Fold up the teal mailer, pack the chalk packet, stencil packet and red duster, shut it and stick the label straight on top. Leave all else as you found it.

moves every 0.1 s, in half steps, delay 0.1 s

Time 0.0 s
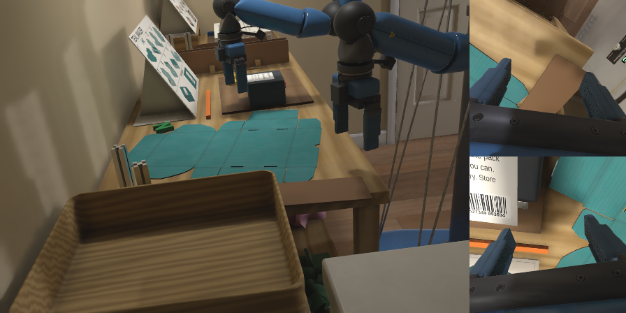C525 R489602585500600500535500406094e566563595 L549603471500600500535500406094e621569494

hold
R500494500 L500494500
R500482500e500482500 L500480500e500482500
R500466500e500464500 L500464500e500464500
R502452499e500456500 L500454500e500456500
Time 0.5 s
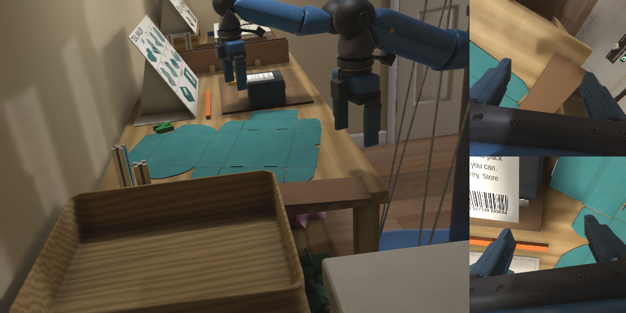C525 R488599584500600500535500406094e565562595 L549599470500600500535500406094e621568493

R503446501e497458499 L501448502e497458499
R501452502e500458500 L501452502e497458499
R500460500e500460500 L500460500e500460500
R500464500e500460500 L500464500e500460500
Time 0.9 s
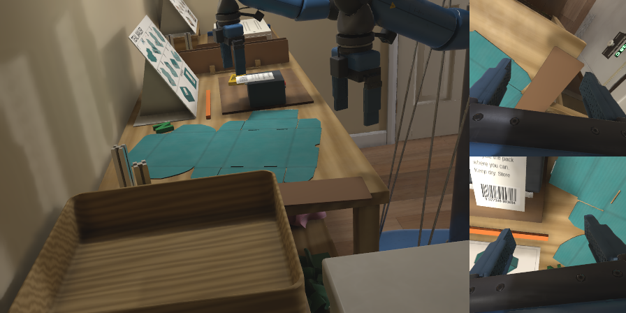C525 R489589585500600500535500406094e565552595 L549589471500600500535500406094e621558493

R500472500e503460501 L500472500e504460502
R500488500e503476501 L502488499e504476502
hold
L500498500
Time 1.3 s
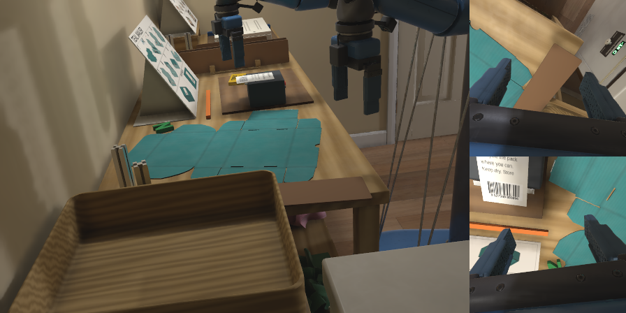C525 R489584585500600500535500406094e566544595 L549584470500600500535500406094e621550494

hold
hold
R500498500 B500500499
B503501490
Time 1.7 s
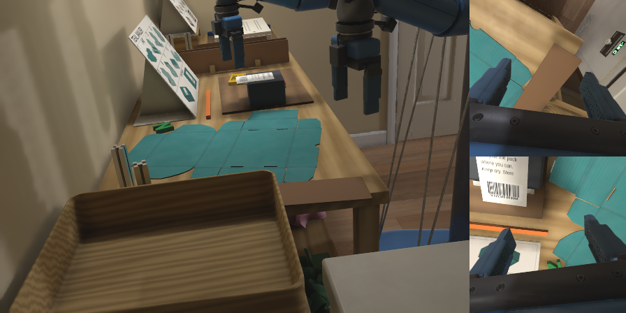C525 R489584584500600500535500406094e566545595 L549584471500600500535500406094e621550494

B507504473
B512506455
B516508445
B517508442
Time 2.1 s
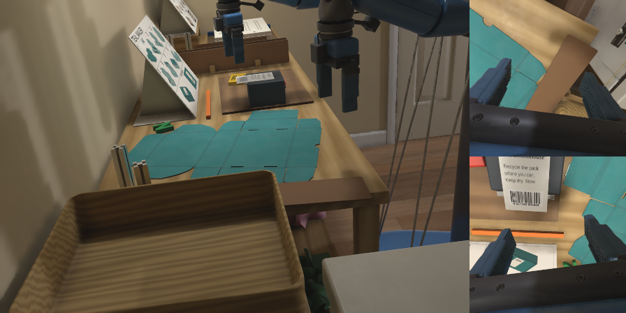C525 R490584597500600500525500403094e567545599 L538584477499600500525500403094e614550493

B515507445
B512505454
B508504470
hold
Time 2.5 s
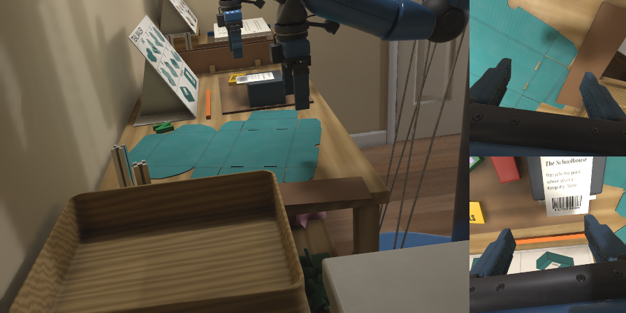C525 R492584614500600500510500400094e569545605 L521584489500600500510500401094e598550493

hold
hold
hold
hold
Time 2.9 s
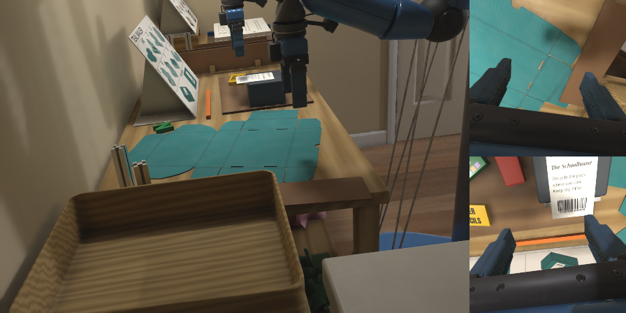C525 R493584615500600500509500400094e570545606 L521584490500600500509500400094e597550493

hold
hold
hold
hold
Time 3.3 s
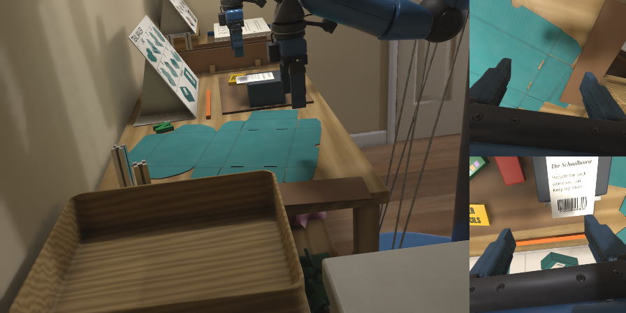C525 R492584615500600500509500400094e569545606 L520584490500600500509500400094e597550493

R503500491500502500479 L503504493
R511508449500510500500 L508530466503502501500
R518516406500518500460 L515558437504506499500
R523520385500522500460 L519570422506508501500
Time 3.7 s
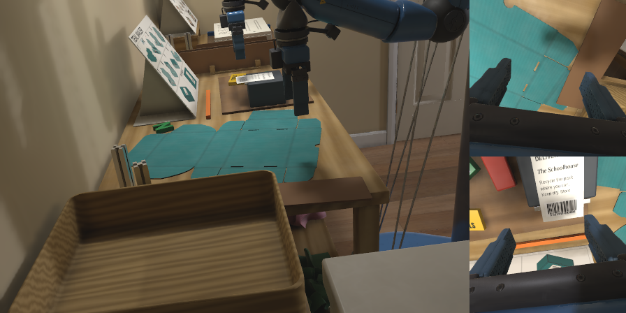C525 R494585608500600500504500400094e571545604 L522589485500600501508501400094e598551492

R525518381500524500460 L520572419506506501500
R524518382500522500460 L519570422506506501500
R522522386498522501460 L519570424506506501500
R518530388498518501463 L519570424504506499500
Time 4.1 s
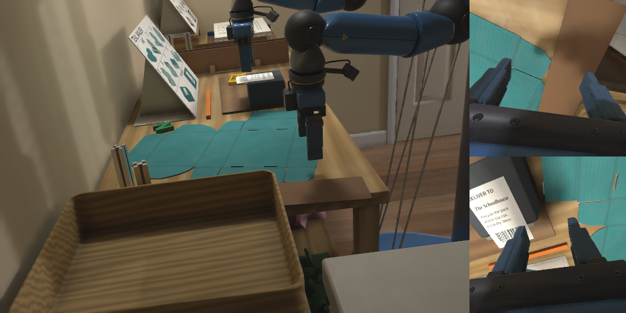C525 R499590581500600501486501401046e576547596 L526605467500600506503506400094e602551489

R511538388498512501470 L515564429504506499500
R505546390497506499500 L508538456
R502552392499502498490
R498556395 L502500499
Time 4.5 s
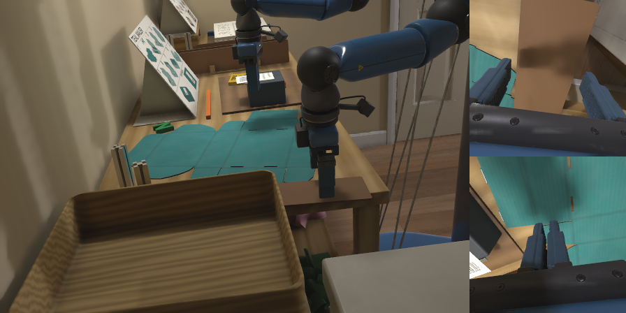C525 R501599557500600500478500402001e576546589 L529616455500600509500509400094e600551485

R500552403498500501500
R499530442
R499510481
hold
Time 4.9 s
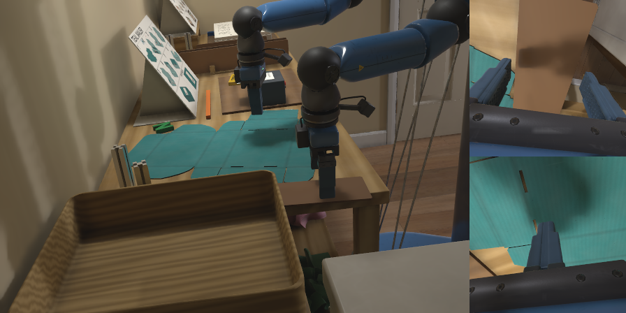C525 R501608540500600501478501402000e570542580 L529616455500600509500509400094e600551485

R499498503
hold
hold
hold
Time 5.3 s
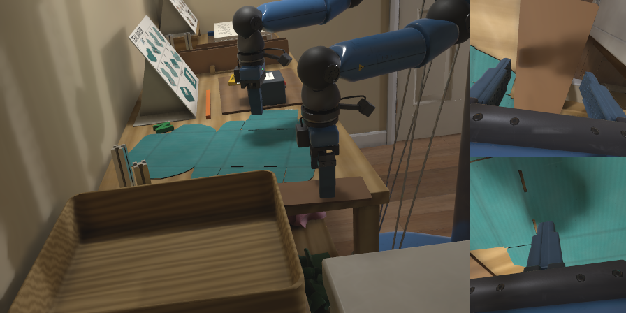C525 R501608540500600500478500402000e570542580 L529616455500600509500509400094e600551486

R498500501
hold
hold
R500498500
hold
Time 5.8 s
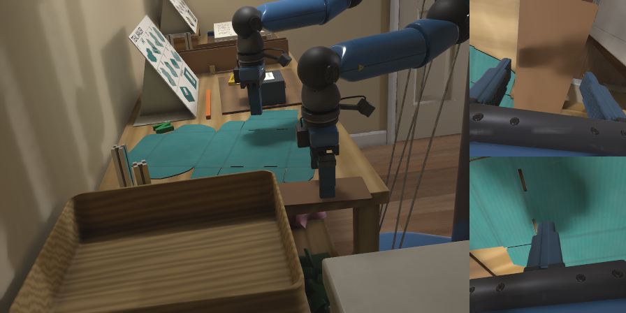C525 R501608540500600500478500402000e570542580 L529616455500600509500509400094e600551485

L498506501
L497520502500502500500
L498528504
L499524503
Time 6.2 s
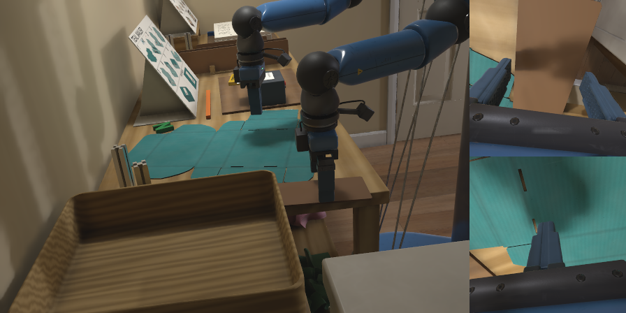C525 R501608540500600500478500402000e570542580 L528619455500600509499509400094e599551485

L499514503498500501500
L500506507497500502500
L500504507493500500500
L501506504487500499500
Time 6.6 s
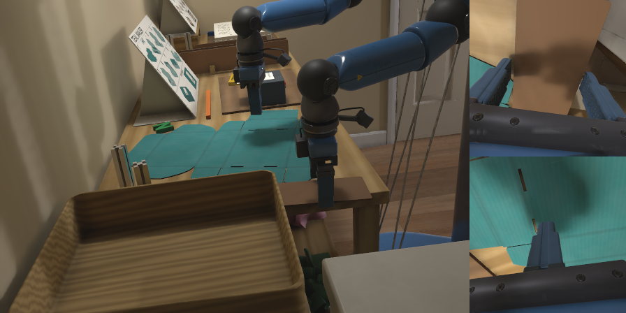C525 R501608540500600500478500402000e570542580 L528622456500600507499507400094e600551486

L501506502488500501460
L501504502494500502460
L500500500498500501460
hold
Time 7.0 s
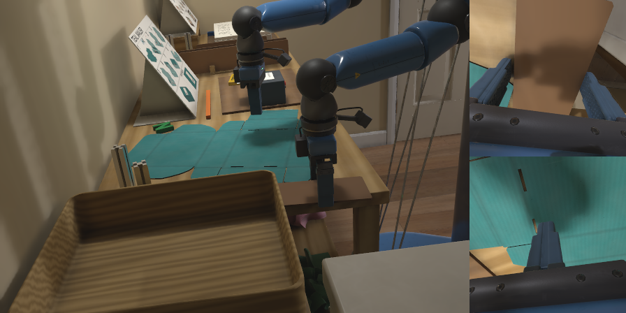C525 R501608540500600500478500402000e570542580 L528623457500600500499500400090e601551487

L500500500500500500490
L500500500500500500490
L500496500500500500490
L500490500
L518488505500496500500
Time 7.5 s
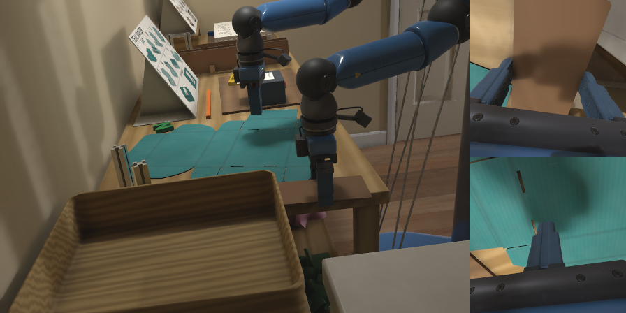C525 R501608540500600500478500402000e570542580 L528622457500600500499500400089e601551487

L551492511500492500500
L575498517500490500500
L581498520500490500500
L581498520500488500500
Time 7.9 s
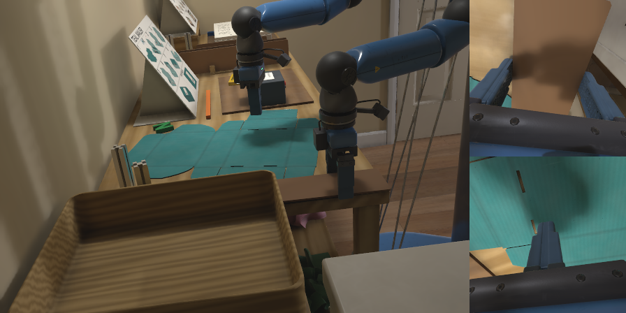C525 R501608540500600500478500402000e570542580 L540621459500600500505500400089e611552491

L580500521500484500500
L565500524500474500500
L545500527499460498500
L529500529499452498500
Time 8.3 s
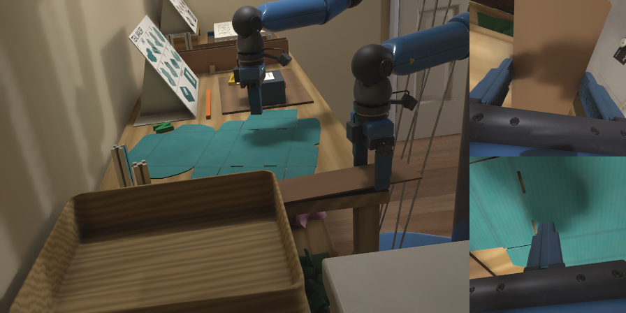C525 R501608540500600500478500402000e570542580 L556621464500600500522500402089e626552499

L518500526500450500500
L509500523501448502500
L500500522501448502500
L495498518500450500500
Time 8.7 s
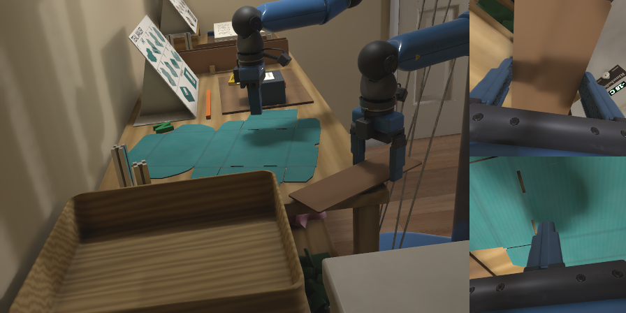C525 R501608540500600500478500402000e570542580 L559621470500600500558500419089e632551501

L492498517500450500500
L495504513500460500500
L497510507
L498510501501496502500
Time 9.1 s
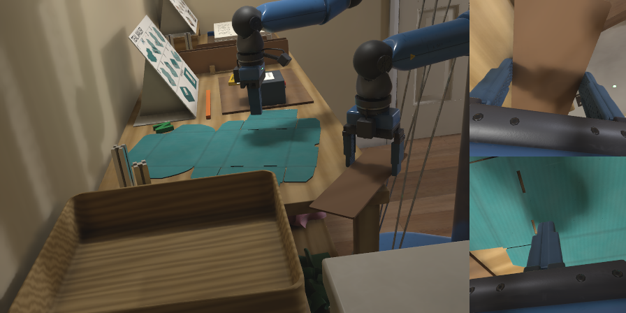C525 R501608540500600500478500402000e570542580 L558622473500600500580500440089e633551500

L500504500
hold
hold
L500500500499500498510
hold
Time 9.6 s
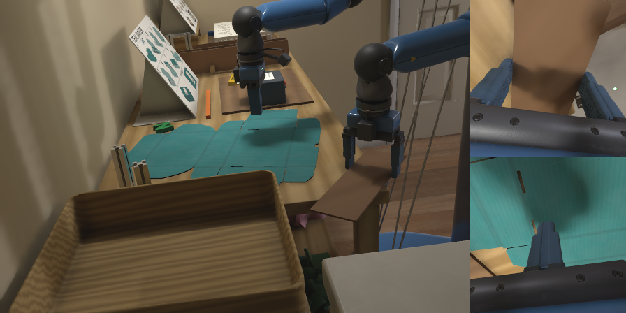C525 R501608540500600500478500402000e570542580 L558623473499600500581501442089e633551500

hold
hold
L500498500
L500486500
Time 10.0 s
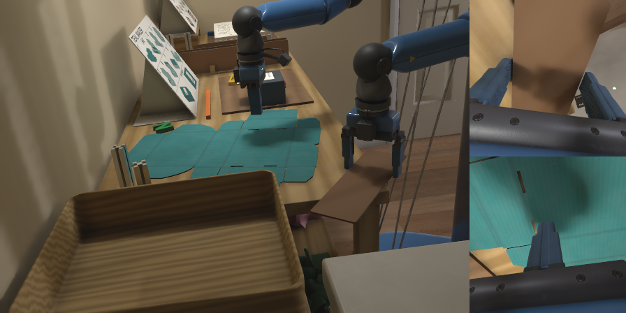C525 R501608540500600500478500402000e570542580 L558623473500600500581500442094e633551499

L494472502500506500460
L462456511500528500460
L426450523500552500460
L404466534500560500500
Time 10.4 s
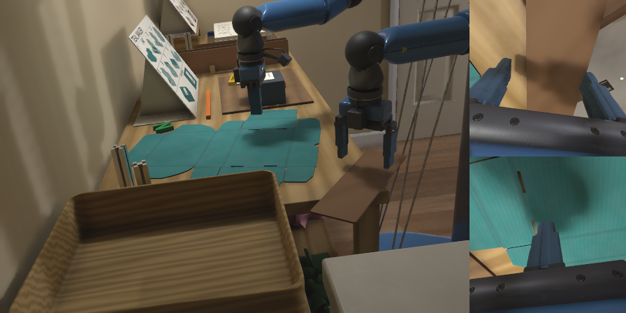C525 R501608540500600500478500402000e570542580 L552615475500600500572500430094e631551498

L394486540500560500500
L394494543502560499460
L395494545503558501460
L395494545501558502460
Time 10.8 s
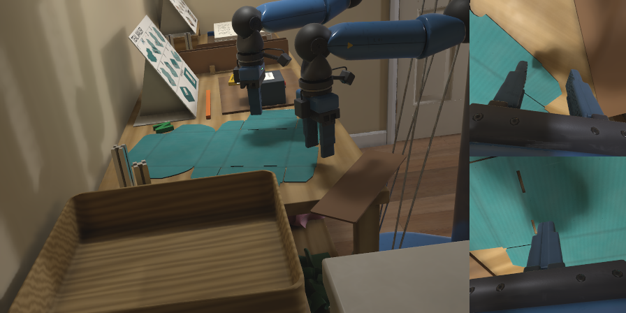C525 R501608540500600500478500402000e570542580 L529612484501600500532500405054e611552493

L397494544501558502460
L397494544501558502460
R500504500 L398498543501554502460
R499524498 L414508537500534500500
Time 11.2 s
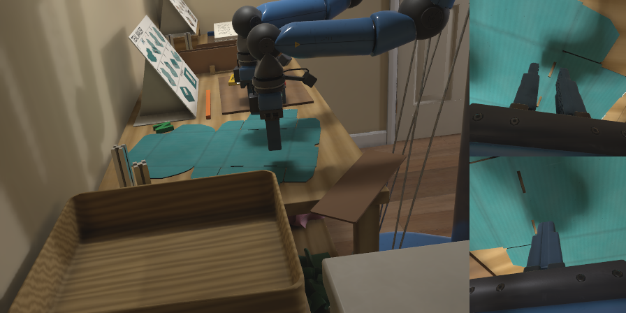C525 R501608540500600500478500402000e570542580 L509611493500600500493500400026e588548494

R498546497 L435522530
R498556497 L457542522
R499552498 L475552512
R500538500 L489542505
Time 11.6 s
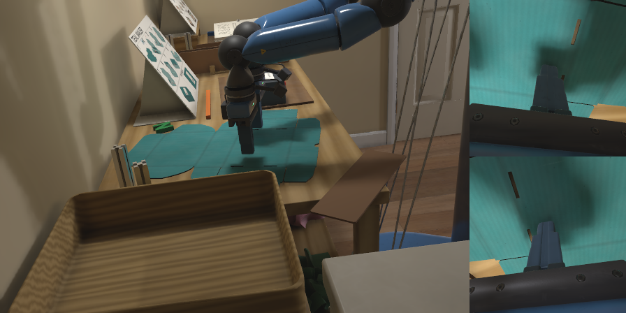C525 R500618540500600500478500402000e568541579 L492618500501600500478500402000e571540496

R500524500500496500500 L501524502501496502500
R496510501500480500500 L524510500501480502500
R494506502500462500500 L549508501500462500500
R491506504500454500500 L560508500499454498500
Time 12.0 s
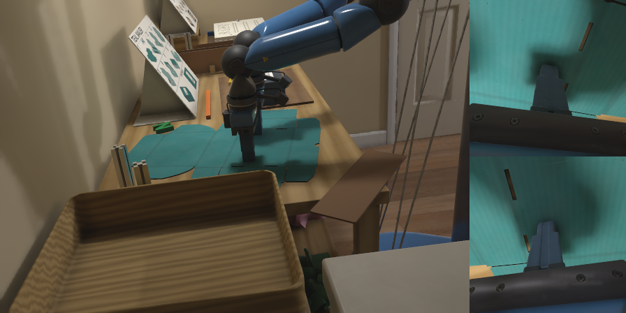C525 R500622540500600500484500401000e566540578 L493622501499600500485500401000e569539496

R488506503500454500500 L558508499501454497500
R491506501500472500500 L538508499501472497500
R496500501 L516502499501490497500
R498480501500498500500 L507482500
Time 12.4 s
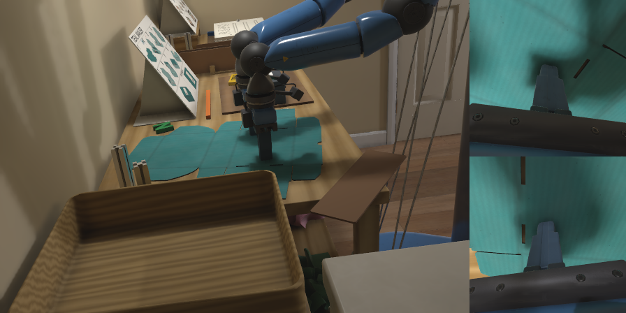C525 R499622540500600500514500401000e564539578 L503622501499600500514500401000e581545496

R493460507499500503500 L498460494500500500500
R473462538500502510500 L475462459500502510500
R449476571498506518500 L451478422498506518500
R437484584497508521500 L439484406497506524500
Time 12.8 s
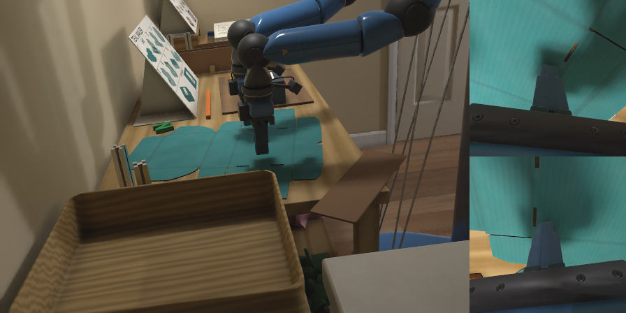C525 R494615546495600499513500401000e567541580 L500616495495600500513500401000e582546495

R433486587499508523500 L435486404497506524500
R433488587499506523500 L433486405497508521500
R439488581497506521500 L440486412497506521500
R463490549499504513500 L464490444497504514500
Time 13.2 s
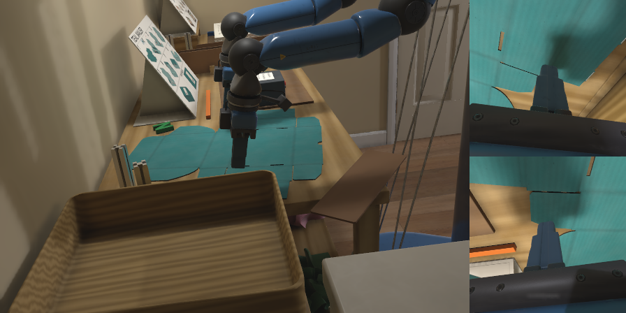C525 R479613565478598498507500400000e568543589 L485613474478598499507501400000e577543488

R491496516 L490496482
hold
hold
hold
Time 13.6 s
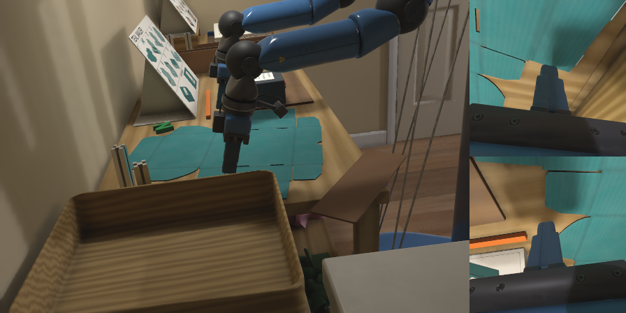C525 R476612570474597498506500400000e568543591 L482612469474597499506500400000e575542485

hold
R500502500
R502502499 L499500503
R502500499
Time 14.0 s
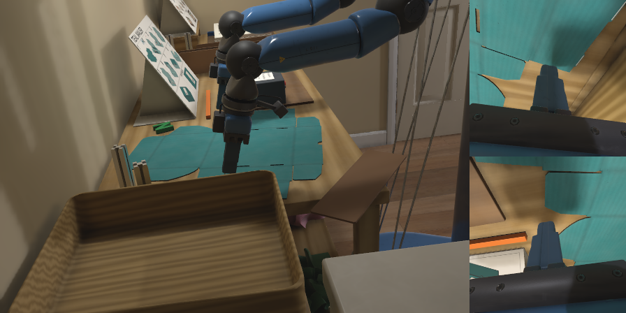C525 R476612569474597498506500400000e568543591 L482612469474597498506500400000e575542486

hold
L500500500
hold
R509508503500508500500 L488508503500506500500
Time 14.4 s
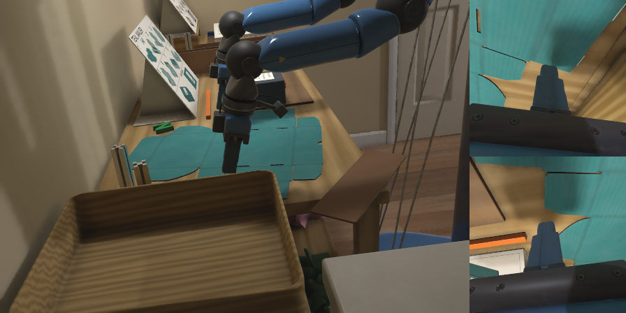C525 R477612569474597498506500400000e568543591 L482612469474597498506500400000e575542486

R526524509500518500500 L466524514500518500500
R535534512500524500500 L450534519500524500500
R533534514501524502500 L450532519500524500500
R528532510501520502500 L458528517501520502500
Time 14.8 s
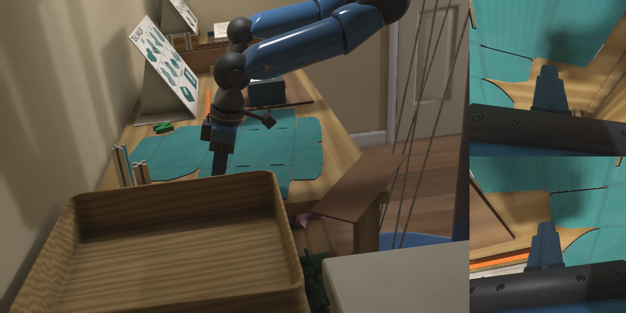C525 R482617571474597502492500400000e572545591 L474618472475597502492500400000e566537485

R517526503500512500500 L478524510501512502500
R505518497 L498518508500504500500
R500508486 L505508514
R498506479 L506506520
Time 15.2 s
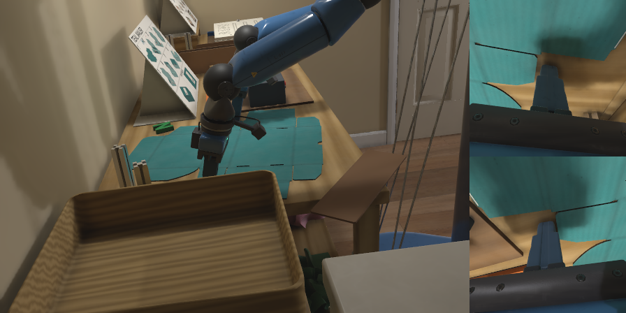C525 R485622572474596505484501401000e575546592 L470622475474596504485500401000e555528484

R498506482 L503506515
R498502487 L500504507
R497490485 L500492507
R497476485 L502476511
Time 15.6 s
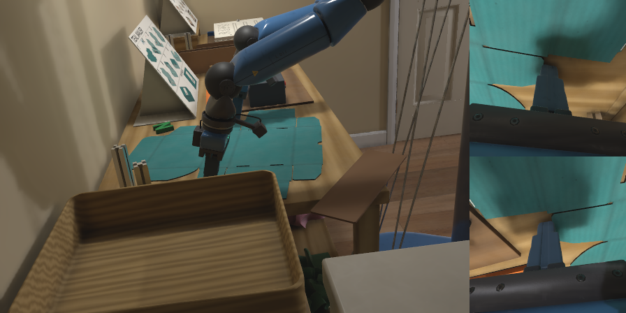C525 R485622571475597506484502401000e574546591 L470622476474597503485499401000e556530485

R498464482 L506466515
R498462479 L509466520
R498464475 L507470524
R495470472 L506476527
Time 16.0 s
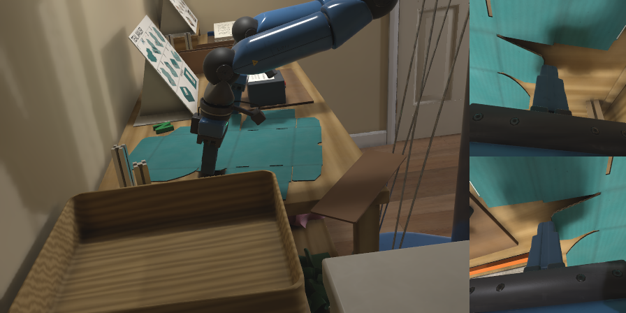C525 R485615569474596506485502401000e575546591 L471614478474596503485499401000e561534486

R494474470 L506480530
R496482476 L506488523
R499506503 L502510496
R503528529 L497530471
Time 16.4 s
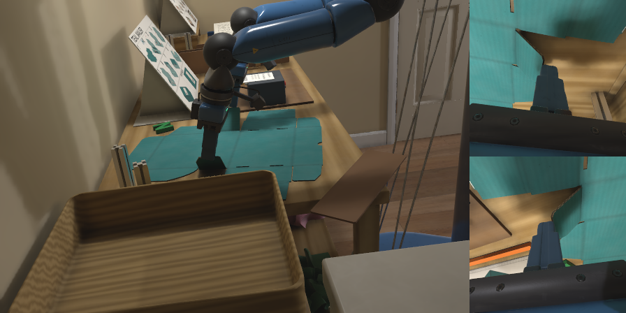C525 R484609565474596505485501401000e574546589 L471609482474596503485499401000e564536488

R503532537 L495536465
R503530529 L496530469
R503532515 L499530484
R503532501 L503530501
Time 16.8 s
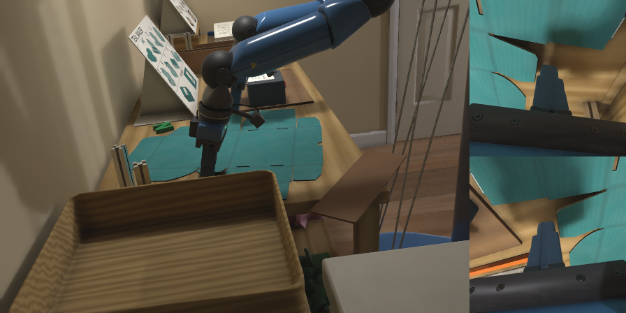C525 R485617572474597504485500401000e576547592 L470617475475597504485500401000e560532485

R495518489 L499518513
R490498482 L497502521
R493480478 L499480523
R496468476 L502468525
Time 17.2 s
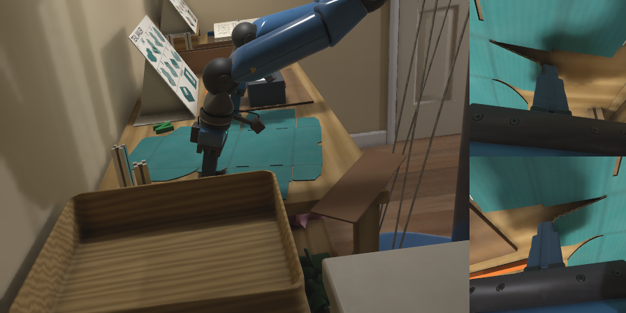C525 R484620570474597505485501401000e574546591 L470620477474597504485500401000e557530485

R496464469 L507468532
R495470465 L508472536
R495476460 L507478539
R494482456 L507484542
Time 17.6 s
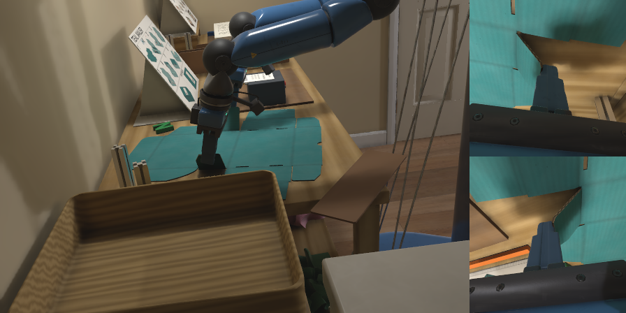C525 R483612564474596505484501401000e573545589 L471612483474596504485500401000e562535488

R494486456 L505486543
R494490456 L506490544
R490498456 L504498545
R488506457 L502506545
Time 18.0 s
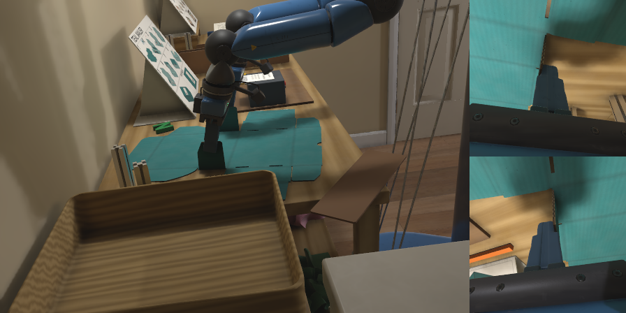C525 R482609554474597504485501401000e569543584 L472609492474597504485500401000e566537492

R491514458 L502514542
R491522462 L504522538
R495528467 L505530533
R496532473 L504534527
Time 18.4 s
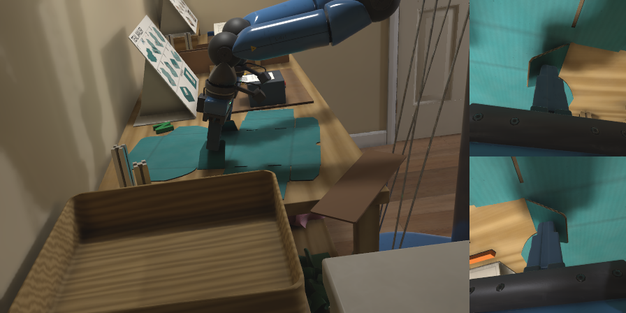C525 R479613545474597505485501401000e564539579 L473613503474597504485500401000e565537496

R499534481 L504534519
R499532488 L502532511
R499520496 L502518503
L501506502
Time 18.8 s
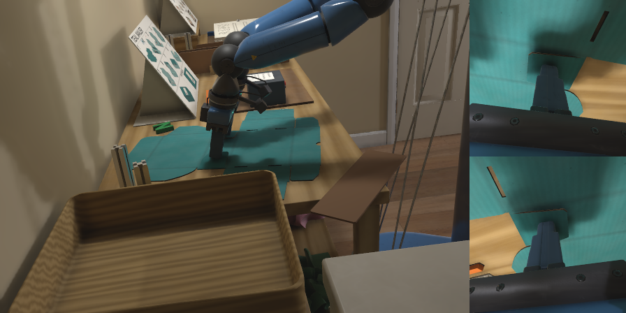C525 R479620541474597505485501401000e559535575 L473620506474597504485500401000e563535498

hold
hold
R501484516 L496486483
R505464535 L492464464
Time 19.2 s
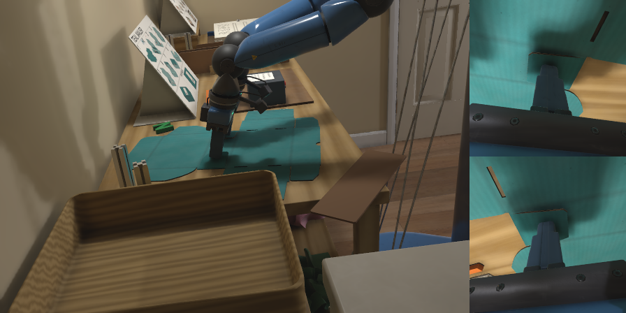C525 R479620541474596505485501401000e559534575 L473620506474596504485500401000e563535498

R511460558498502501500 L493458440500502500500
R526466574 L498466426
R562480576 L496482427
R596496570501500497500 L494498434
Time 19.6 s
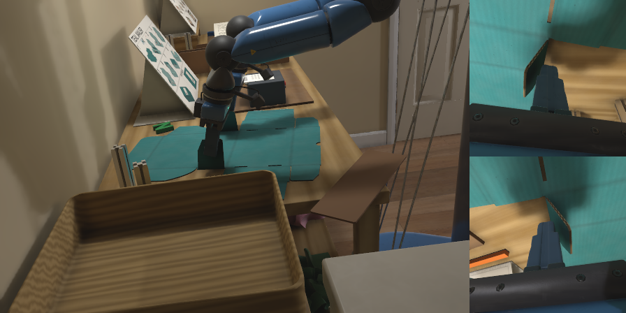C525 R481612552474596504484499401000e568542583 L471612494474597504484500401000e564536493

R618506555499500488500 L493504440
R625508538497500478500 L493504440
R632510524496500469500 L497508439499500503500
R633516514497500463500 L502514443501500504500
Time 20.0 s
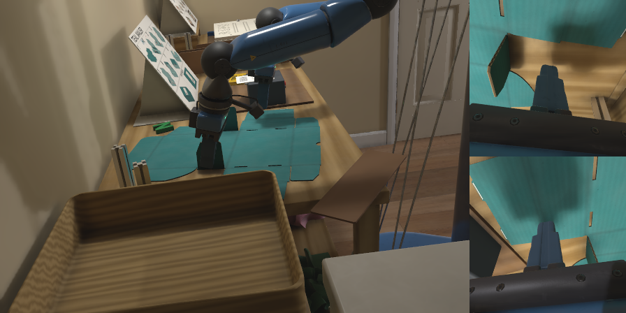C525 R509613565485599502484499401000e589551594 L470613478474596504484500401000e561534487

R617534508496500466500 L506532459501498504500
R594548506495500472500 L504544478
R552542506498500482500 L504540492499500503500
R512526504 L506524498
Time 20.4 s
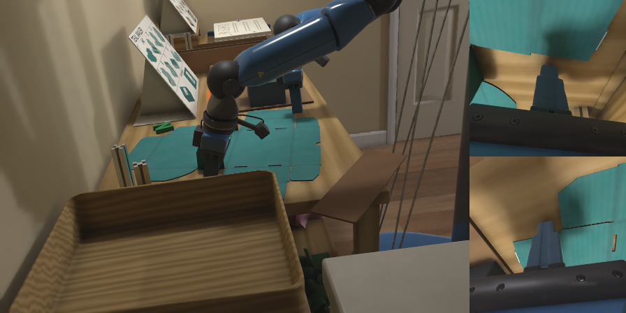C525 R532621566507600499484500401000e600552598 L471620470472596505485500401000e560532482

R490512507499496498500 L519512496500496500500
R480506509500494500500 L532506493500490500500
R474506515501490502500 L539506490499488498500
R472506519501486502500 L539506490501486497500
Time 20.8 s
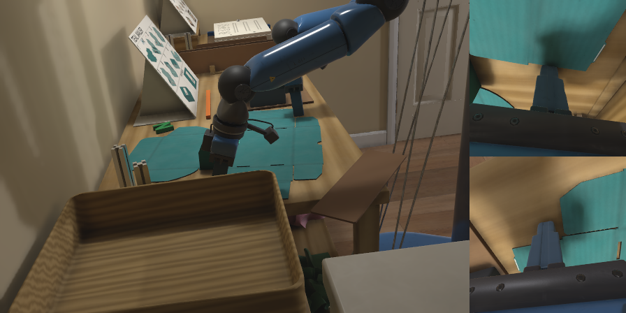C525 R531622567509600499488500401000e599552598 L476622469470595503489500401000e564535483

R471506522500484500500 L538506491501484497500
R470504523501484502500 L538506491498484497500
R468504524502484503500 L539506493498484497500
R474504518501484502500 L537504494501486497500
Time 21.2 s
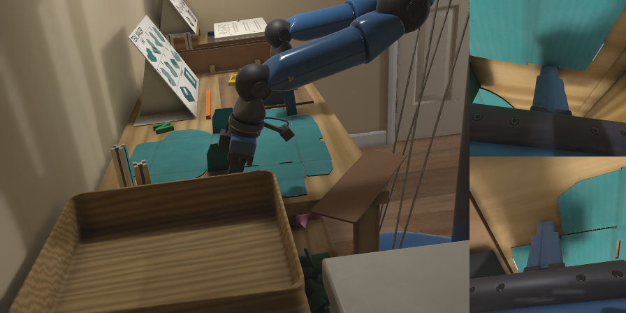C525 R526622571509600499500499400000e596552597 L484622467469595500500500400000e575542484

R483496511501490502500 L525496498501490497500
R493488507 L514486500499496496500
R503484501501500504500 L535472505500500493500
R509484499499500506500 L573466511502500489500
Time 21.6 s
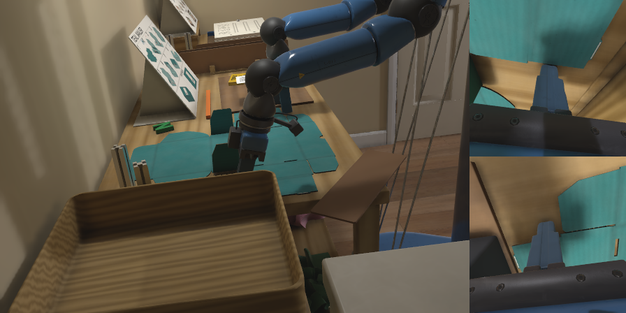C525 R524621573509600500506500400000e594552597 L488620466470595498506500400000e581545485

R513486498499500506500 L601476513502500484500
R513486498500500507500 L610490512501500480500
R511488498 L610500512501500477500
R508490497501500504500 L608502513501500477500
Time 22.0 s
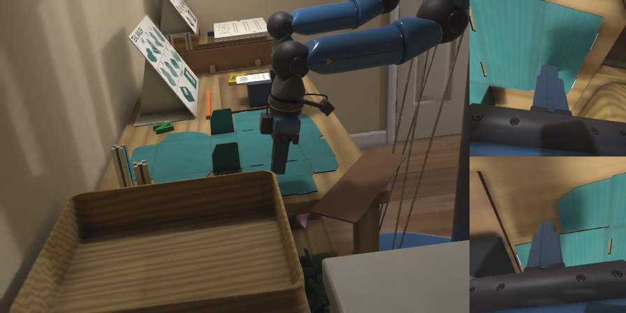C525 R526618573504600500506500400000e599552598 L511615469483599499506500400000e596550489

R505490497499500506500 L608502513501500477500
R508490497499500506500 L602500511501500477500
R507492500 L563500508500500486500
L521500503
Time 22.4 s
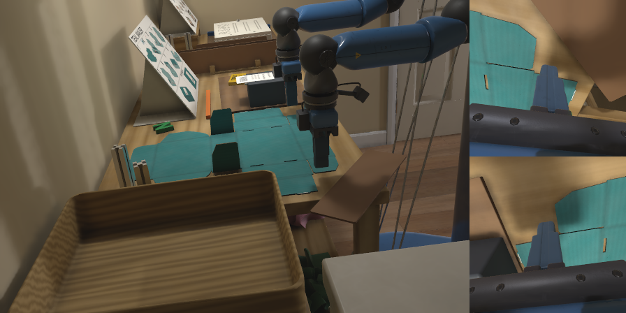C525 R528616572500600500506500400000e602552600 L533616472499600500506500400000e610552492

R500500500 L503500501
hold
hold
hold
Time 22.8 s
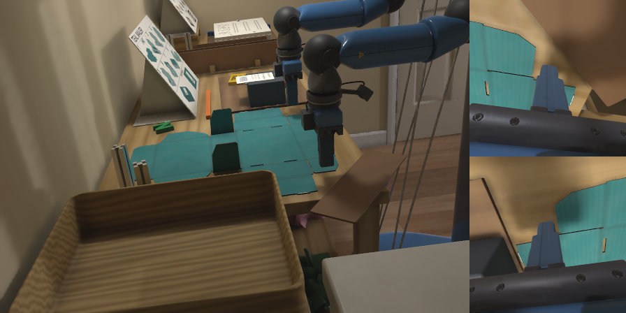C525 R528616572500600500506500400000e603552600 L534616472500600500506500400000e611552492

L502498499
hold
hold
hold
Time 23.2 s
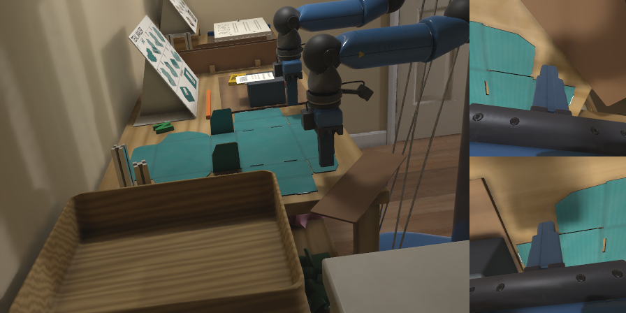C525 R528615572500600500506500400000e603552600 L534615472500600500506500400000e611552492

hold
R500522500 L498522504
R500542500 L497542507
R501538497 L500536507
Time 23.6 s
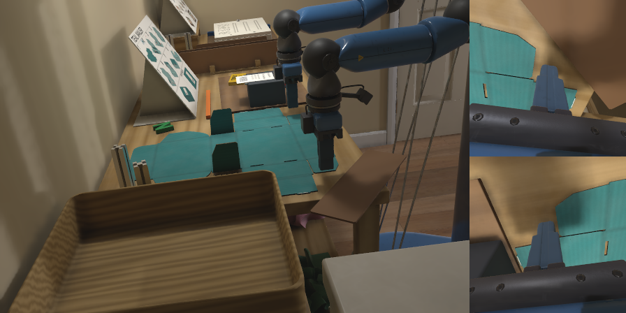C525 R528619572500600500506500400000e603552600 L533619472500600500506500400000e611552492

R501522494 L500522507
R501508487 L501510512
R501504480 L500504517
R500504483 L500504514
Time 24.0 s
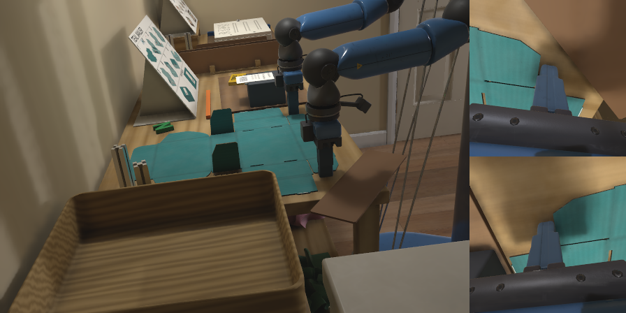C525 R528623571500600500506500400000e602552599 L533623474500600499506499400000e610552492

R499502488 L498502508
R499490488 L498490508
R500476486 L500474510
R500466483 L500466514
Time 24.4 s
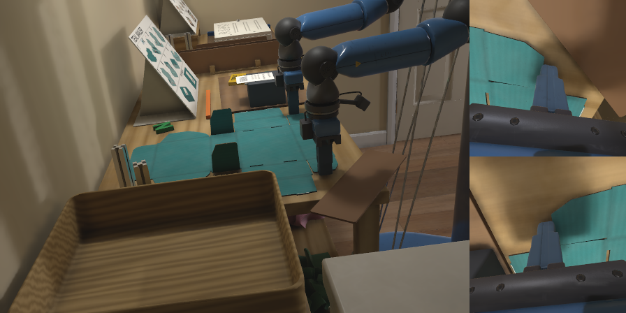C525 R528622570500600502506502400000e601552599 L533621475500600498506498400000e611552493

R501464480 L501466519
R501466477 L500468524
R501468473 L499472527
R501474470 L500478529
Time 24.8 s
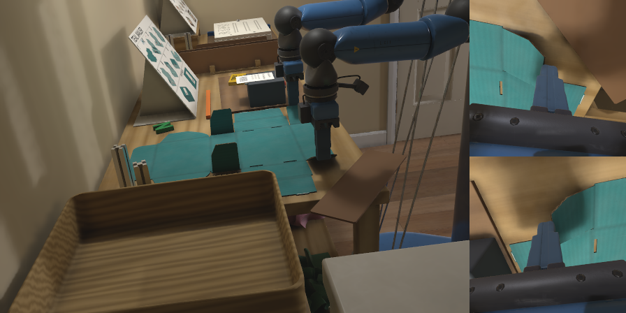C525 R528614567500600501505501400000e601552599 L533613477499600498506498400000e612552493

R501482473 L500486524
R499504498 L503506501
R498526528 L504528473
R498532536 L504534463
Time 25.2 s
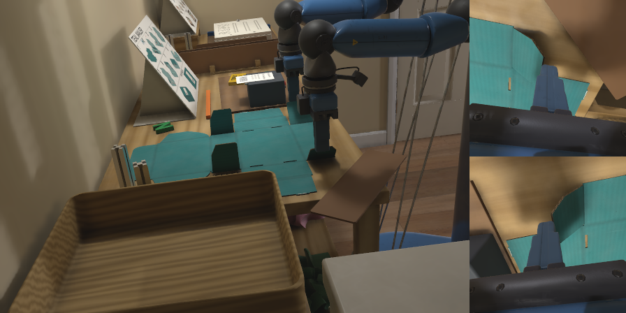C525 R528612566500600501506501400000e601552598 L533611479499600499506499400000e612552493

R499530530 L502530467
R500532517 L502530484
R501534502 L500532500
R502520489 L501520512
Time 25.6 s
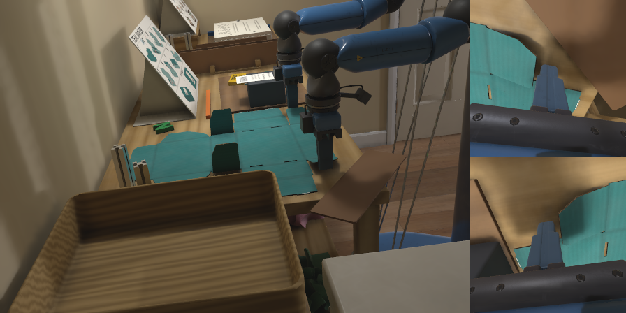C525 R528618571500600500506500400000e602552600 L533618473500600500506500400000e611552492

R501502480 L500502517
R500482478 L497482521
R501468477 L499470523
R501466470 L499468530
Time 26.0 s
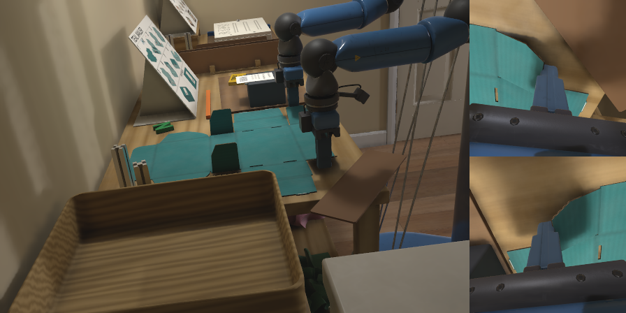C525 R528618568500600500506500400000e601552599 L533618477500600499506499400000e611552493

R502468464 L499470537502500499500
R502474460 L498476540
R502482460 L498484540
R502484457 L498486543
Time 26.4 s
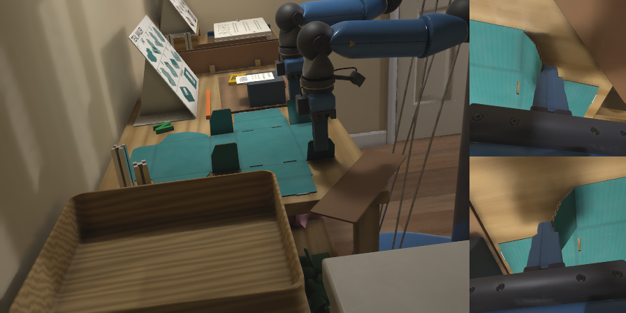C525 R529611560500600500506500400000e600552598 L533611484500600499506499400000e612552493

R503488454 L498490547
R503498454 L500498546
R503506454 L499504544
R502514457 L498514543
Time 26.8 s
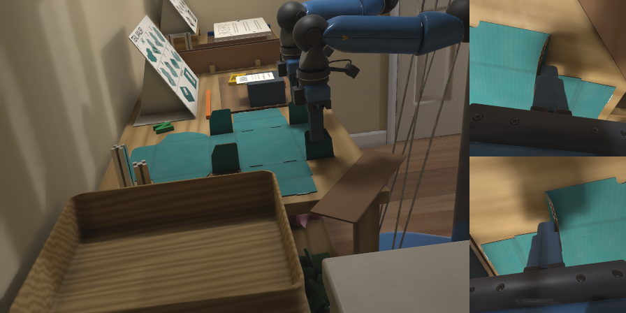C525 R529610552500600500506500400000e596552595 L532610493500600500506500400000e612552494

R503522462 L497522538
R502528467 L498528533
R502534472 L498534528
R501536480 L498536518
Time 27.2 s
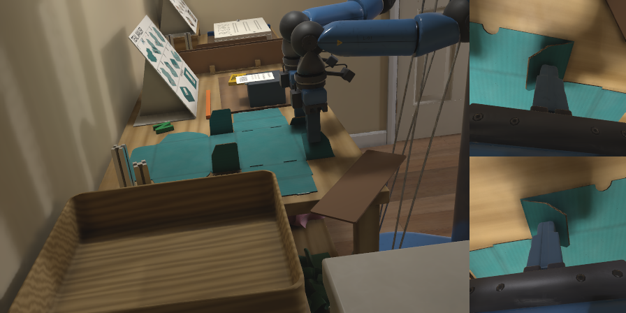C525 R530615543500600500506500400000e593551591 L532614502500600500506500400000e611552494

R501532487 L498532511
R501520494 L499520506
hold
L501504502
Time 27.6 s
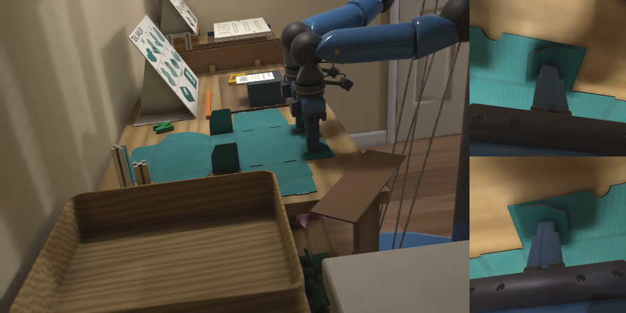C525 R530620540500600500506500400000e591550589 L531620505500600500506500400000e610552494

hold
R499502503 L502500499
R497484517 L502482484
R494464538 L501464463
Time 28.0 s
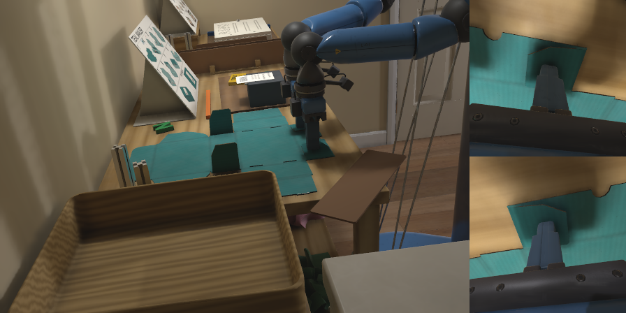C525 R530620540500600500506500400000e592551589 L532620504500600500506500400000e610552494

R495458559 L501458441
R496462573500492500540 L500462430500506500540
R497460560501456502540 L481454447500544500540
R498456540501418502540 L456446474500584500540
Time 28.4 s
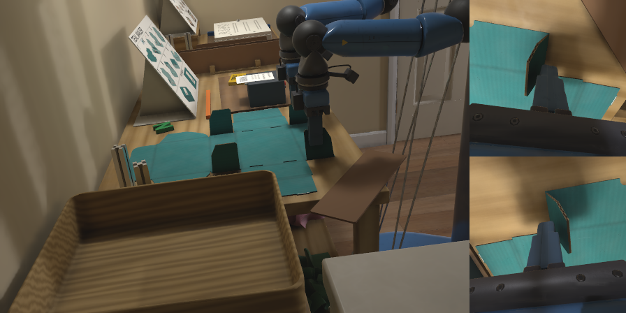C525 R528612552500600499508499400000e596552595 L532612493500600500504500400000e612552494

R497458524502400499540 L440452504498600501540
R497466509502398499540 L438468530498602501540
R500476493503398501540 L437490564500602500540
R503486479501398502540 L438508593499602498540
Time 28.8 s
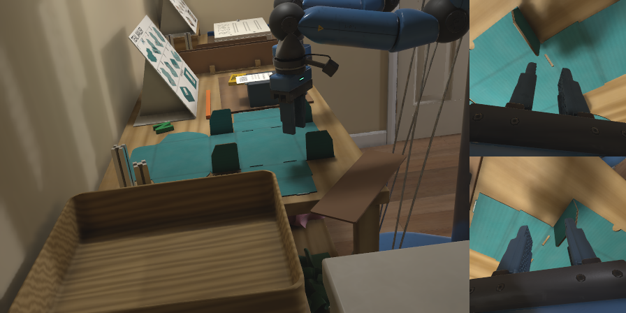C525 R528603557500600500577500436053e598552596 L518602494500600500431500428039e600551494

R501492470500398500528 L438516608500600500540
R502498467500406500500 L443518604501592502529
R501522480500442500500 L464534575501558502500
R501546494500480500500 L485554546
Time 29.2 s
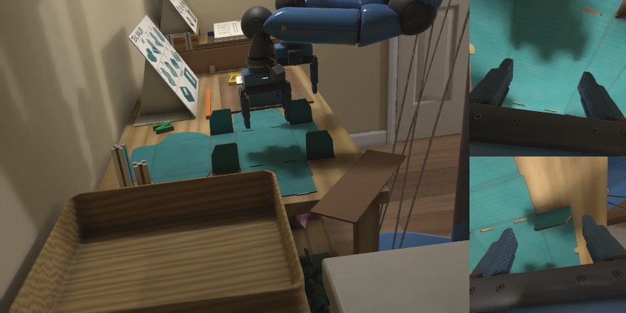C525 R528602551499600500600501503089e596552594 L505606517500600500400500490090e585547500

R502556499 L498562533
R502552499500500500492 L500558529
R504530499 L499546520
R506508501 L500534507
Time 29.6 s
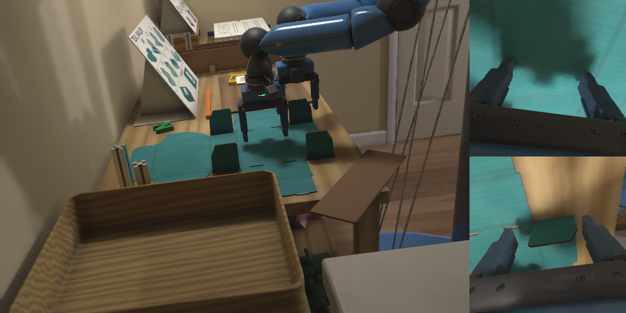C525 R529613551500600500600500507089e596552594 L505619524500600500400500494090e580545503

R498500501 L500524500
R487496499 L502518499
R474486498 L503520498
R467474498
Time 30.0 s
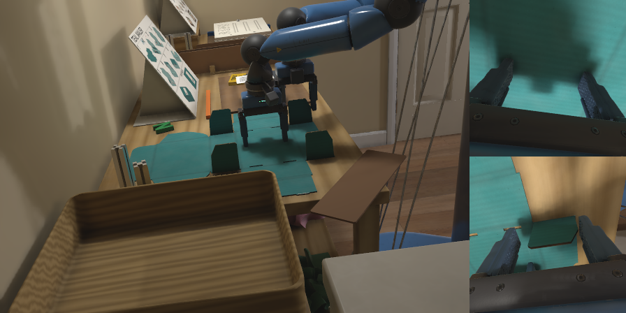C525 R528613551500600500600500507081e595551594 L504622524500600500400500493089e579544504

R462472497
R456476496
R453480495
R452484497
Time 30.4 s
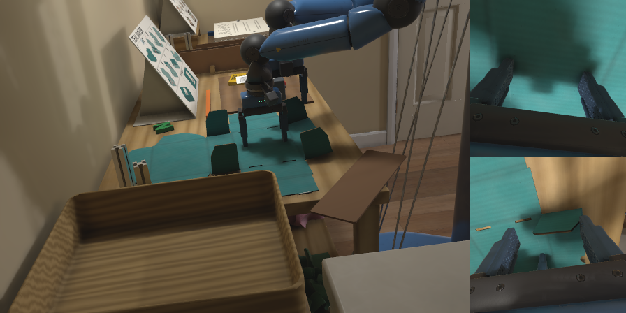C525 R521607551501600500600499507083e590550591 L504622525500600500400500493089e578543504

R449494496
R446502496
R444510497
R446520498
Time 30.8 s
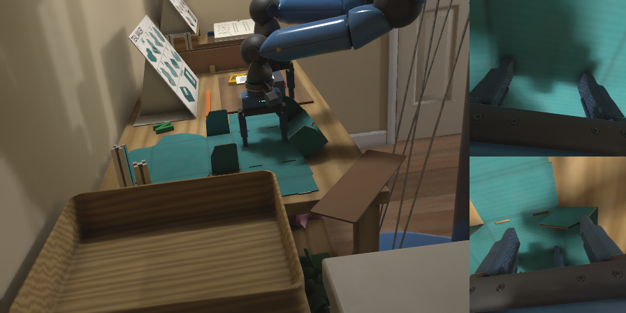C525 R512603550502600500600498507082e582548588 L504622525499600500400499493089e578543504

R451532499
R458538499 L506514498
R477536501 L503478498
R495532503 L503434498
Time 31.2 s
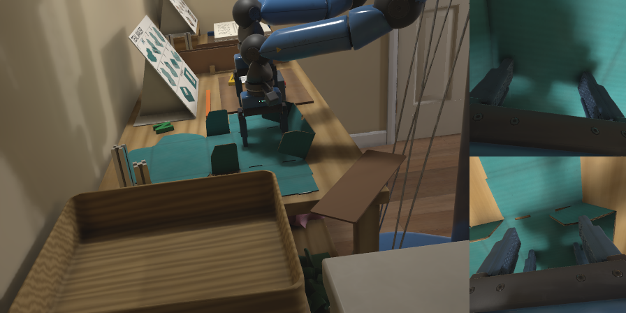C525 R502604549502600500600498506080e573544584 L505622524500600500400500493089e578544504

L503402501
L516408502
L541452503
L561506504
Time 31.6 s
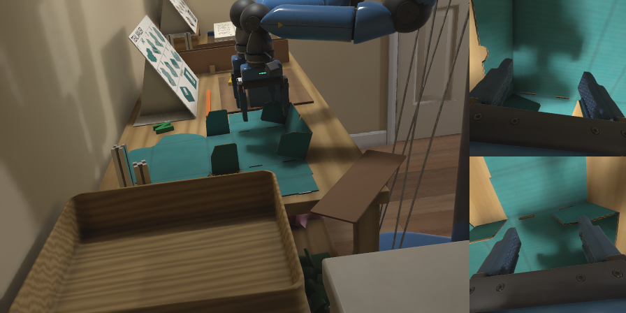C525 R501604549502600500600498506079e572544584 L507604525499600500400499493090e583546503

L543556502
L510584500
L493592497
L488592496
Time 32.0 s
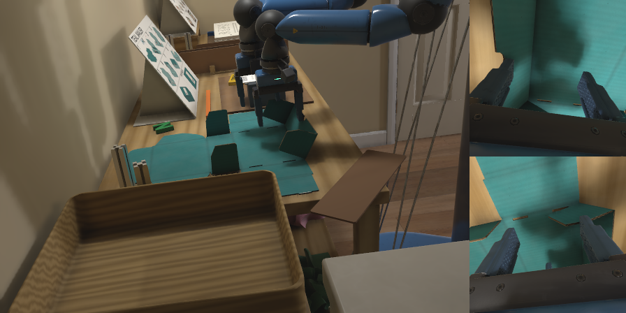C525 R505603549503600500600496507084e572544584 L514611526501600501400501493088e589548502

L489584495
L495580493
L505570494
hold
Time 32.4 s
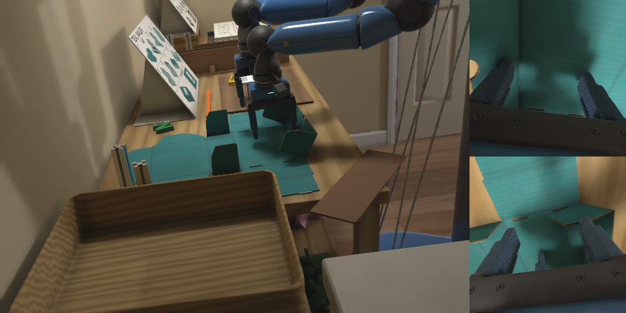C525 R504604549504600500600496507082e572544584 L510618526504600503400504493087e583546503

L517550493
hold
hold
R502516503500496507500 L486526490496496508500
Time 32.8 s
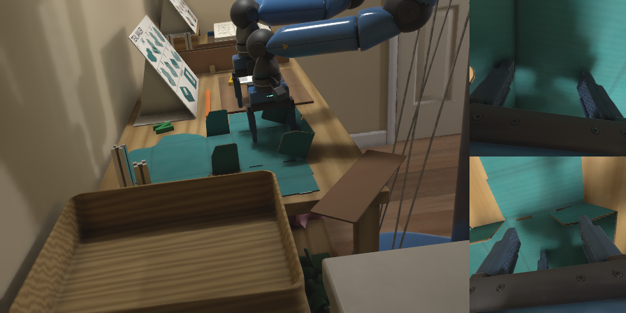C525 R502604549503600500600497506081e571544584 L510619526503600502400503493087e583546503

R501504502500492507500 L458514488496494505500
R497504499 L460522491497496507500
R496504501 L473522496
R488512501 L493522497
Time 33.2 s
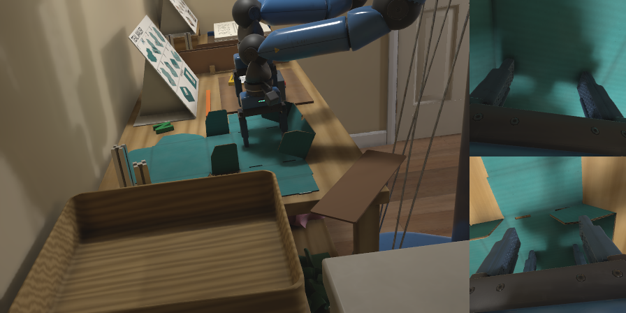C525 R503603549502600500600498510081e573545585 L504622524501600500400501490087e578544504

R474520498 L499520498
R468528495
R469532497 L499512498
R483526500 L499474498
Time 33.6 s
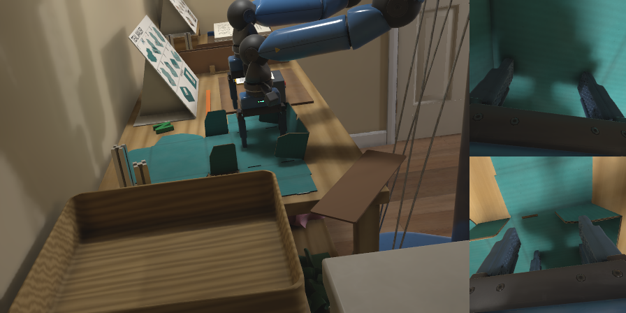C525 R499605548501600500600499510080e570543583 L503622524500600500400500490089e577543504

L497426499
R507514503 L497394499
L510394500
L549434505
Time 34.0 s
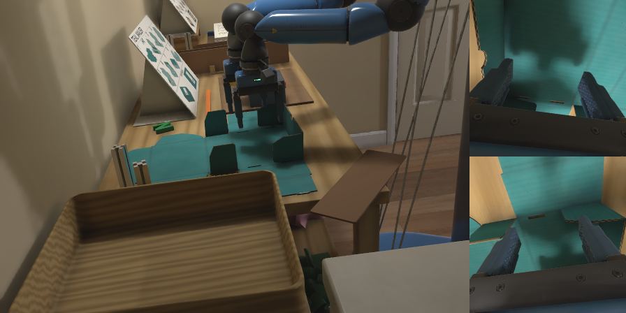C525 R496606548501600500600499510080e567542582 L503606524499600500400499490090e580545503

L579478509
L558498507
L520500501
hold
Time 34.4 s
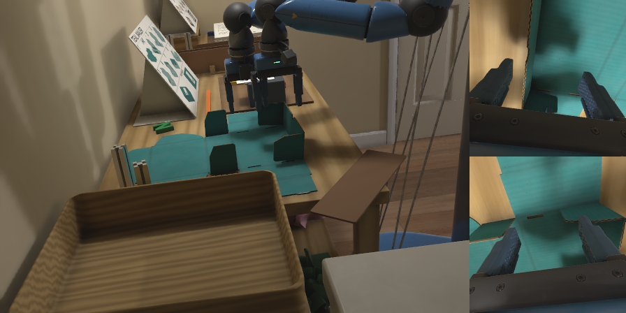C525 R496606548501600500600499510080e567542583 L515600525499600500400499490090e591549502

R504516502
hold
hold
hold
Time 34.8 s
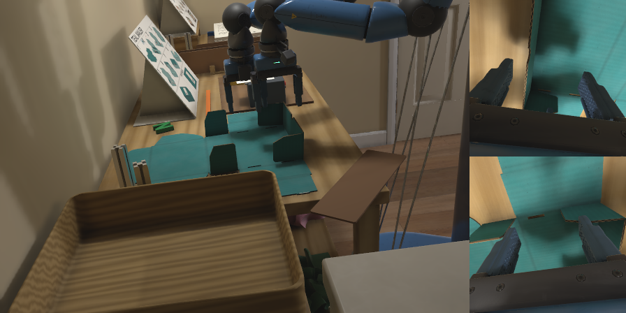C525 R496606548501600500600499510080e567542582 L514600525500600500400500490090e591549501

L497532502
L492564503
L489574502
L487572499
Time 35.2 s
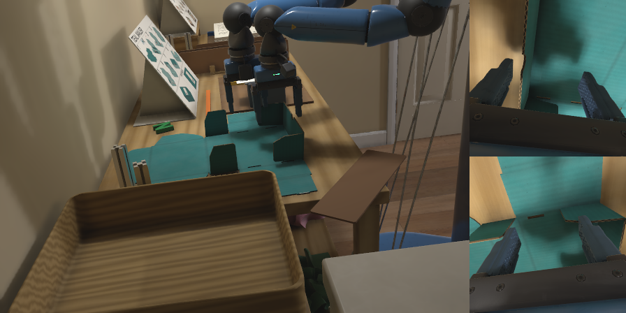C525 R496606548500600500600500510080e567542582 L514607525500600500400500490090e590548502

L486562497
L487550499
L490536500
L493526500
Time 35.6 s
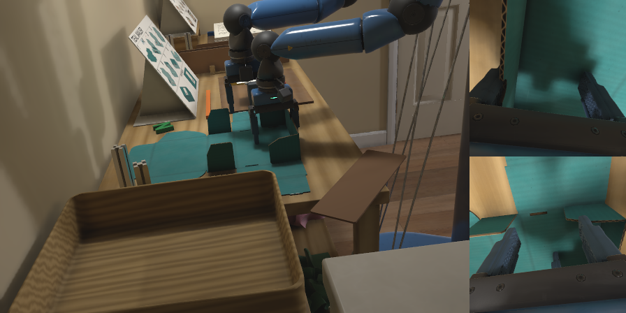C525 R496607548501600500600499510080e568542583 L511622525501600500400501490090e586547503

L494522499
hold
hold
hold
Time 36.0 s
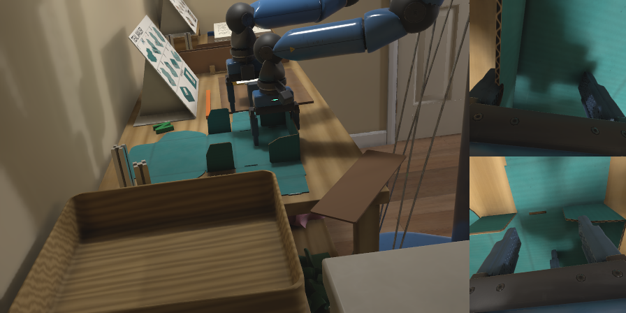C525 R497607548499600500600501510079e568542583 L511622525498600500400498490091e586547503

hold
R495482506
R479460512500504500500
R438470506500506500500
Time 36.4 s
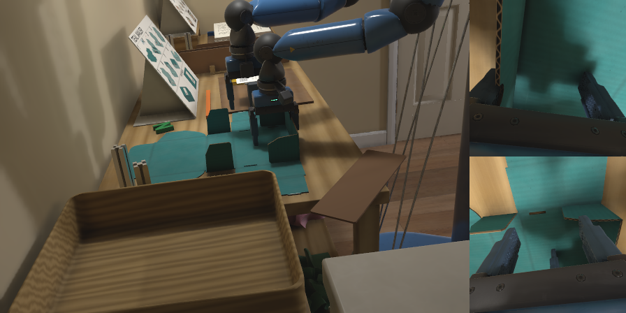C525 R496603549500600500600500509081e568542583 L510622525497600500401497490090e586547503

R408494497499508498500
R407518495499508498500
R424538499500506500500
R456556499
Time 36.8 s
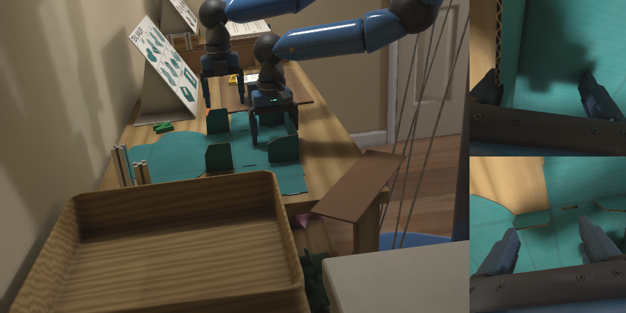C525 R481602549500600499600500504081e554533579 L510622525497600500401497490090e586547503

R484564498
R504544499
R514514500
R523492501502500499500
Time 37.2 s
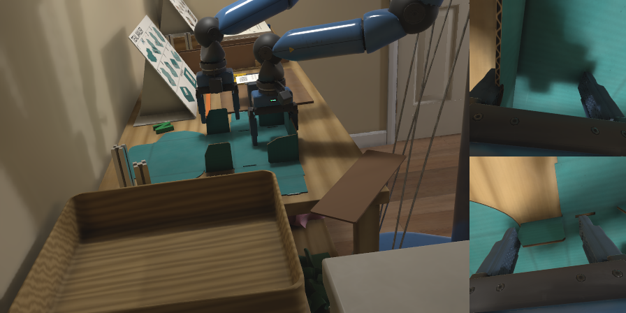C525 R477613549499600500600501503081e545524577 L510622525497600500401497490090e586547503

R533482502
R540480502501500494500
R543482502500500493500
R544488501
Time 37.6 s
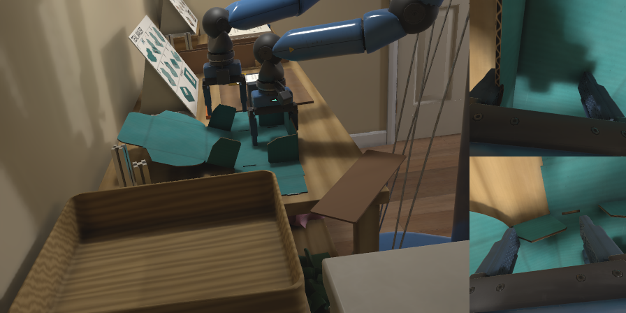C525 R483607549499600500600501503082e554533579 L510622525497600500401497490090e586547503

R546494503500500493500
R547498502
R547504502502500492500
R546510503
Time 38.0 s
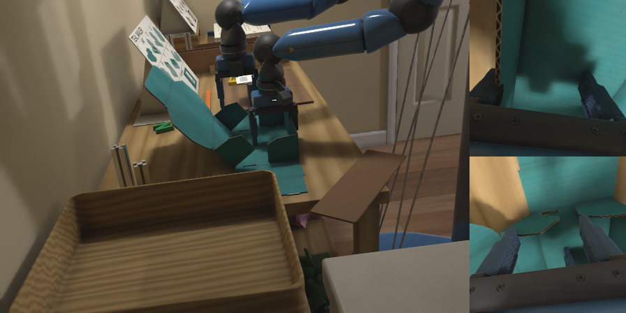C525 R491604550499600500600501503082e563539582 L510622525497600500401497490090e586547503

R546516503500500493500
R543522502500500493500
R537524501500500493487
R522522500501500497500
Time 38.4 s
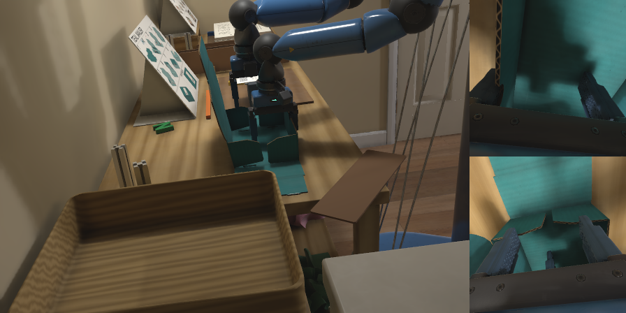C525 R501605550501600500600499503081e571544584 L510622525497600500401497490090e586547503

R504518499501498502500 L503512501
R500516500501498502500 L511484502
L519448504
L514410503501498497500
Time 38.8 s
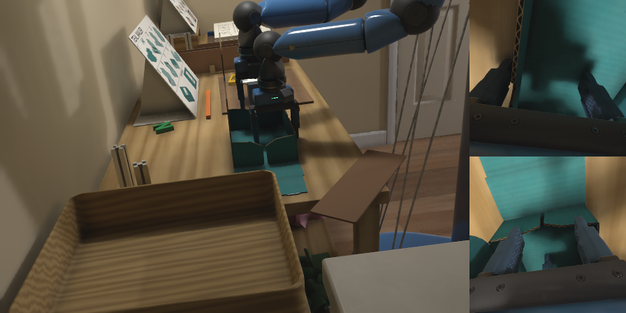C525 R502606550501600500600499503069e573545585 L512619525499600500400499490090e587547503

L508398494502494499483
L500420461507478507500
L496450423516458516462
L496474399522446521500
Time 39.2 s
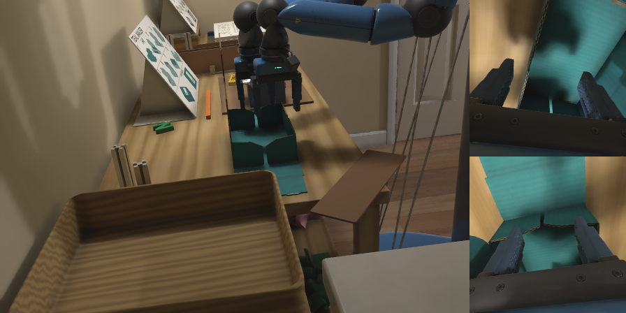C525 R502606550501600500600499503069e573545585 L513601520494600504403495478080e592549500

L492486389521442524460
L491494387521440524474
L489498389522438526476
L481510390522436526500
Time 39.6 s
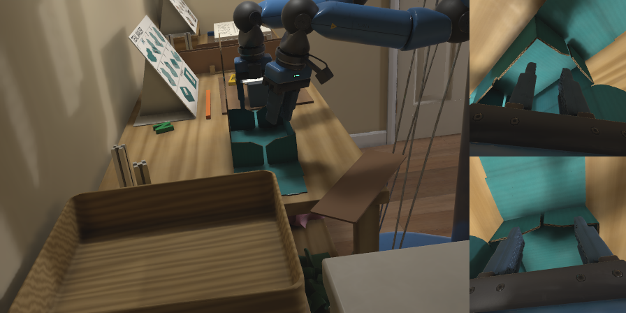C525 R502606550501600500600499503069e573545585 L512598495472595514424487436026e606552493

L471522389521434524490
L468530389521434524500
L465532388521434524490
L465534388521434524500
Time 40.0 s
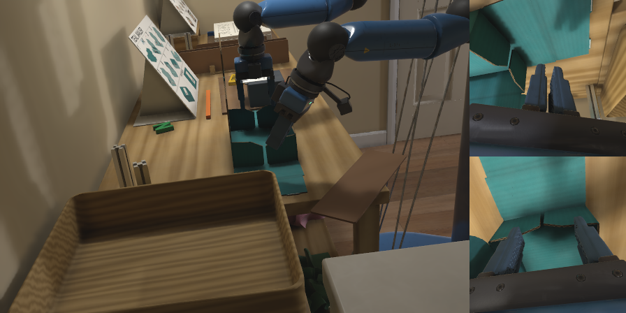C525 R502606550501600500600499503069e573545585 L507601474451586511461489409010e611552492

L470530395519438524500
L482518435512462514500
L494506480503486505500
hold
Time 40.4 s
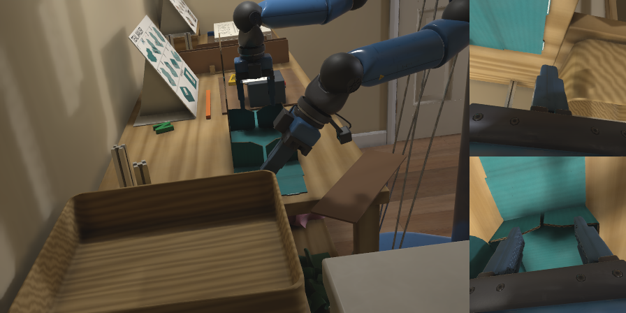C525 R502606550501600500600499503069e573545585 L501607453436577499503501400000e609552490

L497502502
L496506501
L497524499497500499500
L500544500494500499500
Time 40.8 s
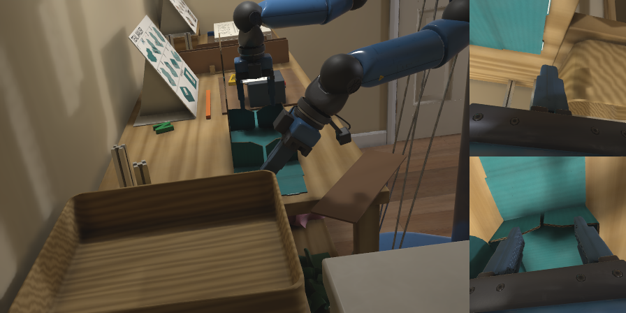C525 R502606550501600500600499503069e573545585 L501608453436576498504500400000e609552490

L503552501493500500500
L503550501493498500500
L501538502
L499524503
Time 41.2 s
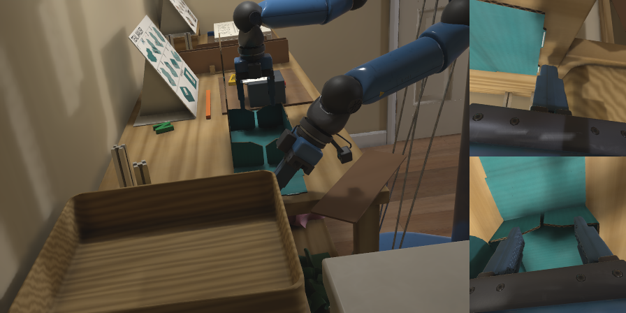C525 R502606550501600500600499503069e573545585 L502619453436576493504495400000e609552490

L497512509
L497506517
L498502516506502498500
L498498508512502499500
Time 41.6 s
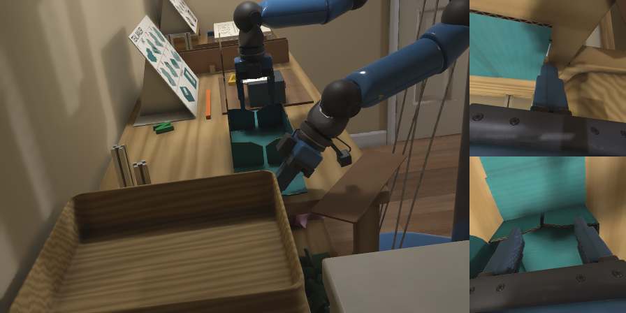C525 R502606550500600500600500504069e573545585 L502620455435576493505494400000e609552490

L498484508510500500500
L498470511
L498466516
R501514502498502501500 L498466518
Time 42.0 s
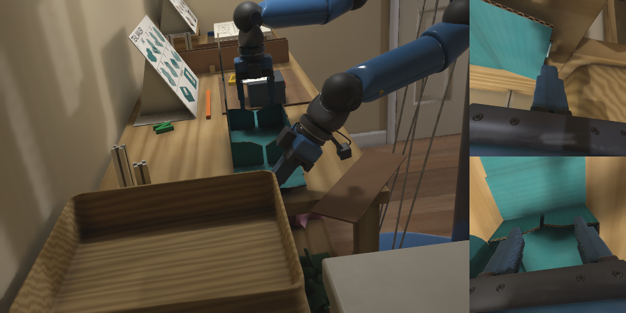C525 R502606550500600501600500504069e573545585 L502616455435576496504499400000e610552491

L497466524
L498468528
L498470536
L497472541
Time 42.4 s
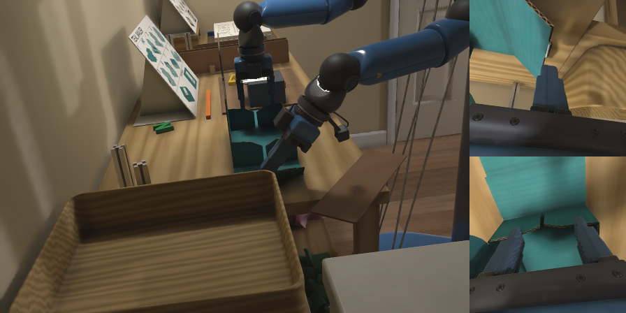C525 R502606550500600500600500503069e573545585 L502609459435576496505499400000e612552492

L497480541
L497486538
L498494526
L498500511
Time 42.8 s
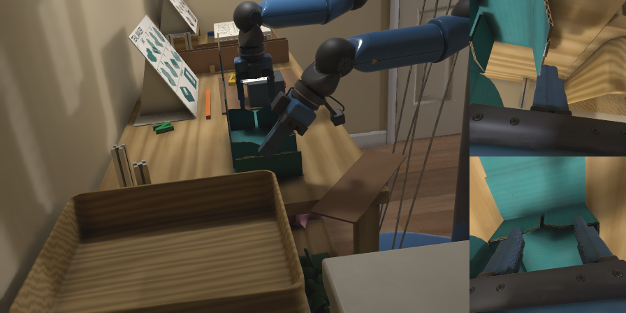C525 R502606550500600500600500503069e573545585 L501603467435576497504499400000e615552493

hold
hold
L489518505523500499500
L481534511543498500500
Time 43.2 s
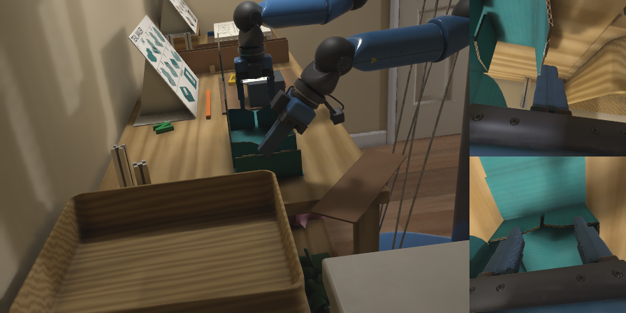C525 R502606550500600500600500503068e573545585 L501603468435576499504502400000e615552493

L482544510547498502500
L491544508546500503500
L498548508537502501500
R503514501 L500558514526502499500
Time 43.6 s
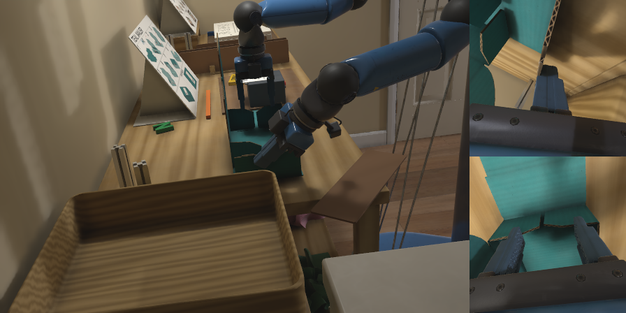C525 R502606550500600500600500503068e573545585 L499610468433570524505536407000e608552490

L495526521513500498500
L492472520502500499516
L498454533496500501500
L498450543493500500536
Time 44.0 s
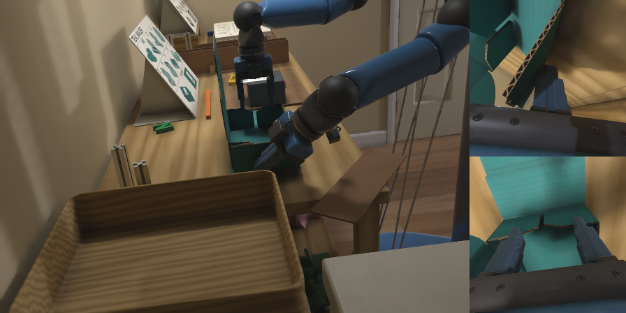C525 R502606549500600500600500503067e574545585 L498613472434569530505544410000e606552489

L498458547492500498500
L497472546492502498540
L495484547492502498528
L497492548490500500500
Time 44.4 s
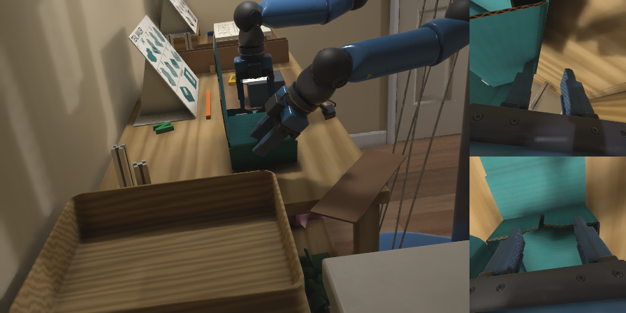C525 R502606549500600500600500503068e574545585 L498603482434571526505538407046e611552492

L496500551488500501500
L496508554487500499497
L497516548482500498500
L497526538479500497500
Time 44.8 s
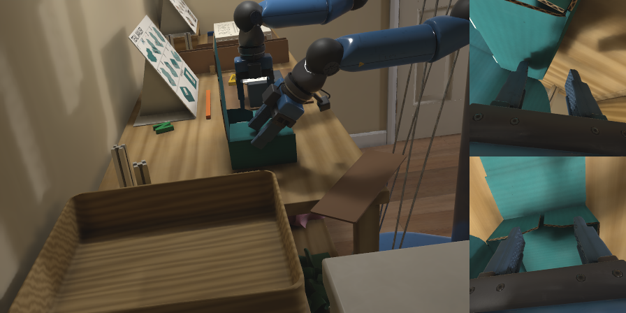C525 R502606549500600500600500503068e574545585 L498603492434573518505529404051e614552493

L496534527476502497500
L496540512472502498500
L498540497473500499500
L499536488474500498487
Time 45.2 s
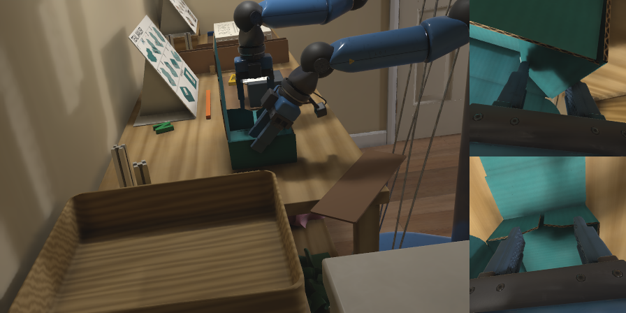C525 R502606550500600500600500503068e574545585 L497611497435576504505510401049e614552494

L499526488480500499500
L499516491487500499490
L499508491492500498484
L498506494493498497490
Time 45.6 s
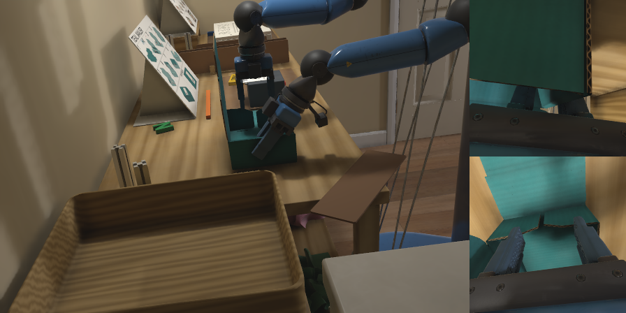C525 R502606550500600500600500503068e574545585 L498615495435576495504497400030e613552494

L499506496493498497490
L499506496493498497490
L498504494501498497490
L498504494506498498500
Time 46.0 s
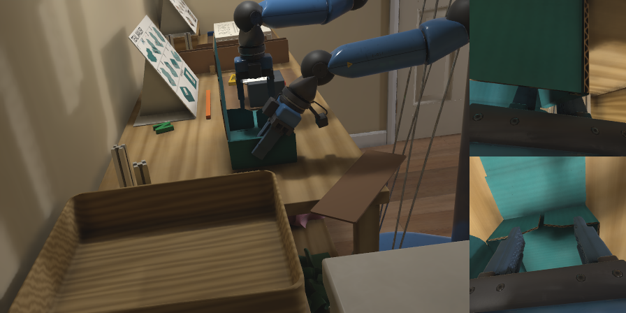C525 R502606550500600500600500503068e574545585 L498615495435576496504498400027e613552494

L498502494503498498490
L499504496499498498490
L498504497496498498490
L498504497496498498490
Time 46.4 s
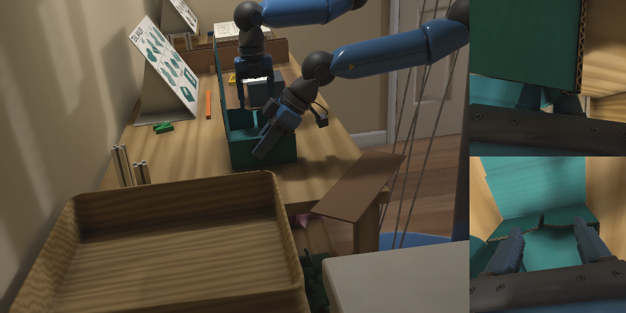C525 R502606550500600500600500503068e574545585 L498615494435576499504502400020e613552494

L499504498496498498490
L499504498494498499491
hold
hold
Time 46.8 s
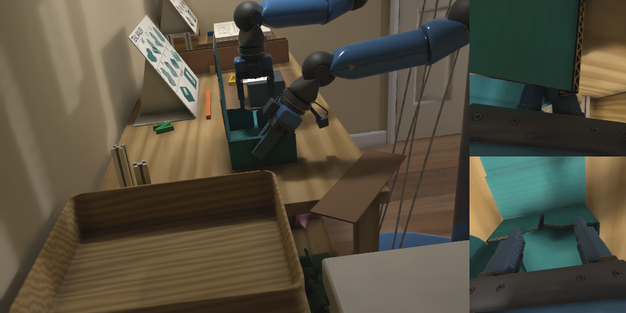C525 R502606550500600500600500503068e574545585 L498615494435576499504502400018e613552494

L499504498496496498510
L499504498496496498505
hold
L496500498497500499500
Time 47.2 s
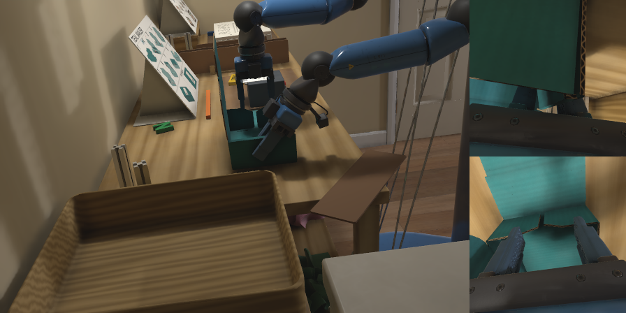C525 R502606550500600500600500503068e574545585 L498615494435576498505501400028e613552494

hold
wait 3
L497500499
L497498499
L497498499500500500477
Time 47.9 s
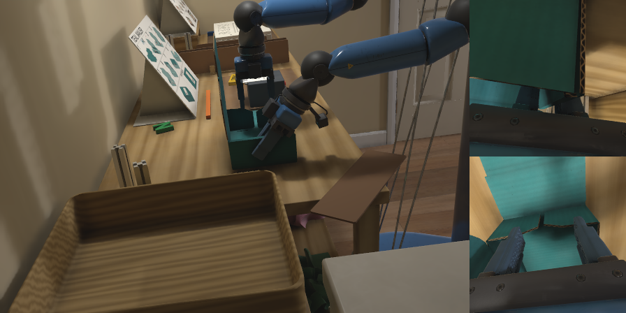C525 R502606550500600500600500503068e574545585 L498615494436576497505500400023e613552494

hold
hold
hold
hold
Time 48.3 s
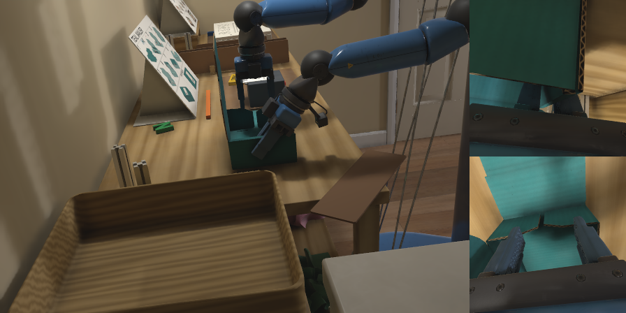C525 R502606550500600500600500503068e574545585 L497615494435576498504501400018e613552494

hold
hold
hold
L498510501496498498505
L498518501
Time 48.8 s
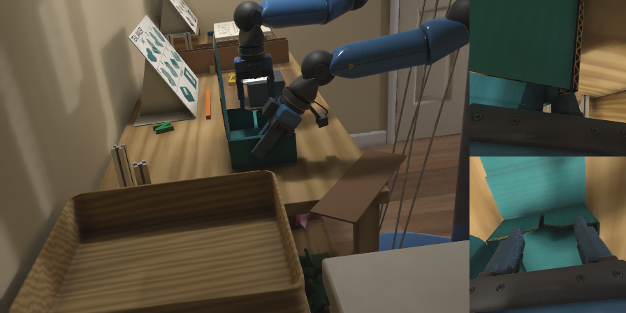C525 R502606550500600500600500503068e574545585 L497614494435576499504502400016e613552494

L498524501
L498532501
L500540500499498498505
L500544500498498497505
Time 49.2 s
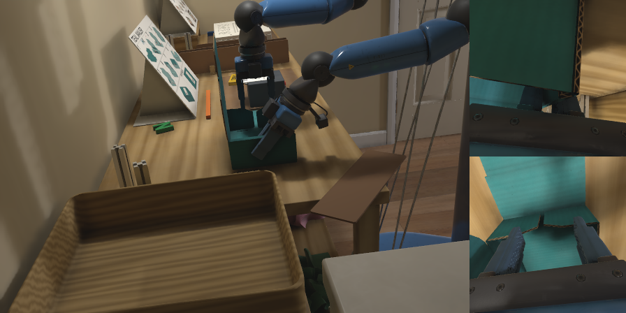C525 R502606550499600500600501503067e573545585 L497615494435576498504501400017e612552494

L501544502497498495505
L503548501
hold
L500544500
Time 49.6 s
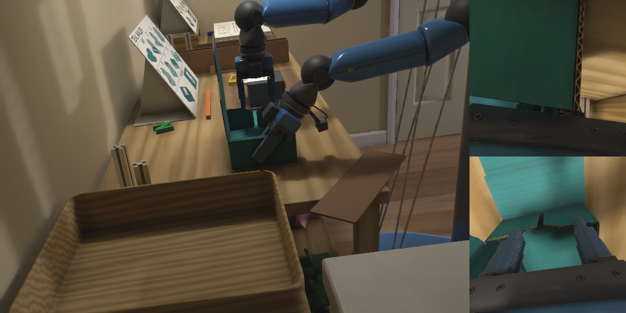C525 R503606550500600500600500503067e573545585 L497617494435576498504501400018e611552494

L500544500
hold
L500542500498498501510
L500542500498498501506
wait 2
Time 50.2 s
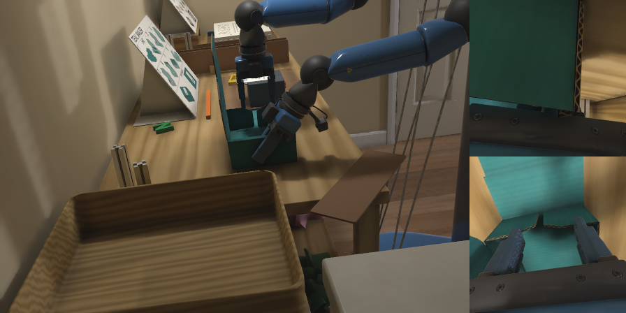C525 R503606550500600500600500503068e573545585 L497618494436577498504501400017e611552494

hold
hold
L497532499
L497506499
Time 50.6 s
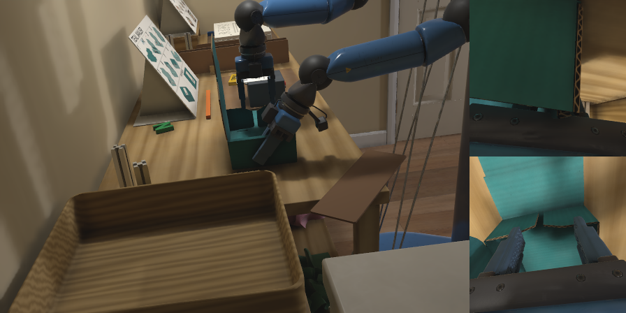C525 R503606550500600500600500503068e573545585 L498618494438578498504501400023e610552494

L497480499498496508477
L496478501
hold
L495496503
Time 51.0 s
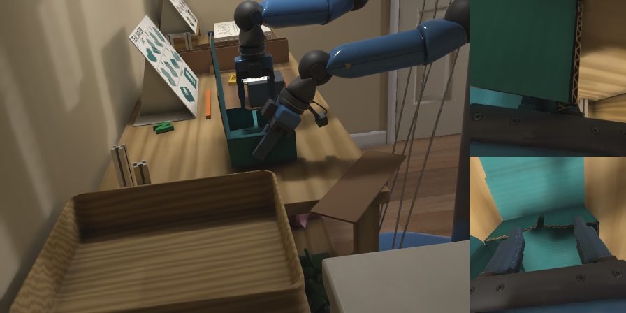C525 R502606550500600500600500503067e574545585 L498615494438578497505500400015e612553494

hold
hold
L495506503501500504505
L497514502
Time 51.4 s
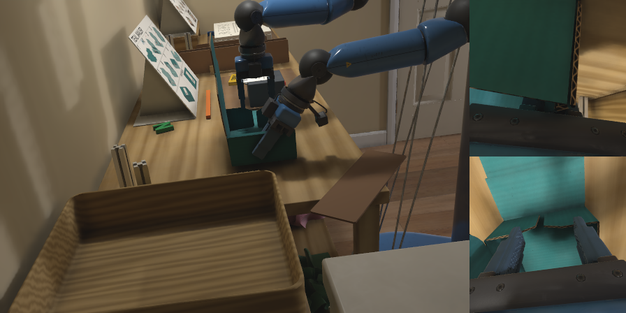C525 R502606550499600500600501503067e574545585 L498615494437578496505499400014e612552494

L497518502
L497520502
L497522502
L497530502
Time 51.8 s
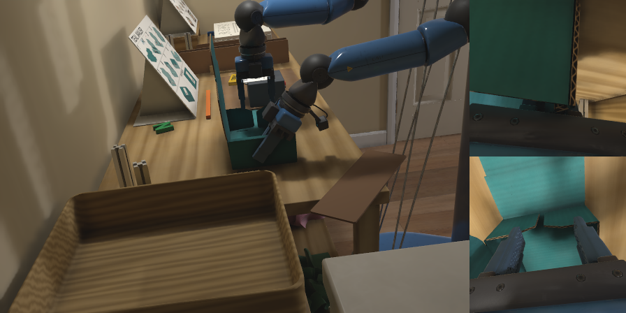C525 R502606549499600500600501503068e574545585 L498617493437578498504500400013e612552494

L497538502
L497544502499498503500
L497544502499498503505
hold
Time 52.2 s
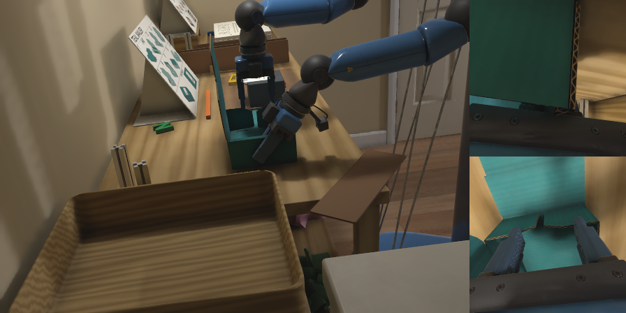C525 R502606549499600500600501503068e574545585 L498617494436577498504500400014e611552494

hold
hold
hold
L497542502494498502510
L497542502491498501508
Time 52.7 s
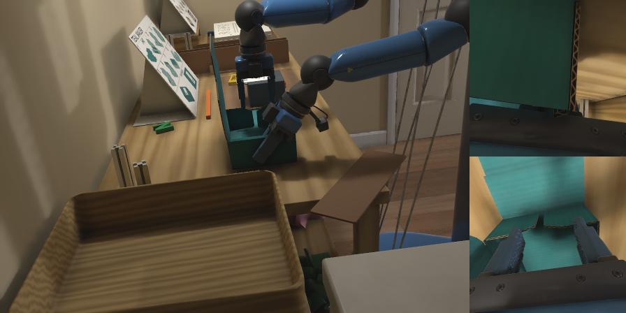C525 R503606549499600500600501503068e573545585 L498618493437577497504500400020e611552494

L495538503491498504500
L495538503490496507500
L495538503491494508500
L495536503496492508496
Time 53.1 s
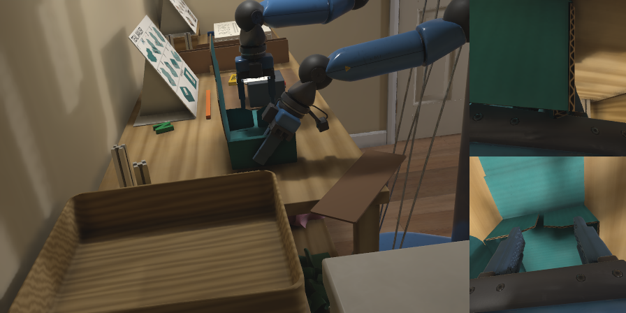C525 R503606549499600500600501503068e574545585 L498618493438579495502496400022e610552494

L495528503503492508500
L494518502507492507496
L496516501505492507500
L494516502501494509496
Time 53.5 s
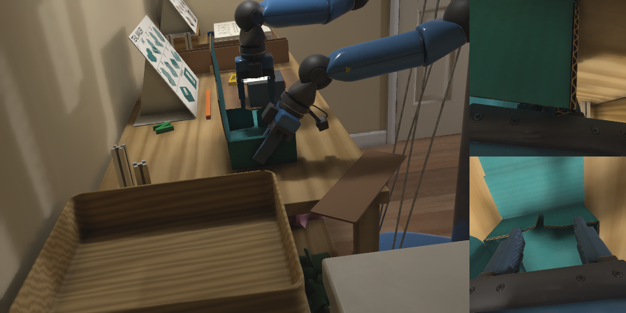C525 R503606549499600500600501503068e574545585 L498618494439579498503500400017e611552494

hold
L495518503498498508496
hold
R498516504 L496518505499500506490
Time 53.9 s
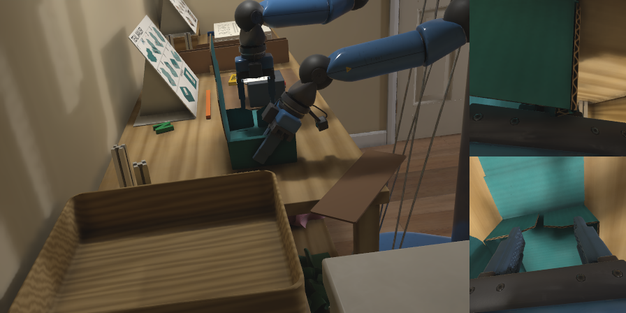C525 R503606549499600500600501503068e574545585 L498618494438578497505500400014e611552494

R490516500
R483510497 L496516505
R482490498 L496508505
R488474501497504499482 L496502501
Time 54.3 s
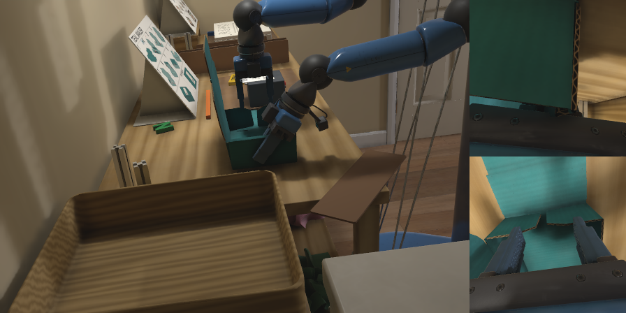C525 R501605549499600500600501503068e573544584 L498618494438578497505500400014e611552494

R492476506488532511500 L498498472
R499490513476562521461 L502496438
R502498518470576527500 L509500424
R501500519470576527464 L508504427499502503500
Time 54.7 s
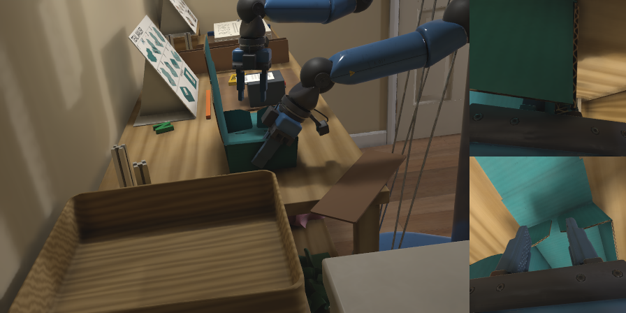C525 R499602551487599490595510470042e578547588 L497617485437577497505500400013e612553494

R496504522470576527500 L503504454
R491508530470578527488 L499506484
R485518546470576527500 L499514498
R483526565470576527494 L498520501499500503500
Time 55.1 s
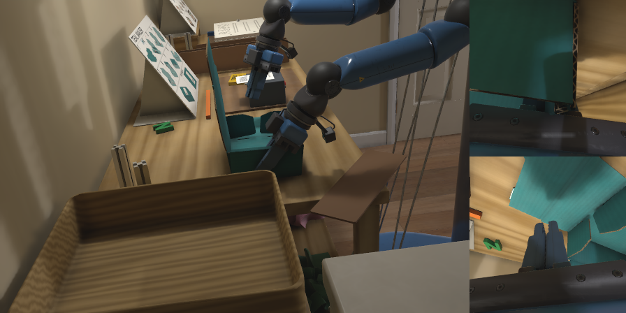C525 R498602557458589485558514420006e595552596 L498617477437578497505500400013e612552493

R483532575472578526500 L498520501
R485534573473572524500
R489522544484544516500
R495508513496514505500
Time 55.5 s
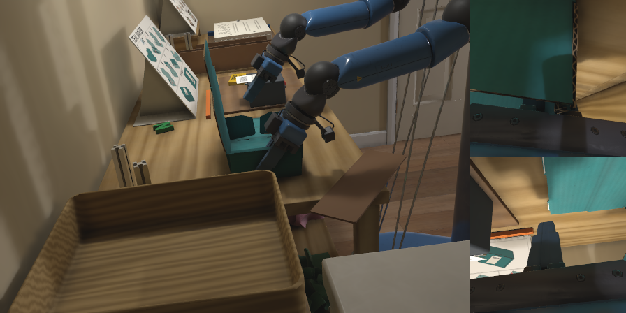C525 R496609573437577496507500400000e606552601 L498618477438579497505500400013e610552493

hold
hold
R499502498500500500500 L499518503
hold
R494524499
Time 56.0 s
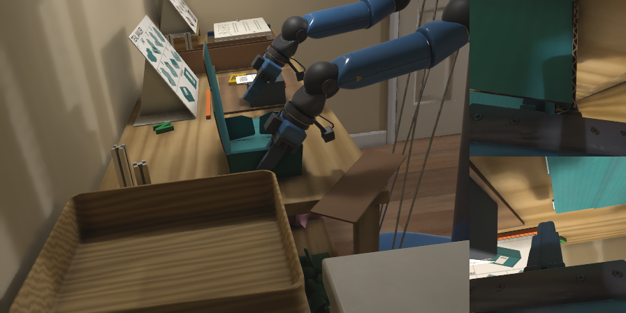C525 R495609573435576497504500400000e607552601 L498618477439579497505500400013e610552493

R489562498502502499500
R489568495
R495544496
R499520491
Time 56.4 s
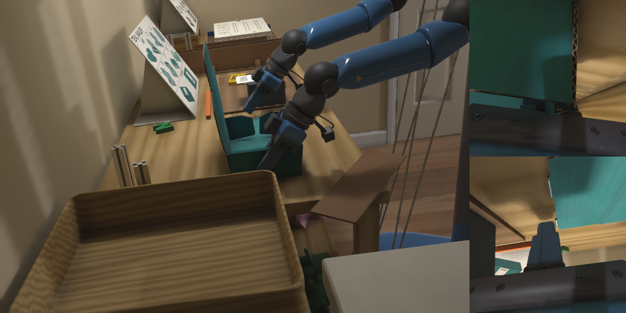C525 R494619573436576498503500400000e604552600 L498618477439579497505500400013e610552493

R500508483
R499506481499500498500
R498502487
R498492487
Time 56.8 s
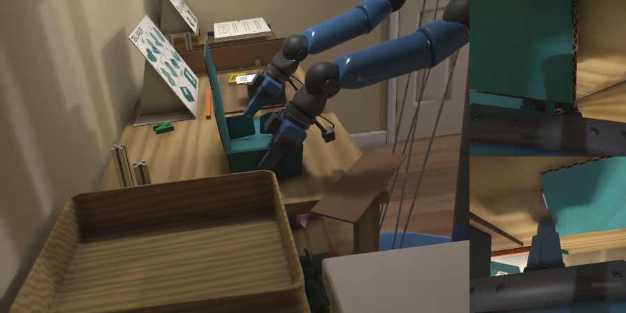C525 R494621572435576499503501400000e603552600 L498618477438578497504500400013e610552493

R497478485
R499466484
R501462480
R500464476
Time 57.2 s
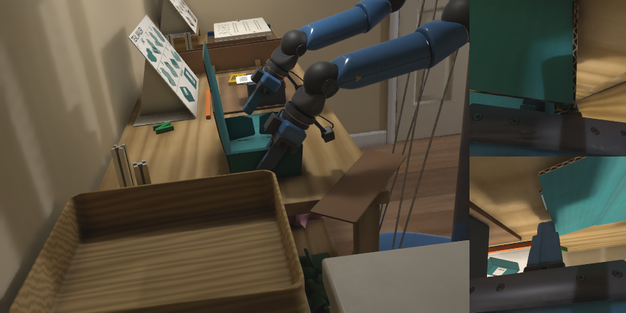C525 R494616571436576499503501400000e604552600 L498618477439579497505499400013e610552493

R500464471
R500466464
R499470460
R501476458
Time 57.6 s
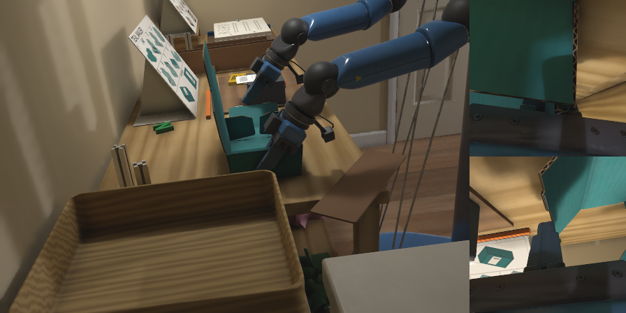C525 R494608566436576499503501400000e604552600 L498618477439579497505499400013e610552493

R500482457
R501488466
R499496481
hold
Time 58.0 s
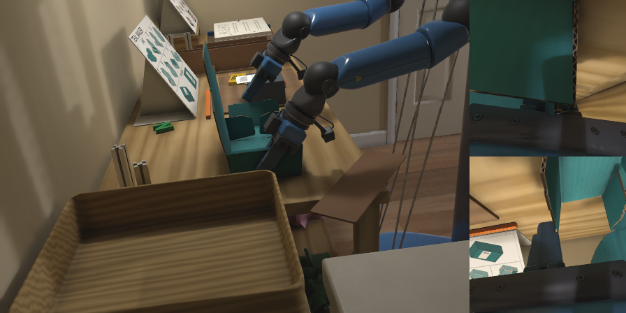C525 R495603559435576498503500400000e602552598 L498618477439579497505500400013e610552493

hold
R498516494477500499500
R499532491457502498500
R500542490453502498500
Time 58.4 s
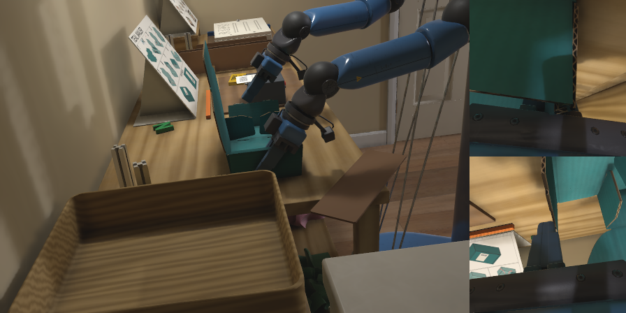C525 R495605558436576493503493400000e602552599 L498618477439579497505500400013e610552493

R500546490456500499500
R500546493466498499500
R497546492476500500500
R495508486487500499500
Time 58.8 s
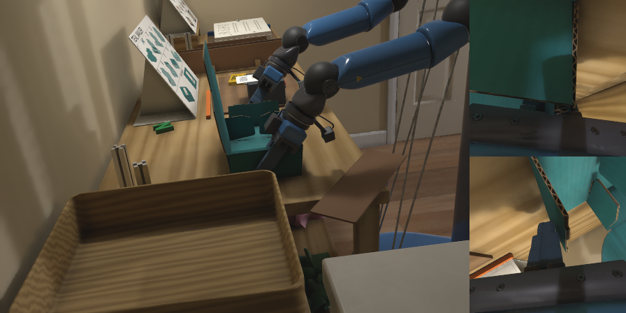C525 R495614557436571469502462408000e605552601 L498618477438579497505500400013e610552493

R497474478496500498516
R498454465503500501500
R500450457508498502536
R500458454510498500500
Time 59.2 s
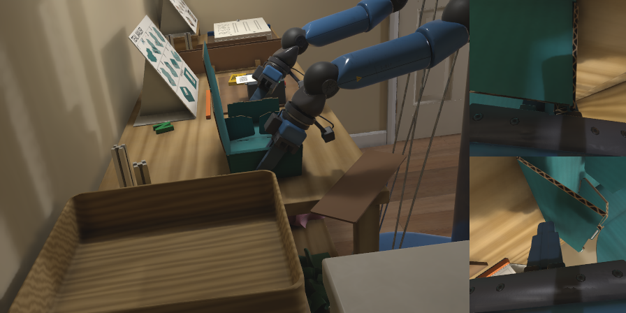C525 R495610553436569466502457410000e605552601 L498618477439579497505499400013e610552493

R497468453509500499540
R498480451509500499540
R499492450510500500526
R500502447513500501500
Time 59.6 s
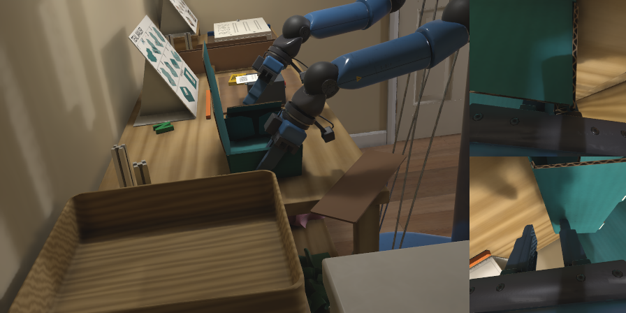C525 R495603543436571470502463407040e602552599 L498618476439579496505500400013e610552493

R499510445514500500497
R498518451519500499500
R497526461523498499500
R496534473526500499500
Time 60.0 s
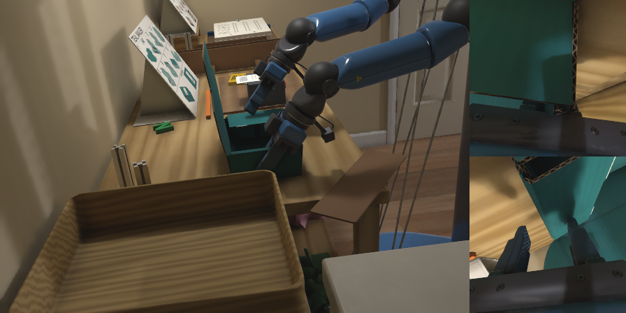C525 R496604534436573476502471404052e596552593 L498618476438579497505500400013e610552493

R498540487529500500500
R498540501529500500500
R497534509527500501487
R498524511520500501500
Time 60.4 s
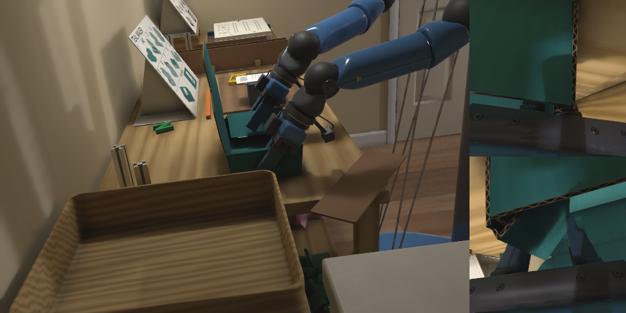C525 R495611529436576491502490400049e590550586 L498618476438579497505500400013e610552493

R498514508512500499483
R497508507509500499500
R497506502507500500490
R497506499507502500490
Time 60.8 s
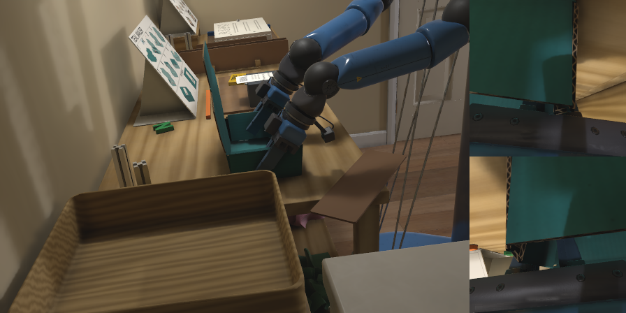C525 R496615532435576501503503400025e589549584 L498618477438579497504499400013e610552493

R496504498503502501490
R498504497496502501490
R496502498492502498490
R496502498496502501491
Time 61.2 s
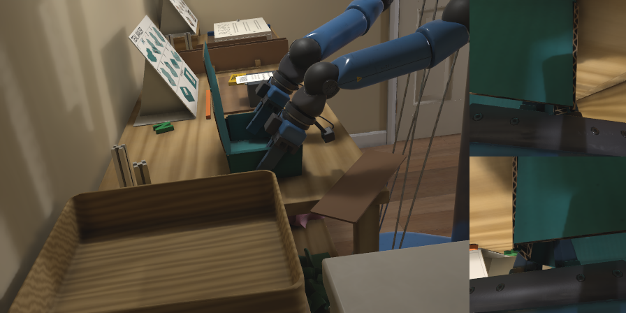C525 R496615532436576499504502400019e589549585 L498618477438579497504499400013e610552493

R496502498501502502492
R498502497503502501492
R497502495501502502493
R497502495500502500493
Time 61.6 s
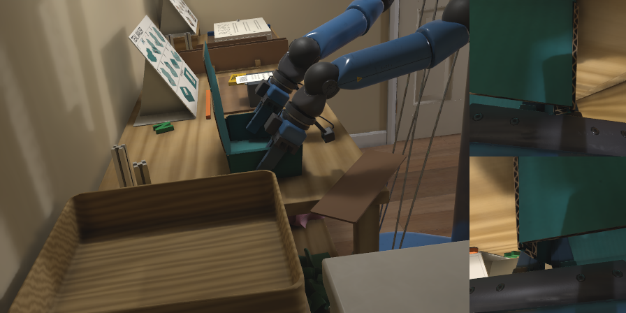C525 R496615533436577498503500400014e590550586 L498618477438578497505499400013e610552493

hold
hold
hold
hold
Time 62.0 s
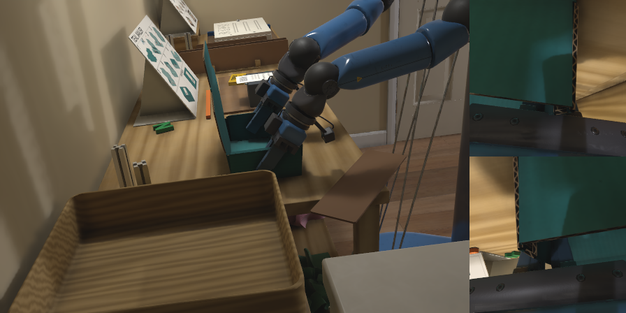C525 R496615533436577498503499400014e590550586 L498618477438578497505499400013e610552493

hold
hold
hold
hold
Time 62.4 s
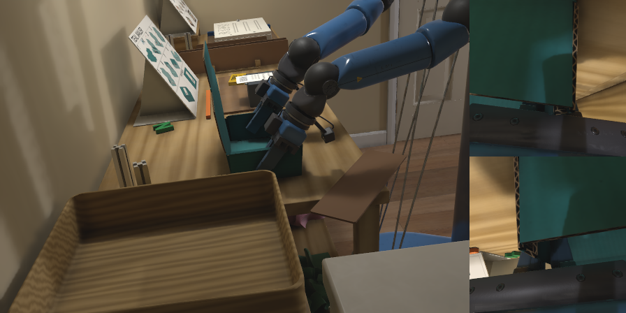C525 R496615533436577498503500400013e590550586 L498618477438578497505499400013e610552493

hold
hold
hold
hold
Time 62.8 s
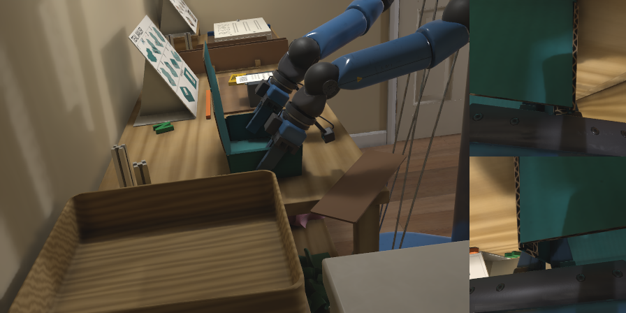C525 R496615533436577498503500400013e590550586 L498618477438578497505499400013e610552493

hold
hold
R497508495501502502505
R498514497
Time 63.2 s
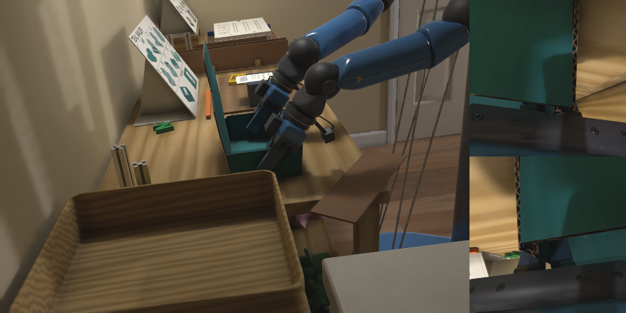C525 R496615533436577498503500400013e590550586 L498618477438578497505499400013e610552493

R498522497
R498530497500502500500
R498538497
R498538497502502499505
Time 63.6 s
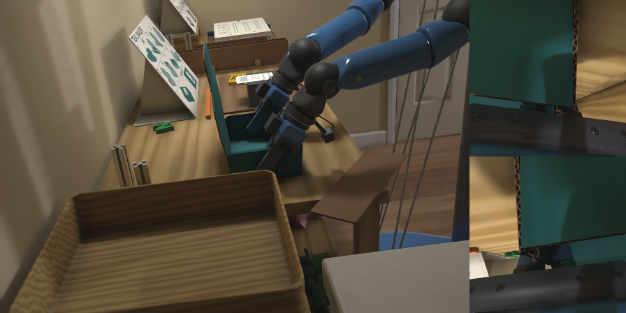C525 R495616533435576498503500400014e589549586 L498618477438578497505499400013e610552493

R496542498500502500500
R496544498
R494542499
R493504497502500499500 L492506496502500499500
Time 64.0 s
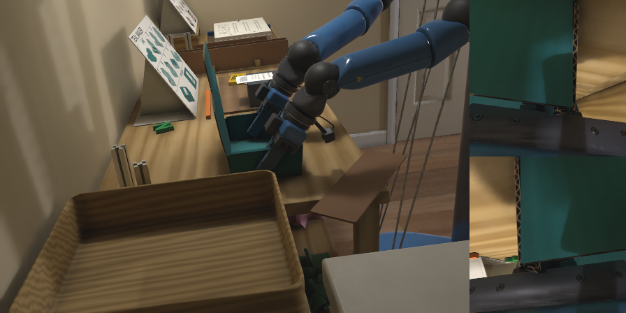C525 R496618533438578498503499400014e588549585 L498618477438578497505499400013e610552493

hold
hold
hold
hold
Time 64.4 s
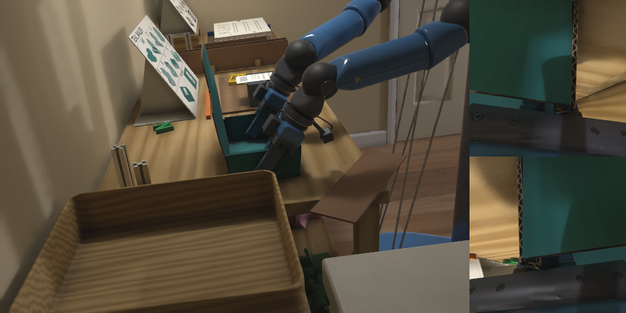C525 R495618532440580498503500400014e588549585 L498618475439579497505500400013e610552492

R497514499498500511500 L499514503499502506505
R499526498500500514510 L499520503498502508500
R500534500503500512508 L499524503
R500538500506500508500 L498524504
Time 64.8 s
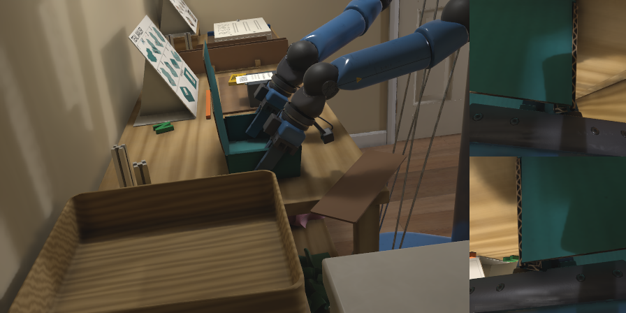C525 R495618532437578498503500400014e588549584 L498618475438578497505499400013e609552492

R501540502510500508500
R499538503511502509500 L499522506500502507505
hold
R499534503506506513496
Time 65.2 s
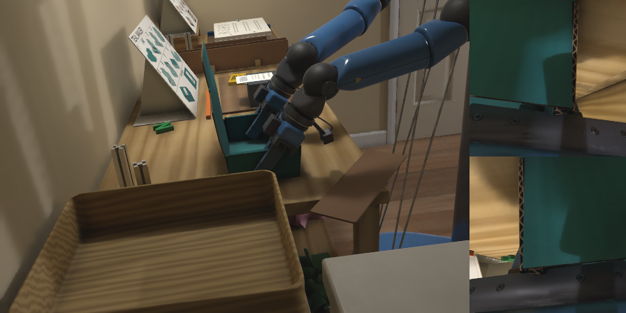C525 R495618532438578499506503400022e587548583 L497618476438578497504499400014e609552492

R499526503499506513500
R501518504493506512496
R500516507
hold
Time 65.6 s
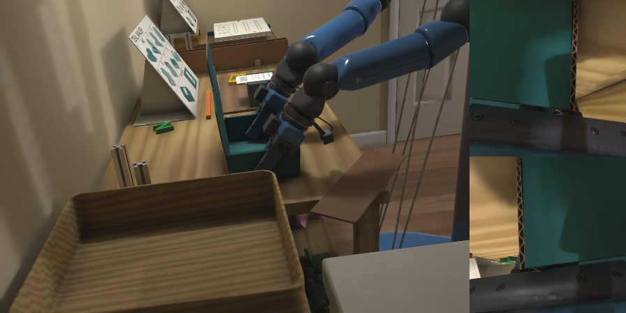C525 R495618531438579496505499400017e588549584 L497618476437578496504499400014e609552492

R499518503501502512496
R501518502501502512496
hold
R501520502500500510505
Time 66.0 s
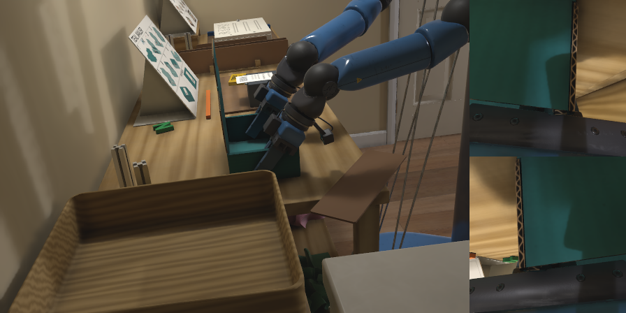C525 R495618532437578498503500400014e588549584 L497618476437578496504499400014e610552492

hold
hold
R501510502 L501514504
R502502506 L501506509
R505498535 L507502539501500504500
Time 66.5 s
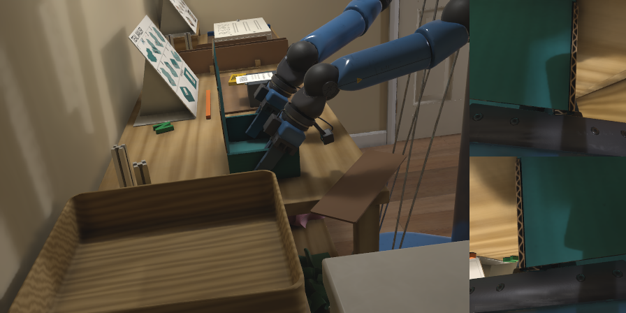C525 R495618532437578498503500400014e588549584 L497618476437578496504499400014e610552492

R508496569500498507500 L514500573
R510496585500496507500 L518500590501498502500
R510498590 L518500594501498502500
R511500587499498506500 L516502591501498502500
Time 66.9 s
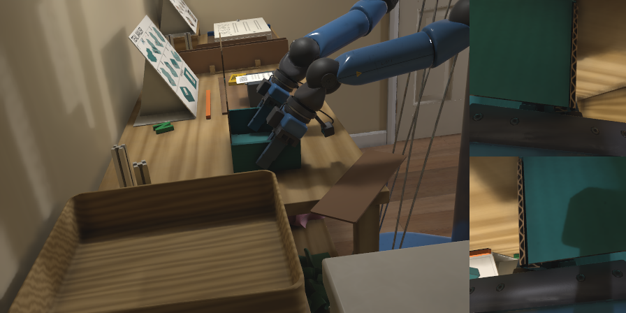C525 R497617544436576497504500400014e596552593 L500617487436577496505499400014e615553494

R509502584499498503500 L515504586
R506506580501498504500 L514508585500498500500
R507510575501498504522 L512512579501498502522
R504512548 L509514552
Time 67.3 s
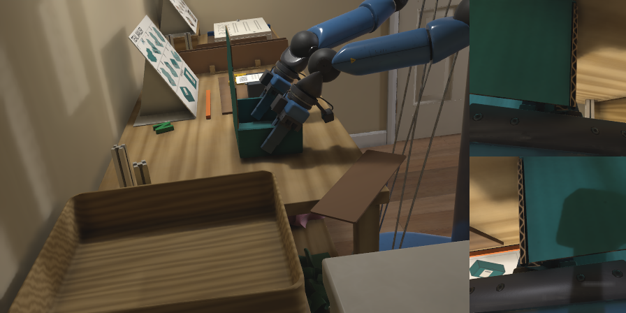C525 R500617563435576496507500400014e606552601 L503617507436577495507499400014e617552494

R501510519
hold
hold
hold
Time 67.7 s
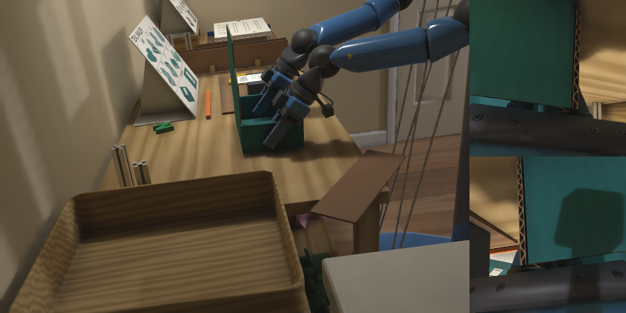C525 R500617568435576495507500400030e609552602 L505617513436577496507500400036e616552494

hold
hold
R517460508 L514460503
R531414513498502501510 L524410503497500502500
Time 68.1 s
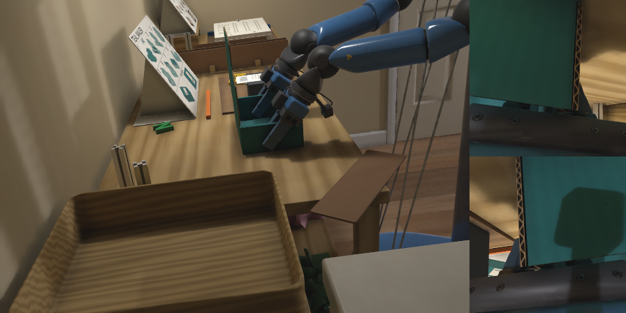C525 R500617568435576495507500400036e609552602 L504617513436577496506501400036e616552494

R529396529495514496500 L520388494498514504500
R529414553488530486530 L515400483498530501504
R521448585483550475500 L504426473497544499500
R512480610479562466534 L492448467499556498506
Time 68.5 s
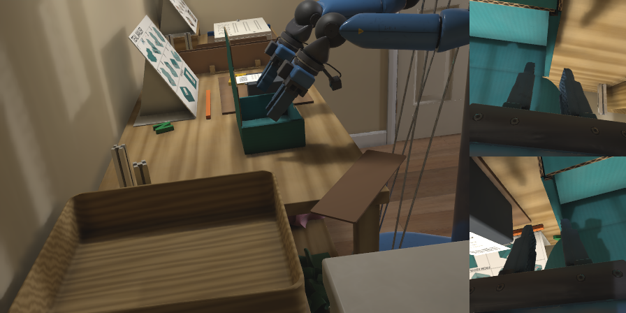C525 R507599576439579499495495400036e617552605 L509597512436577503495499400036e624552492

R506498619479558466500 L488458465499560498500
R506504622484550472500 L488462465497560499500
R511504623486542476500 L489464466497560499500
R516504622487538477500 L491462470496560498500
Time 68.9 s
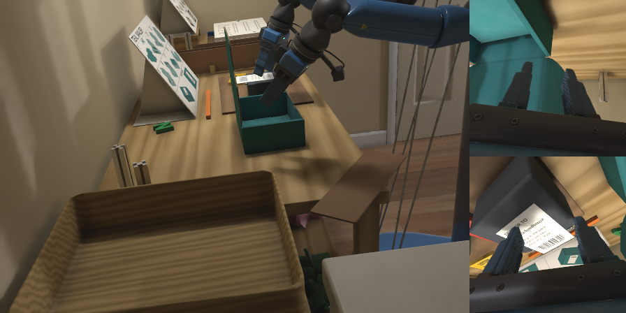C525 R510597601462592508453488413070e612552601 L507587504444578528453498412042e619552494

R515504621488536479500 L483464475496560498500
R513504619489536481500 L472470480498560497503
R512504620488536479500 L459474487498560497500
R511504619488538479500 L449476493496560498500
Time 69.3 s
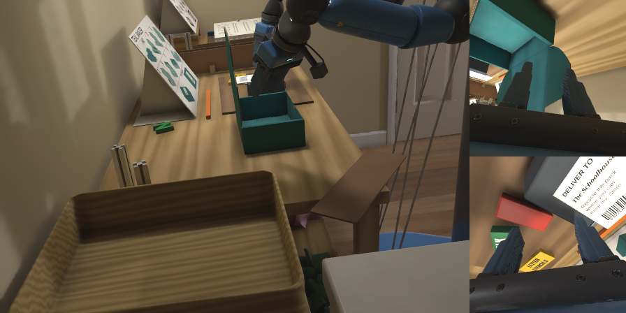C525 R513598627479598506429489431070e601552602 L503579498464579549418498442042e600551489

R511504619488538479500 L446476496496560498500
R512504613489534481500 L452476497498556497500
R510500571495520489500 L473484499499534498500
R506498523499506496500
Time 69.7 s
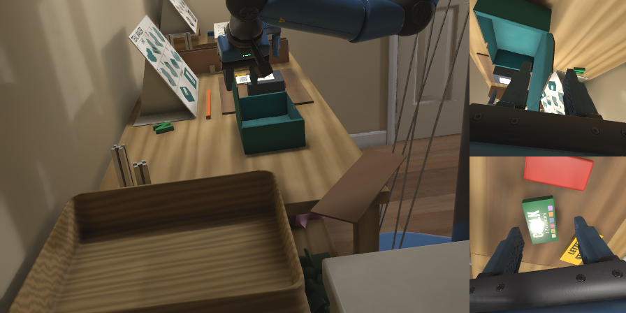C525 R516600653496600500412496453070e587550612 L492573497490581558401499484045e574541483

R503496501
L505498497
hold
L498500501500500500500
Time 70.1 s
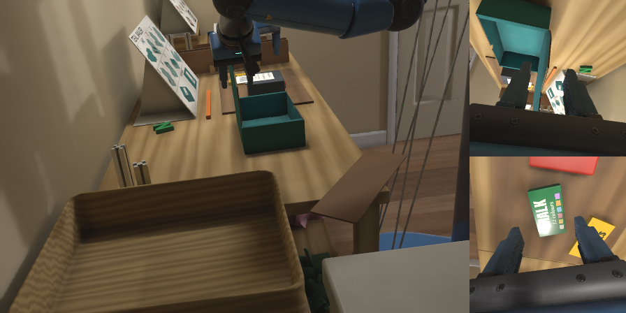C525 R516599656498600499410498456070e585549614 L492573497493581558401499489045e572540482

hold
L498500501
hold
hold
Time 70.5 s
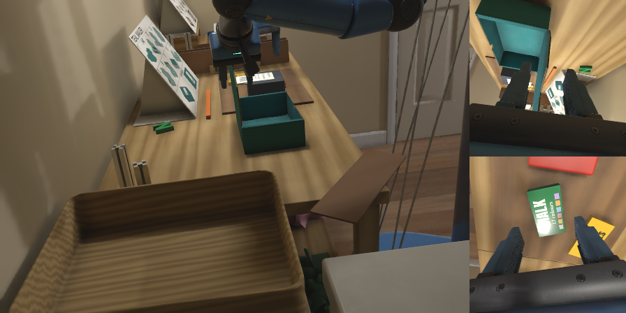C525 R516600656498600499410498456070e585549614 L491573497493581558401499489045e571540482

hold
R503498501 L502500499
L502502499
hold
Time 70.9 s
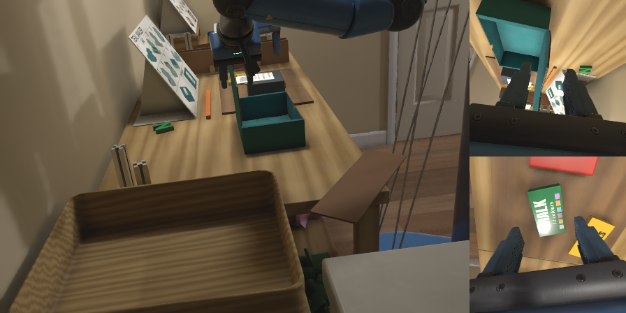C525 R516599656498600500410498456070e585549614 L491573496493581558401499489045e572540482

hold
hold
R496534501501500497500
R492570503502498496500
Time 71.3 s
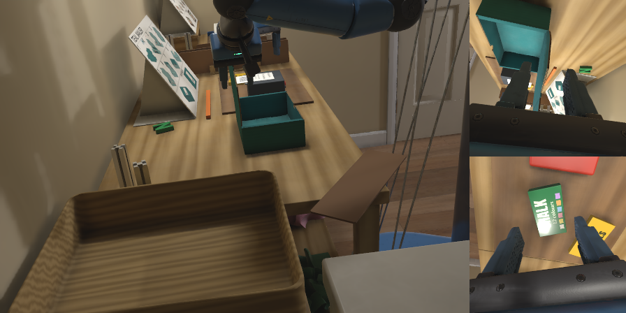C525 R516600656498600500410498456070e585549614 L491573496493581558401499489045e572540482

R494580502
R497576499500500500500
R500554500
R502528499500500500496
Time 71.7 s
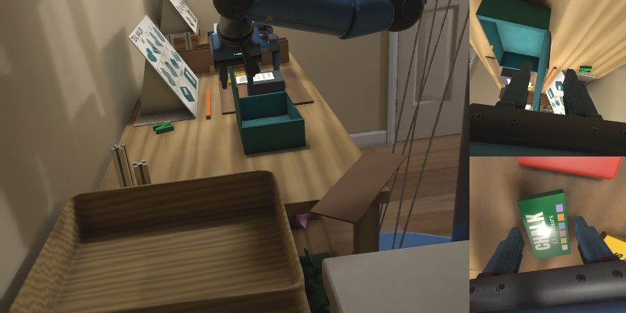C525 R515618656500600500411500455070e583548615 L491573496493581558401499489045e572540482

R500510500
R500502500
hold
hold
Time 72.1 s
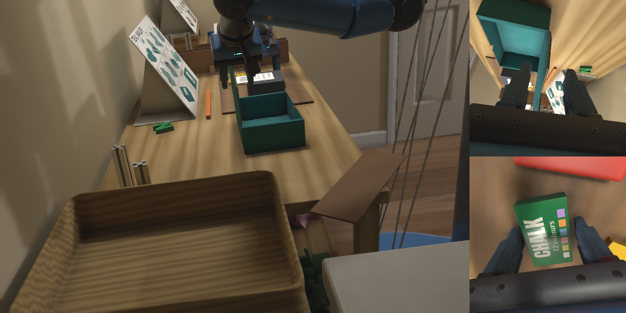C525 R515620656500600500411500455066e583548615 L492573496493581558401499489045e572540482

R500500500500500500496
hold
R502500499500500500496
hold
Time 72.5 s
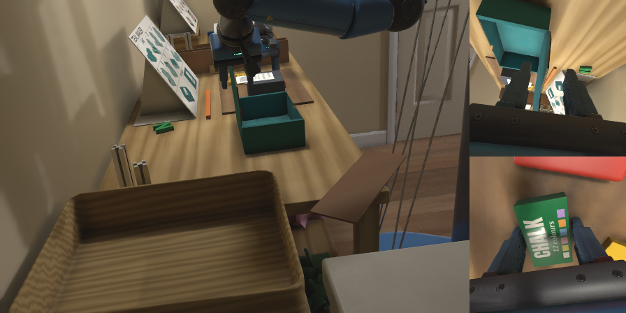C525 R515620656500600500411500455058e583548615 L491573496493581558401499489045e572540482

R500498500500500500496
hold
R500498500500500500496
hold
hold
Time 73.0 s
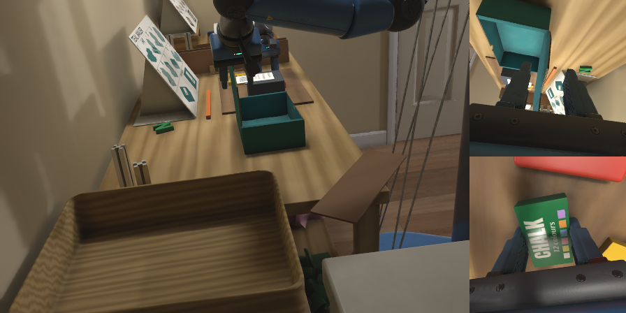C525 R515620656500600500411500455055e583548615 L491573496493581558401499489045e572540482

R500490500
R500446500
R501400497
R500384483500492500500
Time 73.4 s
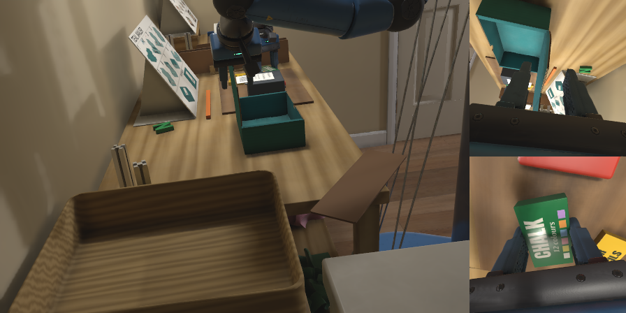C525 R515612656500600500411500455055e583548615 L491573496493581558401499489045e572540482

R499394460500484500500
R496434423500470500500
R493474391499458498500
R493494376499454498500
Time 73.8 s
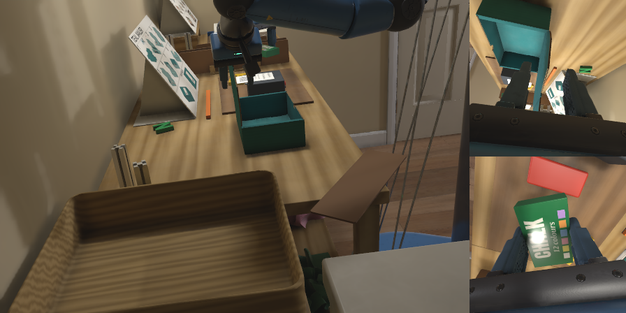C525 R514594647499600501417500444055e585549611 L492573497493581558401499489045e572540482

R492500375500452500500
R492502375498450501500
R492502375497450499500
R493502376499452498500
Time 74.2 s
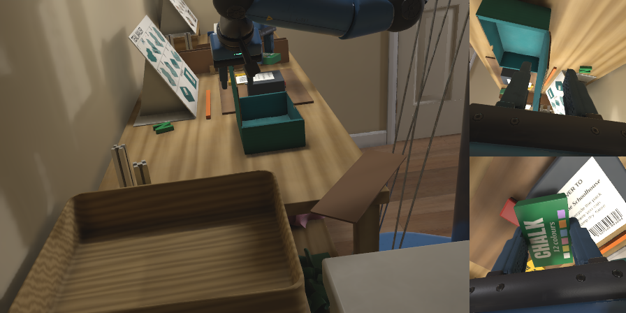C525 R512593616500600501447500415055e590551604 L491573496493581558401499489045e572540482

R493502376500454500500
R492504375498460501500
R491504373497468499500
R492504375497474499500
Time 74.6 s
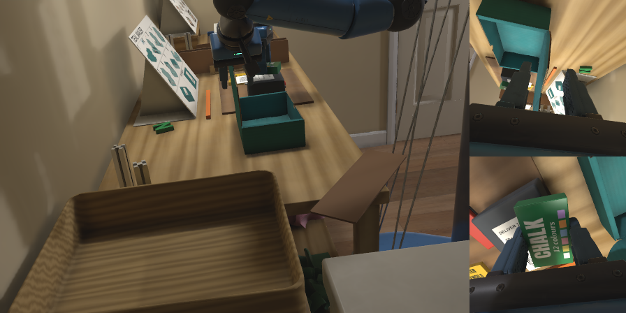C525 R511594592500600501474501404055e589551599 L491573496493581558401499489045e572540482

R492506375498480501500
R492506375500482500500
R492504375500482500500
R492504375497484499500
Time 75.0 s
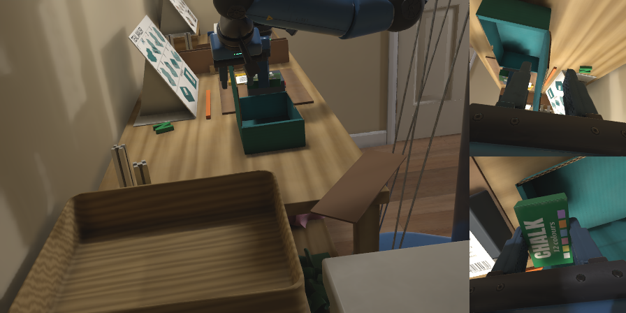C525 R509596564500600501491501400055e583549592 L491573496493581558401499489045e572540482

R493506376497484499500
R493516384498484501500
R493524401498486501500
R497516442
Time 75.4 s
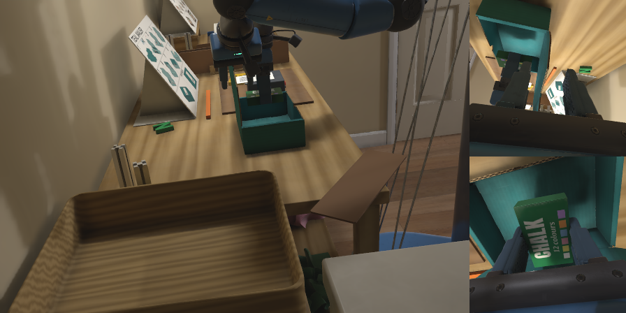C525 R507599535500600501504501400055e574544581 L491573496493581558401499489045e572540482

R499504481
R501500497
R501498502500498500500
hold
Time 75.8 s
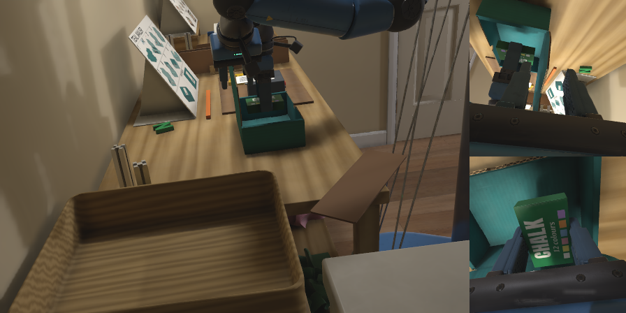C525 R506600530500600500506500400055e572542577 L491573496493581558401499489045e572540482

hold
hold
hold
R500500500
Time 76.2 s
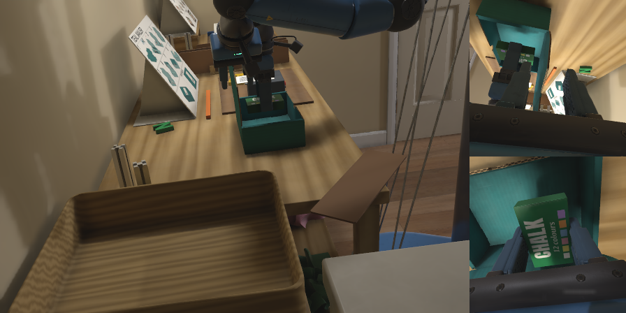C525 R507600530500600500507500400055e572542577 L491573496493581558401499489045e572540482

R498500501
hold
hold
hold
R498536501
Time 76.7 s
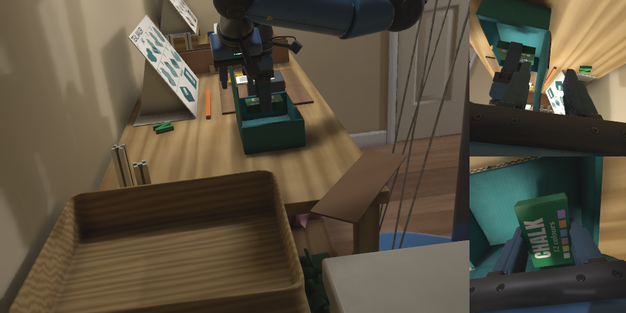C525 R506600530500600500507500400055e572542576 L491573496493581558401499489045e572540482

R499572503
R499584503
R498578501
R500554500
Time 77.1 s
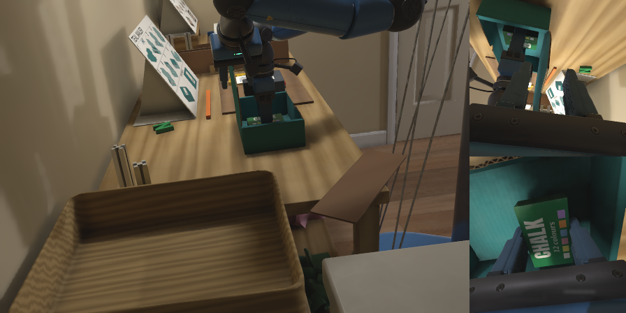C525 R506615531500600500507500400055e570541576 L491573496493581558401499489045e572540482

R501528502498500501512
R500510500
R503502501
hold
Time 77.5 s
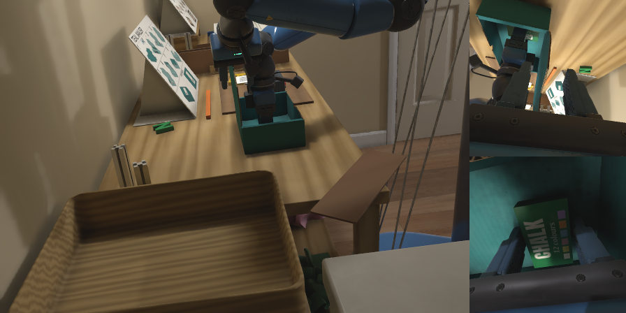C525 R506622531500600500507500400067e569540575 L492573496493581558401499489045e572540482

R500490500
R500448500
R501406504
R502396521502494499500
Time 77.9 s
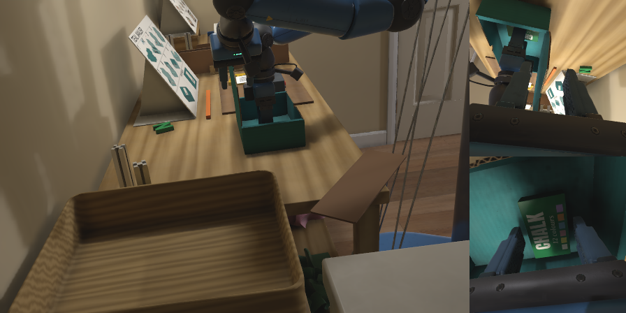C525 R506617531500600500507500400067e570541576 L491573496493581558401499489045e572540482

R503408544502488499500
R504444580500480500500
R504478609500472500503
R505494620502470499500
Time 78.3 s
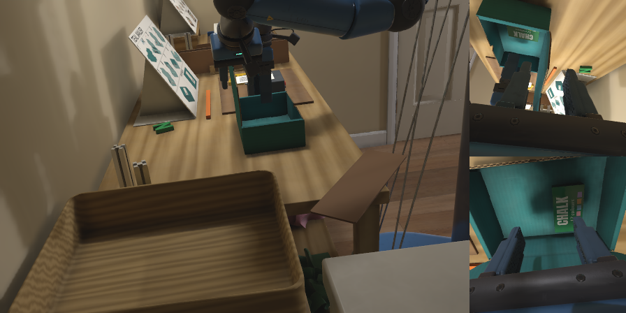C525 R506597544499600499519500402067e575545582 L492573496493581558401499489045e572540482

R506494622502470499500
R507494621502468499500
R506494619502468499500
R505494618503470501500
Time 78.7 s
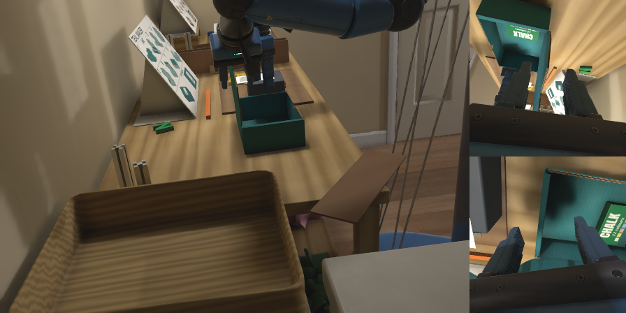C525 R508596570500600499542500409070e582549593 L491573497493581558401499489045e572540482

R503496619503470501500
R492498619502466499500
R482502619502464499500
R473504617500464500500
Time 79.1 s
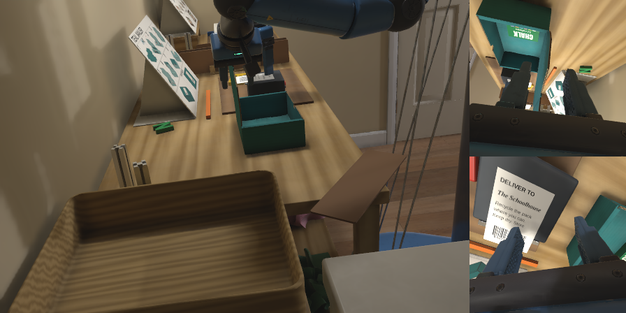C525 R507595596500600500563500422070e586550599 L492573496493581558401499489045e572540482

R470504615500464500500
R468504616503464501500
R471504617503464501500
R471504617503462501500
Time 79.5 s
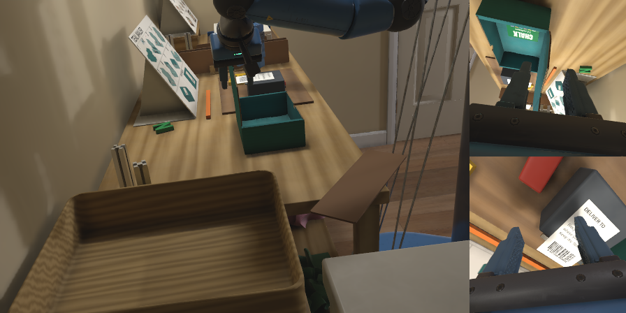C525 R500596622500600499582500442070e579548606 L491573496493581558401499489045e572540482

R468504616503462501500
R468504616501464502500
R468502616500464500500
R468502616502462499500
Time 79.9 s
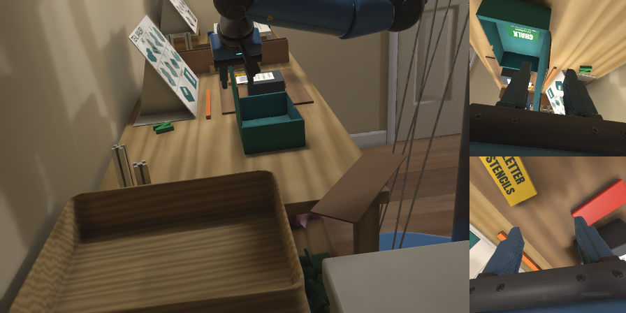C525 R494597644500600500593500465070e569543615 L492573496493581558401499489045e572540482

R472502608503466501500
R483502567501480502500
hold
R501498502
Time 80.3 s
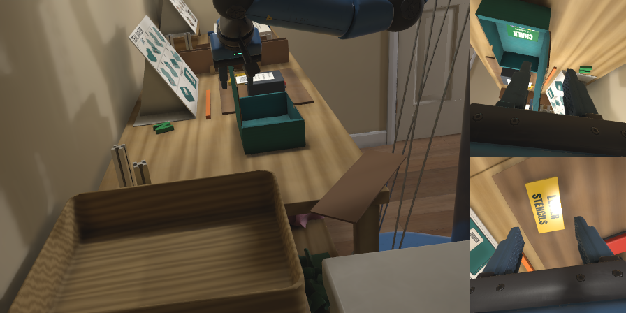C525 R489598665500600499599500487070e559535627 L491573497493581558401499489045e572540482

hold
hold
hold
R497538502500498500500
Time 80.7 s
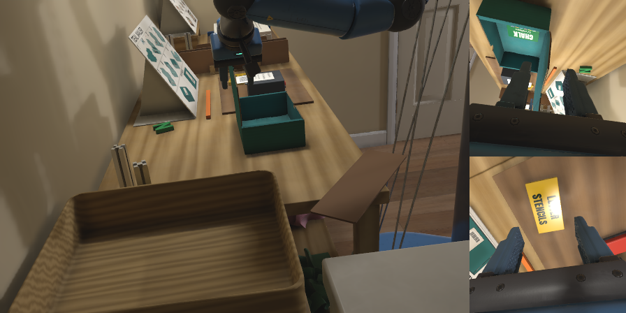C525 R489598665500600500599500487070e559535627 L492573496493581558401499489045e572540482

R498576504
R499588503
R498580501
R500556500
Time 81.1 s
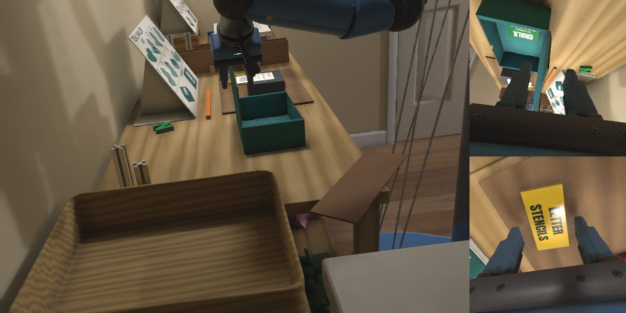C525 R489611666500600500599500488070e556533628 L491573496493581558401499489045e572540482

R502530499501500502496
R500512500
hold
hold
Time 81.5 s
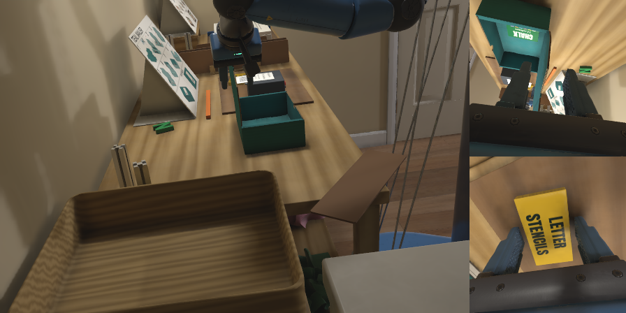C525 R489620666500600500599500488070e553529630 L491573496493581558401499489045e572540482

R502498499500500500496
hold
R500500500499500498496
R500500500
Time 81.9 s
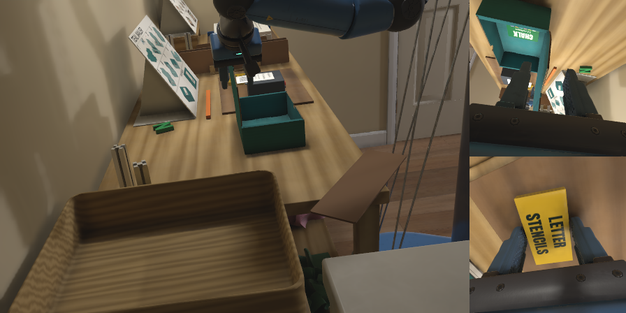C525 R489620666500600500599500488058e554530630 L491573496493581558401499489045e572540482

R500498500500500500496
hold
R502500499500500500496
R502500499
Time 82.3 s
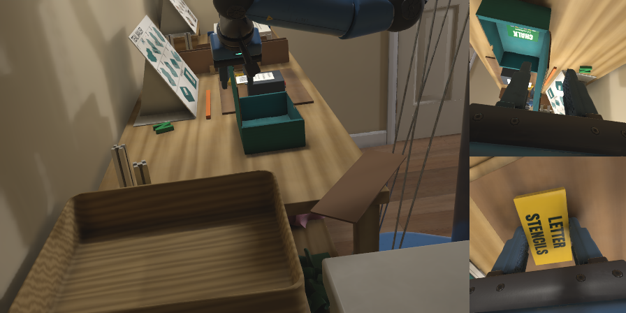C525 R488620666500600500599500488055e553529630 L491573496493581558401499489045e572540482

R500492500500500500496
R500458500
R500422500500500500505
R504404492500504500500
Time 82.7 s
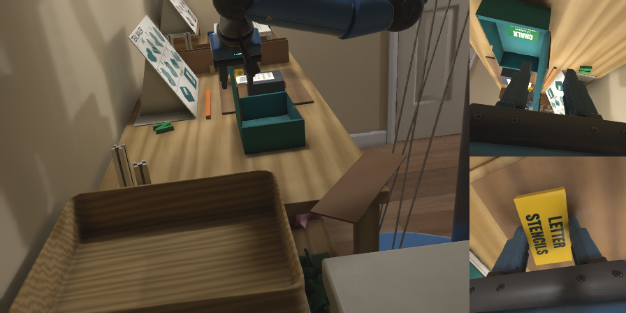C525 R488614666500600500599500488054e555531629 L491573496493581558401499489045e572540482

R509396477500510500500
R515412451500518500500
R525450415499532498500
R533484388499544498500
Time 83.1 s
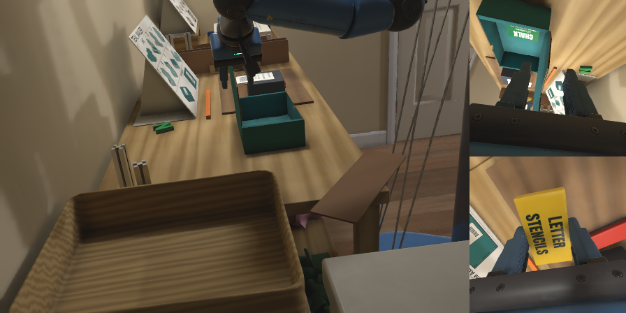C525 R491594658499600501597501477054e562538624 L492573496493581558401499489045e572540482

R534498380500548500500
R534502380500548500500
R535502381497548499500
R535502381497548499500
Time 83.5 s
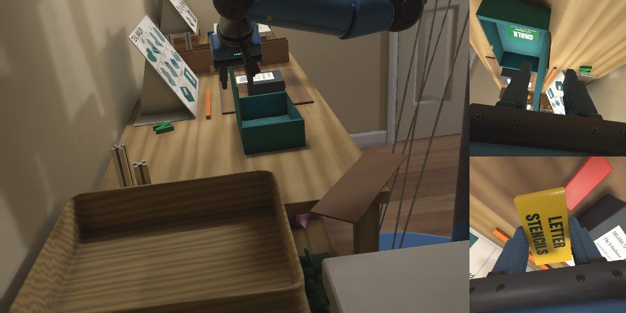C525 R498593632499600501583501444054e574546611 L491573496493581558401499489045e572540482

R534502383497548499500
R533504381499548498500
R533504381500546500500
R529502379498542501500
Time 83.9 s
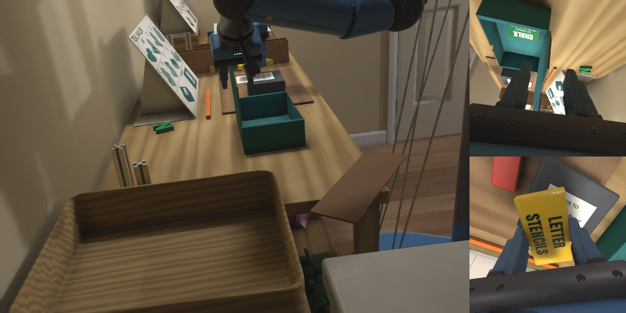C525 R505594609500600501561501421054e583550603 L491573496493581558401499489045e572540482

R519502378497538499500
R509506378497532499500
R499506377498524501500
R493506376500520500500
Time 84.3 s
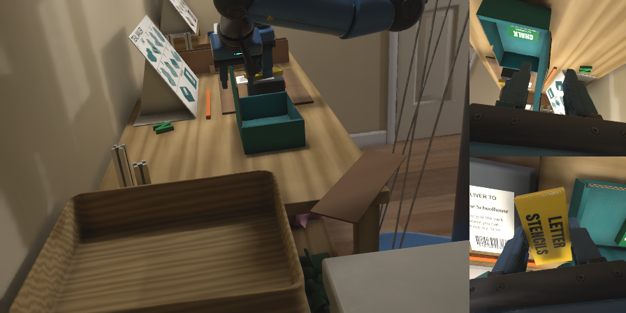C525 R509595579500600501534501406054e586550597 L492573496493581558401499489045e572540482

R492506375499520498500
R492506375497520499500
R492506375498520501500
R493510379498520501500
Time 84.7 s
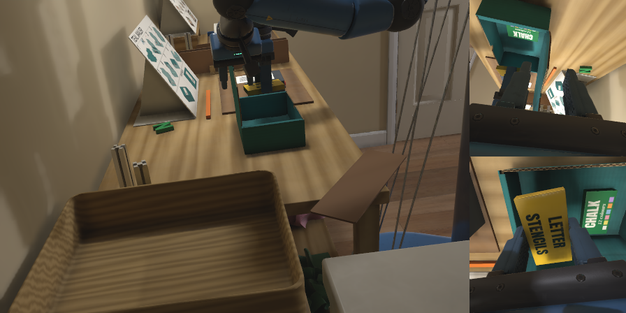C525 R507596552500600501519501402054e579547588 L491573496493581558401499489045e572540482

R494520388498518501500
R496522416498514501500
R496512459
hold
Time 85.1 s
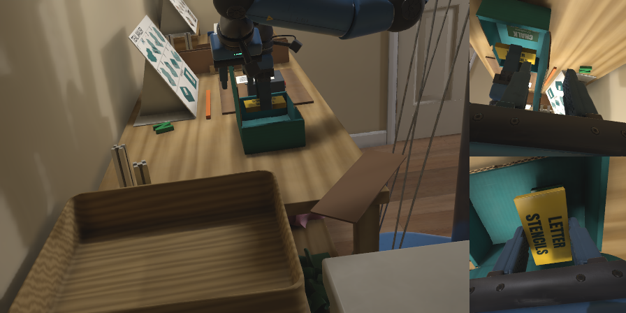C525 R506600531500600501507501400054e572542577 L491573496493581558401499489045e572540482

hold
hold
R502498499
hold
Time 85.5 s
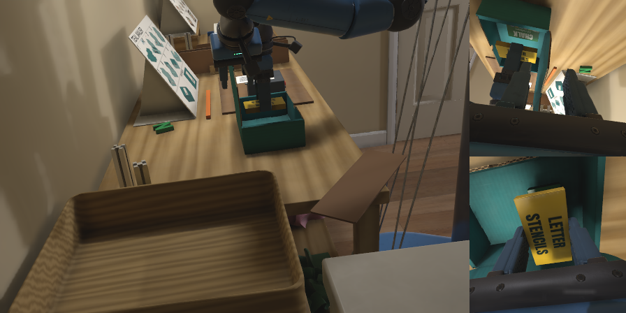C525 R506600531499600500507500400054e572542577 L492573497493581558401499489045e572540482

hold
hold
hold
hold
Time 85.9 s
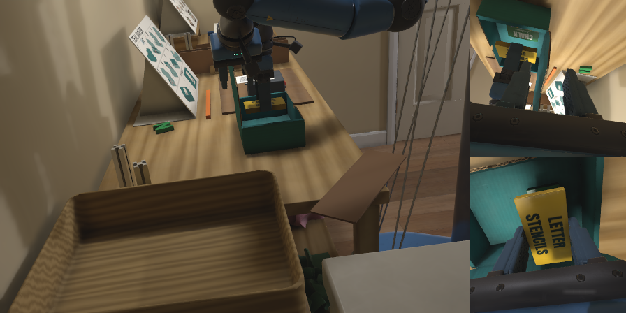C525 R506600530499600500507500400054e572542577 L491573496493581558401499489045e572540482

R502550499
R502596499
R500578500
R499536498500500500513
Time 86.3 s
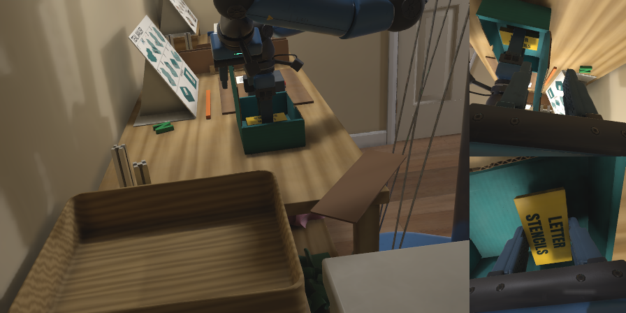C525 R506611531500600501507501400054e571542576 L492573496493581558401499489045e572540482

R500512500
hold
hold
hold
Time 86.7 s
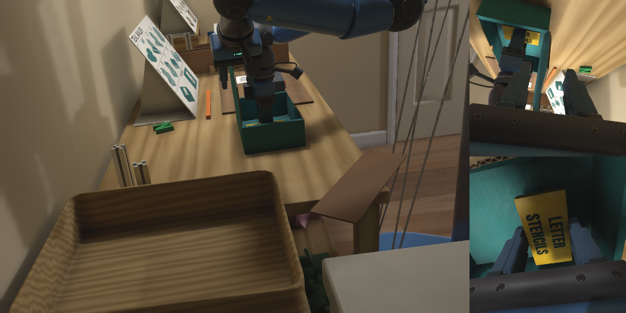C525 R506616530500600500507500400063e570541575 L491573496493581558401499489045e572540482

hold
R500492500
R500450500
R500408507
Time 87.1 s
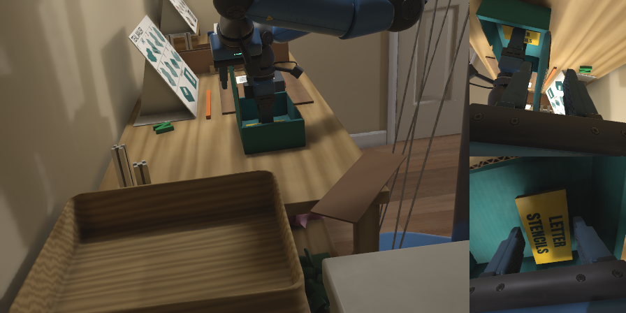C525 R506614531500600501507501400067e570541576 L491573496493581558401499489045e572540482

R502414542
R505442581500500500496
R506470605
R504486616500498500500
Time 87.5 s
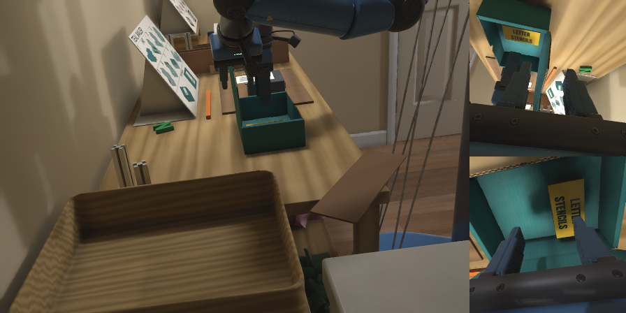C525 R507598542499600500507500400067e575545581 L492573496493581558401499489045e572540482

R505494620
R505494620502498499496
R506494619
R506494619
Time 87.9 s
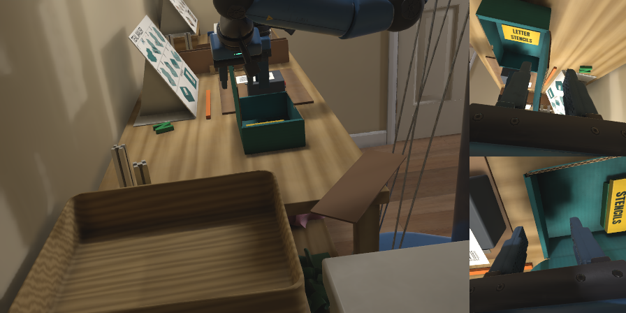C525 R508596569500600500509500400059e582549592 L491573496493581558401499489045e572540482

R506496619
R508498618502498499500
R513502619
R516506620501498502497
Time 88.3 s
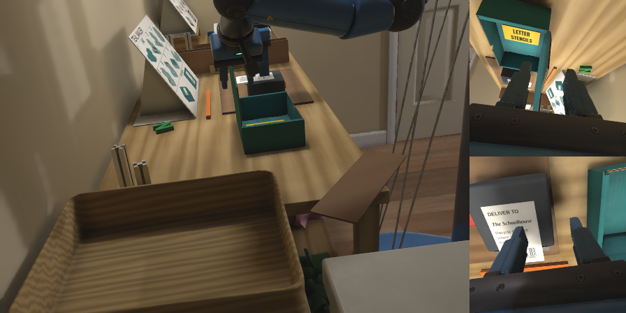C525 R509595594500600500510500401059e587550599 L492573496493581558401499489045e572540482

R520508617501498502497
R520508617502498499500
R520508617502496499500
R518508609
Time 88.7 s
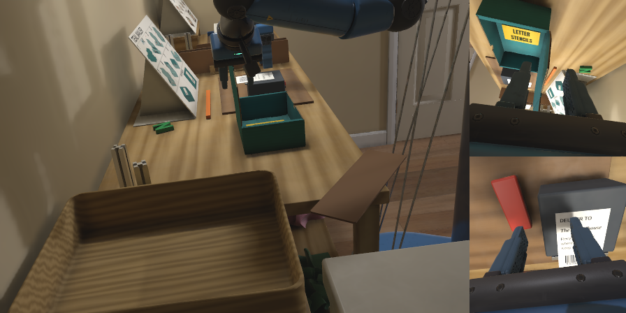C525 R514597620500600499512499401056e591551604 L492573496493581558401499489045e572540482

R512504567
R504500524
hold
hold
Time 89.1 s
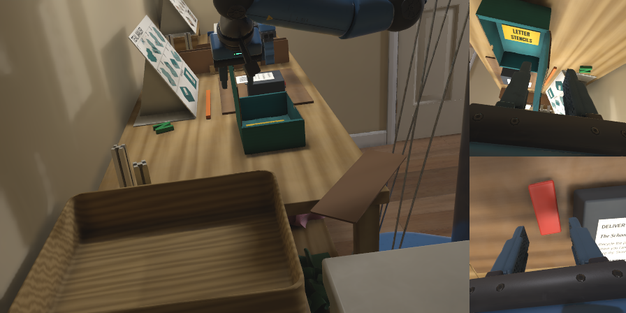C525 R516598632500600499513499401056e591551606 L491573497493581558401499489045e572540482

hold
hold
hold
hold
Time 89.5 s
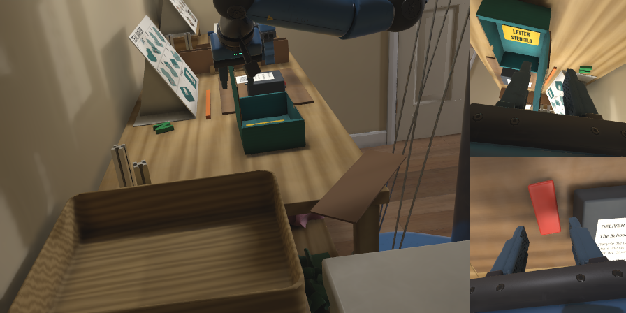C525 R516598632500600500513500401056e591551606 L491573496493581558401499489045e572540482

R498500501
R499500503
hold
hold
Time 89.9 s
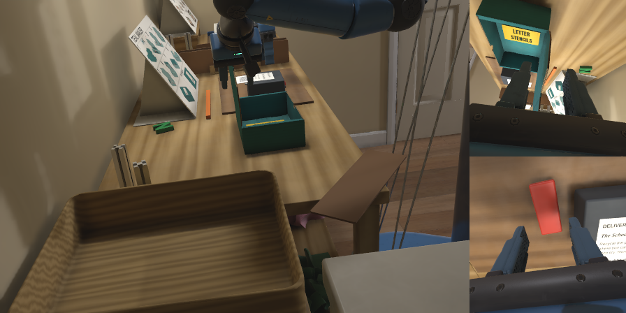C525 R516598633500600500513500401056e590551607 L491573496493581558401499489045e572540482

hold
R501538502500498500503
R501576502
R501588502
R500580500
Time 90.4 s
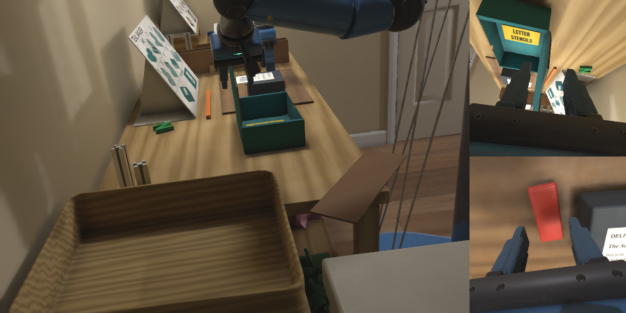C525 R516604633500600500514500401056e591551606 L492573496493581558401499489045e572540482

R500556500
R500530500501500502496
R500512500
hold
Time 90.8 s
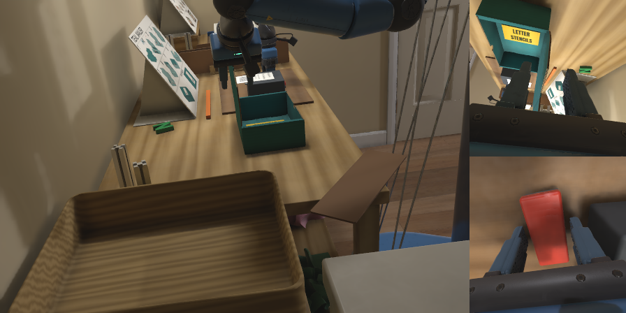C525 R516620633500600500514500401059e591551607 L491573496493581558401499489045e572540482

R500498500500500500496
hold
R501498502500500500496
hold
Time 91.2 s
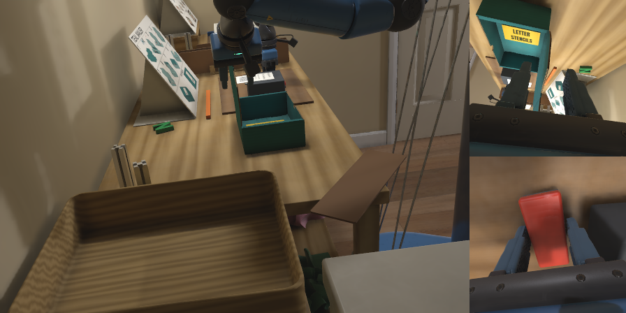C525 R516620633500600500514500401051e591551606 L492573496493581558401499489045e572540482

R500500500500500500496
hold
R500500500500500500496
hold
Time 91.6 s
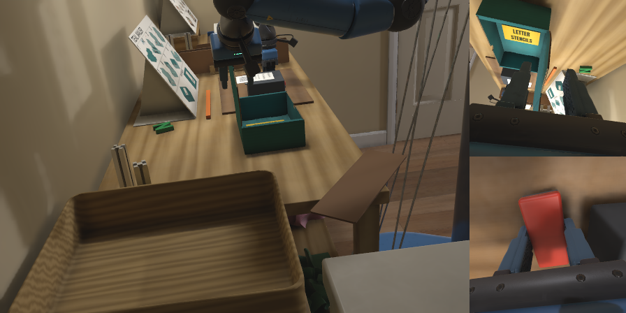C525 R516620633500600500514500401044e591551607 L492573496493581558401499489045e572540482

R500500500500500500496
R500492500
R500448500
R501402497
R499386484
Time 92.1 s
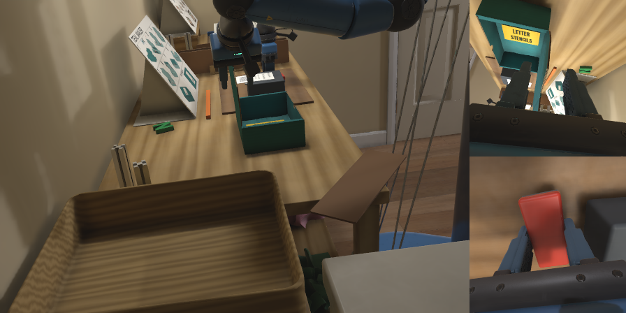C525 R515612633499600500514501401044e591551606 L491573496493581558401499489045e572540482

R497394463
R490432429499502498500
R486472398499504498500
R485494382500504500500
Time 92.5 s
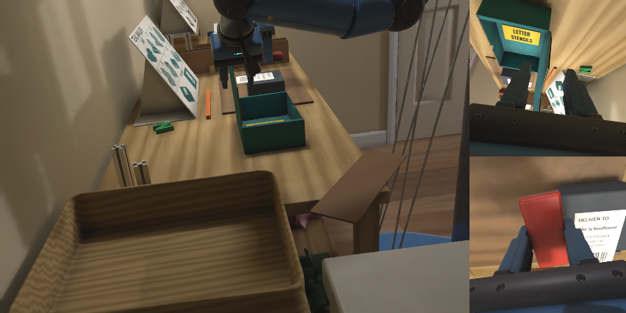C525 R514594622500600501512501401044e591551605 L492573496493581558401499489045e572540482

R483502379498504501500
R484504380498504501500
R484504380
R484506378497502499500
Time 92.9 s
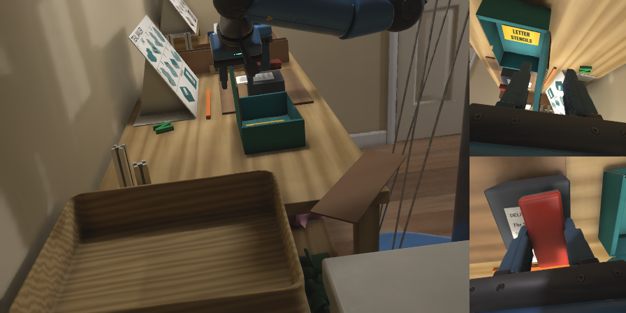C525 R510594595500600501509501400044e589551601 L491573496493581558401499489045e572540482

R485508379
R484508380498502501500
R484510380
R487520388
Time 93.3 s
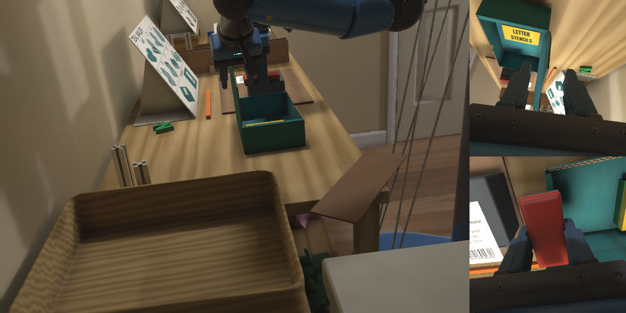C525 R507596569500600501508501400044e583549594 L491573496493581558401499489045e572540482

R488528404500502500500
R492518442
hold
R501500497
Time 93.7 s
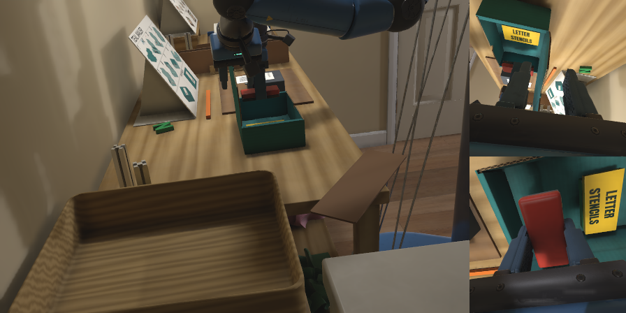C525 R504600552500600501507501400044e577546587 L491573496493581558401499489045e572540482

R501500502
hold
hold
R499536498
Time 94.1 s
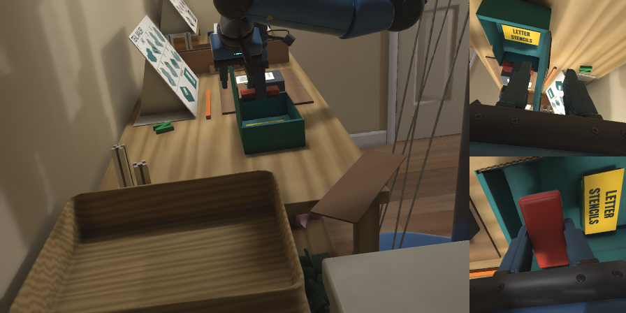C525 R505600553500600501507501400044e577546587 L492573497493581558401499489045e572540482

R500572500500498500500
R500584500
R500578500498500501500
R501554502
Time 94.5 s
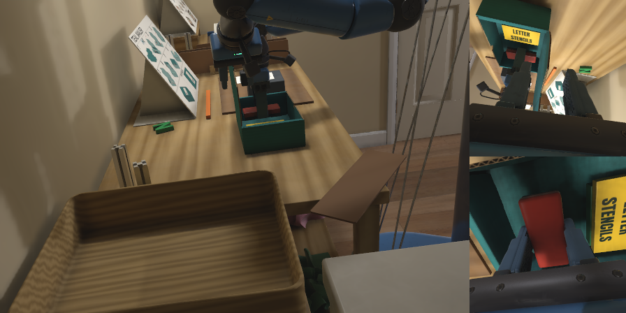C525 R504613552500600501508501400044e576546586 L491573496493581558401499489045e572540482

R501530502500500500512
R502512499500500500500
hold
hold
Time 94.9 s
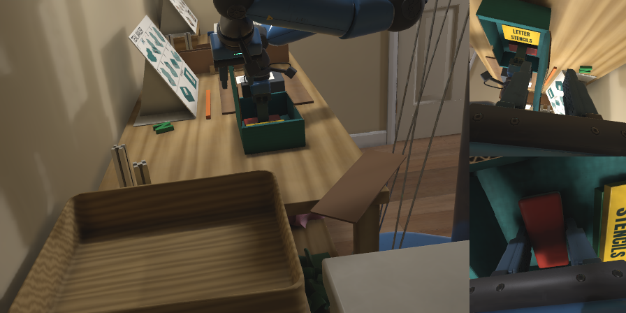C525 R505621552500600500508500400054e575546586 L492573496493581558401499489045e572540482

R500490500
R500444500
R499396503498498501500
R501384519493484505500
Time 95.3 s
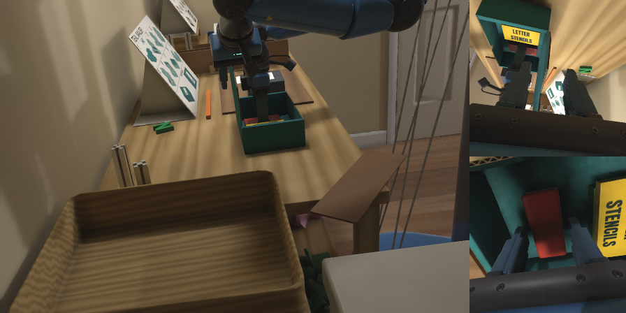C525 R504613552500600500508500400056e576546586 L491573496493581558401499489045e572540482

R499392537490468510495
R497418553485456513500
R496442561481446515500
R496452565481442518497
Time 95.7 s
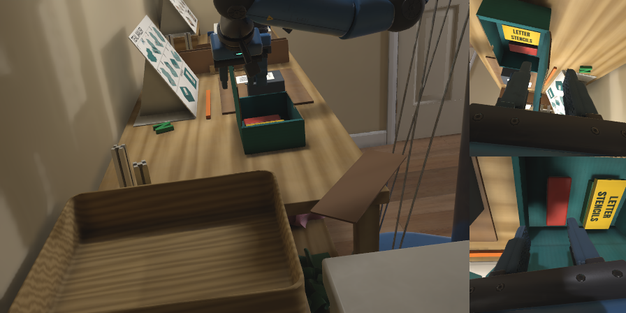C525 R504592561493599489534492406051e582549592 L492573496493581558401499489045e572540482

R496454565481442518496
R494456562482442517500
R489458556481442518500
R480462545481442518500
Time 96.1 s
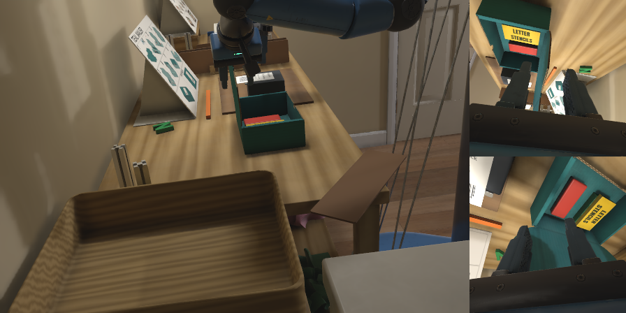C525 R503582575488595470573487433047e586550599 L492573496493581558401499489045e572540482

R468468534481442518500
R453474523481442518500
R444478514481442518497
R441478509481442518500
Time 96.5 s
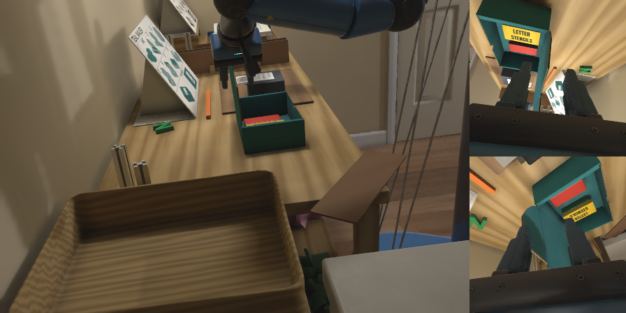C525 R494575582494587451596492473047e577548603 L492573496493581558401499489045e572540482

R444480507482448517500
R466486504490468510500
R491494501
L503498501
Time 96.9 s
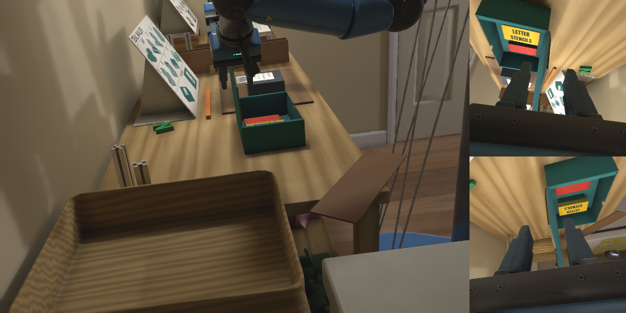C525 R485572583503581441600499505044e561540607 L491573496493581558401499489045e572540482

hold
hold
hold
hold
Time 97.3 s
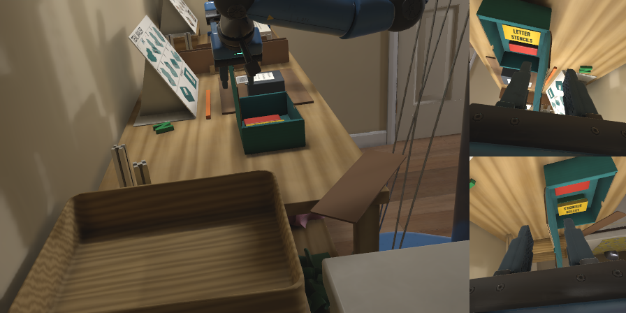C525 R485572583503581441600500504044e561540607 L492573496493581558401499489045e572540482

hold
R500500500
R503508493500500500494 L502508506499500498493
R504526481501498497500 L501522516499502496500
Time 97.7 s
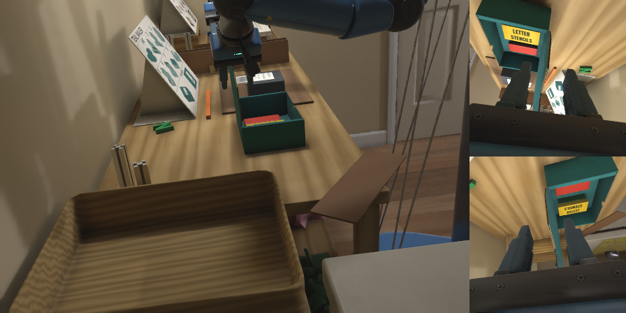C525 R485572583503581441600500504044e561540607 L491573497493581558401499489045e572540482

R502538472499498496491 L500532524501502494489
R501540470 L498536526
R503532479 L499530520
R503514491 L500514510
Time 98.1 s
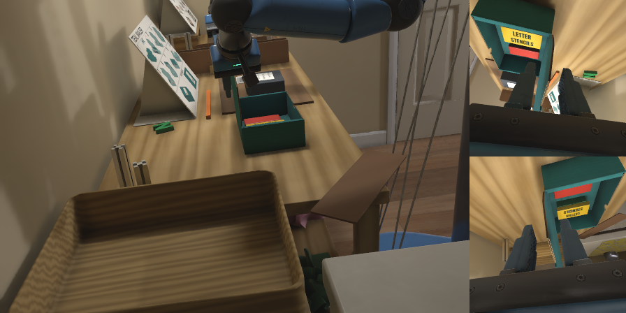C525 R485579578505581441600497505035e562541605 L491579501496581558401502490034e571540484

hold
hold
R500498500500500500466 L502498499500500500466
hold
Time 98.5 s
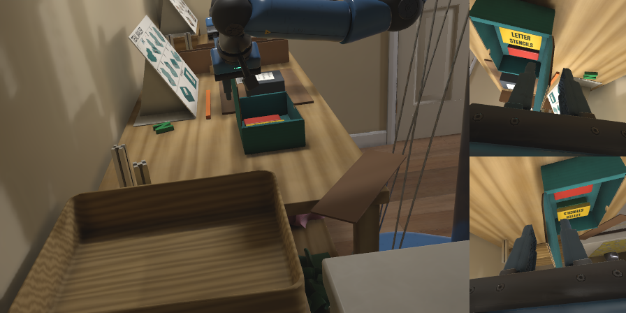C525 R486581577505581441600498505035e562541605 L491581503496581558401502490034e572540484

R500500500
hold
hold
hold
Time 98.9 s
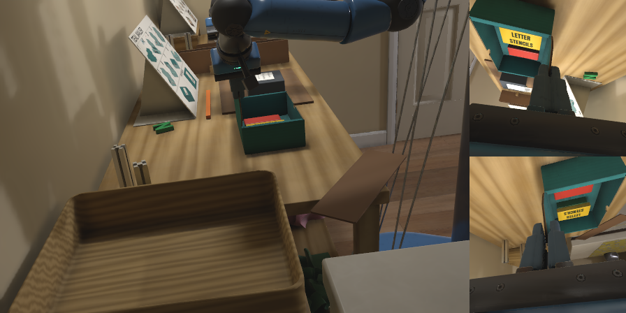C525 R486581577505581441600498505003e562541605 L491581502496581558401502490003e572540484

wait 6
L499498503
hold
hold
hold
R509498499501526504500 L509498503499476503500
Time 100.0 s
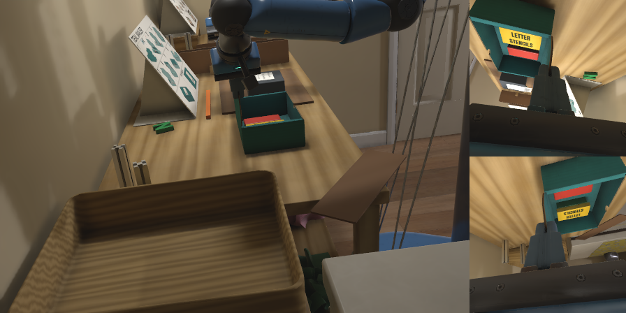C525 R486581577505581441600497505002e562541605 L491581503496581558401502490002e572540484

R519500496502552506500 L518498505499452506500
R530500494501564504500 L527498511499438503500
R530500491501570502500 L529500514501430502500
R530500487501574502500 L527500518499428503500
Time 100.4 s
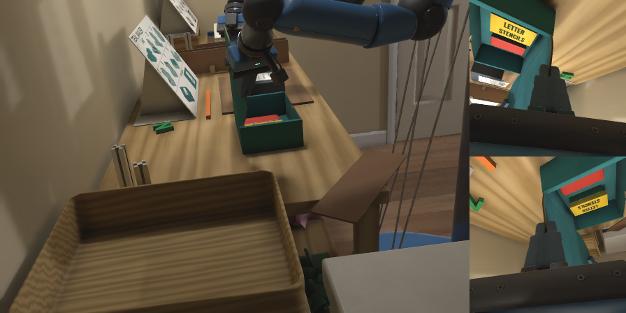C525 R489581576484581443596500473002e577548603 L494581503477581554408500460002e585547487

R528502484499574503500 L524502520499428503500
R523504480499572503500 L521502524502428503500
R521502478499570506500 L520504525502428503500
R520504476497568507500 L516504528503430505500
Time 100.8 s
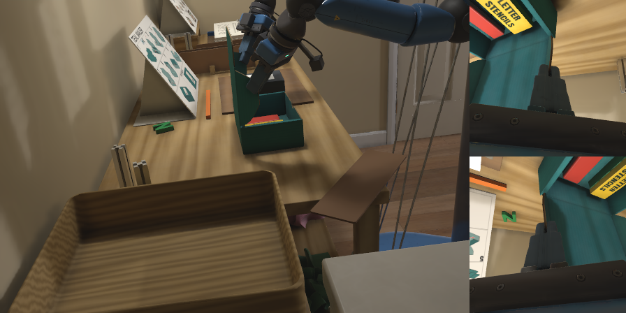C525 R495581573451580464561502421002e599552601 L500581508447580529450498414002e607552493

R519504475496568508500 L515506526503432508500
R519508475493566512500 L515508526505436511500
R518510476493560514500 L514510524506440515500
R520514484491542523500 L517514518506456523500
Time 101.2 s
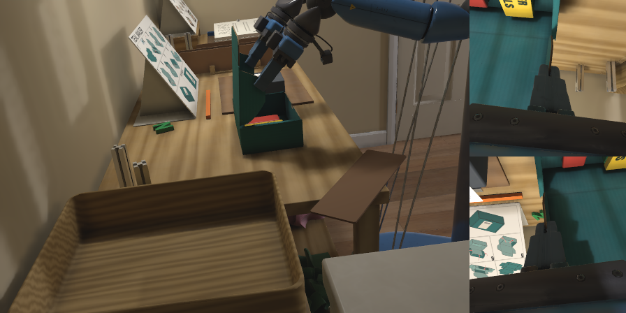C525 R500583568433574492513501401002e611552603 L504582514432573499499499400002e619552493

R523518491493524532500 L522520511504474531500
R528524498494510538500 L527526504500490539500
R529528504497500541500 L530528499497500541500
R528528505500496539500 L528528498495504539500
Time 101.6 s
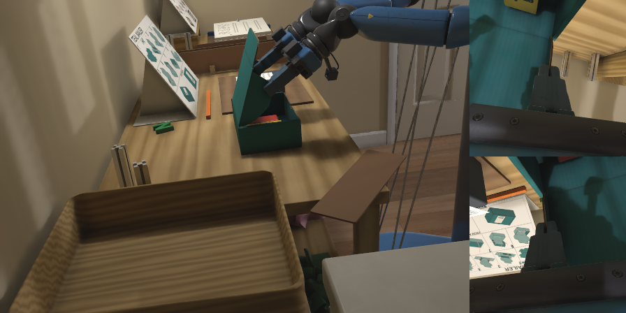C525 R505587566415553500497497400002e619551610 L508586516416553488516503401002e628552488

R521528505500496536500 L521528498495504535500
R516528506501496533500 L517528496494504533500
R513528505503496532500 L514528495494504533500
R512528504503496532500 L512528497495502532500
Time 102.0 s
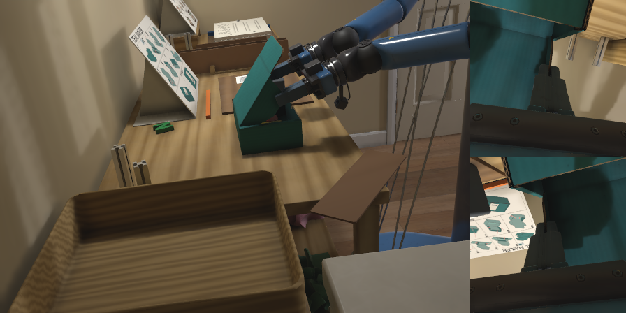C525 R510593567404528496503498400002e625549616 L513593516404528491510502401002e634550483

R509524503501498526500 L511522498495502528500
R506512501500498514500 L504510499497502514500
hold
L500498500500500500500
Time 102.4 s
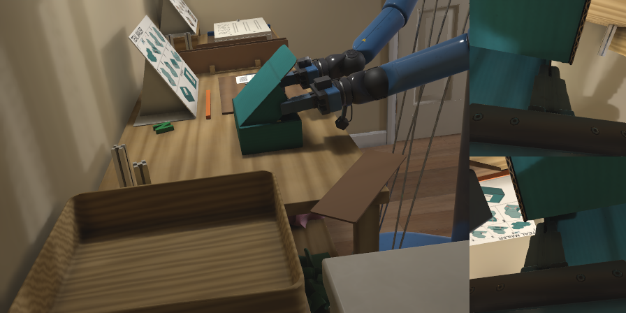C525 R511597567401512494506499400002e623550615 L515597515401512492508501400002e633550484

hold
hold
R500500500500502500518
hold
R500500500500500500500
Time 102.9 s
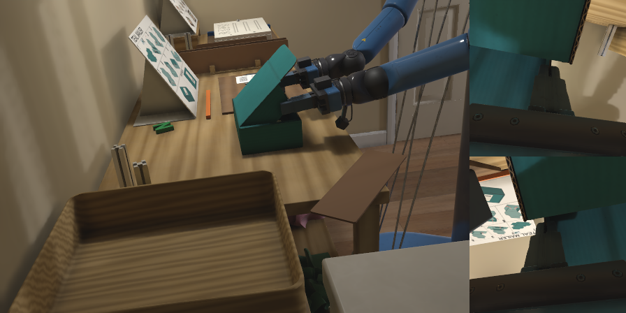C525 R511597567401512494506499400002e623550615 L515597515401512492508501400002e633550484

hold
hold
hold
R511496502
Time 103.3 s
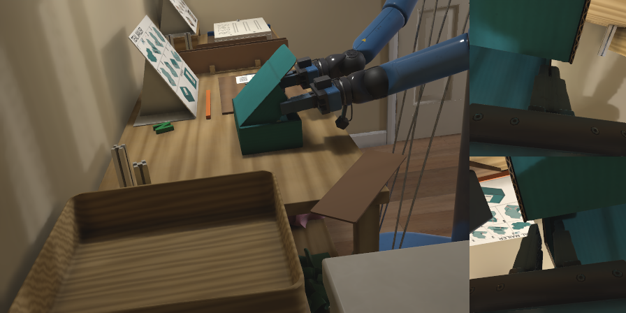C525 R511597567401512494506499400020e623550615 L515597515401512492508501400002e633550484

R546490503499502496500
R568482504500504486514
R553472507502504472500
R530466509503504459500
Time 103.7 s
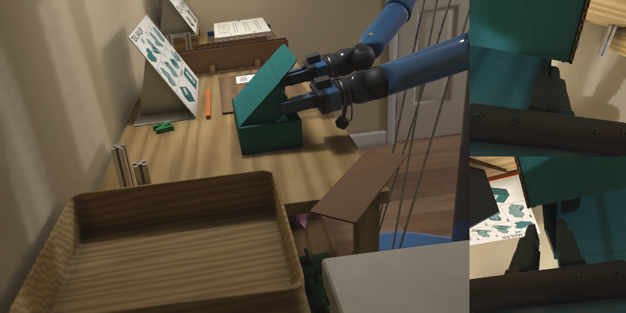C525 R520595568402517496504499400034e626548622 L515597515401512493508501400002e633550484

R521464505503502454500
R522462504504500456511
R516458499511492459500
R507454493518482459500
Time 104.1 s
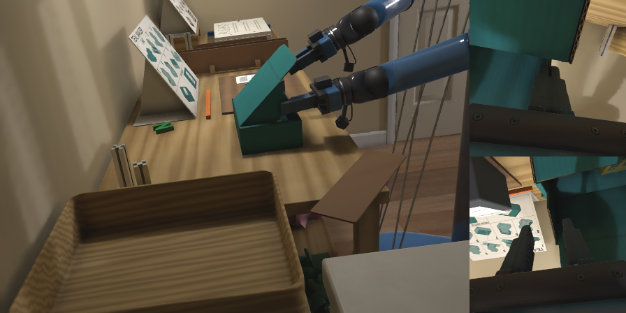C525 R525588569410544498502500400041e631545628 L515597515401512492508501400002e633550484

R502452492522478461500
R499448488527472462508
R491440477538458467500
R483436468546444471500
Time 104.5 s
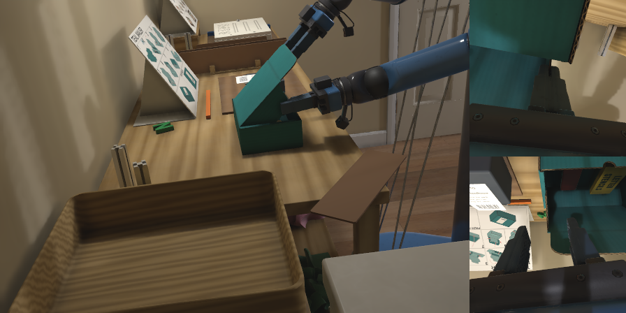C525 R527576568431572496520513403053e629548619 L515597515401512492508501400002e633550484

R474450455551432475500
R470470438554424483500
R469486427553418488500
R469498422550416492503
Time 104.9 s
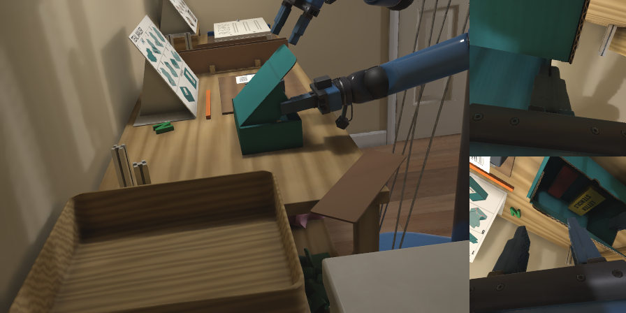C525 R523566559447584495561535429053e609552603 L515597515401512492508501400002e633550483

R472518427544422494500
R477538438537434494500
R489544459523458494500
R501544480505484494500
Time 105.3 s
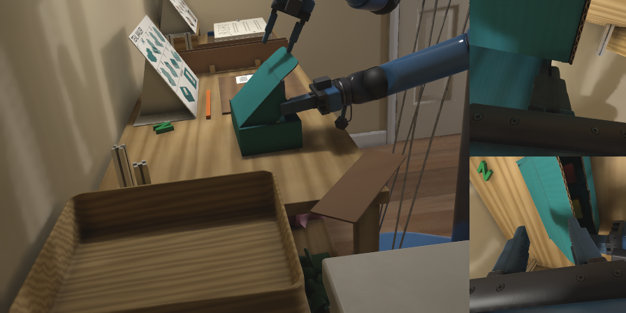C525 R517567544455589498589544492054e595551591 L515597515401512491509501400002e632550484

R511542498499498491500
R510544500498502489500
R503544501499502488500
R494542502499502488500 L501496504
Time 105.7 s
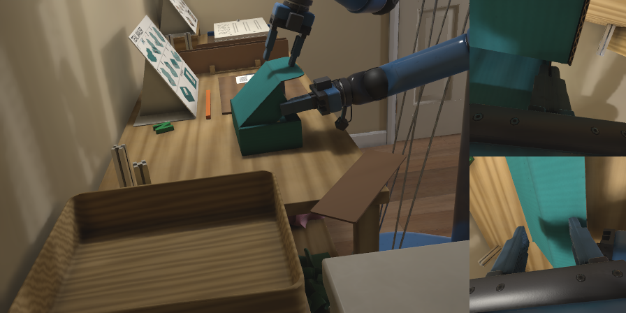C525 R517576540462593498592538507056e595551591 L515597515401512491509501400002e632550484

R486538500499502488500
R481536501499502488500
R478530500499502488500
R478524500499502491500
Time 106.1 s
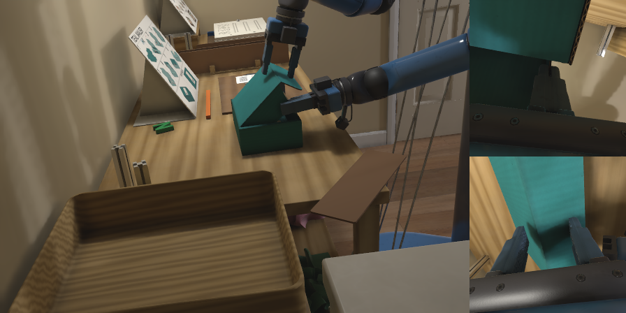C525 R516585540473596499596527507056e591550589 L515597515401512492509501400002e632550484

R496506501500502493500
R514490503499502496497
R521476503500502490500
R518468502500502483500 L502496503501502502518
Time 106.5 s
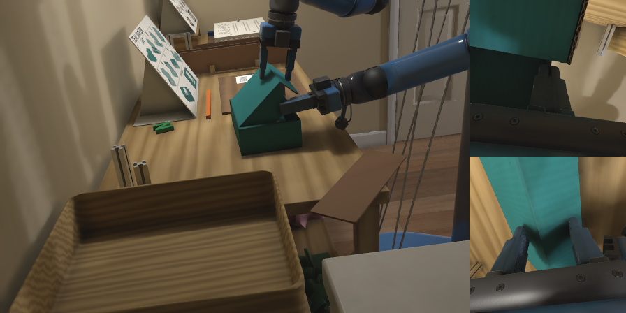C525 R515585540481598499598519507056e588549587 L515597515401512491509501400002e632550484

R511476502501502487500
R504490502
hold
hold
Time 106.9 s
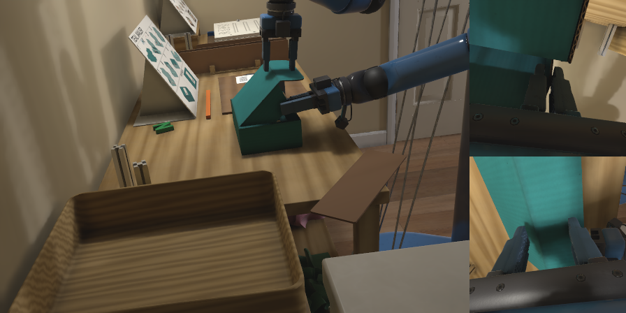C525 R518581540489599500599511507054e585548585 L515597515401512492508501400011e633550484

hold
L502500499
L527498494502498489500
L557496488502498474500
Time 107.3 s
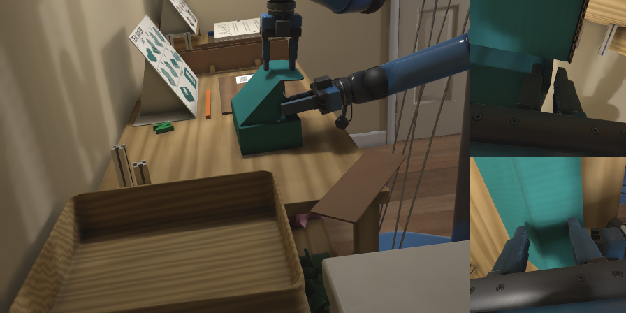C525 R518580540489599500599511506055e585548585 L516597515401513492508501400020e633550484

L549498483501500466500
L523502480501500463500
L505502482501500463500
L502504482500500461500
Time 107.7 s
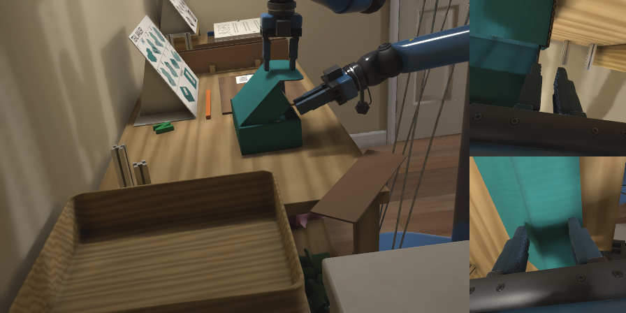C525 R518580540489599500599511506054e585548585 L524596511408538491509500400020e642547478

L502504482500502461500
L498504487498512465500
L492502491494522470500
L488502493492528474500
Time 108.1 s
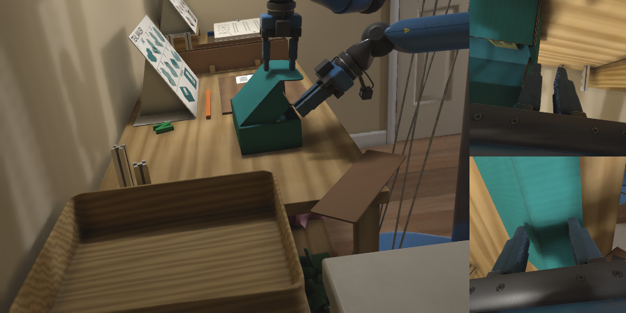C525 R518580540489599500599511506055e585548585 L524597508420559494505498400020e645547483

L487502492492530474500
L486502490491532472500
L482504491489542469500
L477502491487554467500
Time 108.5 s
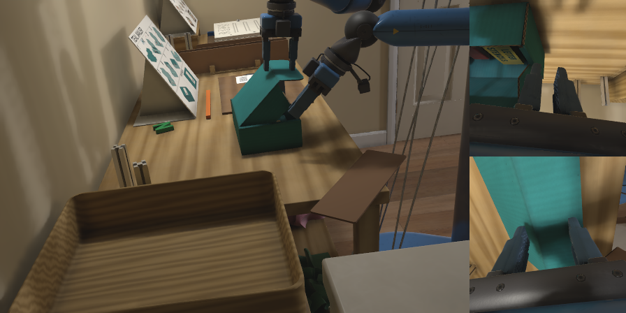C525 R518580540489599500599511506054e585548585 L521598505436577508478492403020e639549490

L473502492486564469506
L469504494488576472500
L466506499491588477517
L464506508495594486500
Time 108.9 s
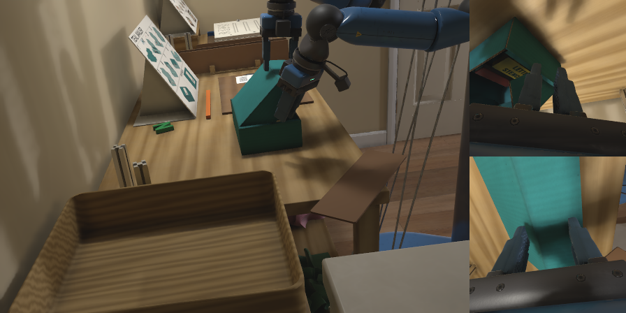C525 R518580540489599500599511506054e585548585 L514598504464590527430494428023e618552494

L466510518502592492539
L468520531503582493500
L473528535502562496500
L487528521502530499500
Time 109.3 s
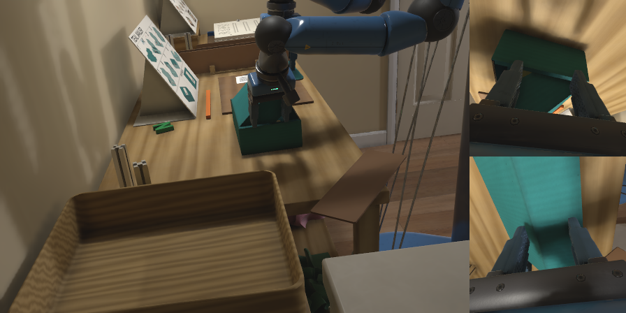C525 R518580540489599500599511506055e585548585 L506602509494591541401500486070e592549491

L498524504
L502518499
L502516499
L502516499
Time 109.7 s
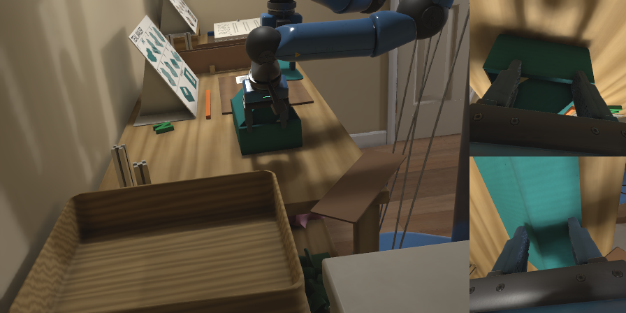C525 R518580540489599500599511506054e585548585 L505605510497590543400499494069e587547491

L502516499
R494502499499500498500
hold
hold
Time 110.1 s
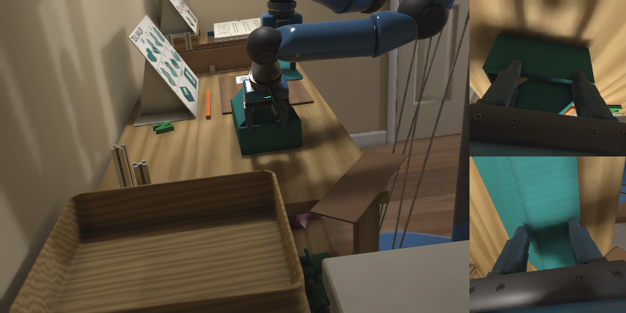C525 R518580540490599499599511506055e585548585 L505606510496590543400499494070e587547491

R497502499
hold
R494504499
R493504497
hold
R494502499
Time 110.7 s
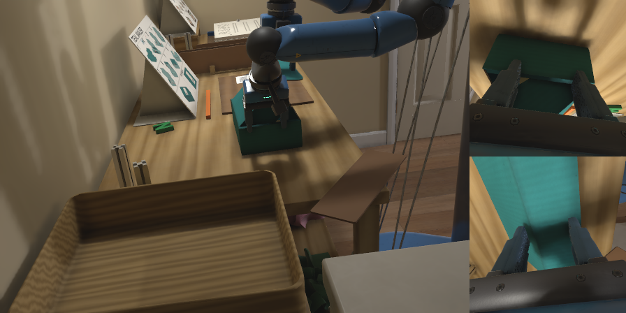C525 R518581540490599499599510506055e584548585 L505606510496590543400499494070e587548491

hold
hold
R496506498499500503500
R493518497500502517500
R491528497499502530500
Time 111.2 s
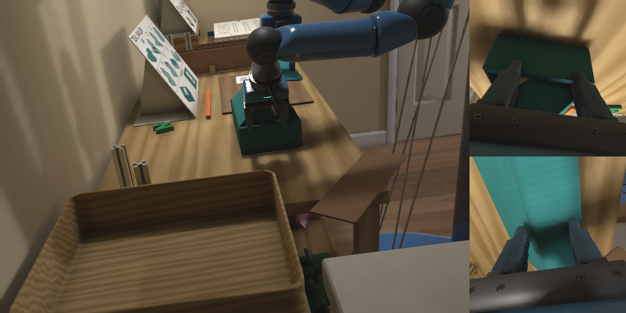C525 R518581540489599499599511506054e585548585 L505606510496590543400499494070e587548491

R486530497498502533500
R482528498499500527500
R476526497500500510500
R473526496499500496500
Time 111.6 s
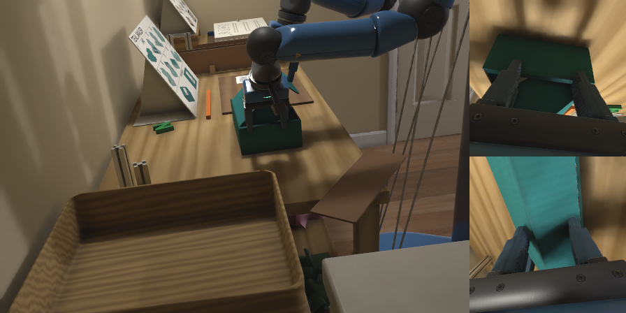C525 R516586540470595499595530505055e593551590 L505606510496590543400499494070e587547491

R479526497501500497500
R490528500499500503500
R494530499500502500500
R496532501502502492500
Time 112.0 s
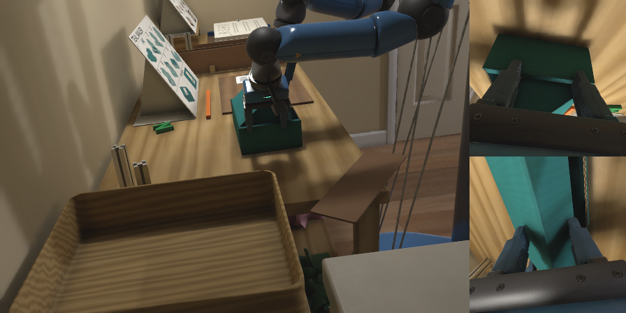C525 R512591539469595498595531505055e592551590 L505606510496590543400499494070e587548491

R496534501501500487500
R496534501501500487500
R496524501500500490500
hold
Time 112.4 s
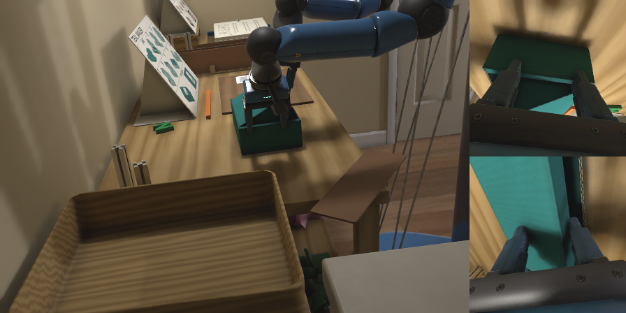C525 R513597539475597499597525505056e590550588 L505606510496590543400499494070e587547491

hold
hold
R502520499499502496507
R510530500501502494500
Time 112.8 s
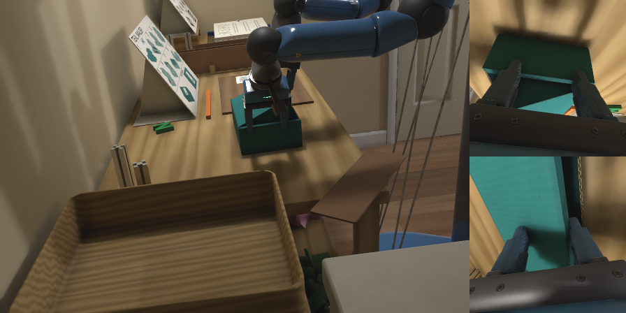C525 R513598539476597499597524505055e589550588 L505606510496590543400499494069e587547491

R523530501501500494500
R533524502
R528524502
R517528500
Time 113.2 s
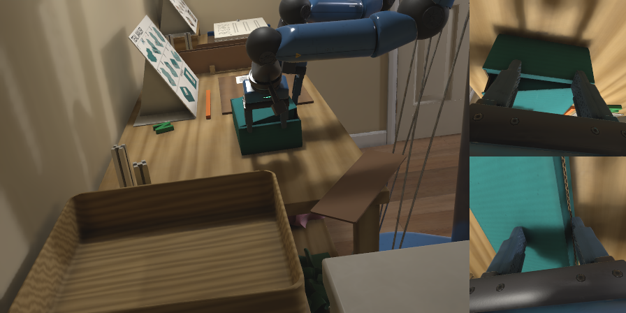C525 R517603540478597499597522505063e592551590 L505606510496590543400499494069e587548491

R507532500
R503530501
R500518500
R501506502501500497497 L502510496496498498503
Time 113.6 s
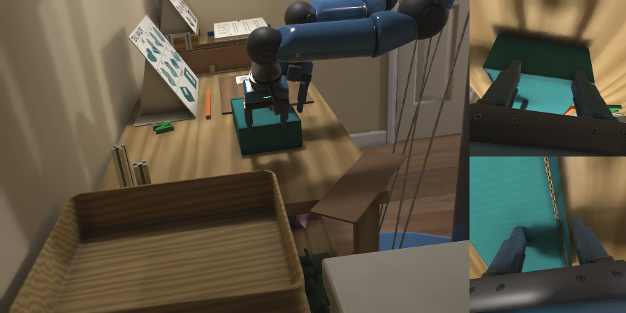C525 R520607540478597499597522505063e594551591 L505606510496590543400499494069e587548491

R503466505501500494500 L513476479493486493500
R501426516500500490500 L526442463488468489509
R483426546501500480489 L541452453482446488500
R466452579502502472479 L560484449476426482507
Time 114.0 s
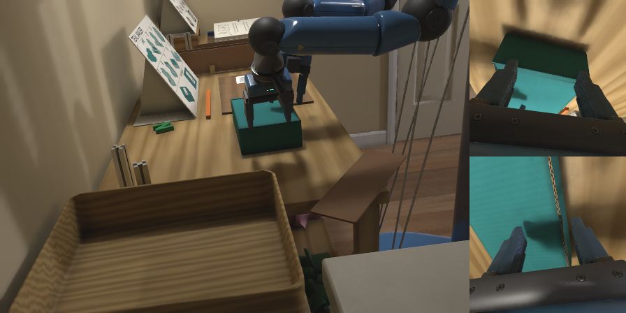C525 R520600541481598499598519505062e594551591 L508600506495592538402502482079e590549491

R458470594498502472500 L566502448475418481500
R453480598497502478492 L564506449475418481506
R448484598496500483500 L563508450476416480500
R450488597498500487500 L564510449479416480500
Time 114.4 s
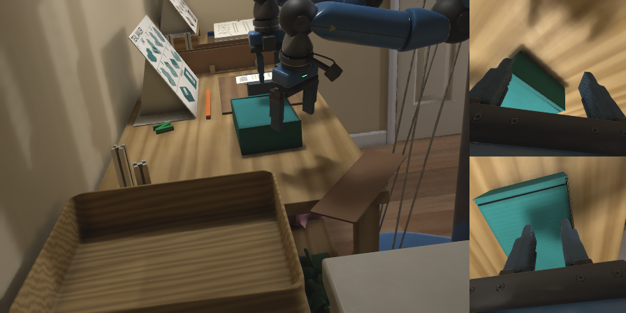C525 R513592558498600498600502504035e583549592 L520598496491598520424506436091e605552493

R452492596 L568516454486416483500
R454496596502502496500 L568524458492414488500
R457498600504502495500 L569530463498414494500
R459500596507500493500 L563532469502418499500
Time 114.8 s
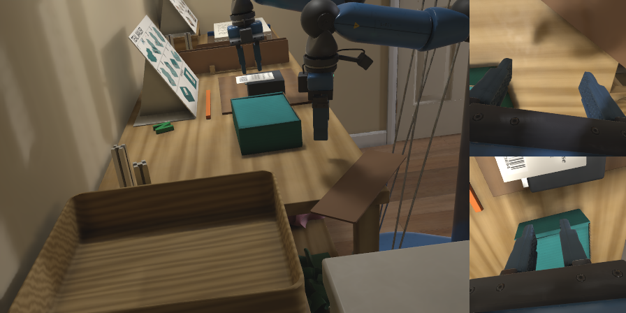C525 R500590582507600496600493504033e574546596 L536602484498600503488502401092e616552494

R469506567506500484500 L544524480503438501500
R482510537505500475500 L527516489503462501500
R487512523504500471500 L518514490503472501500
R487510521503500469500 L518512490503474501500
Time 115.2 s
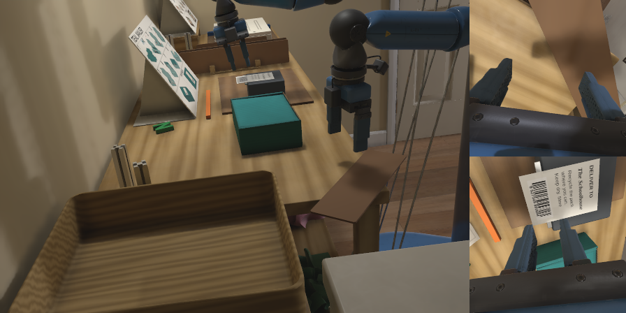C525 R494591598520598499598480503033e561541600 L547607479497600504535505406092e626552496

R487508521501500470500 L520512491501474502500
R489508522502500472500 L520510491501474502500
R494506519501500477500 L531516486503460501500
L547528477504434502500
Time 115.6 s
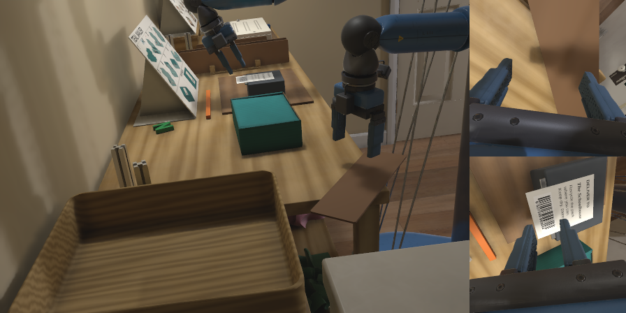C525 R491593602540592501592460503033e545529601 L550610477495600504552506415092e630551498

R501500502 L546526478504438502500
L524512489503470501500
hold
R500500500502500499500 L500500500
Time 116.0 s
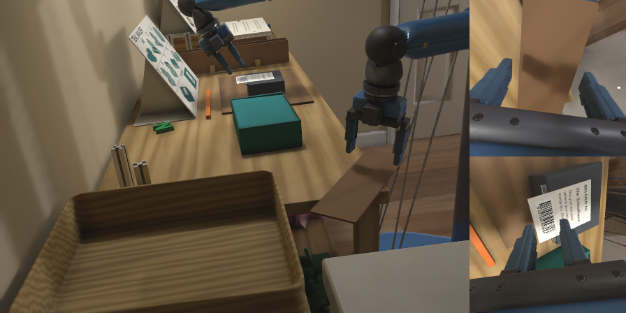C525 R491594604547589501588453503033e541525602 L559614473492600505581509442092e636550503

hold
hold
hold
hold
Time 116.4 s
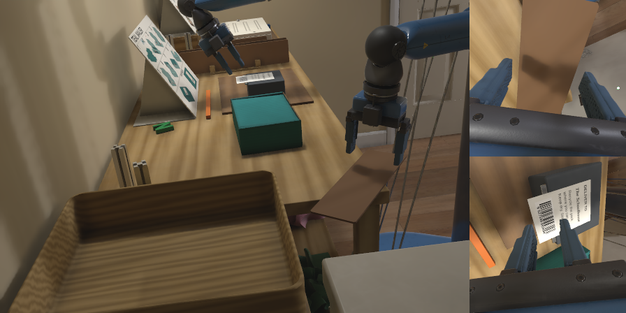C525 R490594604547588502588453502033e541525602 L559614473493600505581509442092e636550503

R506498501
R506498501
R503498501
hold
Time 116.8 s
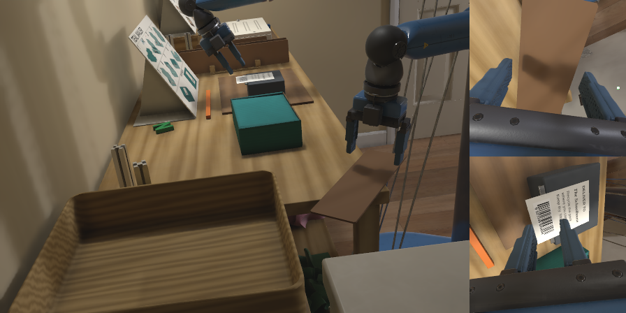C525 R491593604547588502588453502033e542526602 L559614473493600505581509442092e636550503

hold
R498524501
R498546501
R506542501
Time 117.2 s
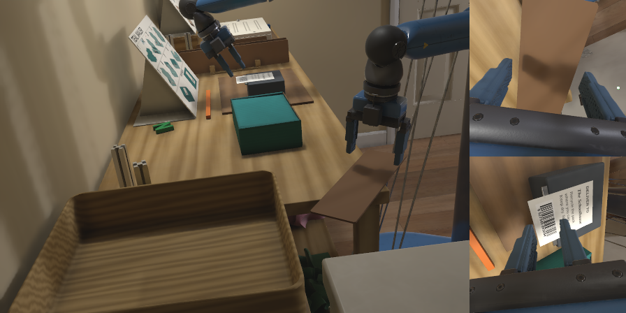C525 R491597604547588502588453502033e541525602 L559614473492600505581509442092e636550503

R510528500
R513520501
R510510500
R507502500
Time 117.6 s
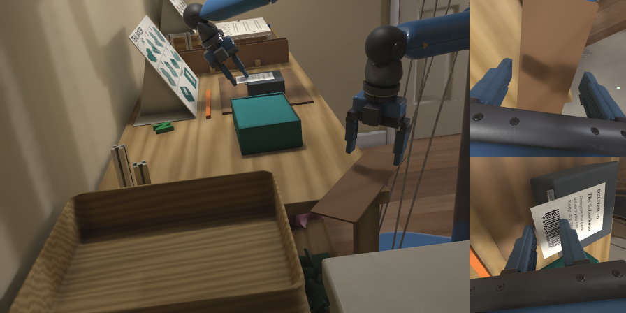C525 R493603604547588502588453502033e541525602 L559614473493600505581509442092e636550503

R507498500
R506488501
R504478499
R510474500
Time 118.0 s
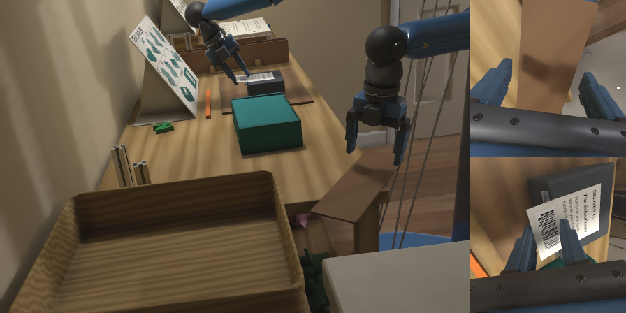C525 R494601604547588502588453502033e543527602 L559614473493600505581509442092e636550503

R513474501500500500467
R507482500
hold
hold
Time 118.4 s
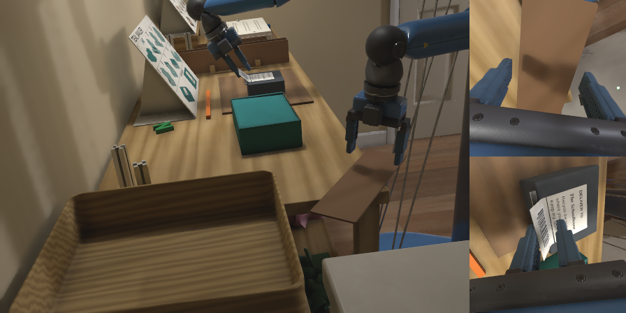C525 R496597604547588502588453502018e547531602 L559614473492600505581509442092e636550503

R500500500
hold
R501498502499500503500
R503494501498500516500
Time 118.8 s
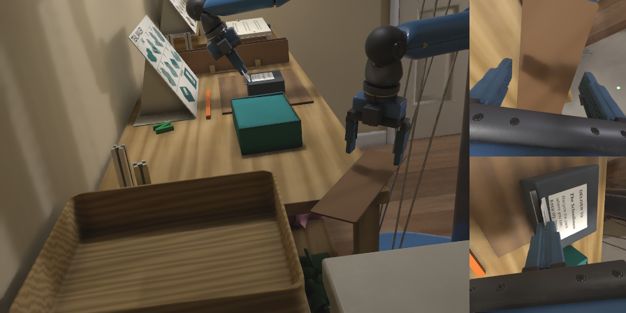C525 R496597604547588502588453502000e547531602 L559614473493600505581509442092e636550503

R506490501499500530500
R507486500499500537500
R510482500499500542500
R516478502499500549500
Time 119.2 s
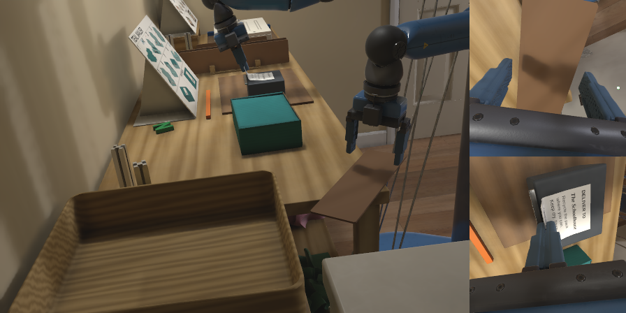C525 R497595604525597501597475503000e560540602 L559614473493600505581509442092e636550503

R520474501499500552500
R524470500497500553500
R528454498497506553500
R531426489494516548500
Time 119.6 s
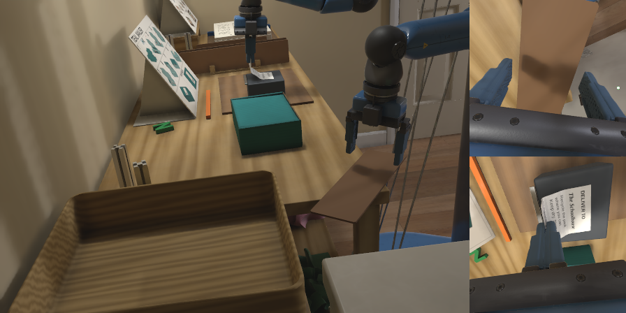C525 R502588604485599500599515502000e585550602 L559614473493600505581509442092e636550503

R528420474487534541500
R516454453474562530500
R504488439462580519500
R498504436456582513500
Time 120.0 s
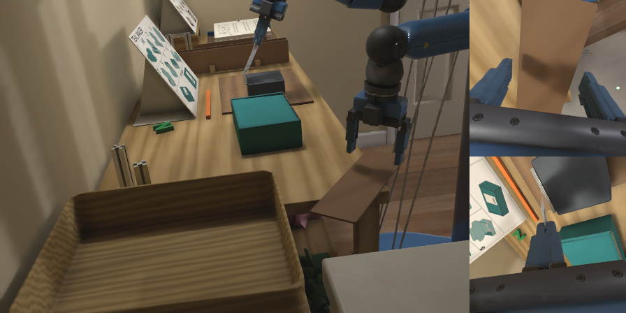C525 R507575598459591498588539473000e605552601 L559614473492600505581509442092e636550503

R498508436453580513500
R500508437452580511500
R502508438449578511500
R500506437447578512500
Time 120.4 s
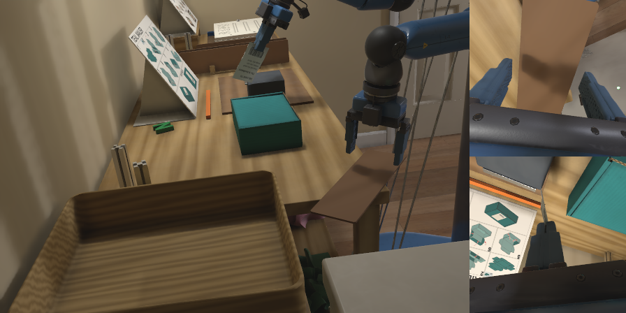C525 R507576584448586497548526416000e611552602 L559614473493600505581509442092e636550503

R500506437446576510500
R500508440444572509500
R498508441442570511500
R500508440441568509500
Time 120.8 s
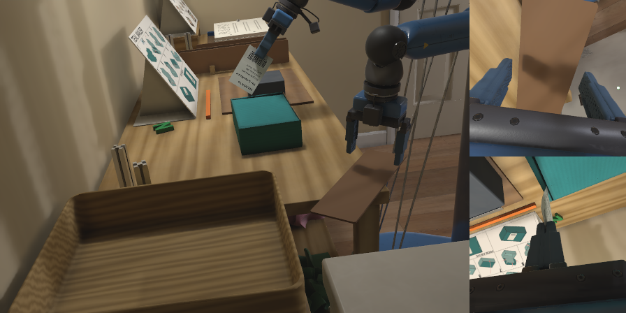C525 R506578569438578496486483402000e613552604 L559614473493600505581509442092e636550503

R501508441441566509500
R501506441438564508500
R500506440436562510500
R500508440435562508500
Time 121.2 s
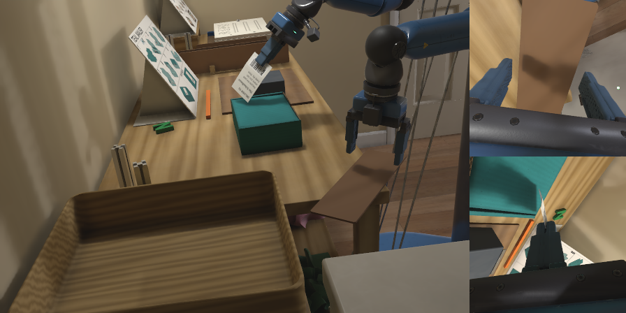C525 R507580555430571495446443438000e612552605 L559614473493600505581509442092e636550503

R501508441435560508500
R501506448442552508500
R501502473466530504500
hold
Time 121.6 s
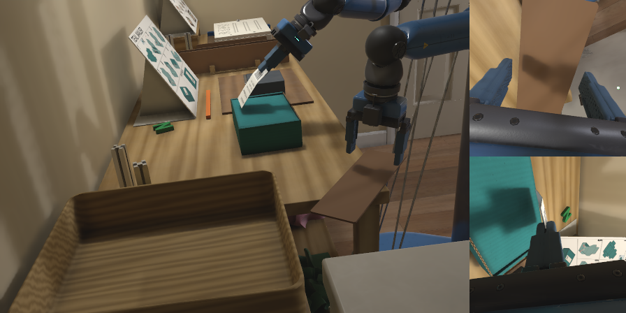C525 R506582543424564495436423493000e608552603 L559614473493600505581509442092e636550503

R501500502
hold
hold
hold
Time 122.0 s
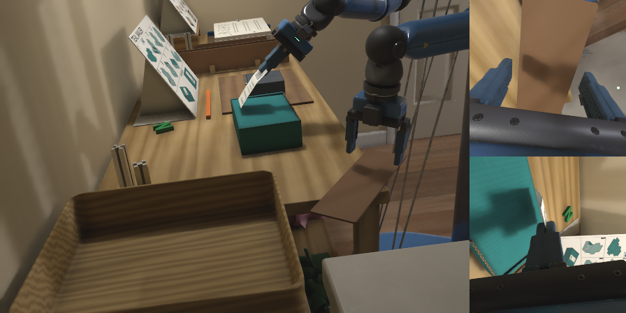C525 R507582543424564495436423495000e608552602 L559614473493600505581509442092e636550503

R497500499
hold
hold
R502512506
R502524511500498500500
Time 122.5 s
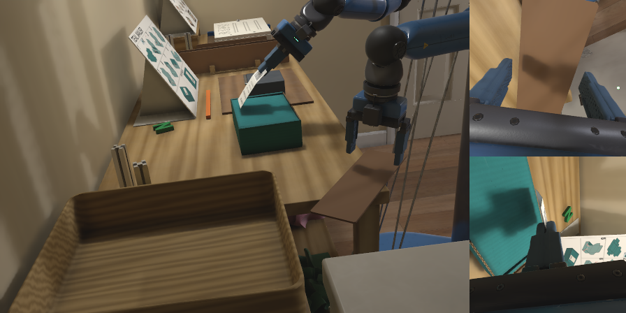C525 R506582543424564495436423495000e608552602 L559614473493600505581509442092e636550503

R504528509
R508524504
R517526500
R524534500
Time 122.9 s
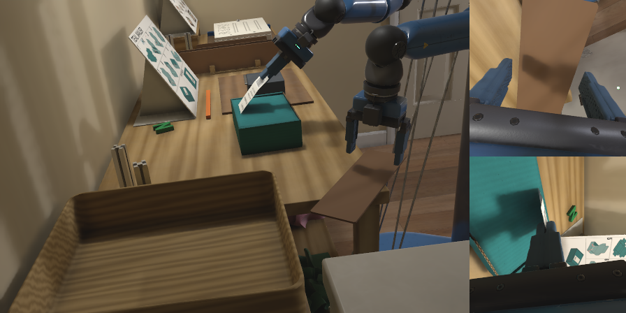C525 R507587545424564494436423495000e609552604 L559614473493600505581509442092e636550503

R526540502
R521540503
R513536501
R507532500
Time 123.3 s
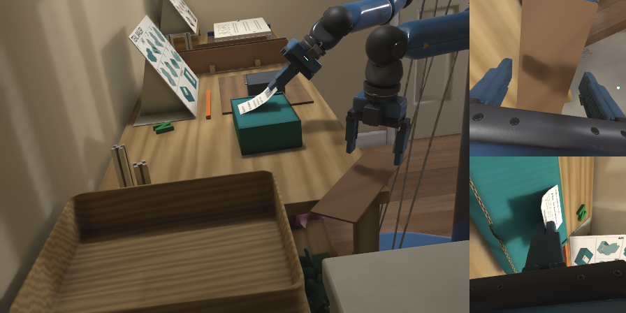C525 R512595545424564494436423495000e612552607 L559614473493600505581509442092e636550503

R506526501
R503518501
R503510501
R500502500500500500511
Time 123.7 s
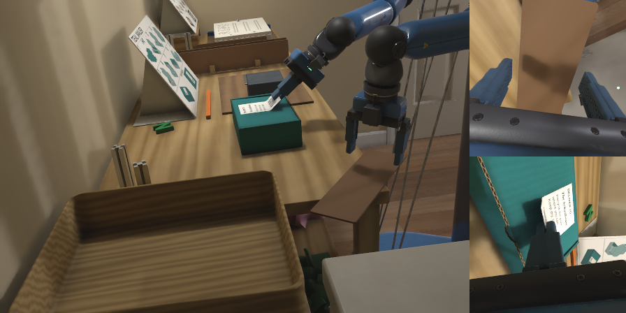C525 R513602545424564494436423495000e612552607 L559614473493600505581509442092e636550503

hold
R500500500
hold
hold
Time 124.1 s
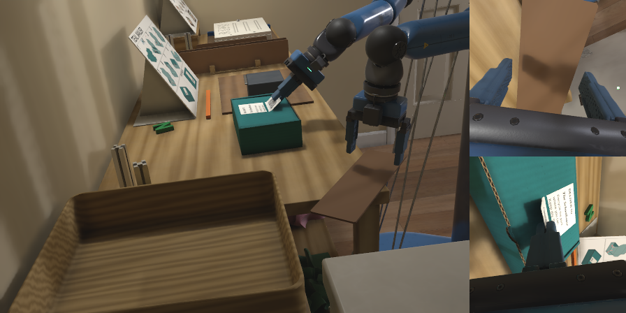C525 R513602545423564494436423495000e612552607 L559614473492600505581509442092e636550503

hold
R503498501 L500500500500500500496
R510490500
R518484502
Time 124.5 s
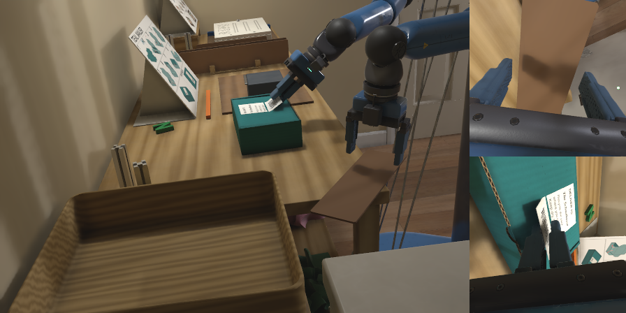C525 R514602545424564494436423495011e612552607 L559614473493600505581509442092e636550503

R524480503499500496500
R521478503500500490489
R503484501501500480500
R484496498501500470500 L500498500500500500507
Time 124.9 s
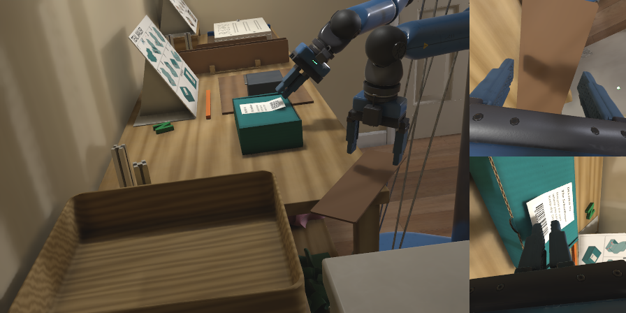C525 R518598546425566494434425495011e614552610 L559614473493600505581509442088e636550503

R473516496502500464500
R471534496504500466500
R479540497503500479500
R490536500 L500500500
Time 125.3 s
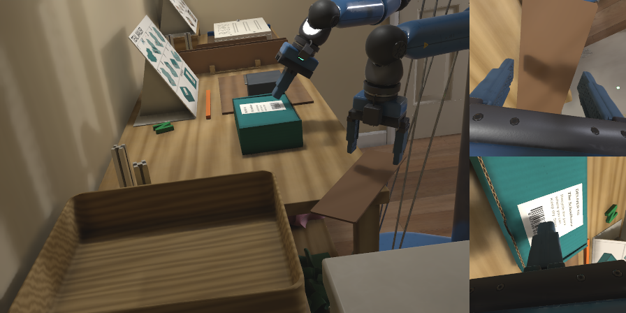C525 R513601545444583495417444494000e606552601 L559614473493600505581509442088e636550503

R498520501
hold
R498498501
R488486501
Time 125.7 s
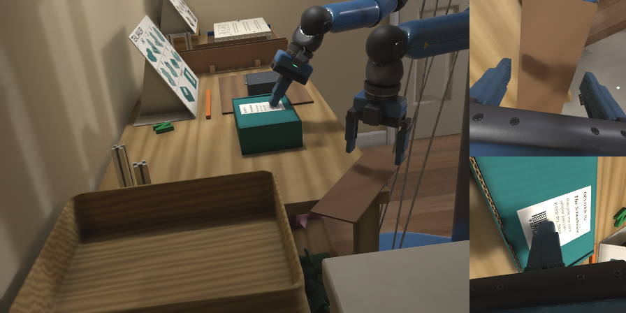C525 R512604545446584495416446494000e604552599 L559614473492600505581509442094e636550503

R463480499
R444488497
R459508497
R484524498
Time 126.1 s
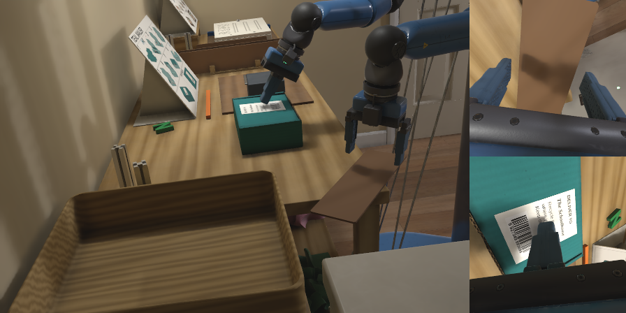C525 R506602545447585496416447493000e599552596 L559614473493600505581509442094e636550503

R498520501
R503510501
R498498501
R490486500
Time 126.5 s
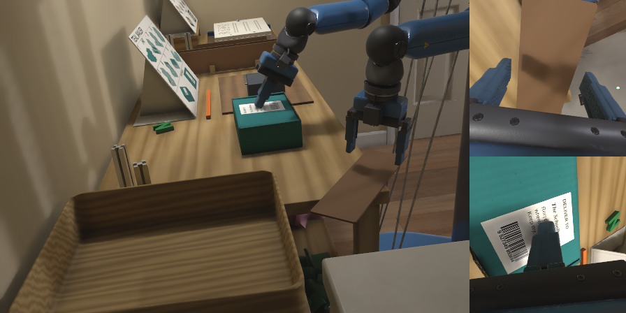C525 R502604544446584496416446493000e597552595 L559614473492600505581509442094e636550503

R464482498
R446488496
R459508497
R484524498
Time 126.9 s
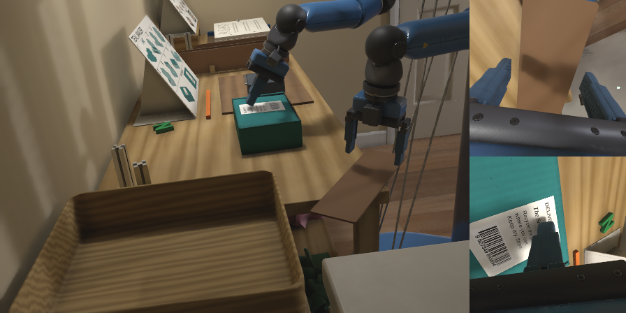C525 R495602544447585496416447493000e592551591 L559614473493600505581509442094e636550503

R500520500
R503510501
R498498501
R498480504501500497517
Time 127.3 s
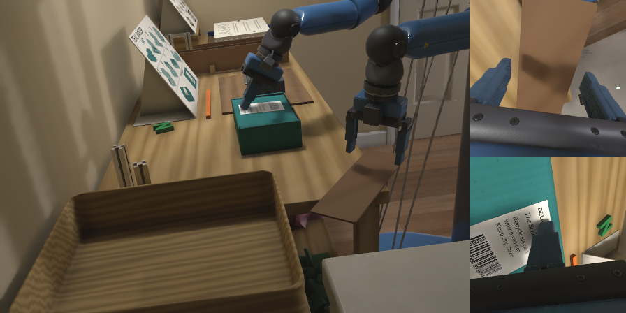C525 R493604544446584496416446494000e590550590 L559614473492600505581509442094e636550503

R520452523502500492500
R550434546501500487531
R563446575501500487500
R563466600501500487534
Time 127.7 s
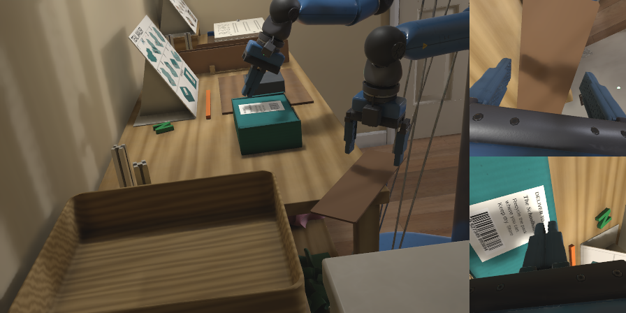C525 R497595549451587496413451493012e594551593 L558615473493600505581509442094e636550503

R563476610503500486500
R560478609503502486520
R560478609503502486500
R556480600501500487500
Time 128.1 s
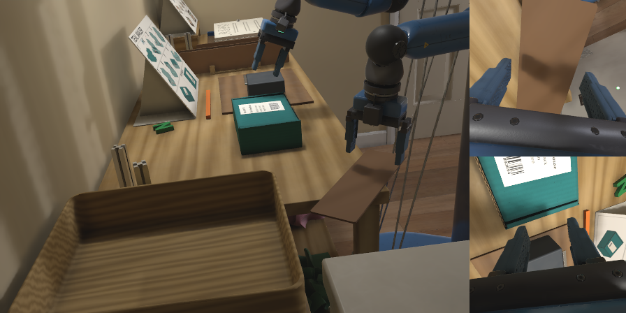C525 R511588572460592497409460493059e607552601 L559614473492600505581509442094e636550503

R536488560502500492500
R515496521
hold
hold
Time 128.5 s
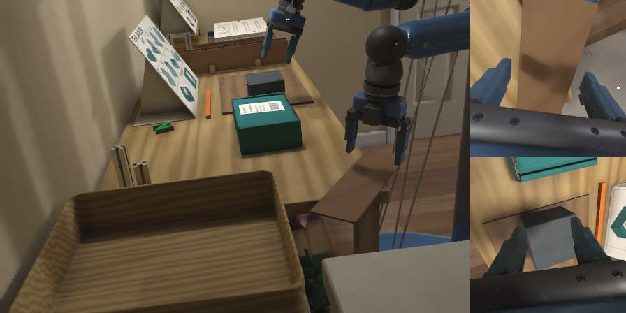C525 R519585585465594497406465493060e614552603 L559614473492600505581509442094e636550503

hold
hold
L500520500
L500538500
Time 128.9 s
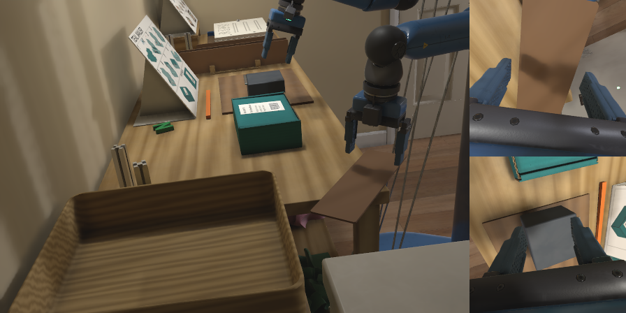C525 R519586585466594498406466493060e614552603 L559614473493600505581509442094e636550503

L500534500
L497522499
L494512502499500498500
L493504505497500495500
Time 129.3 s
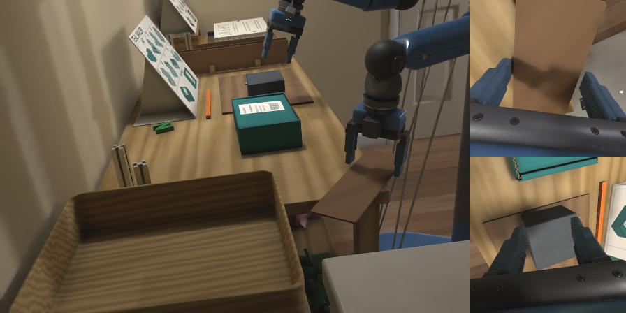C525 R519585585466594498406466493060e614552603 L559621473493600505581509442094e635550502

L498504504494500492500
L501508502492500488460
L500506500493500493460
L497500499497500499460
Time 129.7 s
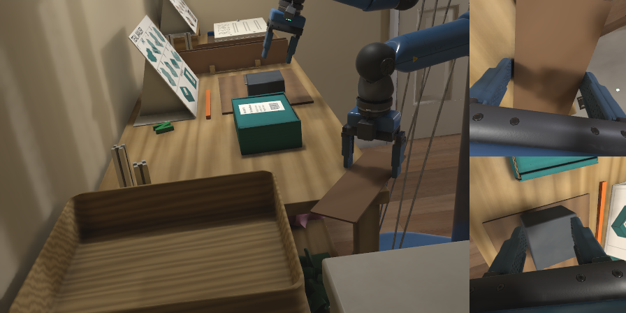C525 R519585585466594498406466493060e614552603 L558623474499600501581502442094e633551500

hold
L500500500500498500460
L500500500500500500490
L500500500500500500490
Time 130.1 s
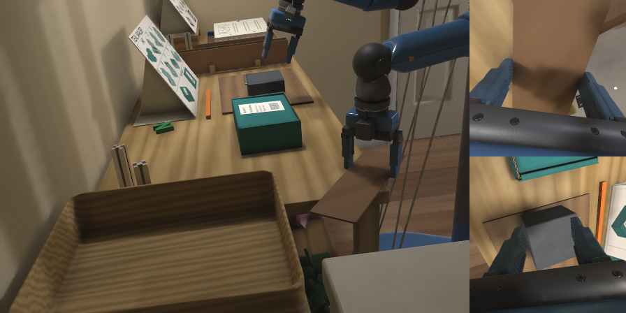C525 R519585585466594498406466493060e614552603 L558623474499600500581500442090e633551499

L500494500500500500490
L501488497500504500500
L503490491500522500500
L509496484500542500500
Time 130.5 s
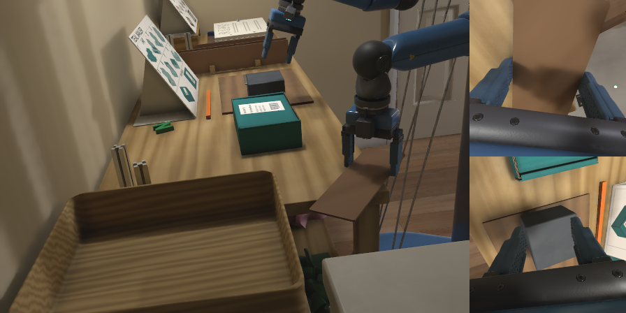C525 R519585585466594498406466493060e614552603 L558622474499600500581500441089e633551499

L508498480500550500500
L505498479499552498500
L500498478497552499500
L491498477498552501500
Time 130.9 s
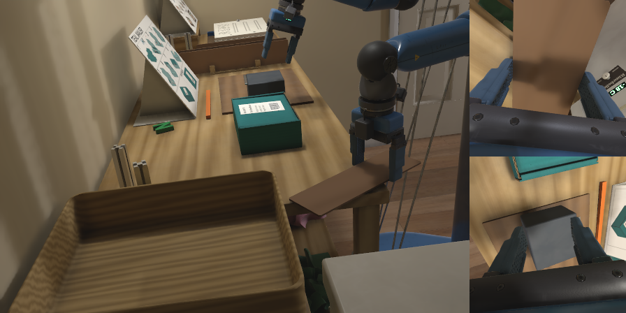C525 R519585585466594498406466493060e614552603 L559621470500600500555500416089e632551500

L483500475500552500500
L472500473500550500500
L450498473498538501500
L431498477500524500500
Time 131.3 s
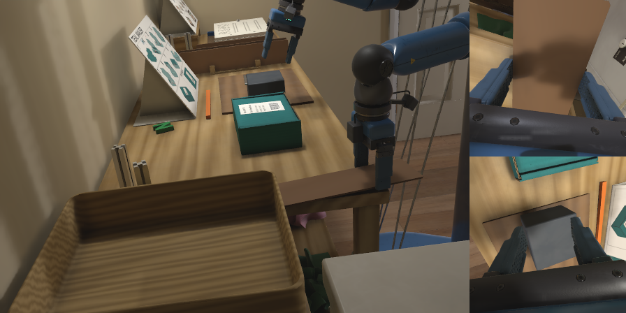C525 R519585585466594498406466493060e614552603 L554621463500600500514500401089e627552499

L422498481500516500500
L420498482500512500500
L420498482498508501500
L427500485499508503500
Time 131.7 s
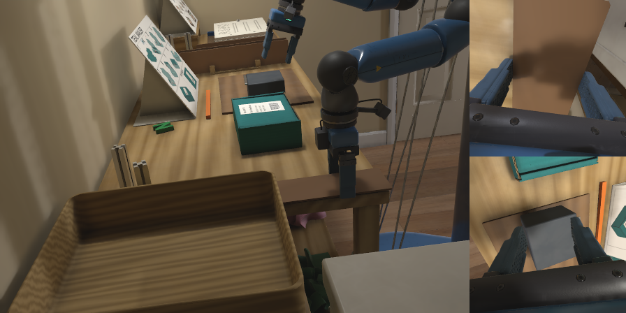C525 R519585585466594498406466493060e614552603 L539621459500600500503500400089e611552492

L456506492
L488510496
L502506499
L503500501500500500500
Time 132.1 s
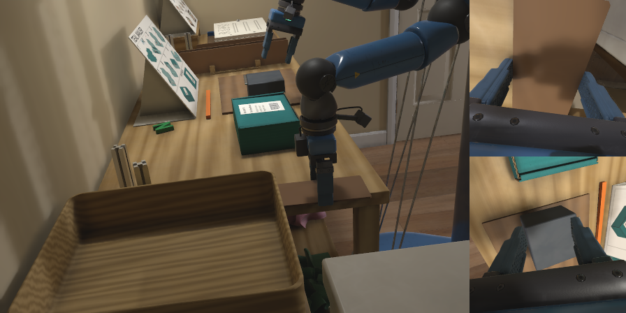C525 R519586585466594498406466493060e614552603 L528623457499600500499500400089e602551488

hold
L500500500
hold
hold
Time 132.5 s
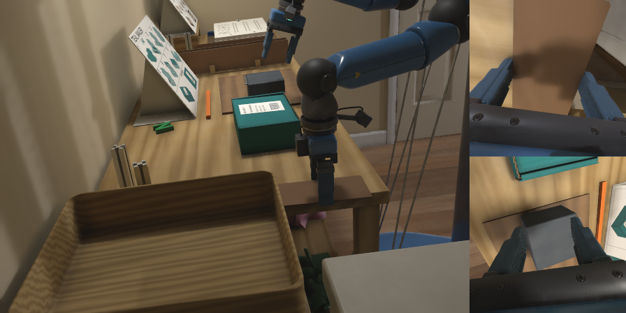C525 R519585585466594498406466493060e614552603 L529623457500600500499500400089e602551488

L500500500500500500510
hold
hold
hold
hold
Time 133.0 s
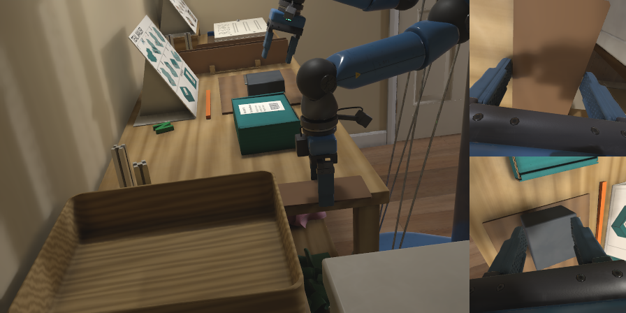C525 R519585585466594498406466493060e614552603 L529623457500600500499500400094e602551488

hold
L500494500
L500480500
L508450504
L518412512
L528388517
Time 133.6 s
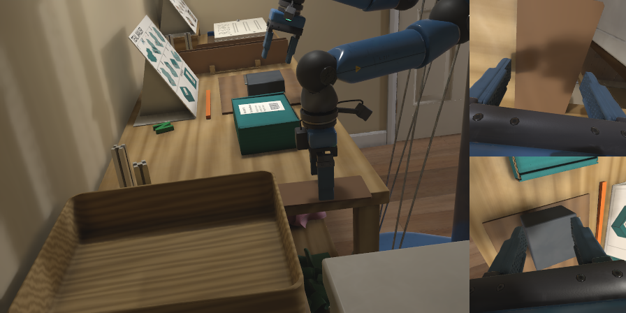C525 R519586585466594498406466493060e614552603 L529617457500600500499500400094e603551488

L535382520
L530410516
L516460509
hold
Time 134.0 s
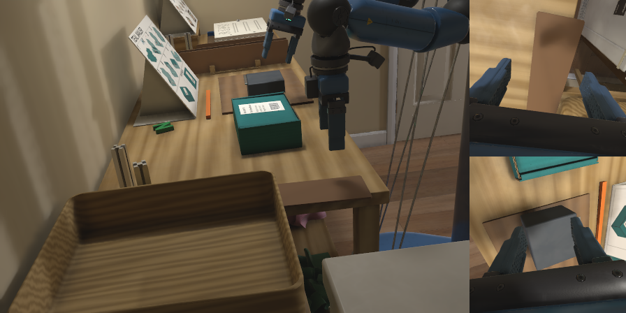C525 R519585585466594498406466493060e614552603 L536594461499600500499500400094e609552491

L497500499
hold
hold
hold
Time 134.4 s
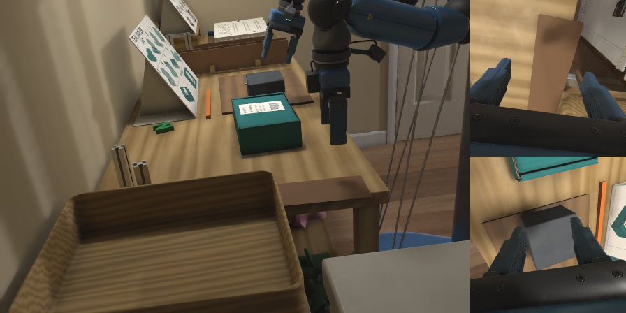C525 R519586585466594498406466493060e614552603 L536593461500600500499500400094e608552491

hold
hold
hold
hold
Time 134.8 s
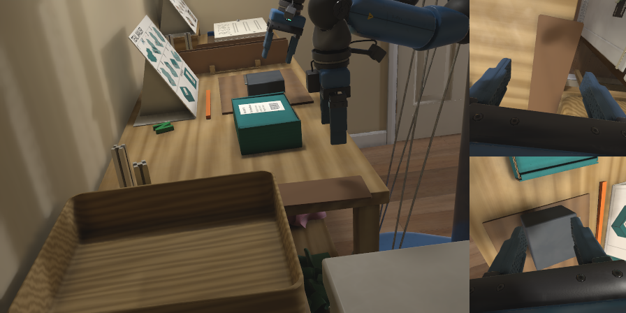C525 R519585585466594498406466493060e614552603 L536593461500600500499500400094e608552491

hold
hold
hold
hold
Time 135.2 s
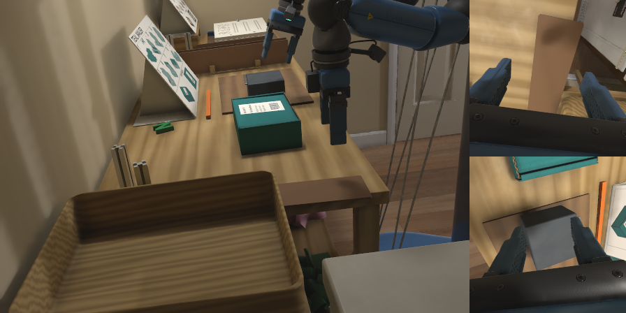C525 R519586585466594498406466493060e614552603 L536593461500600500499500400094e608552491

hold
hold
hold
hold
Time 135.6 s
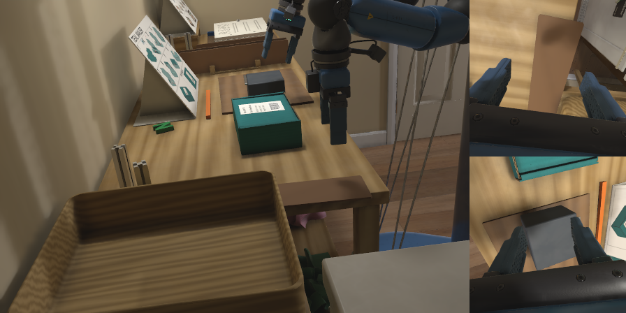C525 R519585585466594498406466493060e614552603 L536593461500600500499500400094e608552491

done
